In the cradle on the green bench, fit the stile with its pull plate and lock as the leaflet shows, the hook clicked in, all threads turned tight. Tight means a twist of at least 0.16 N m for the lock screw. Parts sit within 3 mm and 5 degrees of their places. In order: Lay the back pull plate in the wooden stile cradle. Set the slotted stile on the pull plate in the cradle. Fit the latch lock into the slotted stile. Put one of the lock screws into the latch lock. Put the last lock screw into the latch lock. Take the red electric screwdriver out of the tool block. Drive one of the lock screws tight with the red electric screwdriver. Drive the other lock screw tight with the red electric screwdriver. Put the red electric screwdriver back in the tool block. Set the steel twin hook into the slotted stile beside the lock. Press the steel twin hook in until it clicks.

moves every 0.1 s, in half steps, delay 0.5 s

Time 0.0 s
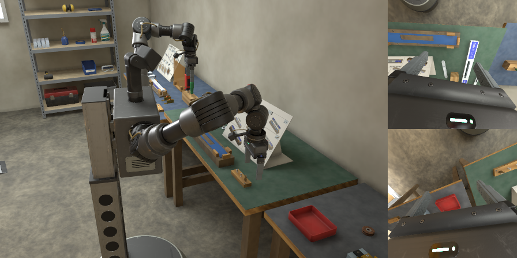C526 R557672523500600500481500598110e516593477 L496649732500600500480500598110e434576717

hold
R500496500 L500496500
R500488500e500488500 L500488500e500488500
R500478500e500476500 L500478500e501476502
R500466500e502466499 L500466500e499466503
R497458499e500460500 L498458501e500460500
R500448500e496454501 L500448500e500452494
R500446500e496452501 L499446498e502450493
R500452500e498454501 L499450498e501454497
R500456500e500456500 L500456500e500458500
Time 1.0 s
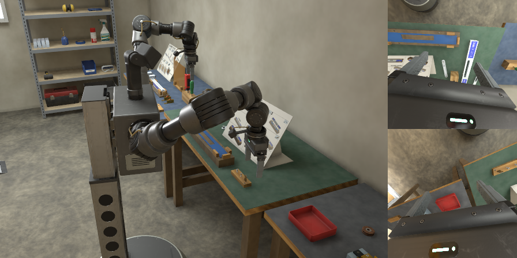C526 R557669523500600500481500598110e516590477 L496646732500600500480500598110e434574717

R500458500e500458500 L501458502e500458500
R500458500e500458500 L500460500e500458500
R500458500e500458500 L498458501e500458500
R500460500e500460500 L498460501e499460503
R500458500e500458500 L500458500e500458500
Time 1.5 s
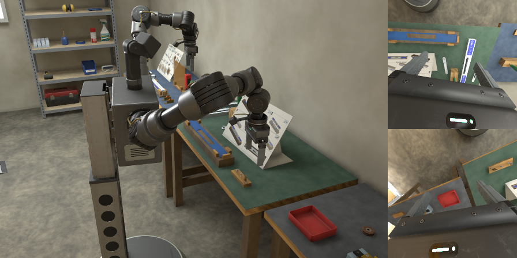C526 R557657523500600500481500598110e515579478 L496634732500600500480500598110e434562716

R500458500e500458500 L500458500e500456500
R500456500e500456500 L500456500e500456500
R500458500e500458500 L500458500e500458500
R498460501e500458500 L500460500e500458500
R500458500e500458500 L500458500e500458500
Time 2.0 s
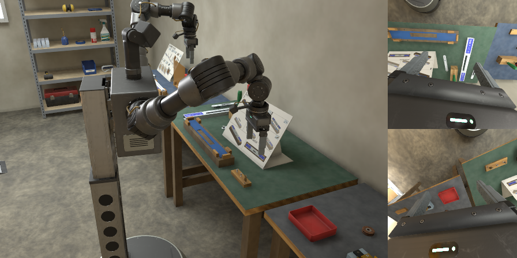C526 R557645523500600500481500598110e515567478 L496622732500600500480500598110e434551716

R500460500e500458500 L499458498e499460503
R500458500e500458500 L499458498e500458500
R499458498e500458500 L500458500e500458500
R500462500e501462497 L500464500e499460504
R500472500e503466497 L500474500e499466509
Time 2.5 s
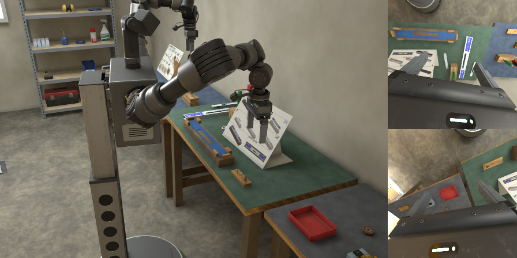C526 R557634523500600500481500598110e515556478 L496611732500600500480500598110e434540716

R500486500e504480499 L500486500e498480507
hold
R500500500
hold
hold
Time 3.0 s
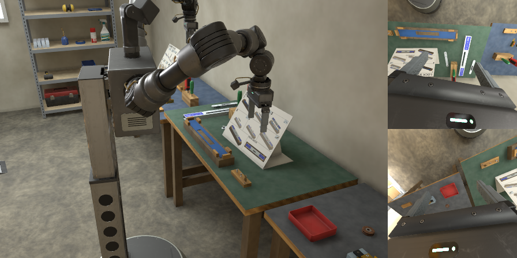C526 R557623523500600500481500598110e515545478 L496600732500600500480500598110e434529716

hold
B500500499
B501500495
B502500489
B503500482
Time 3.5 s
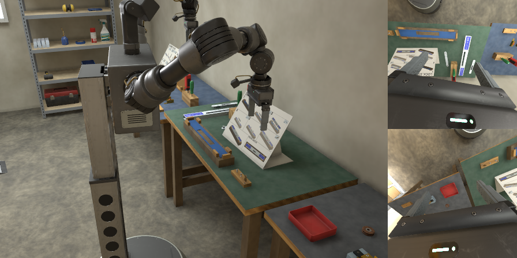C526 R557623523500600500481500598110e516543477 L496599732500600500480500598110e434527717

B503500477
R499500496 B504500471
L501498497 B505500466
B506500460
B507500455
B508500450
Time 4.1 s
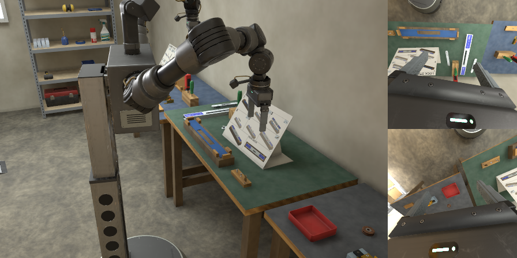C526 R556622520500600500483500599110e513543475 L501599731500600500483500599110e438526717

R501500497 B508500445
L501500497 B509499441
B510499437
B510499432
B510499429
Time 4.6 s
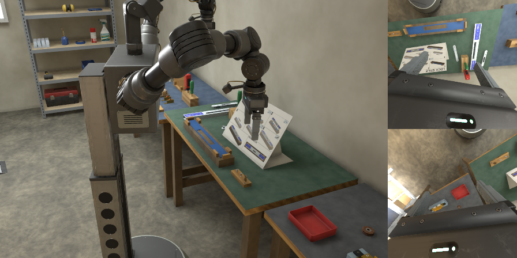C526 R548622504500600500496500600110e500543465 L522599720500600500496500600110e458526715

B511499426
R497500499 L499498498 B512499424
B512499421
B513499418
B513499416
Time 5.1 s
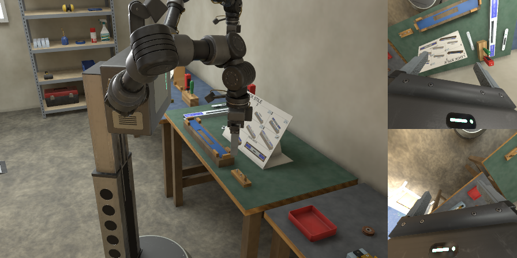C526 R531622479500600500519500598110e476543453 L554599696500600500518500598110e490526705

B513499415
B513499412
B513499412
B513499412
B513499411
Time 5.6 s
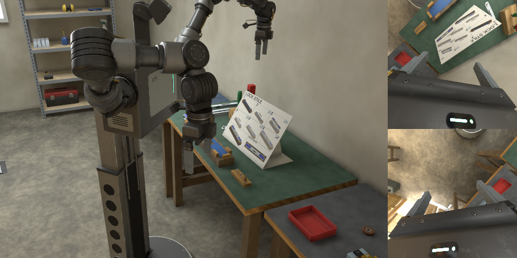C526 R505622457500600500543500590110e441543445 L583599661500600500543500590110e527526683

B513499412
B514499412
B514499413
B513499416
B512499417
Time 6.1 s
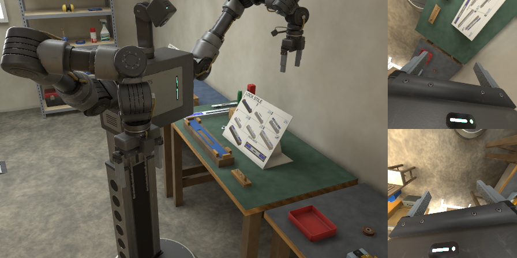C526 R463622439500600500572500570110e402543448 L606599603500600500571500570110e559526647

B512499420
B511499424
B511499426
B511499428
B510499434
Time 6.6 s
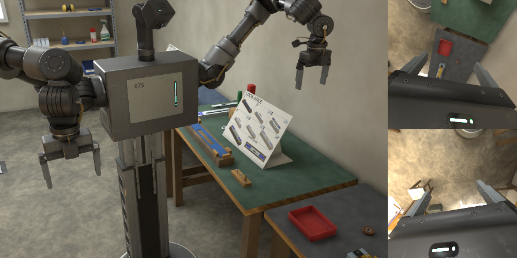C526 R421622435500600500590500544110e366543464 L609599546500600500590500544110e578526603

B510499437
B509499442
B508499446
B507499451
L501500504 B507499456
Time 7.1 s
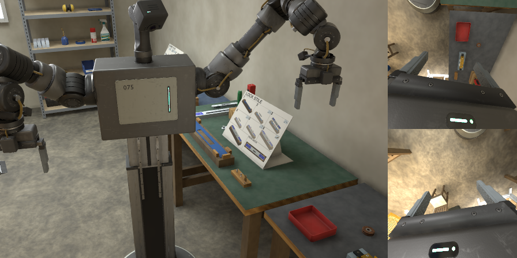C526 R385622444500600500599500517110e340543487 L596599499500600500599500517110e582526561

R502500499 B506499460
B505499466
L503500501 B504499472
R503498501 B503499478
B502499484
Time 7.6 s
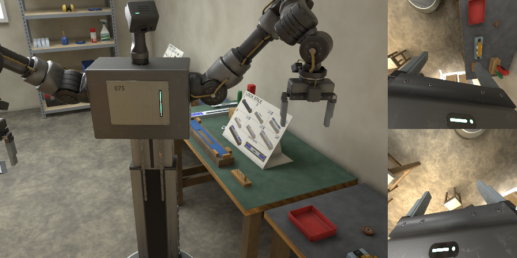C526 R360622457500600500600500496110e325543508 L578599466500600500600500496110e578526530

R503498501 L503500503 B502499489
hold
B498499501
B492499508
B485499514
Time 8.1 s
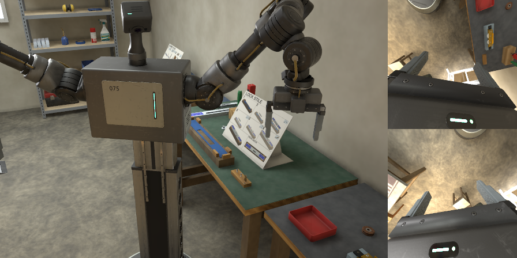C526 R347623466500600500599500484110e319543521 L565599449500600500599500484110e572526513

B478499519
B472499523
R504498505 B466499529
B460498536
R500500500 L501498504 B455498543
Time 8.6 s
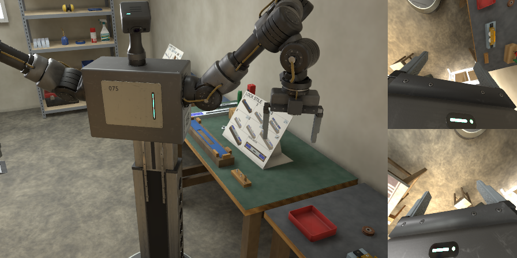C526 R347623467500600501599500483110e319543522 L564600449500600500599500483110e572526513

B450498547
B445497552
B441497558
R499498504 B437497562
B433496565
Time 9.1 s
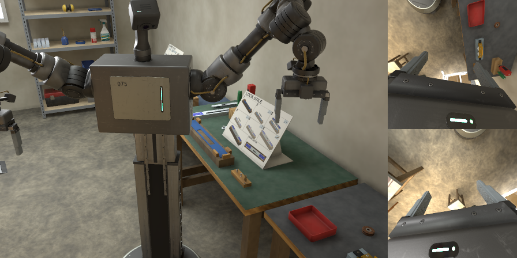C526 R361623471500600500600500495110e327543522 L579599478500600500600500495110e579526543

B431496570
L497498503 B429496571
B427495572
R498500501 B426495576
L497498503 B426495575
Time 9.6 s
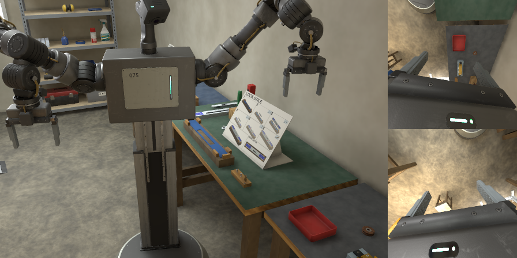C526 R385622483499600500599500515110e340543527 L596600536499600500599501516110e583526599

B425495575
B427495574
B428495574
B430495571
B432495568
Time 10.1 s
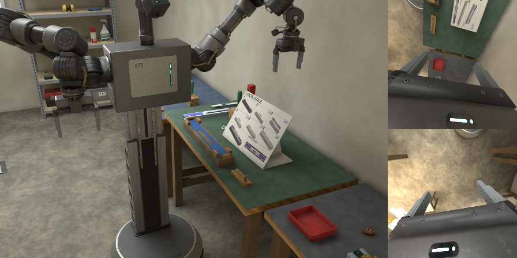C526 R410622506499600500591500542110e356543535 L600599614500600500591501542110e570527671

B436496564
B439496560
L500498494 B443497557
B448497551
R499502496 B453498546
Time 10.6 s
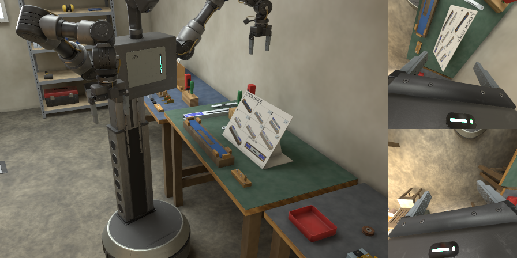C526 R430622535499600500576501565110e369543548 L582599692500600499576501565110e537527738

B458498541
L501500496 B464498534
B470499528
R501502496 B477499520
L504500494 B484499514
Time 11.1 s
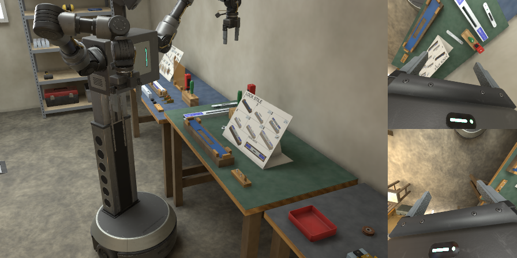C526 R438622562500600500559501580110e377543561 L551599749500600499559501581110e498527783

L506500492 B490499509
R502502495
hold
hold
hold
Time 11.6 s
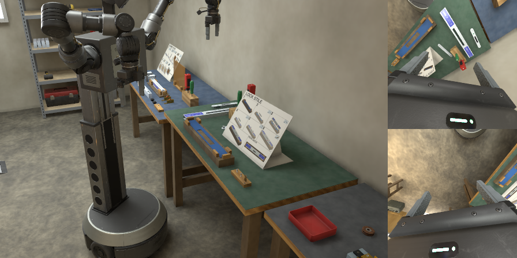C526 R440622578500600500549501587110e379543569 L528599778500600499548501587110e471527805

hold
hold
hold
hold
hold
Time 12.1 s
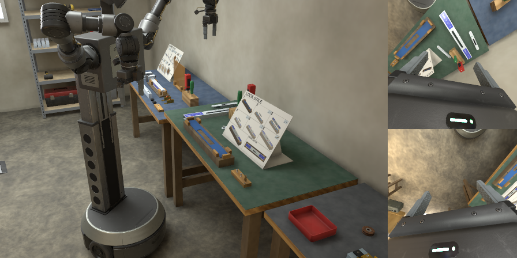C526 R439623579500600500548500588110e378543570 L526599779500600500547500588110e468526807

hold
hold
hold
L499500503497502499500
L499500504495504498500
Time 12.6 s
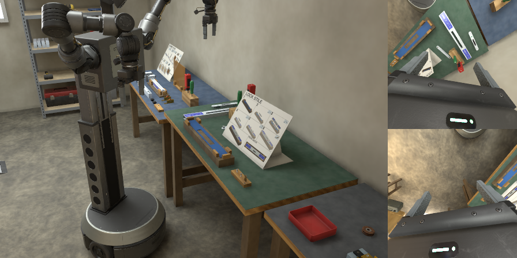C526 R440622580500600500547500588110e379543570 L526599780500600500547500588110e468526807

L498502507493506498500
L497502510489508498500
L498504511483510495500
L498506511480514492500
L495508510478518493500
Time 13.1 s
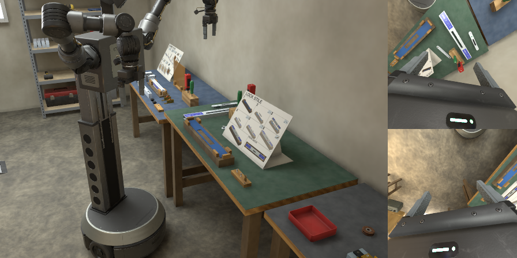C526 R440622579500600500547500588110e379543570 L526599780500600499547501588110e467527808

L496510506476520491500
L498512501475522488500
L500514494471526485500
L501522491469528483500
L504546499472524486500
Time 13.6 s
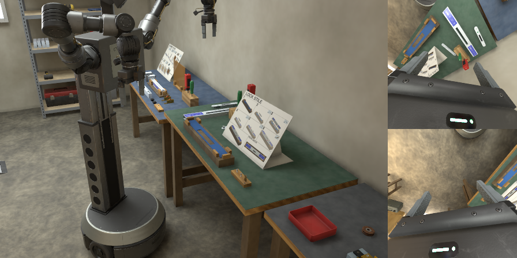C526 R440623579500600500547500588110e379543570 L525600782504599487555509583110e464532818

L507572502473520490500
L507590489475520494500
L508594468477524493500e531618534
L507594442478530491500e543618519
L503598429481530494500e553612501
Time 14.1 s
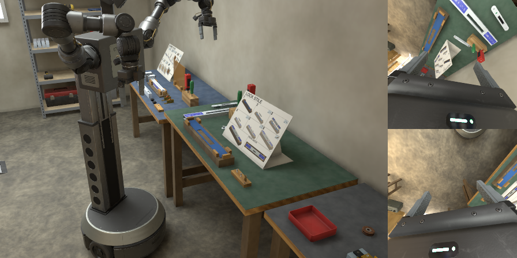C526 R440622579500600500547500588110e379543570 L525604782509592462573520566110e460548834

L496608421487528498500e557602489
L488612411492528501500e565594475
L482604400495532498500e568588464
L475596390497536497500e574578451
L467586387500540494500e576560440
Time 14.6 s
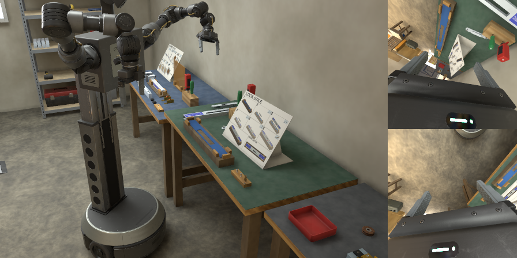C526 R440622580500600500547500588110e379543570 L527626776505580440587526542110e466578845

L463574386503544490500e581546428
L456568391504546488500e579530422
L454560399506546485500e577514416
L455552412509546482500e573504411
L457546426512546481500e569492406
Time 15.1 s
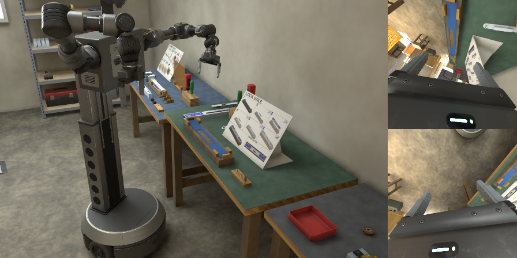C526 R440622580500600500547500588110e379543570 L523653752488575435595527514110e483603838

L462540439514546478500e561480407
L468536452515544476500e551468410
L476532466517542475500e542460413
L485528480517540475500e539456417
L493522492517538475500e528448422
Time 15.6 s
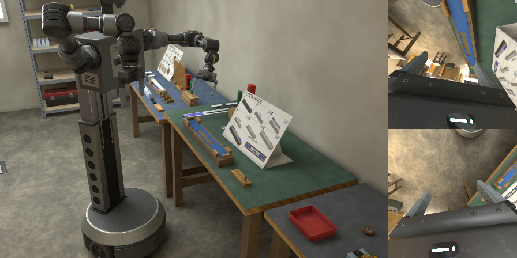C526 R440622579500600500547500588110e379543570 L512670724472580447595516474110e504610817

L503518501517536475500e521444427
L509512507517532475500e516446435
L514508510517528477500e511450441
L517504513516524480500e506452445
L520502514514522480500e503456454
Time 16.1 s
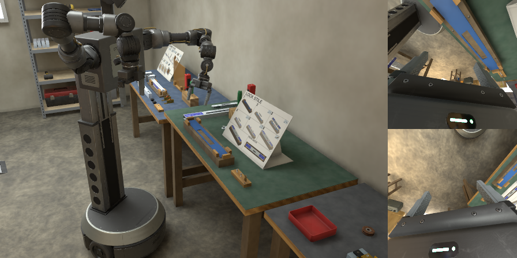C526 R440623579500600500547500588110e379543570 L505680713474592470580504440110e517601793

L518500515513518483500e501462460
L518498515512514485500e499468466
L517496511509510489500e498472477
L511496509506508494500e499482484
L506498504503504497500e499488492
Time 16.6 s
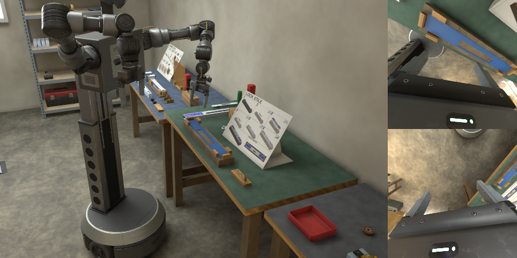C526 R440622579500600500547500588110e379543570 L507683714488599490561499421110e521588777

Le500498494
hold
hold
hold
L512490515500500500460
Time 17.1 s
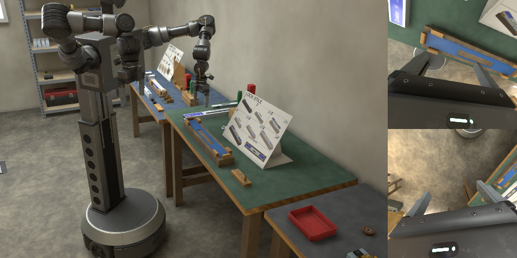C526 R440622579500600500547500588110e379543570 L512683718499600499550500414110e520580769

L525482529500500500460
L545484550500500500460e492506568
L562496568500500500460e490520580
L573508576500500500460e487518572
L580514572500500500467e488516557
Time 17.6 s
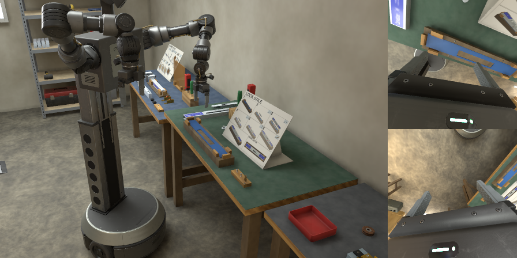C526 R440623579500600500547500588110e379543570 L512683718500600500550500413110e520580769

L584526560e494536542
L585538549e500546519
L586552536e506542498
L589560524e512534473
L586568517e515542459
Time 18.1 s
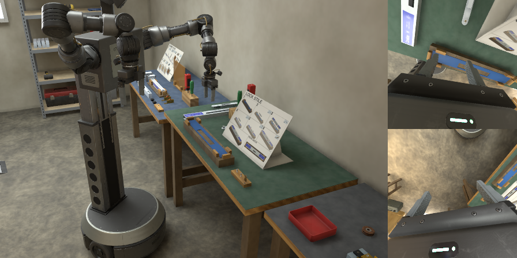C526 R440622580500600500547500588110e379543570 L527681733499600500550500413057e518582784

L584570511501500497500e516554450
L572576507e514570449
L563580504
L543580502
L528570501
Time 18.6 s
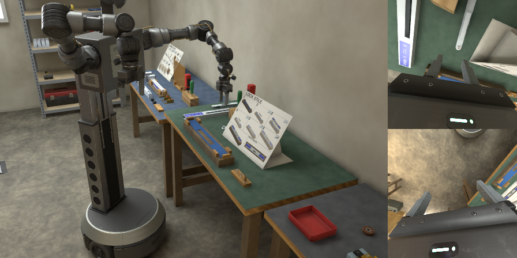C526 R440622579500600500547500588110e379543570 L549693744499600500550500413046e518591788

L513556500
L506542498
L501522497
L499508498
hold
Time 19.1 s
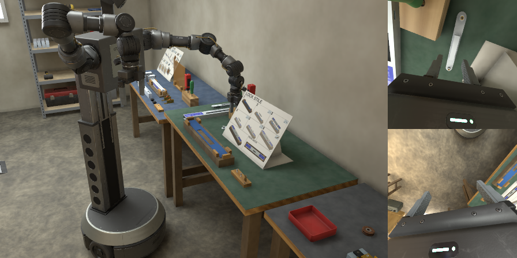C526 R440623579500600500547500588110e379543570 L565713746499600500550501413046e521607774

hold
L497512499
L497526499
L497536499
L499538498
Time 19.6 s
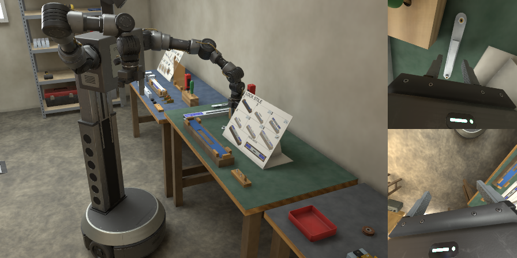C526 R440622579500600500547500588110e379543570 L567720746500600500550500413046e521615769

L500534500
L500524500
L500514500
hold
hold
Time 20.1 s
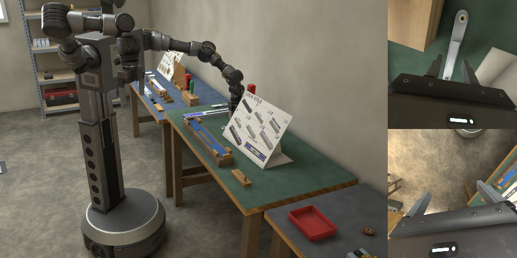C526 R440622579500600500547500588110e379543570 L566726745500600500550500413046e520618767

L500498500500500500460
L500498500500500500460
L500500500500500500460
L498500501500500500463
hold
hold
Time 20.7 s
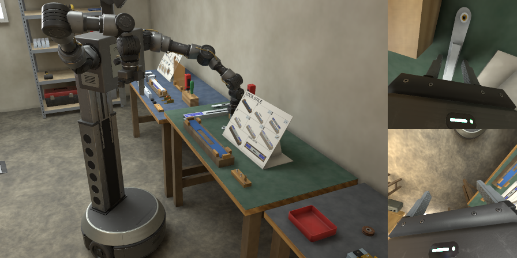C526 R440622579500600500547500588110e379543570 L566730745500600500550500413046e519623765

hold
hold
L500480500
L500458500
L500434500
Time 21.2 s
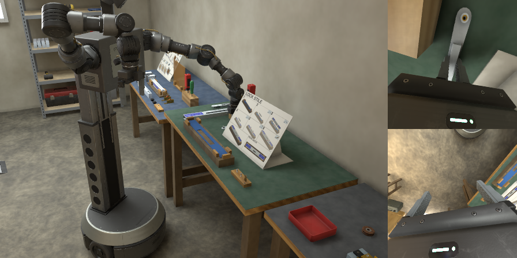C526 R440622579500600500547500588110e379543570 L566730745500600500550500413015e519623765

L497416499500498500500
L497402499500492500500
L497396497499484503500e502428531
L494396494499472504500e500434523
L490396491499464504500e499438522
L484402484499462503500e495446523
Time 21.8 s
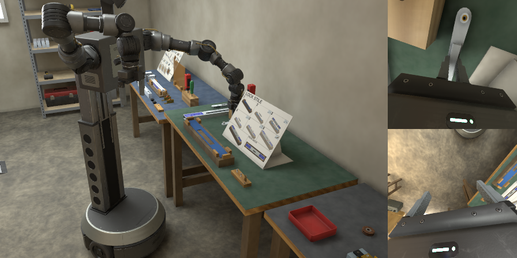C526 R440622579500600500547500588110e379543570 L566720745500600500550500413015e521617769

L474408475497462503500e494452519
L456434460497460503500e495468517
L445464445497460503500e498484505
L437502435497462503500
L436530431497462503500
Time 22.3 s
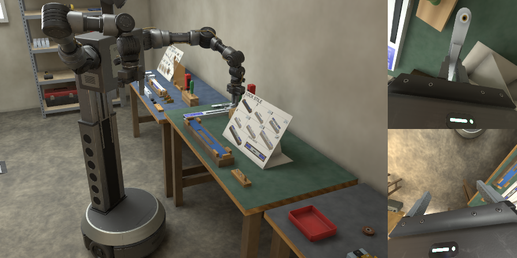C526 R440622579500600500547500588110e379543570 L564694744499600499567500426015e521599778

L437540429497462503500
L440538425496462501500
L441534423496462501500
L443530422496460501500
L445526420496462499500
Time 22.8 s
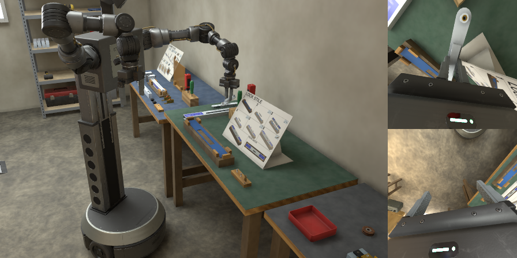C526 R440622579500600500547500588110e379543570 L552684731498600496589500454015e520593781

L444526418496462499500e504526444
L445526415496460499500e502524434
L448528417496460499500
L450534422496462499500
L454542429496464499500
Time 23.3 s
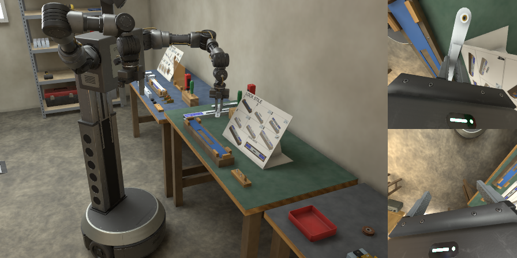C526 R440622579500600500547500588110e379543570 L536693711499600493599500488015e522602772

L466548444497468499500
L475552460498474501500
L487546481498486501500
L495538493
L500522500
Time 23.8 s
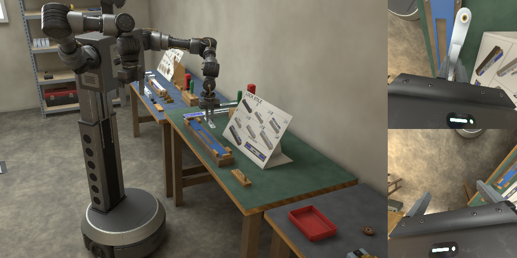C526 R440622579500600500547500588110e379543570 L523701690502599490597500522015e522610756

hold
hold
hold
hold
hold
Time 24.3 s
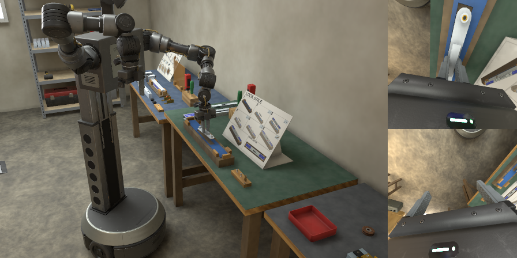C526 R440622579500600500547500588110e379543570 L518713683504599489593500537015e519620747

L500502500
L498506501
L498510501500498500500
L499512503
L499512503503500501500
L499510503505500502500
L499510503508500504500
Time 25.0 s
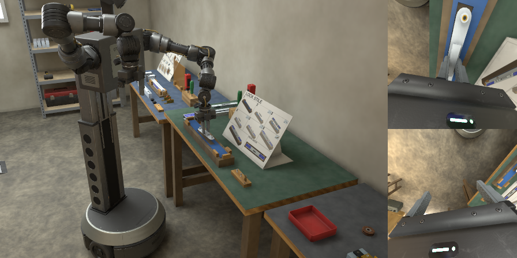C526 R440622579500600500547500588110e379543570 L518714683504599489593500537015e519621746

L501510502510500503500
L500510500512500504500
L499510498510500505500
L499506498508500504500
hold
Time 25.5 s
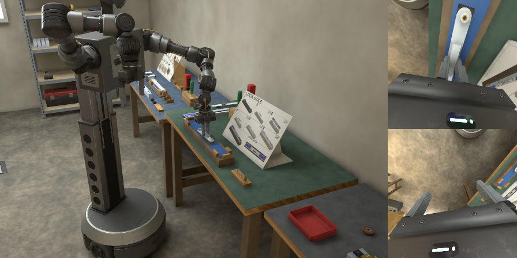C526 R440622579500600500547500588110e379543570 L518717683503600491593501538015e518622745

hold
L500500500500500500519
hold
hold
hold
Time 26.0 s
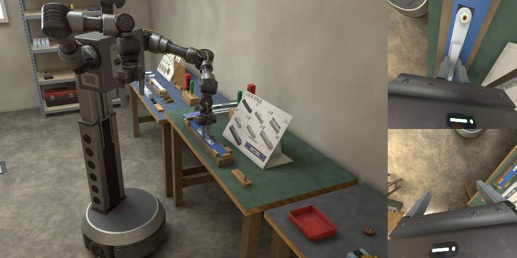C526 R440623579500600500547500588110e379543570 L518719683499600500593501538015e517623738

hold
L501484502
L501464502500496500540e508472504
L504442511500486500540e513456514
L507432525500476500540e518442528
L516440554500468500540e520448557
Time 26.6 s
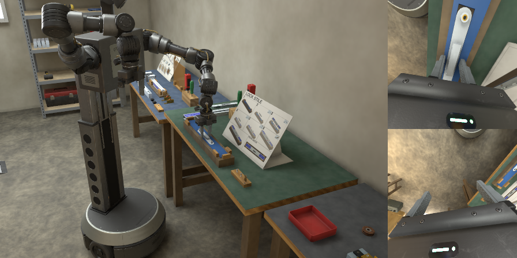C526 R440622579500600500547500588110e379543570 L518719683499600500593501538034e517623738

L524460581500464500536e517472585
L530482600500460500500e511498604
L532502605501460502500e504508602
L532514603501462502500e498506598
L529518602500462500500
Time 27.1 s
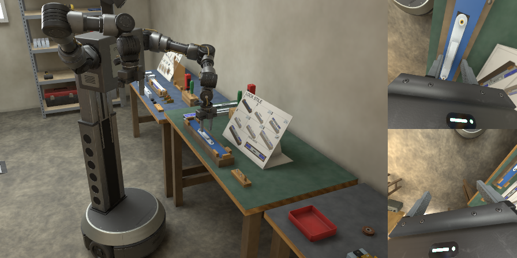C526 R440623579500600500547500588110e379543570 L519708686500600500589500546049e519615741

L527518603500460500500
L528516605500460500500
L528512605500462500500
L526508605500462500500
L524502606500460500500
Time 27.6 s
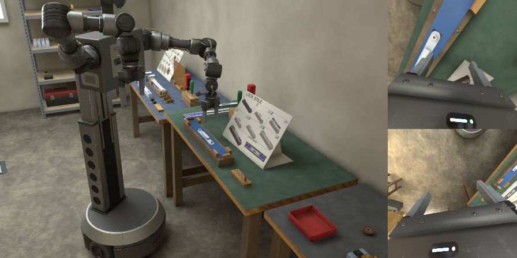C526 R440622580500600500547500588110e379543570 L526704710499600499568501574085e522612766

L522498607502460499500e471486580
L520492605502462499500e469482574
L518488606500460500500e463482576
L518488606500462500500e463484570
L517490609500460500500
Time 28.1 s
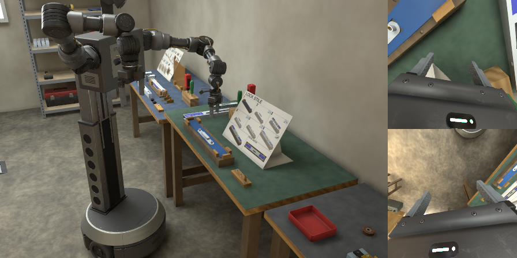C526 R440622579500600500547500588110e379543570 L534708737500600499538501592085e517614790

L517500604500462500500
L515516598500462500500
L512536576500466500500
L507552551502472499500
L504552524502480499500
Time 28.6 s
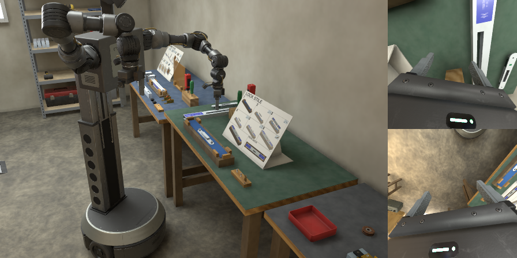C526 R440623579500600500547500588110e379543570 L539706765500600499503501600085e508610810

L501544510500488500500
L501526502500494500500
hold
L498500501
hold
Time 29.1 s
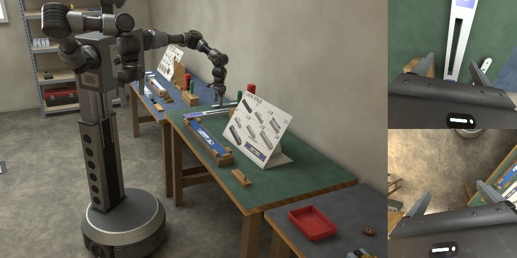C526 R440622580500600500547500588110e379543570 L543712787500600499471501596085e501612820

hold
hold
L500514500
L501528502
L501540502
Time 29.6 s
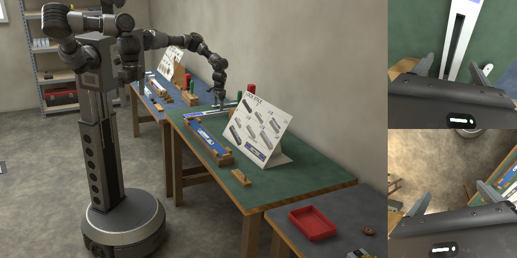C526 R440622579500600500547500588110e379543570 L543719788500600500466500594085e502615818

L500544500
L500540500
L498528501
L498514501
hold
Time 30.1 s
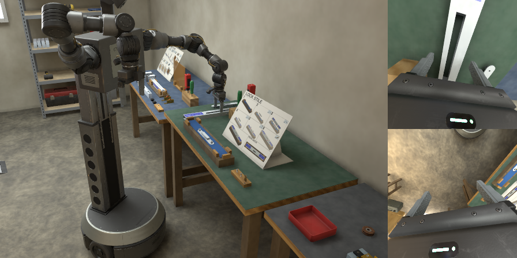C526 R440622579500600500547500588110e379543570 L543722789500600500466500594085e502616817

hold
L500498500502500499460
L502500499502500499460e506494494
L502500499500500500460
L500500500500500500460
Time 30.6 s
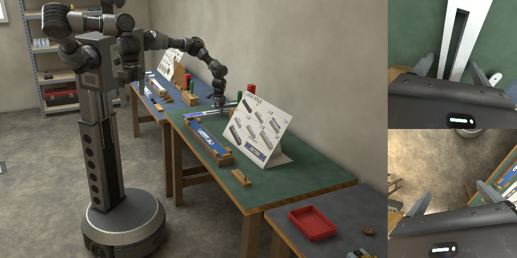C526 R440622579500600500547500588110e379543570 L543730789500600500466500594085e503621815

L498500501500500500460
L497500499500500500490
L498500501500500500490
L498500501500500500490
L500500500
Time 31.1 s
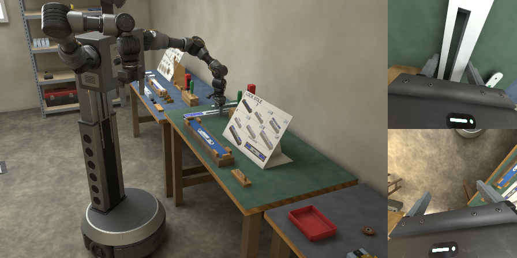C526 R440622579500600500547500588110e379543570 L543730789500600500466500594056e504620814

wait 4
L500482500
L498462501
L498438501
L492420503500504500500
L484406508500514500500
L471400514500522500500
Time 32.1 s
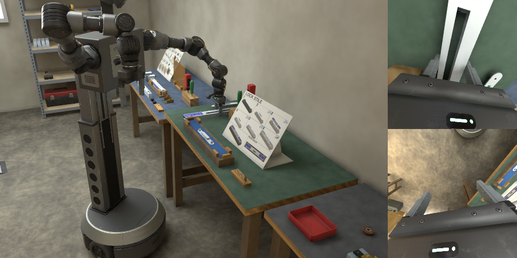C526 R440622579500600500547500588110e379543570 L543730789500600500466500594055e504620814

L454408525500526500500
L438418534500528500500
L422438544501530502500
L413454547501530502500
L403472544501528502500
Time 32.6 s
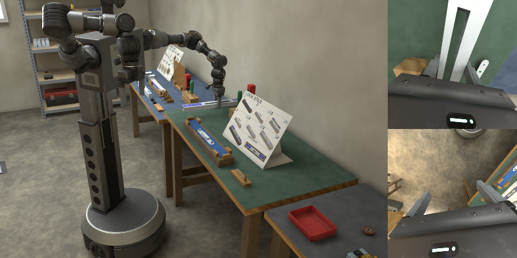C526 R440622579500600500547500588110e379543570 L540711790500600500472500596055e500612821

L401480532499528503500
L410486491499528503500
L427488449500528500500
L455490412500530500500
L478492395501530502500
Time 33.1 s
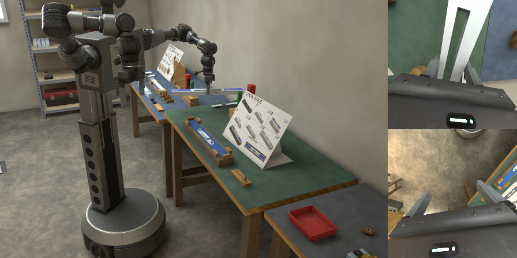C526 R440622580500600500547500588110e379543570 L522694800501600501499499600055e484603837

L495494389501530502500e595516433
L504494389499530503500
L510492389498530501500
L508494389500530500500e593494402
L513494390499530498500e589472391
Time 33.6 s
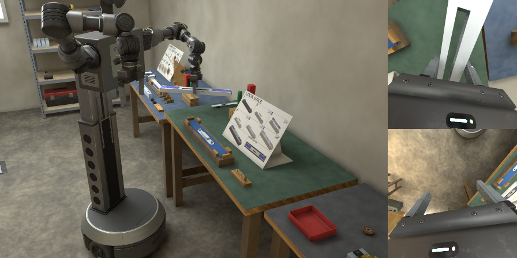C526 R439622580500600500547500588110e379543570 L504691790501600500524500597055e477601842

L517494390500530500500e581460385
L518494392500528500500e566462384
L520494392500528500500e556476387
L520494393498528501500e542490394
L520494393497530499500e533492393
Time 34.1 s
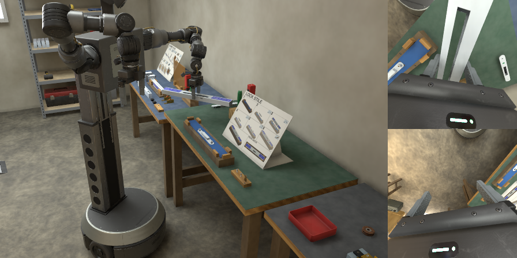C526 R440622580500600500547501588110e379543570 L505691762500600500550500587055e501604821

L520496393499530498500
L520500392499528498500
L518504392500528500500
L520508393498528501500
L519516396497528499500
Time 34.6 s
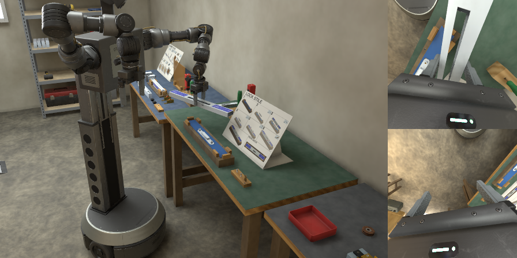C526 R440623579500600500547500588110e379543570 L510690734499600501571500571055e518597791

L518524399497526499500
L517538407499520498500e491520401
L515550421499512498500
L512558443
L508558468e489554463
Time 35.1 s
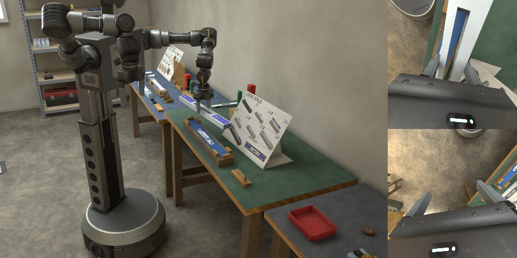C526 R440623579500600500547500588110e379543570 L515692705499600501587500549055e523597762

L504550488
L500540500
L501520504
L499506503500500500500
hold
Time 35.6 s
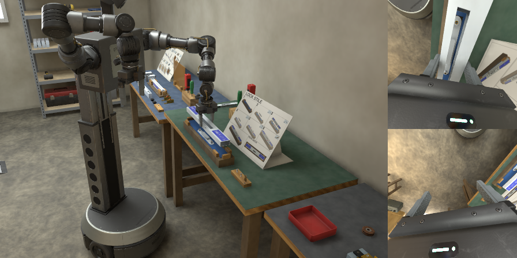C526 R440623579500600500547500588110e379543570 L519704685500600500593500537055e520604739

hold
hold
hold
L499496503
L499496503
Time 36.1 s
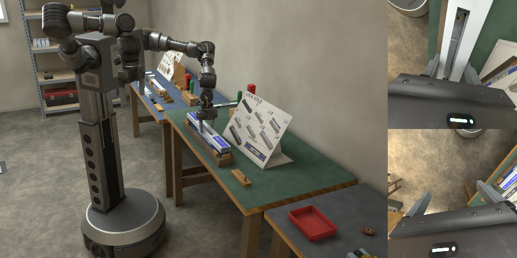C526 R440622579500600500547500588110e379543570 L519711684500600500593500537055e519612737

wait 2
L500498500
L500502500
L498506501
L498510501
L498510501
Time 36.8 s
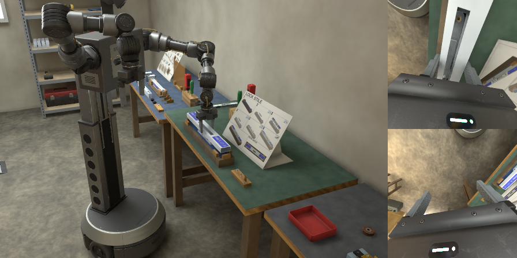C526 R440623579500600500547500588110e379543570 L519711684500600500593500537055e519612737

L500510500
L500508500
L500508500
L498508501
L498510501
L500510500
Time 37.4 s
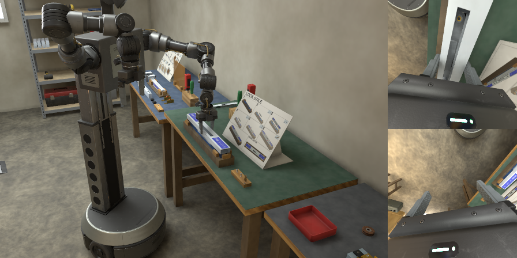C526 R440623579500600500547500588110e379543570 L519713684500600500593500537055e518613737

L501510502
hold
hold
L498498501
hold
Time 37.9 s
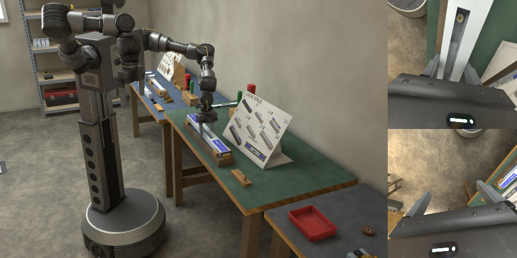C526 R440623579500600500547500588110e379543570 L519716684500600501593500537055e518615736

hold
hold
hold
L498500501
hold
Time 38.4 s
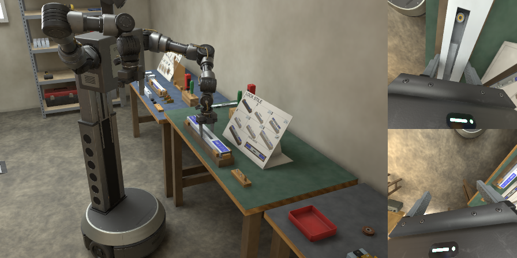C526 R440622579500600500547500588110e379543570 L519717684501600499593500537055e518616737

hold
L498502501503500501517
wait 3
L500488500
L500470500499500498500
L502454506497504499500
L505446513498514501500e512456521
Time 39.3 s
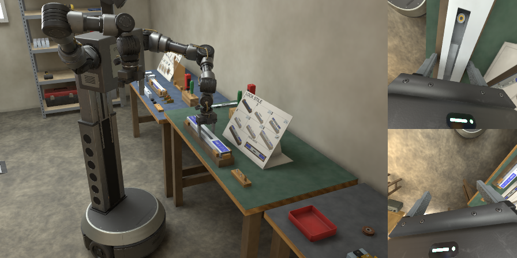C526 R440622579500600500547500588110e379543570 L519718684500600500593500538072e518617736

L514450535500528500478
L526462567500544500500
L537472599501556502500
L541480619501564502500
L546482626500568500500e508458607
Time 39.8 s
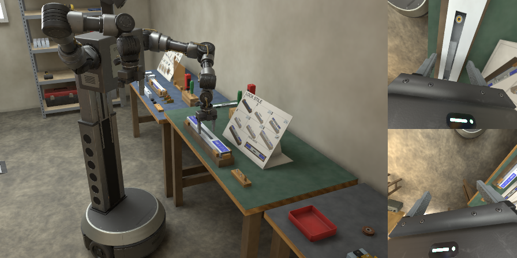C526 R440623579500600500547500588110e379543570 L519711685501600499593500535072e519613738

L544484627502570499500
L543482625502572499500
L544482627500572500500
L545482624500570500500e477490605
L547482628502570499500e473494598
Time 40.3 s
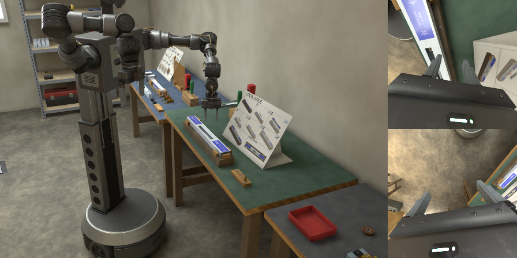C526 R440623579500600500547500588110e379543570 L527703707500600499599500490050e522603757

L546484626502570499500e470498591
L546482626500570500500e466496586
L543484618500568500500e468498573
L539486611502564499500e470502561
L536486598502556499500
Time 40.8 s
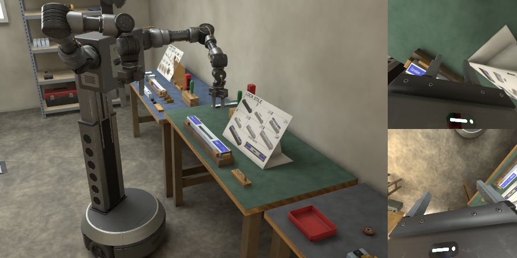C526 R440623579500600500547500588110e379543570 L539698739500600499574499433050e520595785

L528490581502546499500
L524490564502538499500e487506524
L518492547500528500500
L510496530500518500500
L505498513
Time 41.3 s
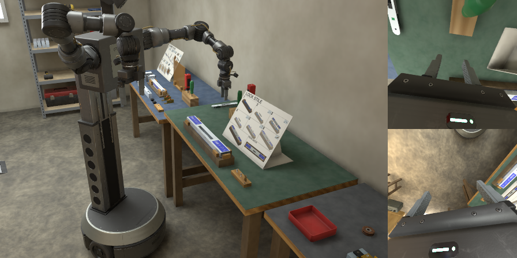C526 R440622579500600500547500588110e379543570 L551694771500600499523499403050e511595806

hold
hold
hold
hold
B503500504
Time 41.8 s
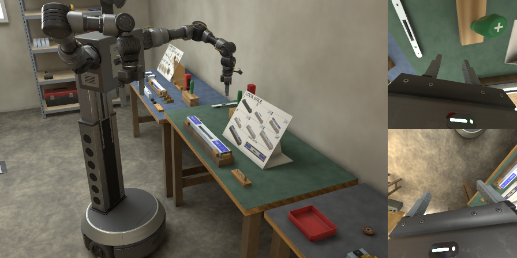C526 R440622579500600500547500588110e379543570 L556692784500600500497499400050e508596811

B513500516
B526501536
R509504497 L506504500 B539502559
R518504498 B547504575
R517500505 L508508506 B553505580
B553506579
B549505571
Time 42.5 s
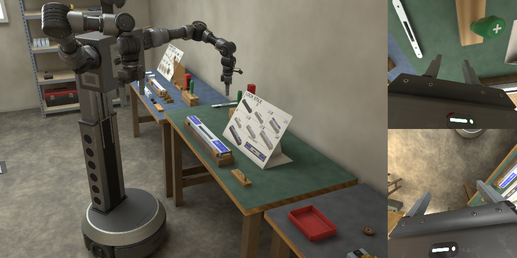C526 R441622579500600500547500588110e381543569 L557691784500600500497500400050e510596811

R492498501 B540505558
B528504540
R490500497 L495496498 B515503521
R489498498 L497496497
R488496496 L496494495
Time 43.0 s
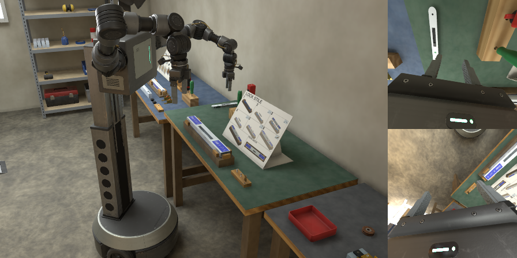C526 R493623586499600500527500596110e435543563 L560692811500600500519500402050e507596827

hold
hold
hold
hold
hold
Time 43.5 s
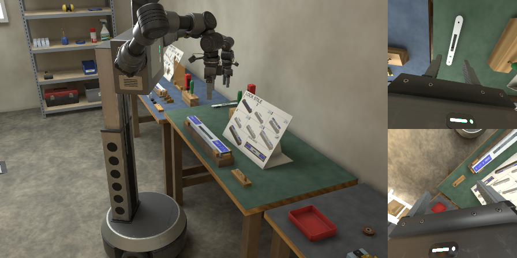C526 R519623595499600500514501599110e464543565 L558693827500600499531500405050e503596836

hold
hold
hold
L500522500 B500500500
L500548500
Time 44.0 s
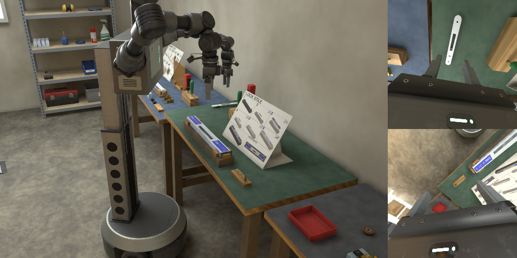C526 R518623594500600500515500599110e464543565 L558692826500600500531500405050e504596836

L497574499
L497586499
L497586499
L497574499
L499558498
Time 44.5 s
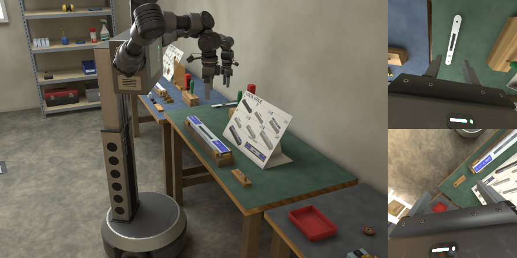C526 R518622594500600500515500599110e463543565 L558693825500600500531500405050e504596835

L498540501
L500522500
hold
hold
hold
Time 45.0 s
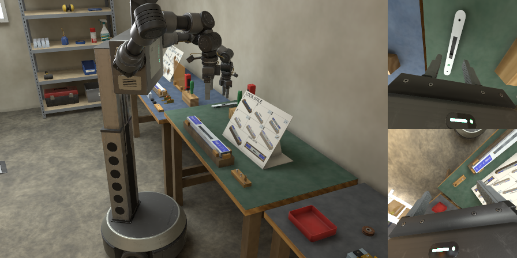C526 R518622594500600500515500599110e463543565 L557714825499600500531500405050e508607831

hold
hold
L500498500
hold
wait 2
L500510500
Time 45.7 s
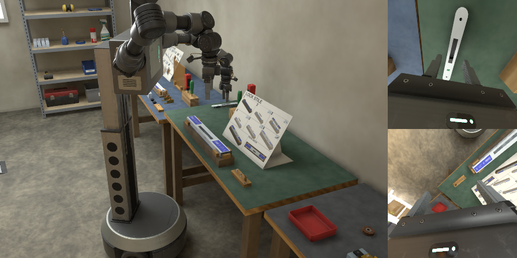C526 R518622594500600500515500599110e464543565 L557719825500600500531500405050e509611830

L500522500
L500532500
L501534502502498499500
L500528500
L498520501
L500510500
L500504500
hold
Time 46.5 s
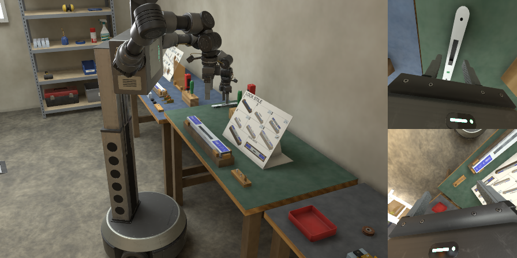C526 R518622594500600500515500599110e464543565 L557723825500600500531500405050e510613829

L500500500500500500460
L500500500500500500460
L500500500500500500460
L500500500500500500460
L500500500500500500470
hold
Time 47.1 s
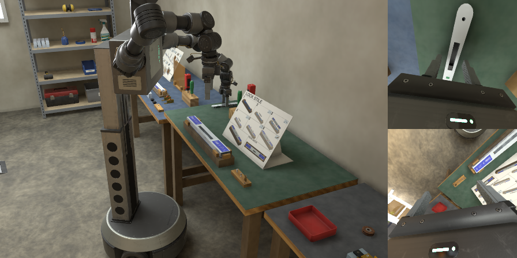C526 R518622594500600500515500599110e464543565 L557728825500600500531500405050e511616827

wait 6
L499480496
L499462490
L491454463500494500500e494462513
L483456434500486500500
L477462409500476500500
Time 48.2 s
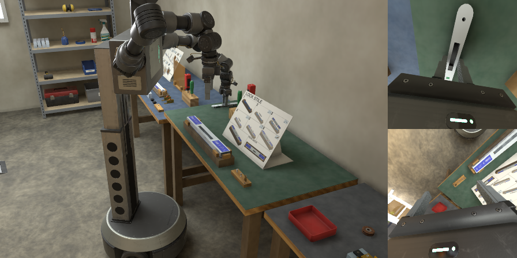C526 R518622594500600500515500599110e464543565 L557728825500600500531500405025e511616827

L473470397500466500500
L473474391500460500500
L473476393499460503500
L471476392499462503500e530496471
L470476390500462500500
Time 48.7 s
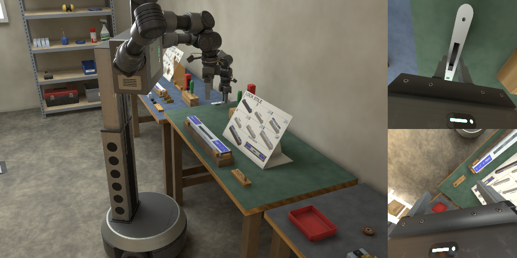C526 R518622594500600500515500599110e464543565 L556720818501600501536500407025e510610829

L470476390500460500500
L471478392498460501500
L471480392498460501500
L471482392500460500500e548500432
L471484392501460502500
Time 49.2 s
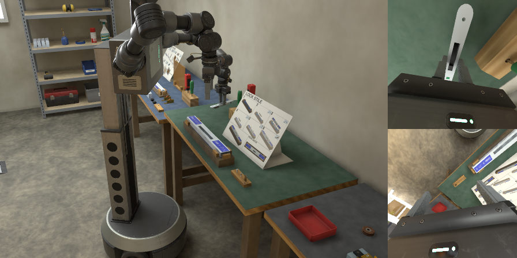C526 R518622594500600500515500599110e464543565 L549713791500600501564500423025e513609826

L471486392501460502500
L469488388498460501500
L468488390500462500500e544490402
L466490391500462500500e542482390
L468490390500460500500e535482382
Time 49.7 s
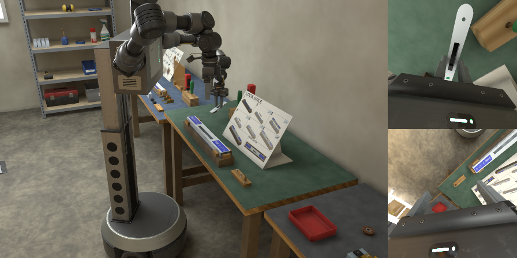C526 R518622594500600500515500599110e464543565 L541707762501600501587500451025e524610813

L466492389498460501500e526484385
L468490390500460500500
L468492390500460500500
L466494391500460500500e502492385
L468494395498462501500e495482383
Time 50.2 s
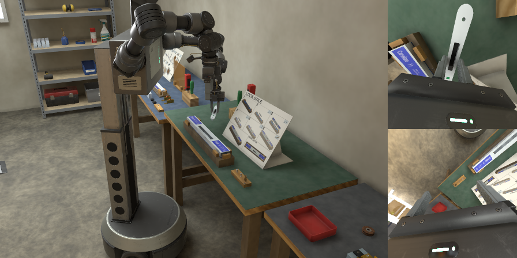C526 R518622594500600500515500599110e464543565 L533704733500600501599500484025e536609787

L471492398499466498500
L474502412500476500500
L478512429
L488524460
L495530485497500499500
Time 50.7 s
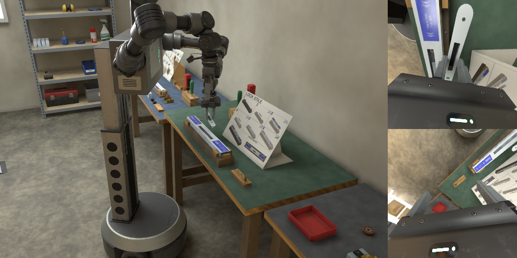C526 R518622594500600500515500599110e464543565 L524702705499600501598500521025e540607757

L500522500
hold
hold
hold
L500500500
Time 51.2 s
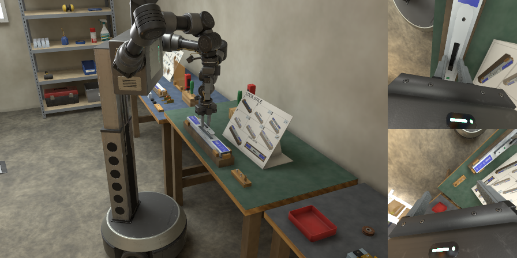C526 R518622594500600500515500599110e463543565 L518704684499600501593500537025e536609735

L500502500
L501506502
L501508502
L500510500
L500510500
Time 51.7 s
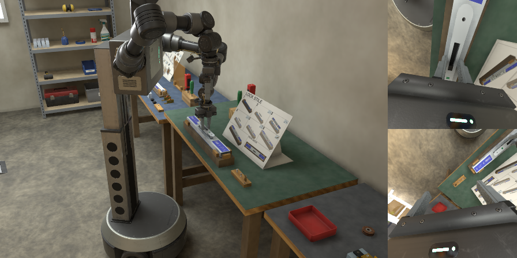C526 R518622594500600500515500599110e463543565 L518707684500600500593500537025e536612736

L500500500
hold
hold
hold
hold
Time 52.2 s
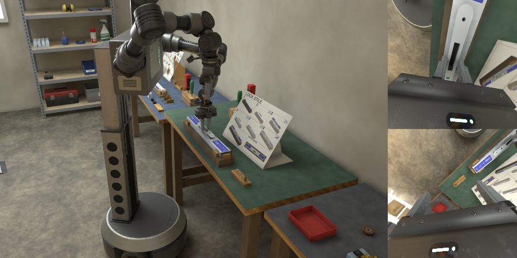C526 R518622594500600500515500599110e463543565 L518709684500600500593500538025e536613736

L498498501
hold
L500496500
L500492500
L500492500
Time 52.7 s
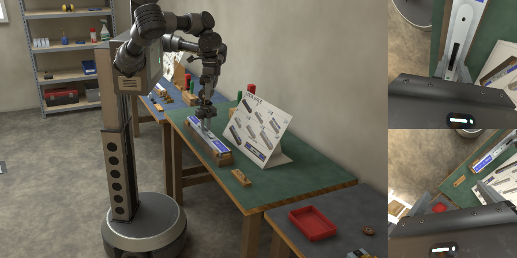C526 R518623594500600500515500599110e463544565 L518709684500600500593500538025e536613736

hold
hold
hold
L500500500501500502500
hold
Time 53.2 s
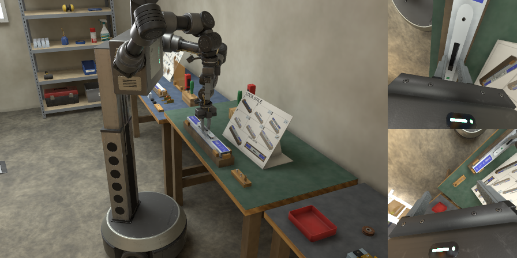C526 R518622594500600500515500599110e463543565 L518708684500600500593500537025e536612736

L498504501
L498508501
L500512500
L500512500
L500512500
L500510500
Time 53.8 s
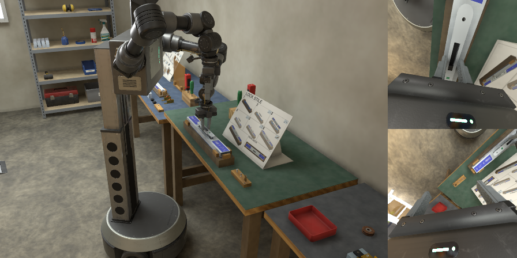C526 R518622594500600500515500599110e463543565 L518708684499600500593501537025e536612736

L500508500
L498506501
hold
hold
hold
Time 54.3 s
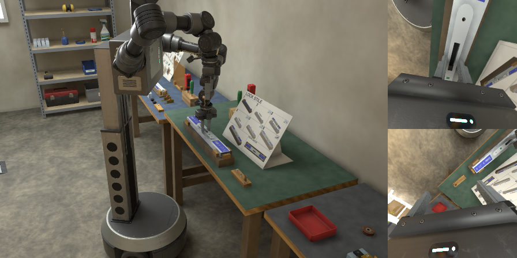C526 R518622594500600500515500599110e463543565 L518711684499600500593501537025e535614735

L500500500500500500517
hold
L500500500
hold
R503506501500500500460 L501494502
R510524503500500500460 L504476505
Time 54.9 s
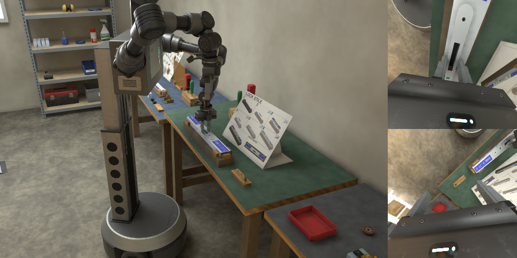C526 R518622594500600500515500599110e463543565 L518712684499600500593501537025e535616735

R518544504500500500460 L512460515
R527568505500500500460 L528454539
R535584509500500500460 L545456563
R538592512500500500460 L557456578e518452583
R541596513499500498466e558562501 L561456585
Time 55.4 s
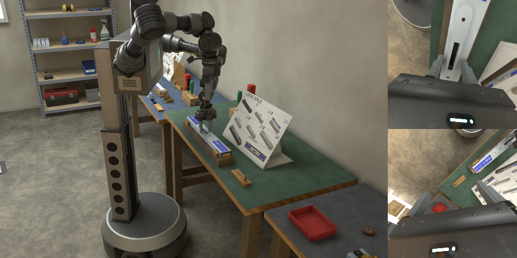C526 R518623594500600500515500599110e464544565 L518711684499600500593501537042e535615735

R540598512e559574499 L559458585
R537596510e554578498 L559458583
R537598510 L560458583
R539598510e549580508 L560458583
R540598512e547582513 L559460585
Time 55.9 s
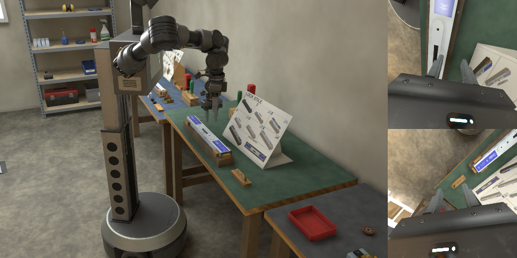C526 R526643596499600500515500599039e475553565 L528699698499600500593501537042e539606749

R540598512e542574517 L559460583
R540598512e543566527 L558460581
R539596510e540568529 L556460576
R539596510e535580528 L548466566
R539598510 L540472554
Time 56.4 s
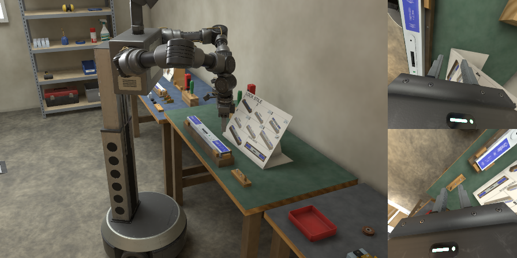C526 R536669599499600500515500599026e489572567 L544688719499600500593501537042e539595772

R539594510 L529480541
R535588509 L519486529
R528576507 L510492516
R521564505
R511548502 L499500498
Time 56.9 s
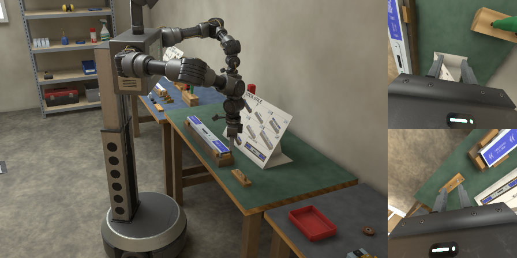C526 R546695602499600500514500599026e501592574 L558679739499600500593501537042e535587789

R504532501
R501516497
L498500501499498498500
R500500500
L500500500500500500500
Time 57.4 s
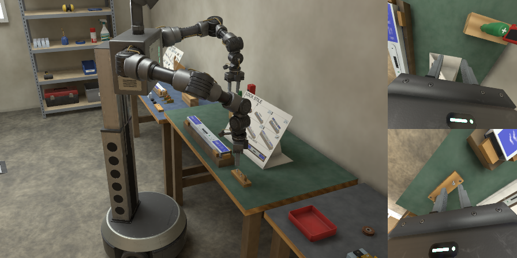C526 R554715604500600500514500599026e507609583 L562676744499600500593501537042e533585793

hold
hold
R501508502
R499514504
R499518504
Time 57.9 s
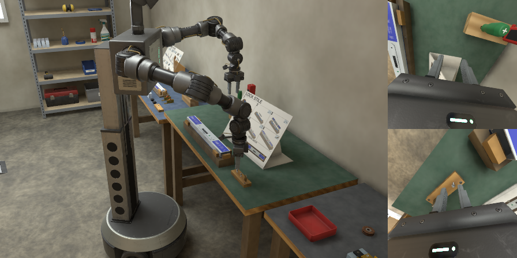C526 R554718604500600500514500599026e508612585 L561676744500600500592500538042e533585793

R501520502
R500520500
R498516501
hold
R500502500
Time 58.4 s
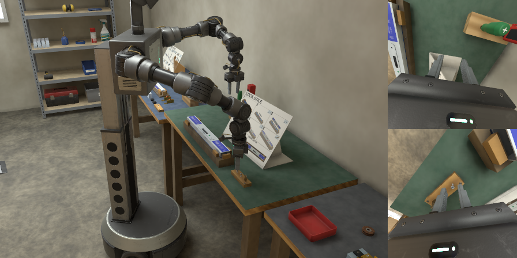C526 R554720604500600500514500599026e508614586 L561676744499600500593500538042e533585793

R500500500500502500474
hold
hold
hold
hold
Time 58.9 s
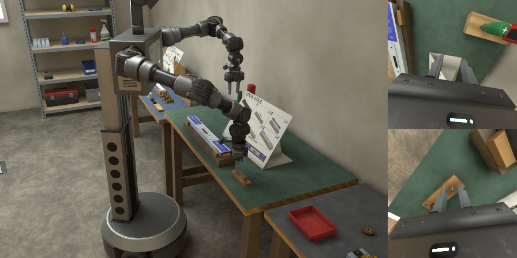C526 R554724604500600500514500599026e508617587 L562676744499600500593500538042e533585793

hold
R500488500e502484499
R500476500
R501466502
R498462505500498500500
R496446518500492500500
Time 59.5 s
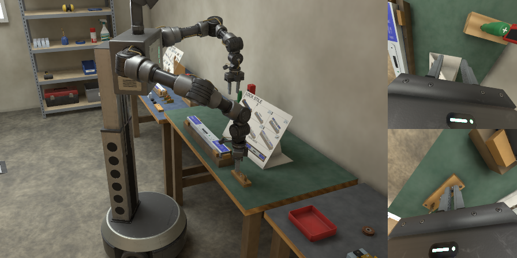C526 R554724604500600500515500599008e508617587 L562676744499600500593500538042e533585793

R487436536500484500500
R479436562500474500500
R474444583501468502500e513456519
R470456597501464502500e520462533
R468468602501464502500e523470543
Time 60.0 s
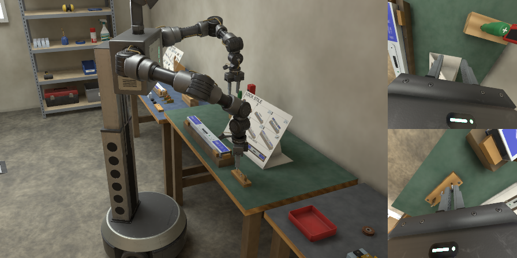C526 R554717605501600500514500599008e508612585 L562676744499600500593501538042e533585793

R465478605500464500500
R464482604500464500500
R460486605500464500500 L498500501
R460488605501464502500e525490565
R458492604501464502500e524490574
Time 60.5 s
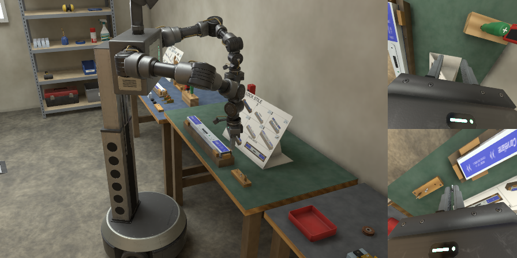C526 R548703624500600500488500599008e510600587 L561676744499600500593500538042e533585793

R455492602500464500500
R453494603500464500500
R450498600500464500500
R449500596500464500500
R446502595502466499500e506502589
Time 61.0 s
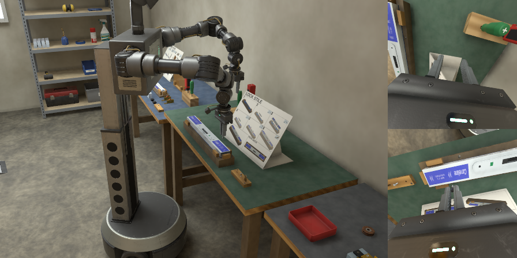C526 R538699651500600500457500590008e516597602 L561676744499600500593500538042e533585793

R442504596503472501500
R442506594501480502500
R447508586
R454508575
R465514557
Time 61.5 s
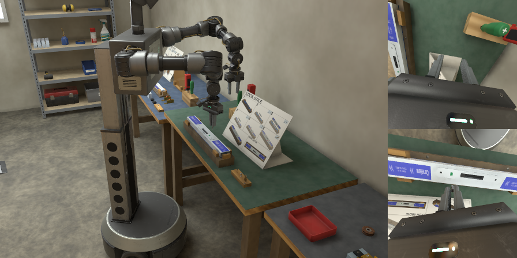C526 R526698677500600500430501572008e521597623 L561676744499600500593501538042e533585793

R475520538
R488524519502500499500
R494526506
hold
R502506499
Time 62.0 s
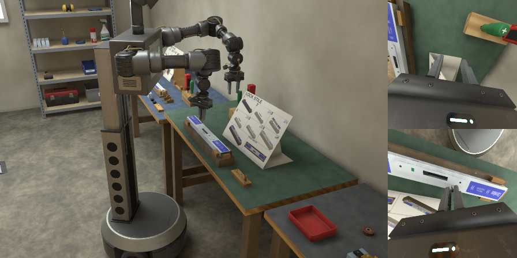C526 R512700700500600500422500563008e520600646 L561676744499600500593501538042e533585793

hold
hold
hold
R501502497498500501500
R503504497
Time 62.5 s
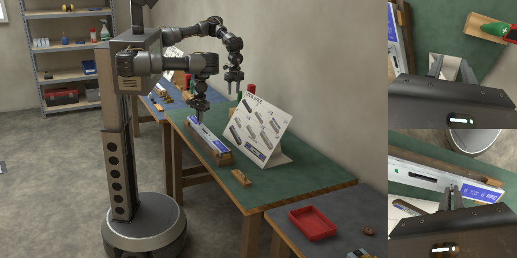C526 R510705703500600501422500563008e519605651 L561676744499600500593501538042e533585793

R502506499
R500506500
R500508500
R500508500
R500510500e499516498
R500512500e499522496
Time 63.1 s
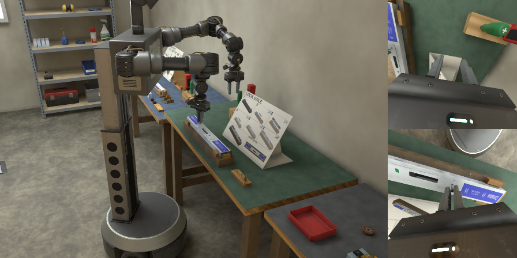C526 R510705703500600500422500563008e519606651 L561676744499600500593501538042e533585793

R499512498e499522496
R499512498e499518496
R499512498e499518496
R500512500500500500514e498520494
Re498512501
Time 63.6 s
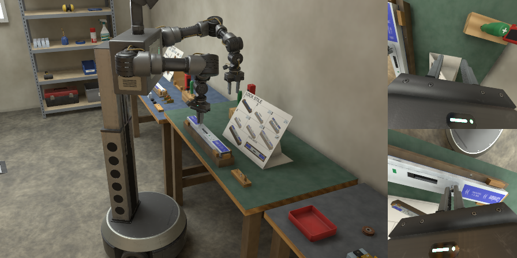C526 R510708703500600500422500563008e519608651 L561676744499600500593500538042e533585793

hold
hold
hold
hold
R502482493
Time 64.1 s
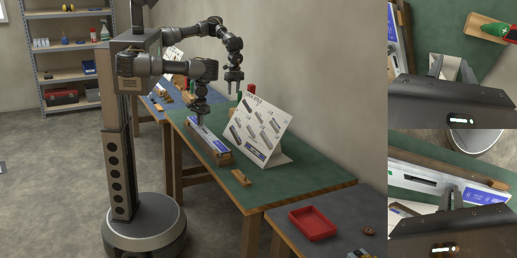C526 R510711703499600500422500563008e519613650 L561676744499600500593500538042e533585793

R507464483500500500504
R521460457
R533470429
R543482411
R545490404
R546492401
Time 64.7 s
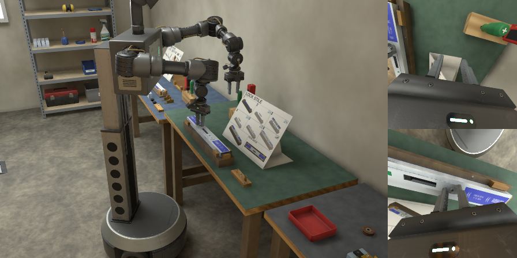C526 R510710703499600500422500563022e519613650 L561676744499600500593501538042e533585793

R546492401e496480410
R544494402e492480416
R544496402e485484414
R546498399e483484419
R542506401
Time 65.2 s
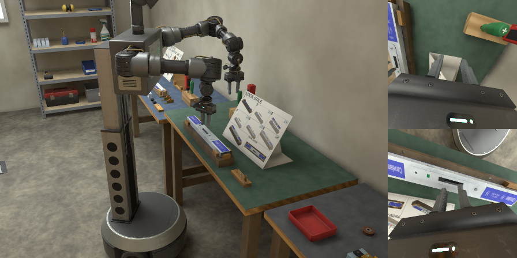C526 R519703685500600500422500563026e521606631 L561676744499600500593501538042e533585793

R542506403
R544508400
R542510401
R542514401
R542518401e484502459
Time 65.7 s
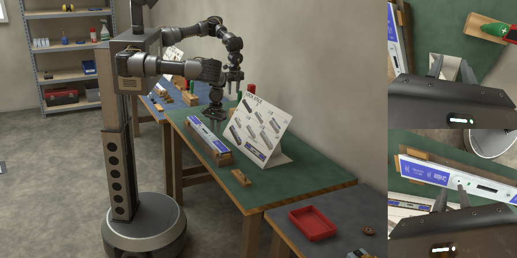C526 R531702659499600500422500563026e518602608 L561676744499600500593501538042e533585793

R542522401e482502466
R541522403
R539524404
R539524406
R536522409
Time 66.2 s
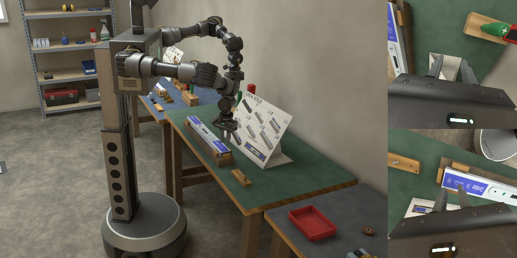C526 R542704634499600500422499563026e512602592 L561676744499600500593500538042e533585793

R532524421
R525526438e498534501
R515532463
R505530483
R501518497
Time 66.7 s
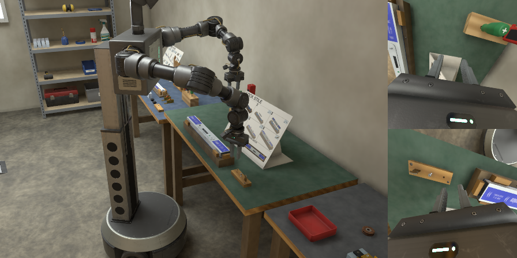C526 R552710608499600500422499563026e509605585 L561676744499600500593500538042e533585793

R500506500
hold
hold
R501512502
R501524504499500498500
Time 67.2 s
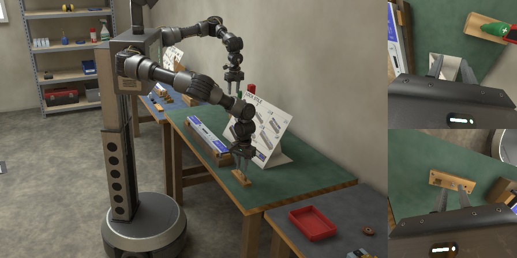C526 R558718595499600500422499563026e508612586 L561676744499600500593500538042e533585793

R499528504
R500524500
hold
R500504500
hold
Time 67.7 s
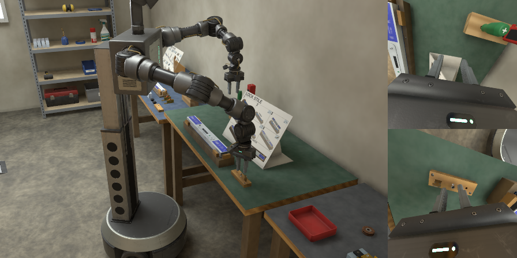C526 R558720595499600500422500563026e508614586 L561676744499600500593500538042e533585793

R500500500500500500474
hold
hold
hold
hold
hold
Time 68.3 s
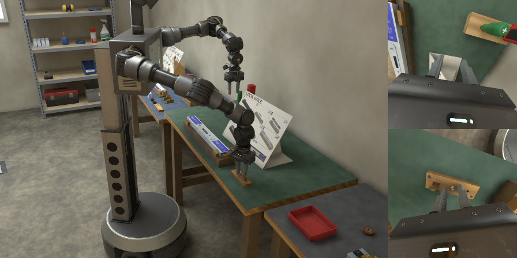C526 R558724595500600500422500563026e508617588 L561676744499600500593500538042e533585793

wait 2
R500488500
R500476500
R499466503
R493464511
R486458532
R477452557
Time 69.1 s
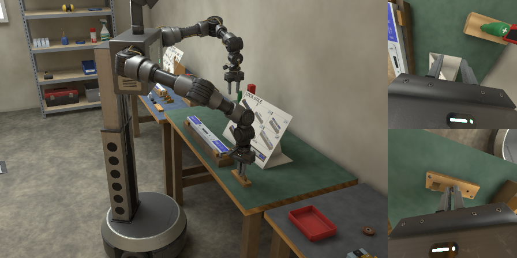C526 R558724595500600500422500563008e508617588 L561676744499600500593500538042e533585793

R467448577e500456494
R463448587
R460450592
R459454595
R459460595
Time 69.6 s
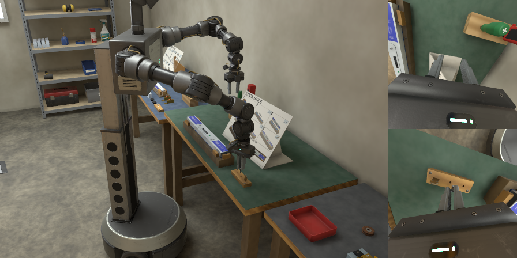C526 R557716598500600499422501563008e508611584 L561676744499600500593501538042e533585793

R458468597e519482536
R454476601e523484547
R452484599
R450494600
R449506598
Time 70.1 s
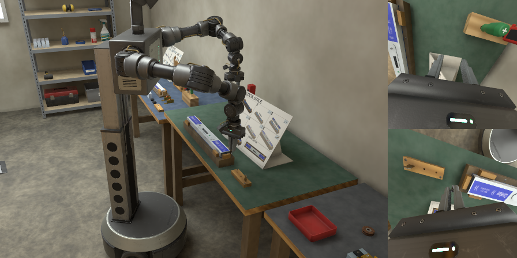C526 R547703620501600499422501563008e509602585 L561676744499600500593501538042e533585793

R455510590
R462512579
R470518559
R478524541
R488526521
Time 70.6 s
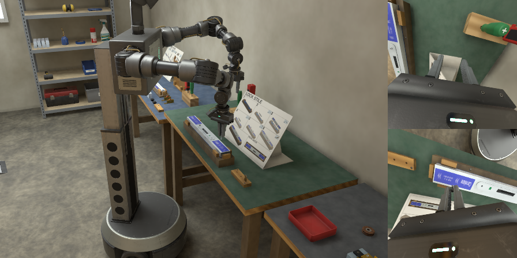C526 R535697646500600499422501563008e514600597 L561676744499600500593501538042e533585793

R496526506
R499516498
hold
hold
hold
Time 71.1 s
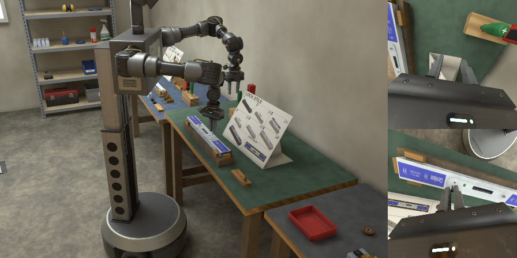C526 R526701664500600499422500563008e519605611 L561676744499600500593501538042e533585793

R500500500
R499502498499500496500
R499504498496500495500e503494508
R500506500
R500506500
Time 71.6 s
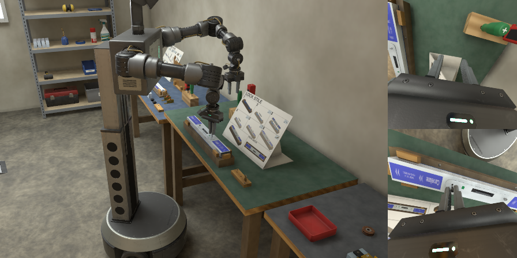C526 R526705665500600499422500563008e519608612 L561676744499600500593500538042e533585793

R500508500
R499510498
R499512498
R500512500
R500512500
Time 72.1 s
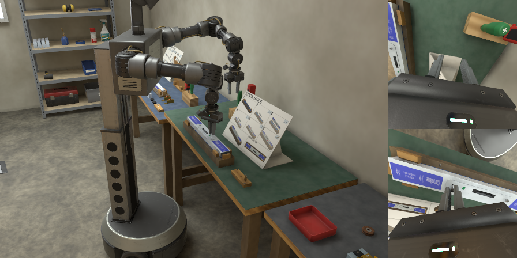C526 R526706665502600498422503563008e519608613 L561676744499600500593500538042e533585793

R500512500
R500512500
R498510501500500500514
hold
hold
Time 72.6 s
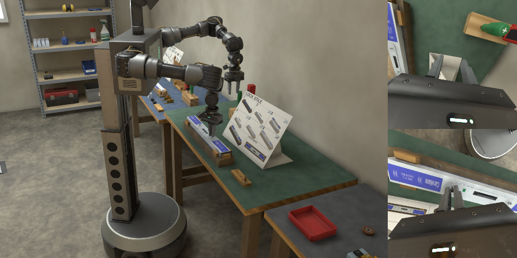C526 R526708665502600498422503563008e519610613 L561676744499600500593500538042e533585793

hold
hold
hold
R498482494 L511494513500500500533e497482503
R497464486 L523486530e493468505
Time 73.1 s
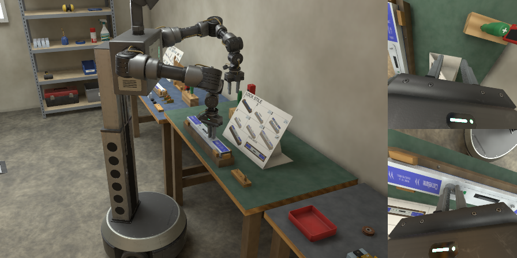C526 R526711665502600498422503563022e519612614 L561676744499600500593501538042e533585793

R491454463 L536478549
R484456436 L545478563
R480458418 L554478570
R479460410503500501500e470458409 L561480572500502500500
R479460408e461456406 L567484570
R479458408501500502500e455462406 L569486569499502498500
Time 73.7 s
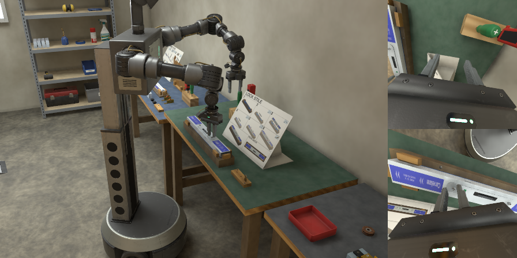C526 R525706663502600498422503563022e519609612 L565675748499600500593501538066e533582793

R477458410e450464411 L565486566
R477458409501500502500 L562490563
R477458410 L553500554
R479460410 L544508542
R480460412501500502500 L528518524
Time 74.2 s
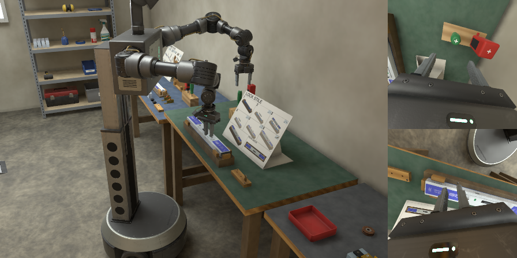C526 R520695641502600499422502563022e512599591 L580670766499600499593501537075e531580797

R479462416 L510524511
R482466430 L501518502
R486472441
R489480455
R493486467
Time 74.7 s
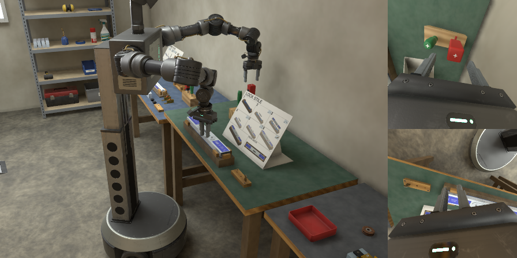C526 R514684617501600500422501563022e496591568 L594669780500600499593501536075e534583790

R498492482
hold
hold
R499500503
Re501492502 L500502500
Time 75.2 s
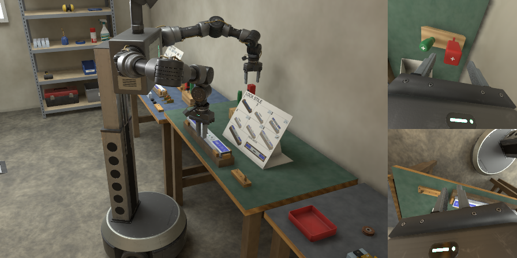C526 R510677601501600500422500563022e480587555 L595672781500600499593500536075e535585789

L500514500
L500532500
L500552500
L500564500e506550500
L500564500e508554497
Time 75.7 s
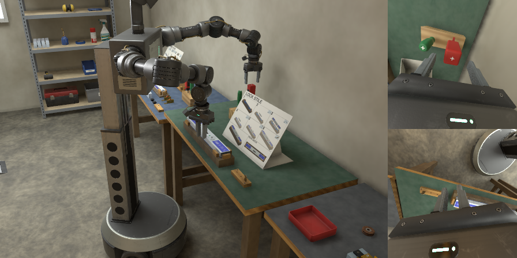C526 R510676600500600500422500563022e478586553 L595672781500600499593500536075e535585789

L500558500e504542492
L499542498e504530494
L498532501e499524496
L500516500
hold
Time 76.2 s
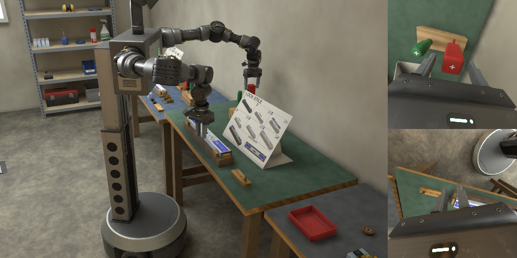C526 R510676600501600500422501563022e478585554 L595684781500600499593500536075e536593788

hold
L500500500500500500460
L500500500500500500460
L500500500500500500460
L498500501500500500460
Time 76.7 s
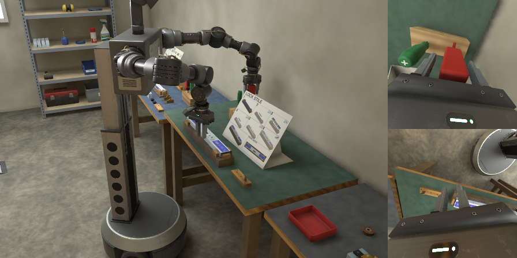C526 R510676600500600500422500563022e478585554 L595692781500600499593500536075e536601786

L498500501500500500460
L500500500500500500490
L500500500500500500490
L500500500500500500490
hold
hold
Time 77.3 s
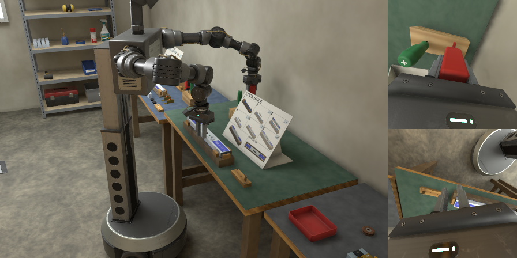C526 R510676600500600500422501563022e478585554 L595692781500600499593500536042e536601786

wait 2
L500486500
L500474500
L500464500
L500460500
L500462500
L500464500
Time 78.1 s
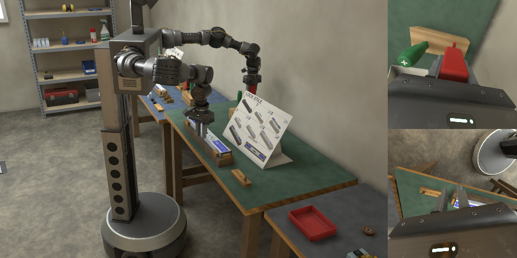C526 R510676600500600500422501563022e478585554 L595692781500600499593500536042e536601786

L500466500
L500466500
L500464500
L498464501
L497458499
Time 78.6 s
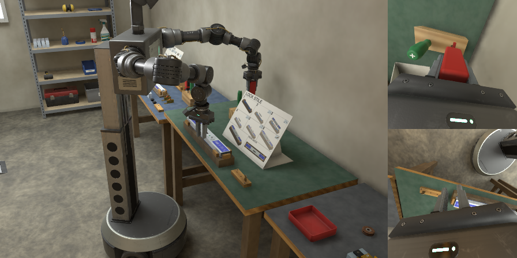C526 R510676600500600500422500563022e478585554 L595685781500600499593500536042e536596788

L497450499500502500500
L497430497500504500500
L494410494500506500500
L487398486500506500500e486430496
L479394477500506500500e480418496
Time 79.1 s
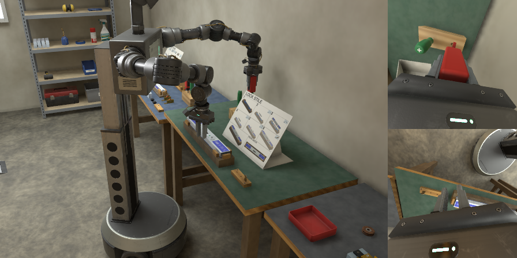C526 R510676600500600500422500563022e478585554 L595676781500600499593500536042e535590789

L470398468500506500500e474412498
L460406457500506500500e469416502
L447426444501506502500e466428505
L438440432501508502500e467438507
L431464424500508500500e472456512
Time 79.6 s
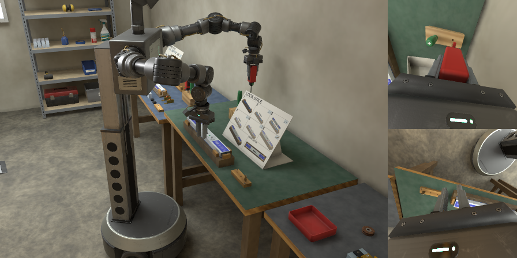C526 R510676600500600500422500563022e478585554 L594657780500600499594500533042e533578789

L428484421500506500500e481472511
L428502419498506501500e485476501
L429512417499506503500e493482492
L428518415499508503500e501492485
L432520414498508501500e509500478
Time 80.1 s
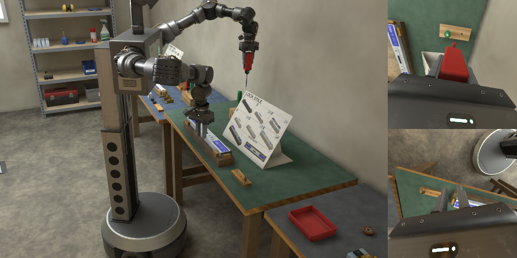C526 R510676600500600500422500563022e478585554 L583636767500600500596500527042e525558790

L435524410500506500500e514504468
L438526412500506500500e518506455
L441528408498508501500e520508447
L445528409498508501500e521512440
L446528406499506503500e522514429
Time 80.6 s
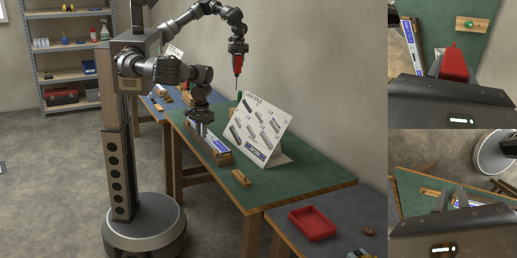C526 R510676600500600500422500563022e478585554 L566636749500600500597500522042e522552790

L450530405501506502500e519514421
L455532406500506500500e517516416
L458534402500508500500e513518411
L462534403498508501500e510522408
L467534404500506500500e505528405
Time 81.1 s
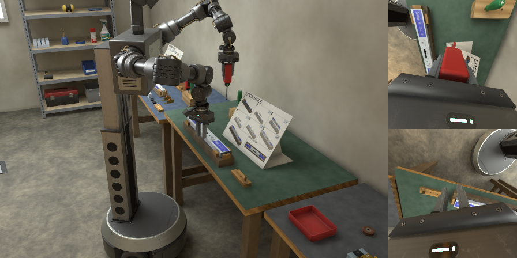C526 R510676600500600500422500563022e478585554 L548643723500600500599500515042e526554778

L468534401499506498500
L468536403499506498500
L468536407498508501500
L471534411498506501500
L476532424500504500500
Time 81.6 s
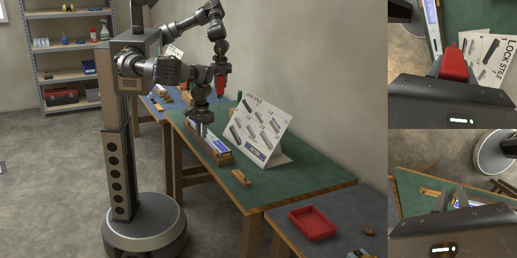C526 R510676600500600500422501563022e478585554 L537653699499600501600500509042e530559755

L480530441
L488528464
L494528483
L499518496
hold
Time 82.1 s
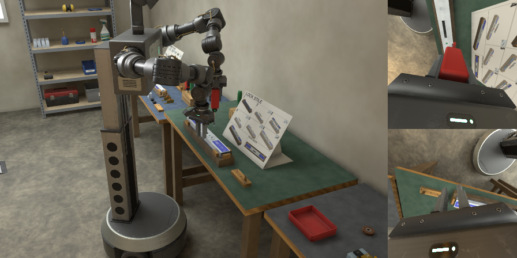C526 R510676600500600500422501563022e478585554 L529662674500600500600500504042e529568730

hold
hold
hold
L500504500
L500510500499500498500
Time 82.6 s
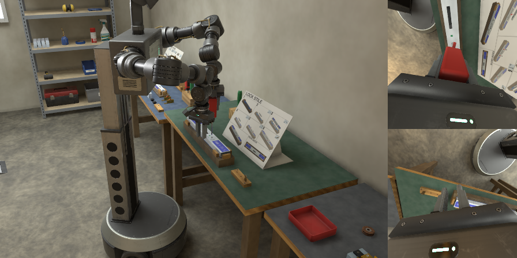C526 R510676600500600500422500563022e478585554 L526670664500600501600500503042e527574720

L500518500
L500520500
L500518500
L501520502
R504502499501500502500 L501518502
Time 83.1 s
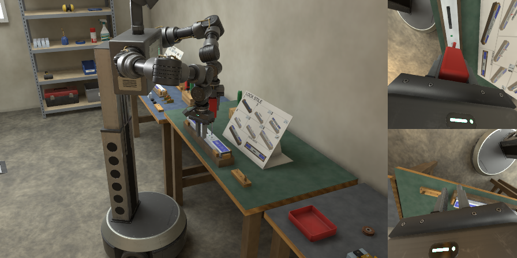C526 R510676600500600500422500563022e478585554 L526670664500600501600500503042e527575720

hold
L503516501
L503516501500502500500
hold
hold
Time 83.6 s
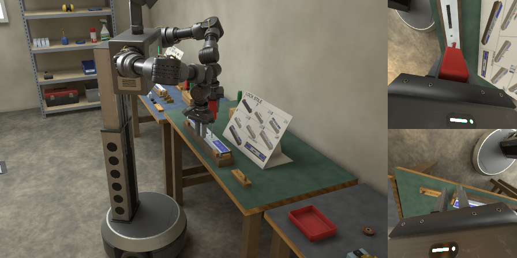C526 R509676600501600500422501563022e478585554 L525673664501600500600499503042e527577720

L501516502
hold
R502500499
hold
hold
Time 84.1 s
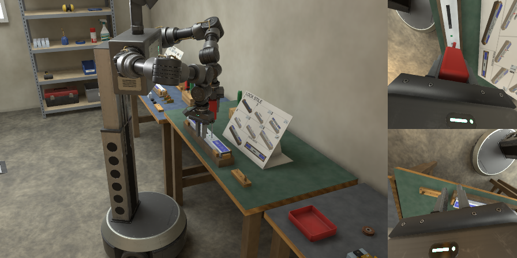C526 R510676600500600500422500563022e478585554 L526673664500600500600500503042e527577720

hold
L502518499
hold
L501516502
L501516502
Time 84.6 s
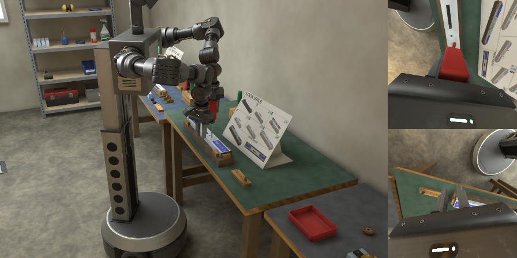C526 R510676600500600500422500563022e478585554 L526673664501600500600499503042e528577720

hold
hold
hold
L500516500
hold
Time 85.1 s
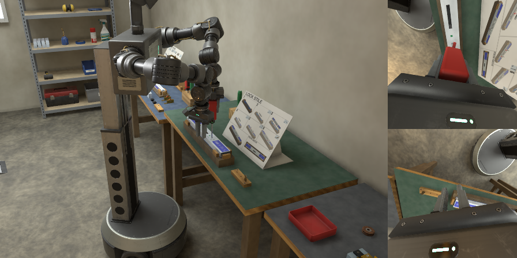C526 R510676600500600500422500563022e478585554 L526673664501600500600499503042e527577720

L503518501
L503516501
hold
hold
L500516500
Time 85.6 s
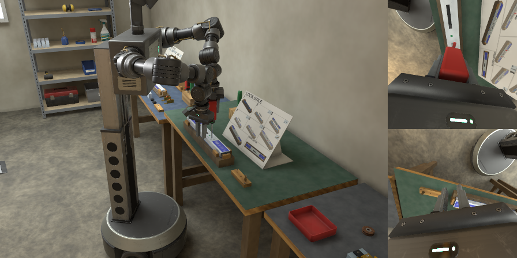C526 R510676600500600500422500563022e478585554 L526673664501600500600499503042e528577720

L500518500
hold
L501516502
hold
hold
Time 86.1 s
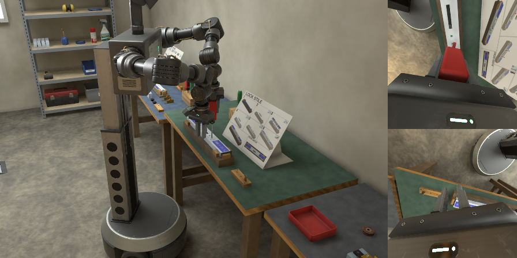C526 R510676600500600500422500563022e478585554 L526674664500600500600500503042e528577720

L502518499
hold
L500516500
hold
hold
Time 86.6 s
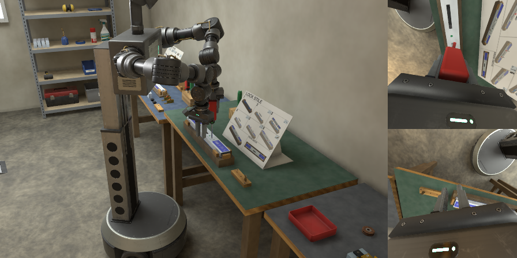C526 R510676600500600500422500563022e478585554 L526674664500600500600500504042e528578720

hold
L500508500
L500500500500504500500
L500498500500498500500
L500498500500492500500
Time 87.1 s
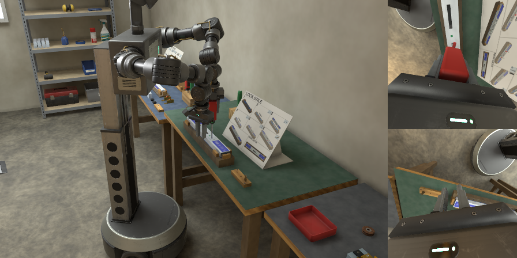C526 R510676600500600500422500563022e478585554 L526674664500600500600500505042e528578720

L500494500499492498500
L501490502
L501486502
L500484500
hold
L498494501
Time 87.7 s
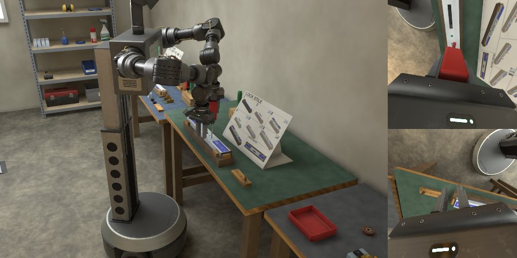C526 R510676600500600500422500563022e478585554 L526674664500600500600500508042e528578720

L498498501
hold
L499496503
L496486512
L490478525500502500500
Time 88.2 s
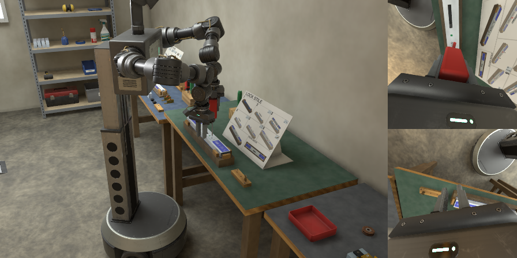C526 R510676600500600500422500563022e478585554 L526671664501600500600499509042e528576720

L478480552
L469486576500502500500
L462492592501504502500e521482573
L460494599501504502500e517482574
L459494597501504502500e515486573
L462494592501504502500e512490570
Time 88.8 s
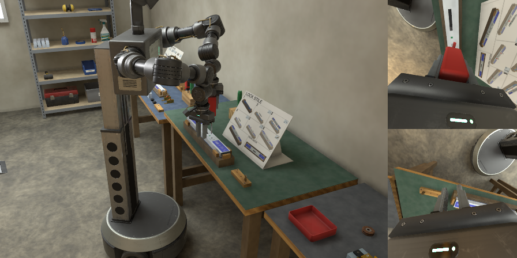C526 R510677600500600500422500563022e478585554 L524668668501600500600499508042e528574723

L468498579501504502500e507494557
L473504562e504498543
L482514540
L492522520502502499500
L498516505
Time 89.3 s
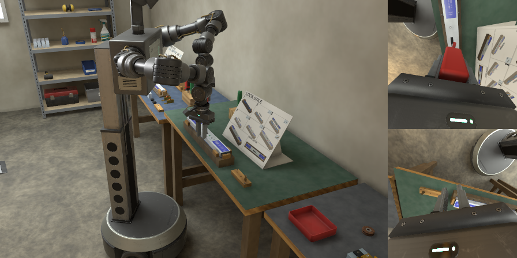C526 R510676600500600500422500563022e478585554 L515667691501600500600499505042e533570741

hold
hold
hold
hold
hold
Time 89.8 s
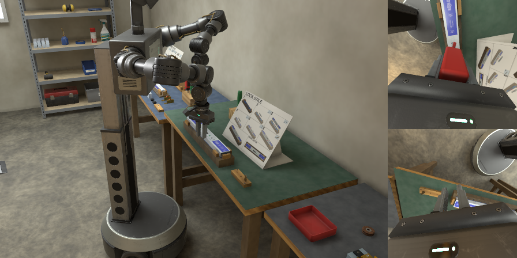C526 R510676600500600500422500563022e478585554 L510670703501600500600499502042e535571751

L500502500
L500508500
L500514500501500502500
L500518500
L500520500
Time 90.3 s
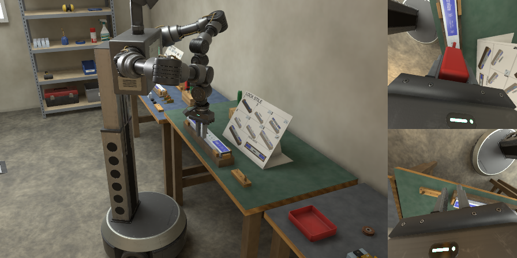C526 R510676600500600500422500563022e478585554 L510670703501600500600499502042e535572750

L498520501
hold
L501516502
L503516501499500503500
L501514502
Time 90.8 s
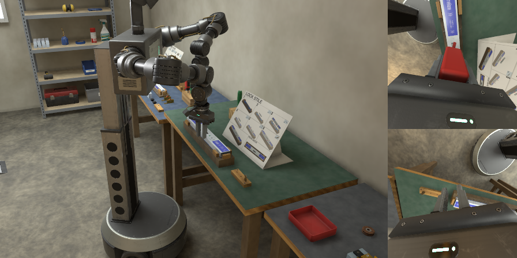C526 R510676600500600500422500563022e478585554 L510673703500600500600500502042e536574750

hold
hold
L501514502
hold
L501512502
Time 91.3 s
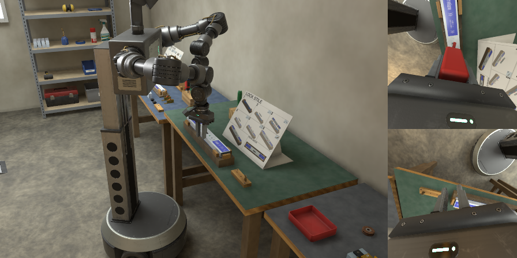C526 R510677600500600500422500563022e478585554 L510673703500600501600500503042e536574749

L501514502
hold
hold
L500514500
hold
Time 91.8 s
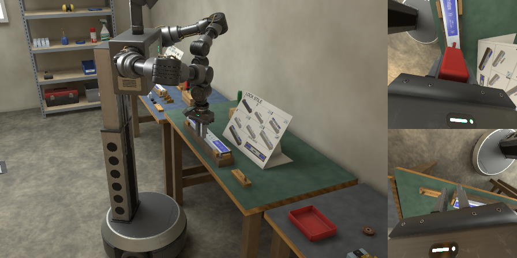C526 R510676600500600500422500563022e478585554 L510673703500600500600500503042e536575750

hold
L501514502
hold
L501514502
hold
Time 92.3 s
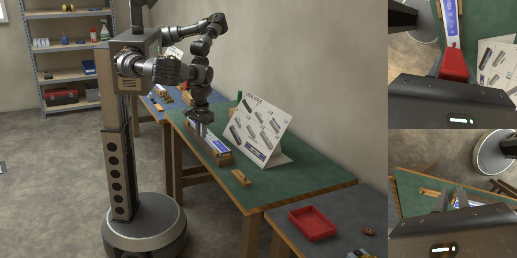C526 R510676600500600500422500563022e478585554 L510673703500600501600500503042e536575750

L500516500
hold
hold
L501514502
hold
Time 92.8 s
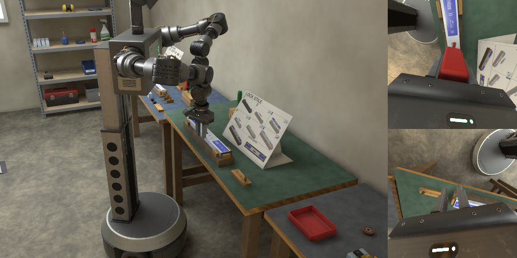C526 R510676600500600500422500563022e478585554 L510673703500600500600500503042e536575750

hold
hold
L500514500
hold
L500514500
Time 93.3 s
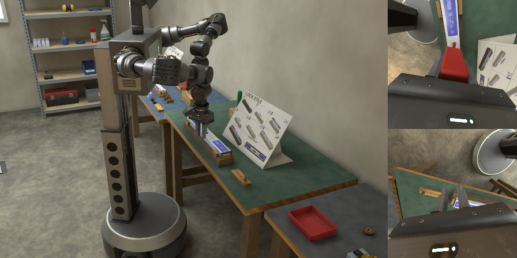C526 R510676600500600500422500563022e478585554 L510674703500600500600500503042e536575749

hold
L501516502
hold
L500514500
hold
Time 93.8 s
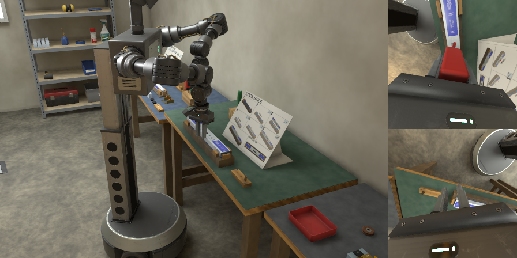C526 R510676600500600500422500563022e478585554 L510674703500600501600500503042e536576749

hold
hold
hold
hold
L501506502
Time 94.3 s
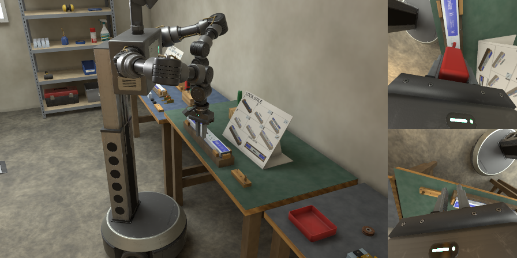C526 R510676600500600500422500563022e478585554 L510674703500600500600500505042e536576750

L501500502
L501498502500498500500
L498498501500492500500
L498494501500492500500
L498490501
L500484500
L500484500
L500488500
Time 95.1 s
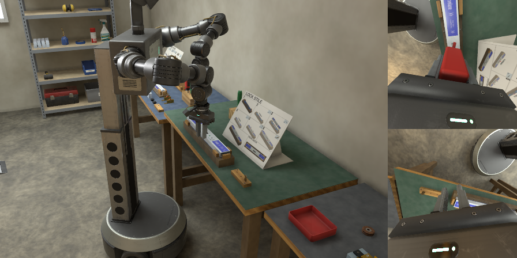C526 R510676600500600500422500563022e478585554 L510674703500600500600500505042e536576750

hold
hold
hold
L509482507
L520466521
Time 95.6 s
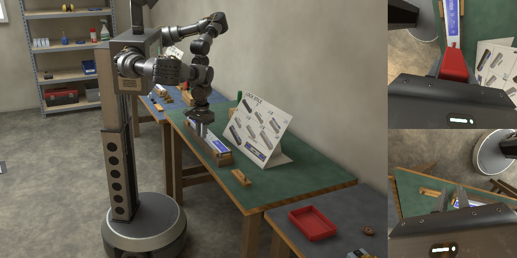C526 R510676600500600500422500563022e478585554 L510671703500600500600500508042e536574750

L540460541500498500500
L556462559500494500500
L570462569500492500500
L573462570500492500500e482474593
L573460570500492500500e477474586
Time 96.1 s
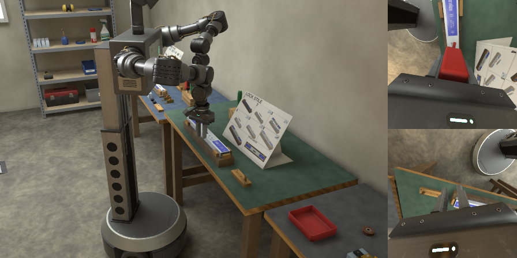C526 R510676600500600500422500563022e478585554 L512669704500600500600500508042e535573752

L573458570500492500500e475478581
L573460570501492497500e476482570
L574462572501492497500e474484560
L574462572500492500500e473482552
L576462571500492500500e471470538
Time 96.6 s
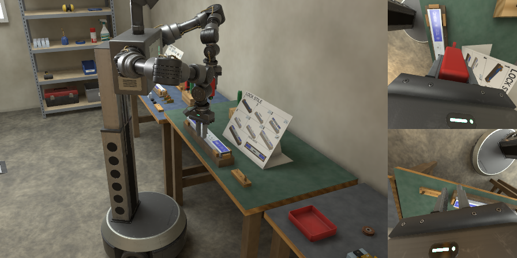C526 R510676600500600500422500563022e478585554 L528659720499600500599501514042e533566773

L577460571501492497500e475470526
L577462569501492497500e481480519
L575464569502492499500e488488513
L575466569502492499500e492490503
L577466569499494498500e498492494
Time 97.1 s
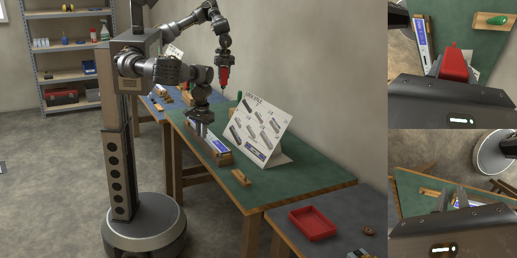C526 R510676600500600500422500563022e478585554 L547649738499600500598501521042e526561791

L579468570499492498500e504494486
L579478570502492499500e514502472
L579494568502492499500e524514464
L572526562502492499500
L566554555501492497500
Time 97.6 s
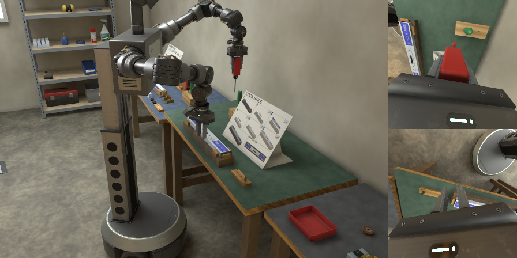C526 R510676600500600500422500563022e478585554 L567640756499600500596501527042e522556796

L549582544
L535596532502496499500
L521602518
L511596507
L504582501e513568508
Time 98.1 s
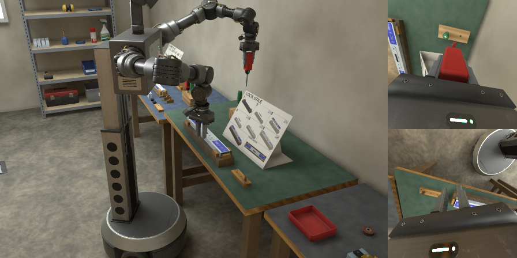C526 R510676600500600500422500563022e478585554 L587640774499600500594501534042e526559790

L502566499
L500552500
L499536498
L497518497
L497504499
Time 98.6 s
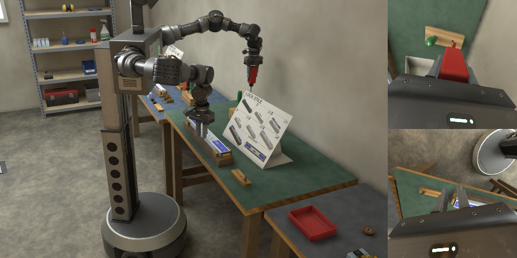C526 R510676600500600500422500563022e478585554 L595664780500600500593500536042e533577787

hold
hold
L500500500
L500504500
L500508500
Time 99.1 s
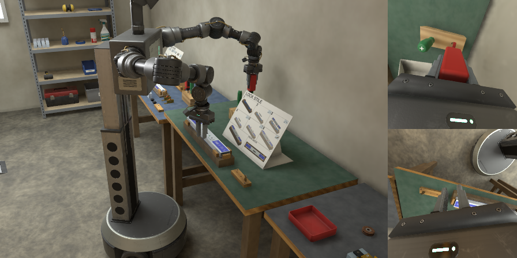C526 R510676600500600500422500563022e478585554 L595675780500600500593500536042e535587788

L500512500
L500518500
L498522501e503528508
L498526501e502526506
L498532501
L500532500
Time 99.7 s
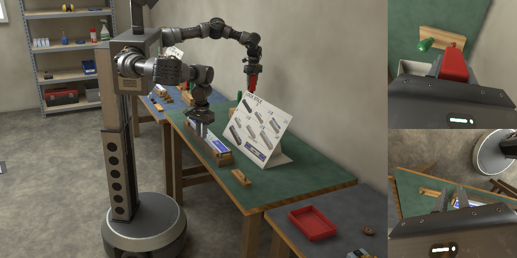C526 R510676600500600500422500563022e478585554 L595676780500600500593500536042e535588788

L499532498
L499530498
L498526501
L498520501
L500516500499500498520
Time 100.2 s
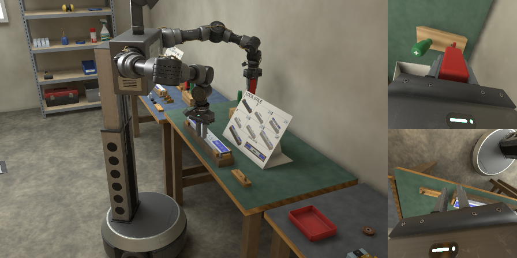C526 R510676600500600500422500563022e478586554 L595683780500600500593500536042e536593787

L500510500
hold
hold
hold
hold
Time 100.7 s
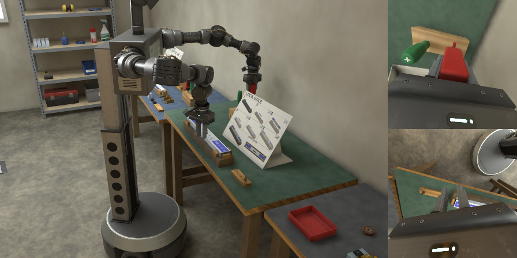C526 R510676600500600500422500563022e478585554 L595691780500600500593500536042e536599786

hold
hold
L500482500
L500464500
L500452500
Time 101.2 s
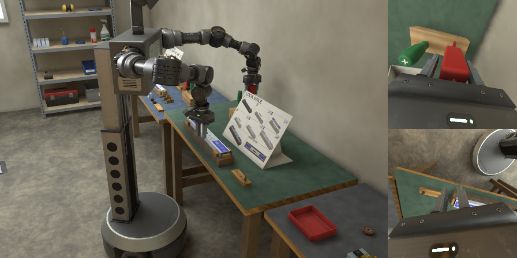C526 R510676600500600500422500563022e478586554 L595692780500600500593500536062e536600787

L498452501
L497452499
L499452498
L500450500
L495446498
L479440488
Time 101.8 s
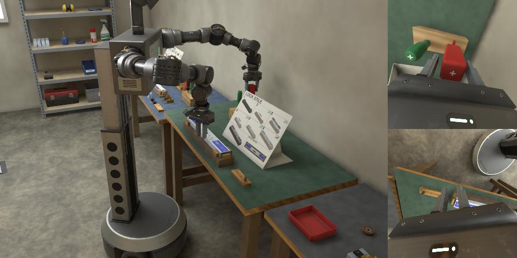C526 R510676600500600500422500563022e478586554 L595686780501600500593499536062e536596788

L461434480
L441436470e469442551
L425446460e465440550
L417456457e466448543
L417464457e469458534
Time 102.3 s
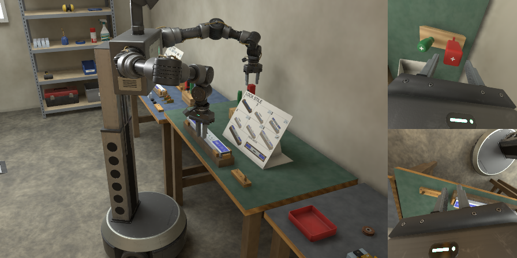C526 R510676600500600500422500563022e478586554 L595673780501600500593499536062e535587789

L429470461e474460522
L440478468e481470513
L454484476e488482508
L468492481e494492506
L482498491499500503500
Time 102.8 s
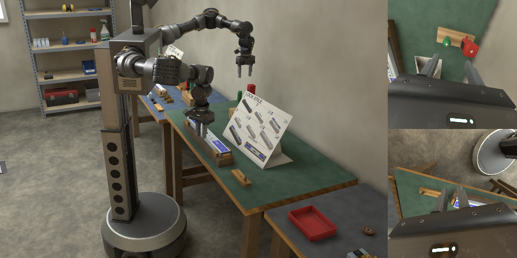C526 R510676600500600500422500563022e478585554 L581659773501600500593499536062e527573801

hold
hold
hold
L499500498 B500500499
B503500492
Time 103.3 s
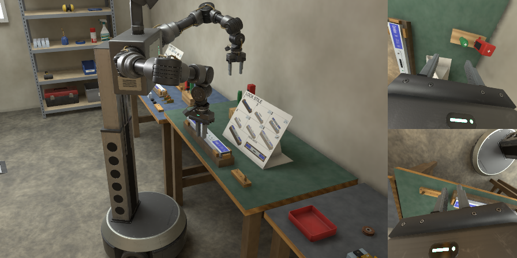C526 R510676600500600500422500563022e478585554 L565653764501600500593499536062e522567805

B509500479
L503500497 B515500463
R502504495 B520499449
L506502492 B525499437
B528498431
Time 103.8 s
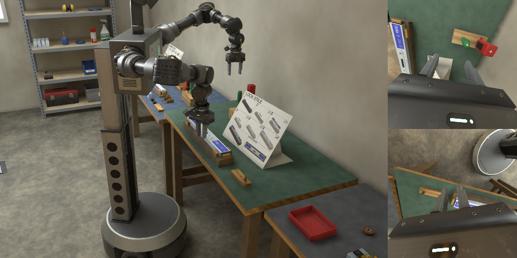C526 R510676600500600500422500563022e478585554 L564653764500600500593500536062e522567805

R499500496 B529498428
B530498426
B528498432
B525498438
B521499448
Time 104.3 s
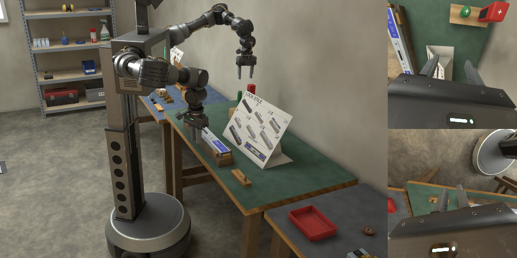C526 R503676586500600500432500573022e464585545 L581653740500600500598500522062e545567787

R499498503 B516499460
R499498504 L498498505 B510499475
L498498507 B505500491
R502498506 L499498509 B504500508
B508500524
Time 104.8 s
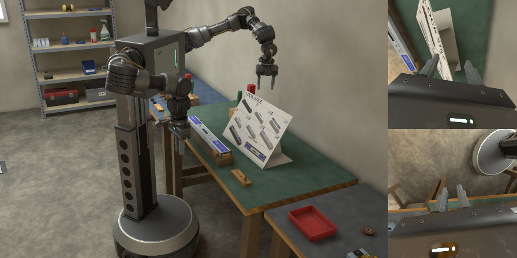C526 R487676565500600500451500587022e437585534 L599653697500600500600500499062e578567748

R505498502 B515500539
L507504502 B520501552
B524501563
B526501570
R501498504 L499500504 B528502573
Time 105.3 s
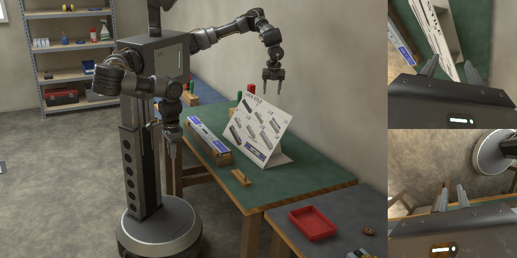C526 R480677558500600500460500591022e431585532 L604652678500600500599500489062e586567735

B528502575
B527502570
B524501562
B520501553
B515501540
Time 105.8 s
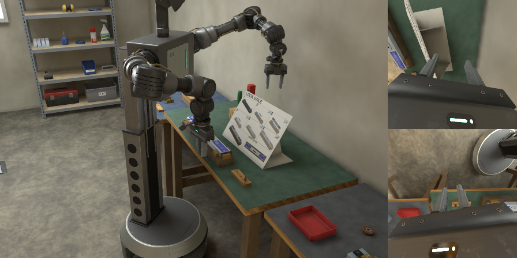C526 R514677562500600500443500582022e470585527 L612653704500600500600500509062e583567756

R493498498 L495496498 B510500525
B504500509
R494500496 L498496494
hold
hold
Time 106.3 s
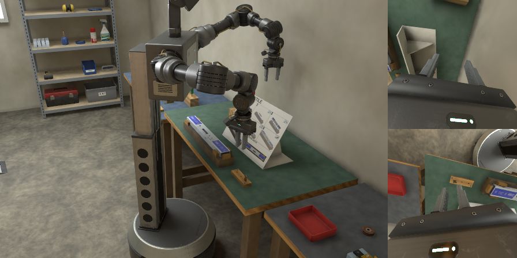C526 R555677576499600500425500566022e520585532 L615653738500600500595500532062e574567781

hold
hold
hold
hold
hold
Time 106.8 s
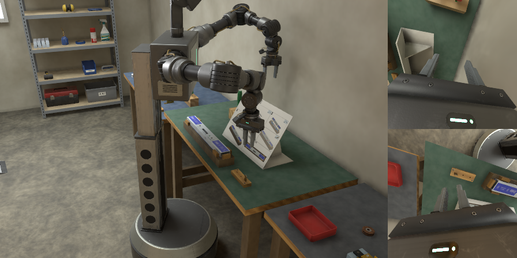C526 R561676580500600500422500562022e529585533 L614652744500600500593500537062e572567785

hold
R500502500500500500516
R503514503495506504500
R505528507490512508500
R508546510486518513500e566504551
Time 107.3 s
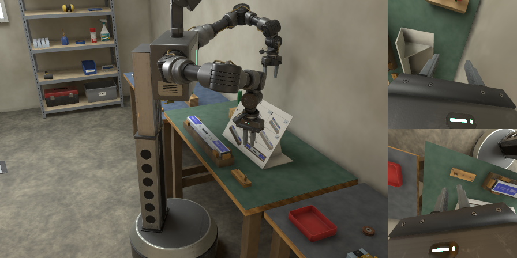C526 R561676580500600500422500562022e529585533 L615653744500600500593500537062e572567785

R511558513482522517500e577508564
R513564514479526520500e583524575
R512566515480526522500e577540577
R511566513483526523500
R509568514483528523500
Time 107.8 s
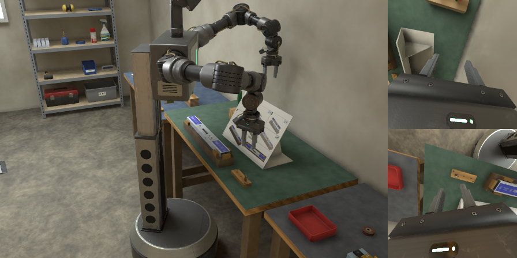C526 R561679580497600497425500566038e533586536 L614652744500600500593500537062e572567785

R508566516485528524500
R508562516487526524500e549556580
R505556513488522521500e537544576
R499546509491518516500e527542558
R492538501494512513500e513538538
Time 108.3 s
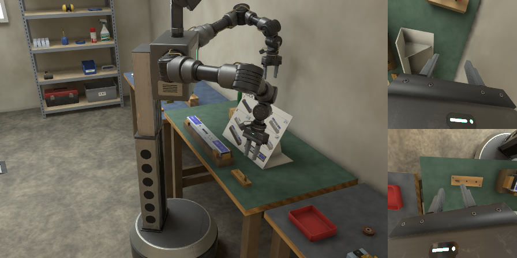C526 R564696584477596483441500581038e553594555 L615653744500600500593500537062e572567785

R488530496496506508500
R490516495
hold
hold
hold
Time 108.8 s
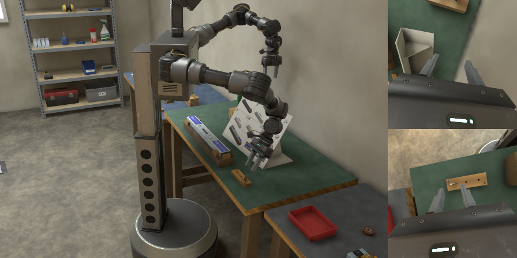C526 R566711587454587480460500592038e563608573 L615653744500600500593500537062e572567785

hold
R496510499
R490518497
R488524496499500498500
R487524494
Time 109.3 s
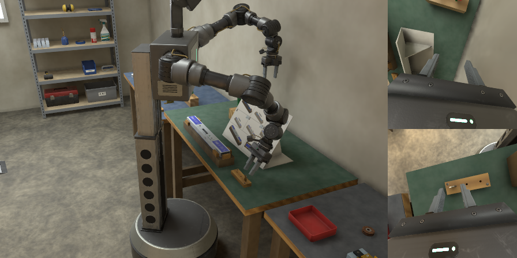C526 R564715586451585480463500593038e564612576 L615653744500600500593500537062e572567785

R488520496
R490516495
R493510498
hold
hold
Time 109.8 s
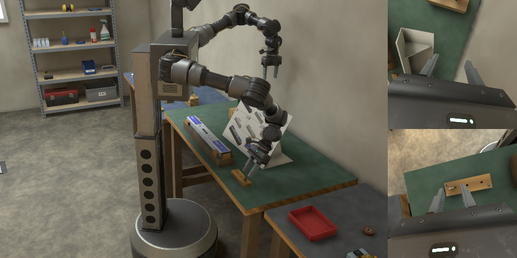C526 R563718586451585480463500593038e563614575 L615653744500600500593500537062e572567785

R500500500500500500462
hold
hold
hold
hold
hold
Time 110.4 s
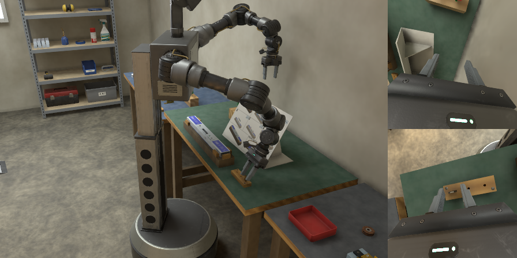C526 R561722585451585480463501593038e563617574 L615653744500600500593500537062e572567785

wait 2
R500488500
R500478500
R503472501
R501472502501500497500
R500468513503498490500
R498468526507496483500
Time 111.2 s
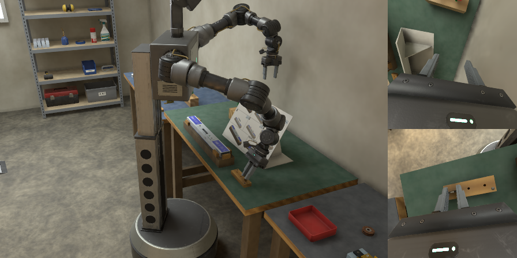C526 R560722585451585480463501593019e563617574 L615653744500600500593500537062e572567785

R497472547510494475500
R493476566515492469500e488472470
R491480577516492467500e491478480
R492482579518492466500e493486486
R492484581518492466500
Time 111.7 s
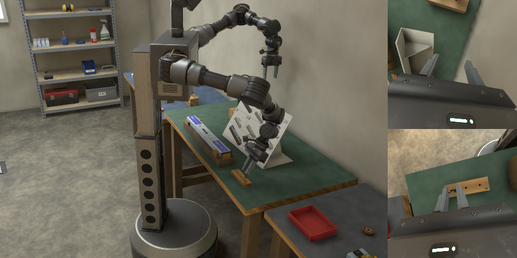C526 R561715586454587480462501593019e562611571 L615653744500600500593500537062e572567785

R492484581520492466500
R492484581520492467500
R490482582520492467500
R491480584520492467500
R491480584520492467500e517512536
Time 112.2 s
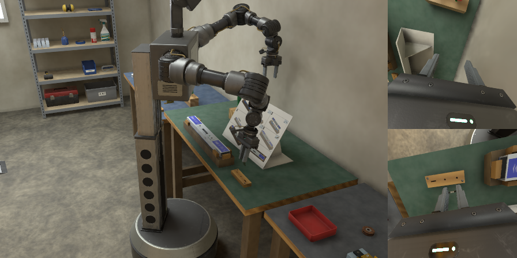C526 R559709603480597489456501590019e559605564 L614653744500600500593500537062e572567785

R490480582520492467500e519514548
R490480582520492467500e520526552
R490480582520492467500
R490478582520490467500
R488478582520490467500
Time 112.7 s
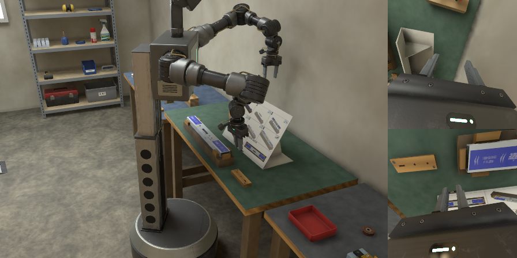C526 R557704626513599508449500586019e560607567 L615653744500600500593500537062e572567785

R487478585523492469500e533486639
R485476586524492471500e532428690
R487476579522492471500e513412697
R490474575522492471500e496468635
R488474574522492473500e493542547
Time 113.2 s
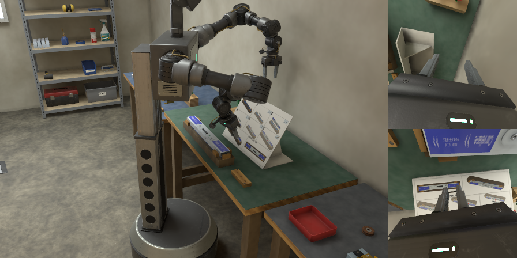C526 R555699648539588527443500582019e566613582 L615653744500600500593500537062e572567785

R487476566521492476500e493574505
R489480555520494478500e491576505
R492484545515496482500e491558511
R492488539510496486500e492542513
R496494525506498492500e494524508
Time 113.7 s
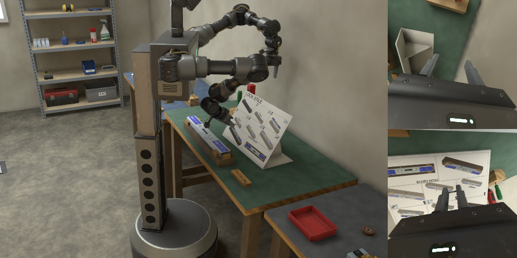C526 R552693669558567546437500578019e571603623 L614653745500600500593500537062e572567785

hold
R499500498
hold
hold
B494500493
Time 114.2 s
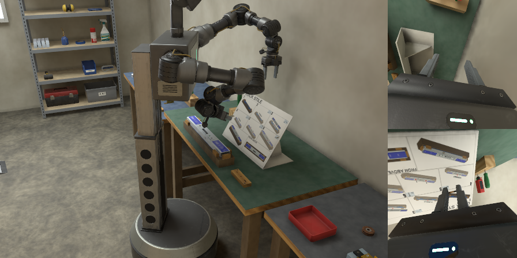C526 R549688681565550557433501574019e569618625 L615653744500600500593500537062e573567785

B482500478
B467501460
R490496495 L489492493 B455502444
B448503435
L492494494 B445504432
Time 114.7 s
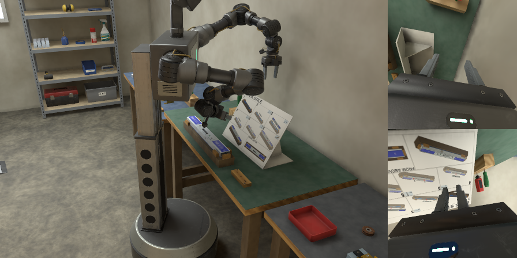C526 R549688682565550558433500575019e569619625 L615653743500600500593500537062e572567785

R500500500 L500500500 B447503436
B453503446
B465502460
R505502502 L505504502 B479501476
L504502501
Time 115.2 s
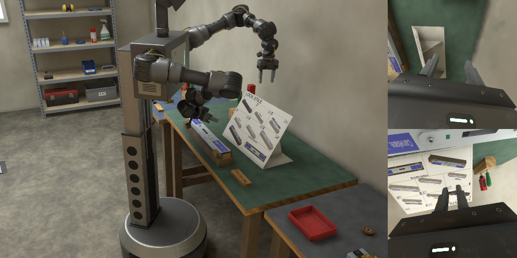C526 R528688672574550546447500585019e542619614 L603652721500600500598500520062e570567772

R508502499 L509506501
hold
hold
hold
hold
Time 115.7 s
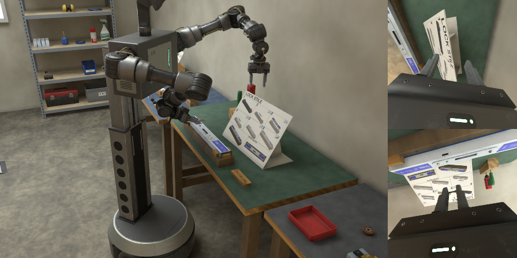C526 R508688667580549533461501592019e509619607 L589652704500600500600500504062e564567757

R497500499
hold
hold
hold
R503478497e494496470
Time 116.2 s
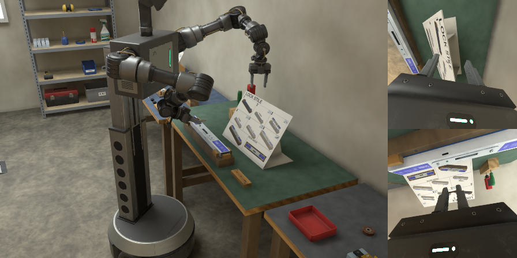C526 R509688667580550534461500592019e509619607 L590653705500600500600500505062e564567758

R510454492e487492437
R527436480e479482408
R545428472e469474399
R556428466e469468405
R558432465e469476424
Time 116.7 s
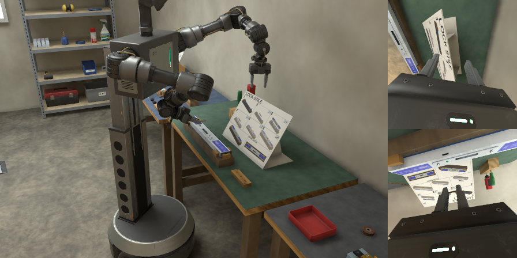C526 R509688667580550534461500592019e509619607 L591653705500600500600500504062e564567757

R545448478502498499500e468534452
R534468482500500500500e457600466
R525486487e430660469
R523490481e395686471
R522494473e397648479
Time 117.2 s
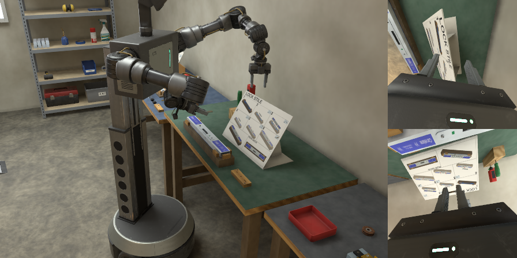C526 R519672661580550534461500592019e503614585 L591653704500600500600500504062e564567757

R519490474e430582486
R518488485e463532490
R516492492e469520490
R505516496e432568500
R488542502e377628524
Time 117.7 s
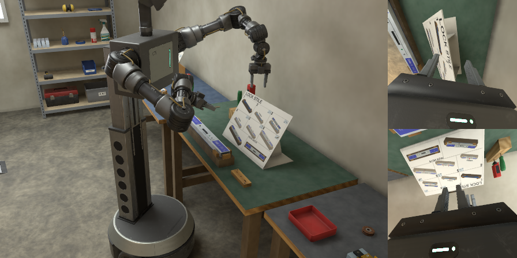C526 R527665656579551534460500592019e488640575 L591653705500600500600500505062e564567758

R477556500e333658556
R469558502501502497500e309654590
R465558508e304632619
R462558513e315598632
R457568515e318568640
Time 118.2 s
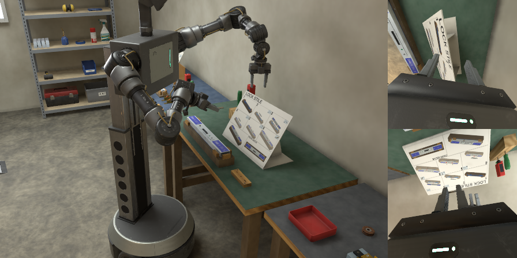C526 R531665653579551534460500592019e474655572 L591653705500600500600500504062e564567757

R451582517499504498500e320540647
R443590518e334514638
R439592519e358494611
R442590522500504500500e389482577
R447586525
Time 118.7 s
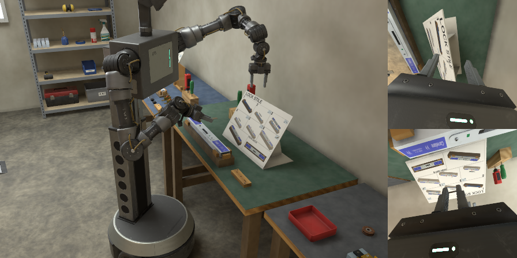C526 R523681656580550535460499592019e431688592 L590653705500600500600500504062e564567757

R460576525
R479564524
R501542521
R517520518
R521504512
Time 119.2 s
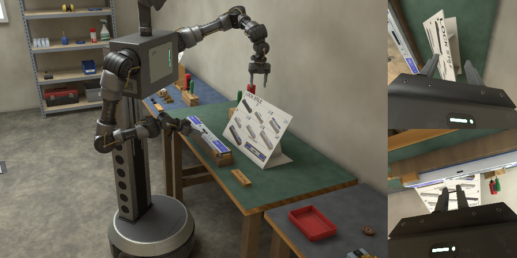C526 R509704660581549533463500593019e393691620 L590653705500600500600500504062e564567757

hold
hold
hold
hold
hold
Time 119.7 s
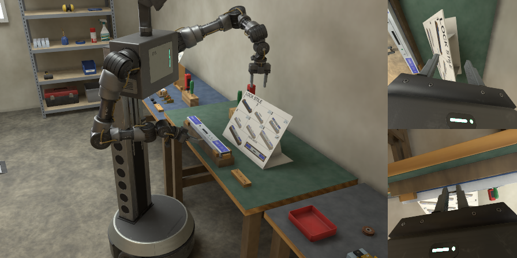C526 R507715666581549532463500593019e387689627 L590653705500600500600500504062e564567757

R503498501
R505498502499498498500
R508496504499498496500
R508498504
R508498504
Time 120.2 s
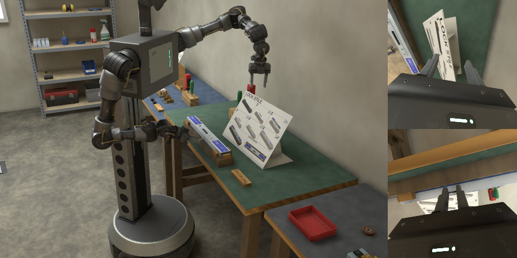C526 R508715666581549532463500593019e388690628 L590653705500600500600500504062e564567757

R510500505
R510500505
R510500505
R510500505
R508500504
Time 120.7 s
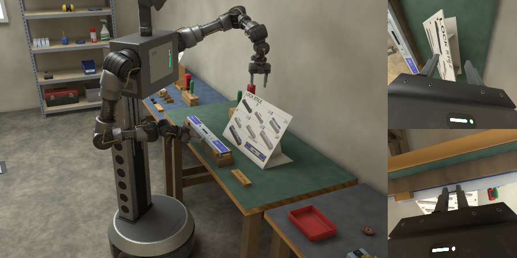C526 R510715667581548533462501593019e390690628 L591653705500600500600500504062e564567757

hold
hold
hold
R508500504
R515500506
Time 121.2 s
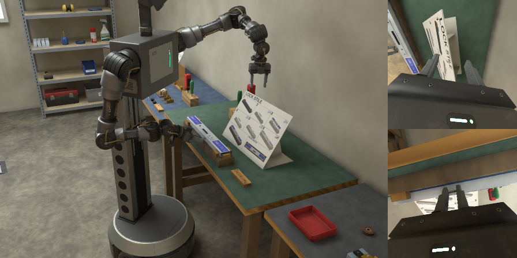C526 R512715668581548533462501593019e392691629 L591653705500600500600500504062e564567757

R515500506
R510500505500500500510
R505500502500500500508
hold
hold
hold
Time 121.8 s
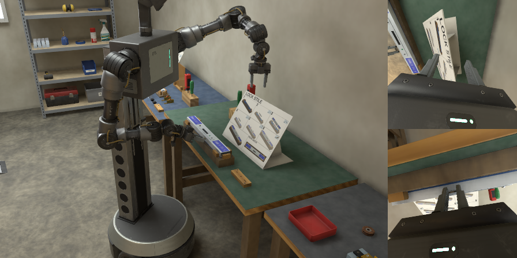C526 R515715669581548533462501593019e394691630 L590653705500600500600500504062e564567757

Re510504467
Re521506438
R501500497e529506426
Re533502429
Re535500431
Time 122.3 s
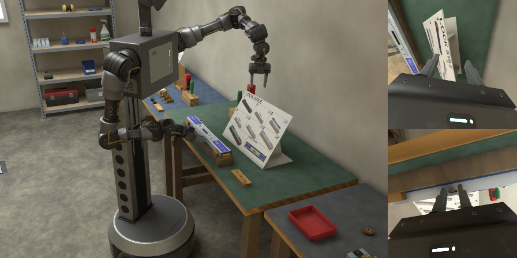C526 R516715669581548533462501593027e396692631 L590653705500600500600500504062e564567757

R497502499499500504500e535500448
R495510498495502517500e531502479
R493514498491502529500e528504507
R489510498488502534500
R488502496487500534500
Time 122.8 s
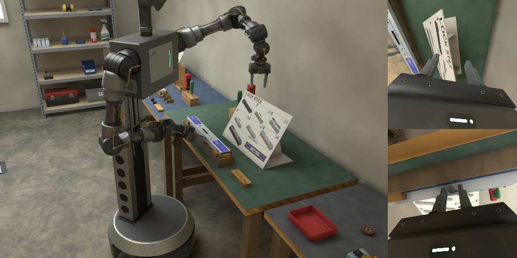C526 R516715669581548533462501593027e401693617 L591653705500600500600500504062e564567757

R492500494487500534500
R497500497487500534500
R497500499487500534500
R496500499485500535500
R496500499485500535500
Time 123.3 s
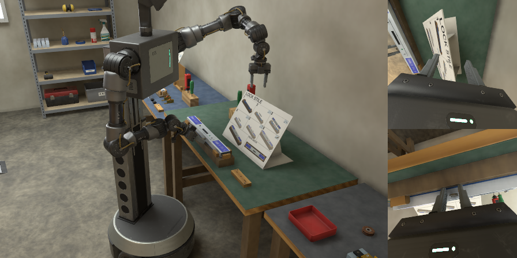C526 R514717669570565528463500593027e409693613 L591653705500600500600500504062e564567757

R497500499487500534500
R497500499487500536500
R497498499489500529500
R498498501493500517500
hold
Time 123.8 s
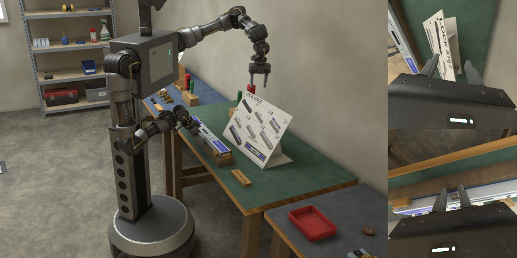C526 R512717668547586518463500593027e424694616 L591653705500600500600500504062e564567757

hold
R499500498500500500473
hold
hold
hold
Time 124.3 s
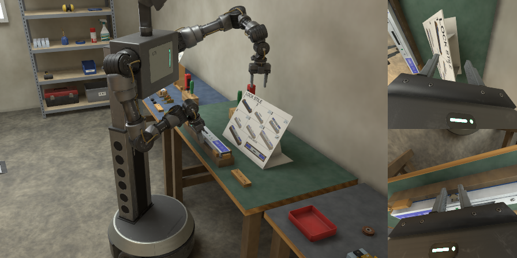C526 R512717668526596510463500593027e437692622 L591653705500600500600500504062e564567757

R500498500
hold
R503500501
R505500502
R508500504
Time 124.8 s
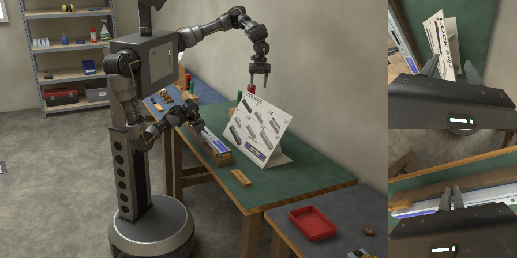C526 R512717668526596510463500593000e437692622 L591653705500600500600500504062e564567757

R512498504
R517498505
R519498506
R519500506
hold
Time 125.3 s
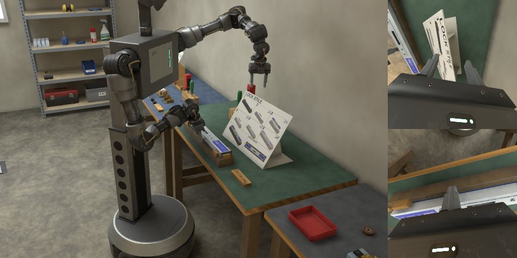C526 R512717668525596510463500593000e438692623 L590653705500600500600500504062e564567757

hold
R511500500
R503498497501500496527
R501500497
R501500497
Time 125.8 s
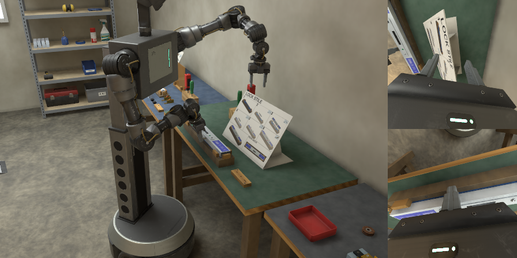C526 R512717668524597510463500593000e439692624 L590652704500600500600500504062e564567757

hold
hold
hold
hold
Re488504515
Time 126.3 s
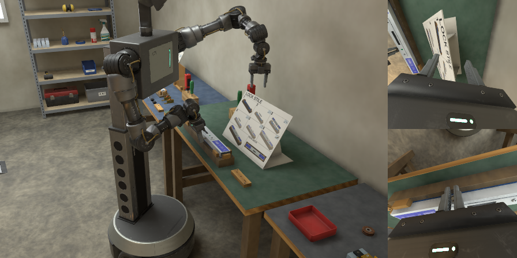C526 R512717667525596510463500593016e438692623 L591653705500600500600500505062e564567758

Re481504526
Re480504528
Re484502527
R505498502
R512492504
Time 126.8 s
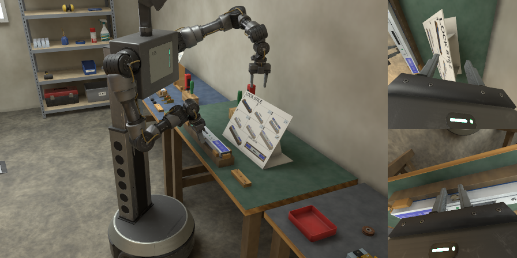C526 R512717668526596510463500593027e438692622 L591653705500600500600500504062e564567757

R514490504
R510494503
hold
hold
R497500499500498500473
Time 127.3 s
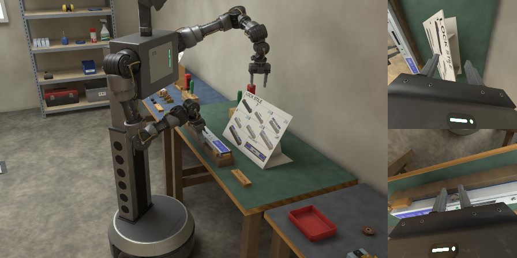C526 R513717668526596510463500593027e434693629 L590653705500600500600500504062e564567757

hold
hold
hold
hold
hold
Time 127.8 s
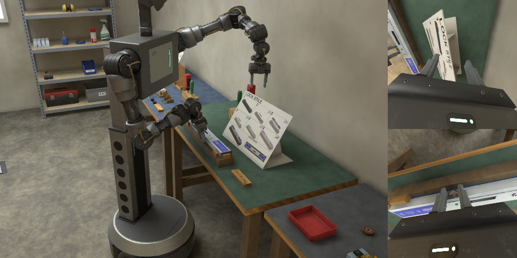C526 R515716668526596510463500593027e436693630 L591653705500600500600500504062e564567758

hold
R499500496
R497500497
R496500495
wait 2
R499500498500500500500
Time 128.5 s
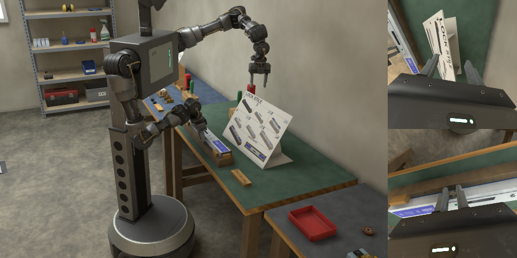C526 R514716669526596510462500593019e436693630 L590653705500600500600500504062e564567758

hold
hold
hold
R500500500
hold
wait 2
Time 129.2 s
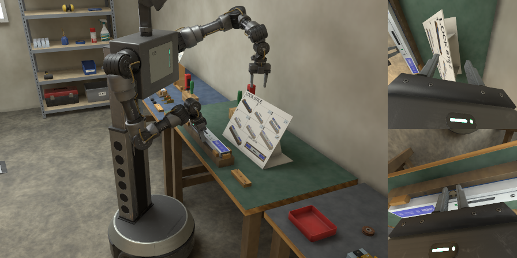C526 R514716669526596511462500593019e435693630 L591653705500600500600500504062e564567757

R500500500500500500521
hold
hold
hold
hold
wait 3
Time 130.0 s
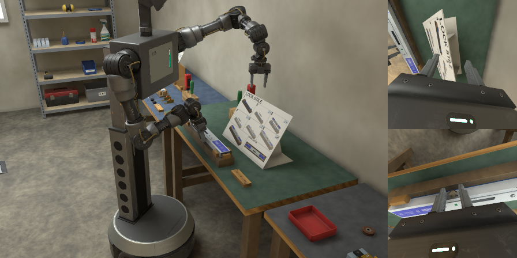C526 R514716669526596511462500593037e435693630 L591653705500600500600500504062e564567757

R500498500 L500498500
R500490500e500490500 L500490500e500490500
R499474498e498474501 L500474500e500474500
R499458498e500460500 L500458500e500460500
R498446501e503456501 L497446499e498452501
R498448501e503456501 L497448499e498452501
R500454500e502456499 L498452501e500454500
R500456500e500456500 L500456500e500456500
R500456500e500456500 L500456500e500456500
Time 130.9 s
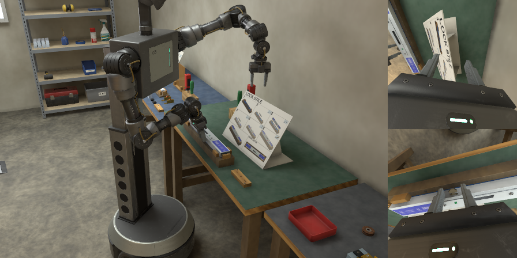C526 R514713669526596511462500593040e436690630 L591650705500600500600500504062e564565758

R500458500e498456501 L500460500e500458500
R500468500e495458498 L500468500e502462499
Re495472498 L500482500e502478499
hold
R499500498
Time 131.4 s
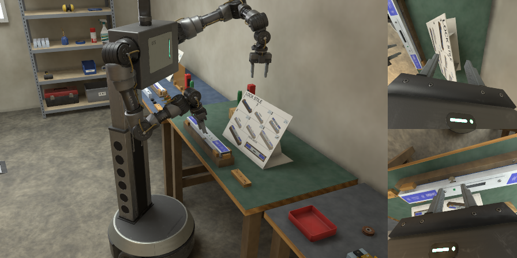C526 R514700669526596511462500593040e436679630 L590637705500600500600500504062e564552758

hold
hold
hold
hold
hold
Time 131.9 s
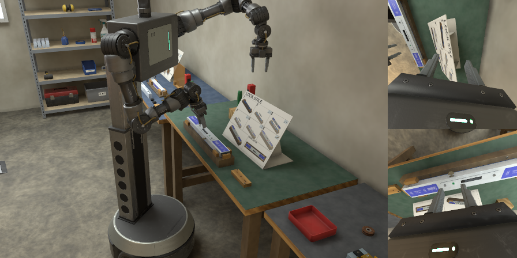C526 R514694669526596511462500593040e435671630 L590631705500600500600500505062e564545757

hold
hold
hold
hold
hold
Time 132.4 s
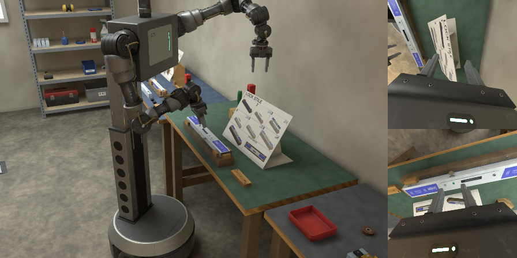C526 R514694669526596511462500593040e435671630 L591631705500600500600500504062e564545758

hold
hold
hold
hold
hold
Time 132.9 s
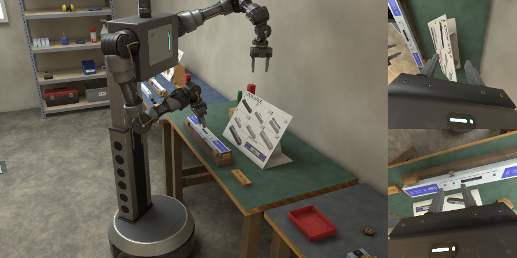C526 R514694669526596511462500593040e435671630 L591631705500600500600500504062e564545758

hold
hold
hold
hold
hold
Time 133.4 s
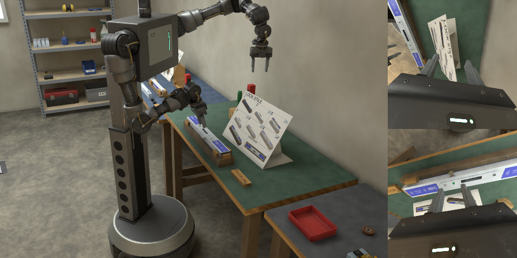C526 R514694669526596511462500593040e435671630 L591631705500600500600500504062e564545758

done
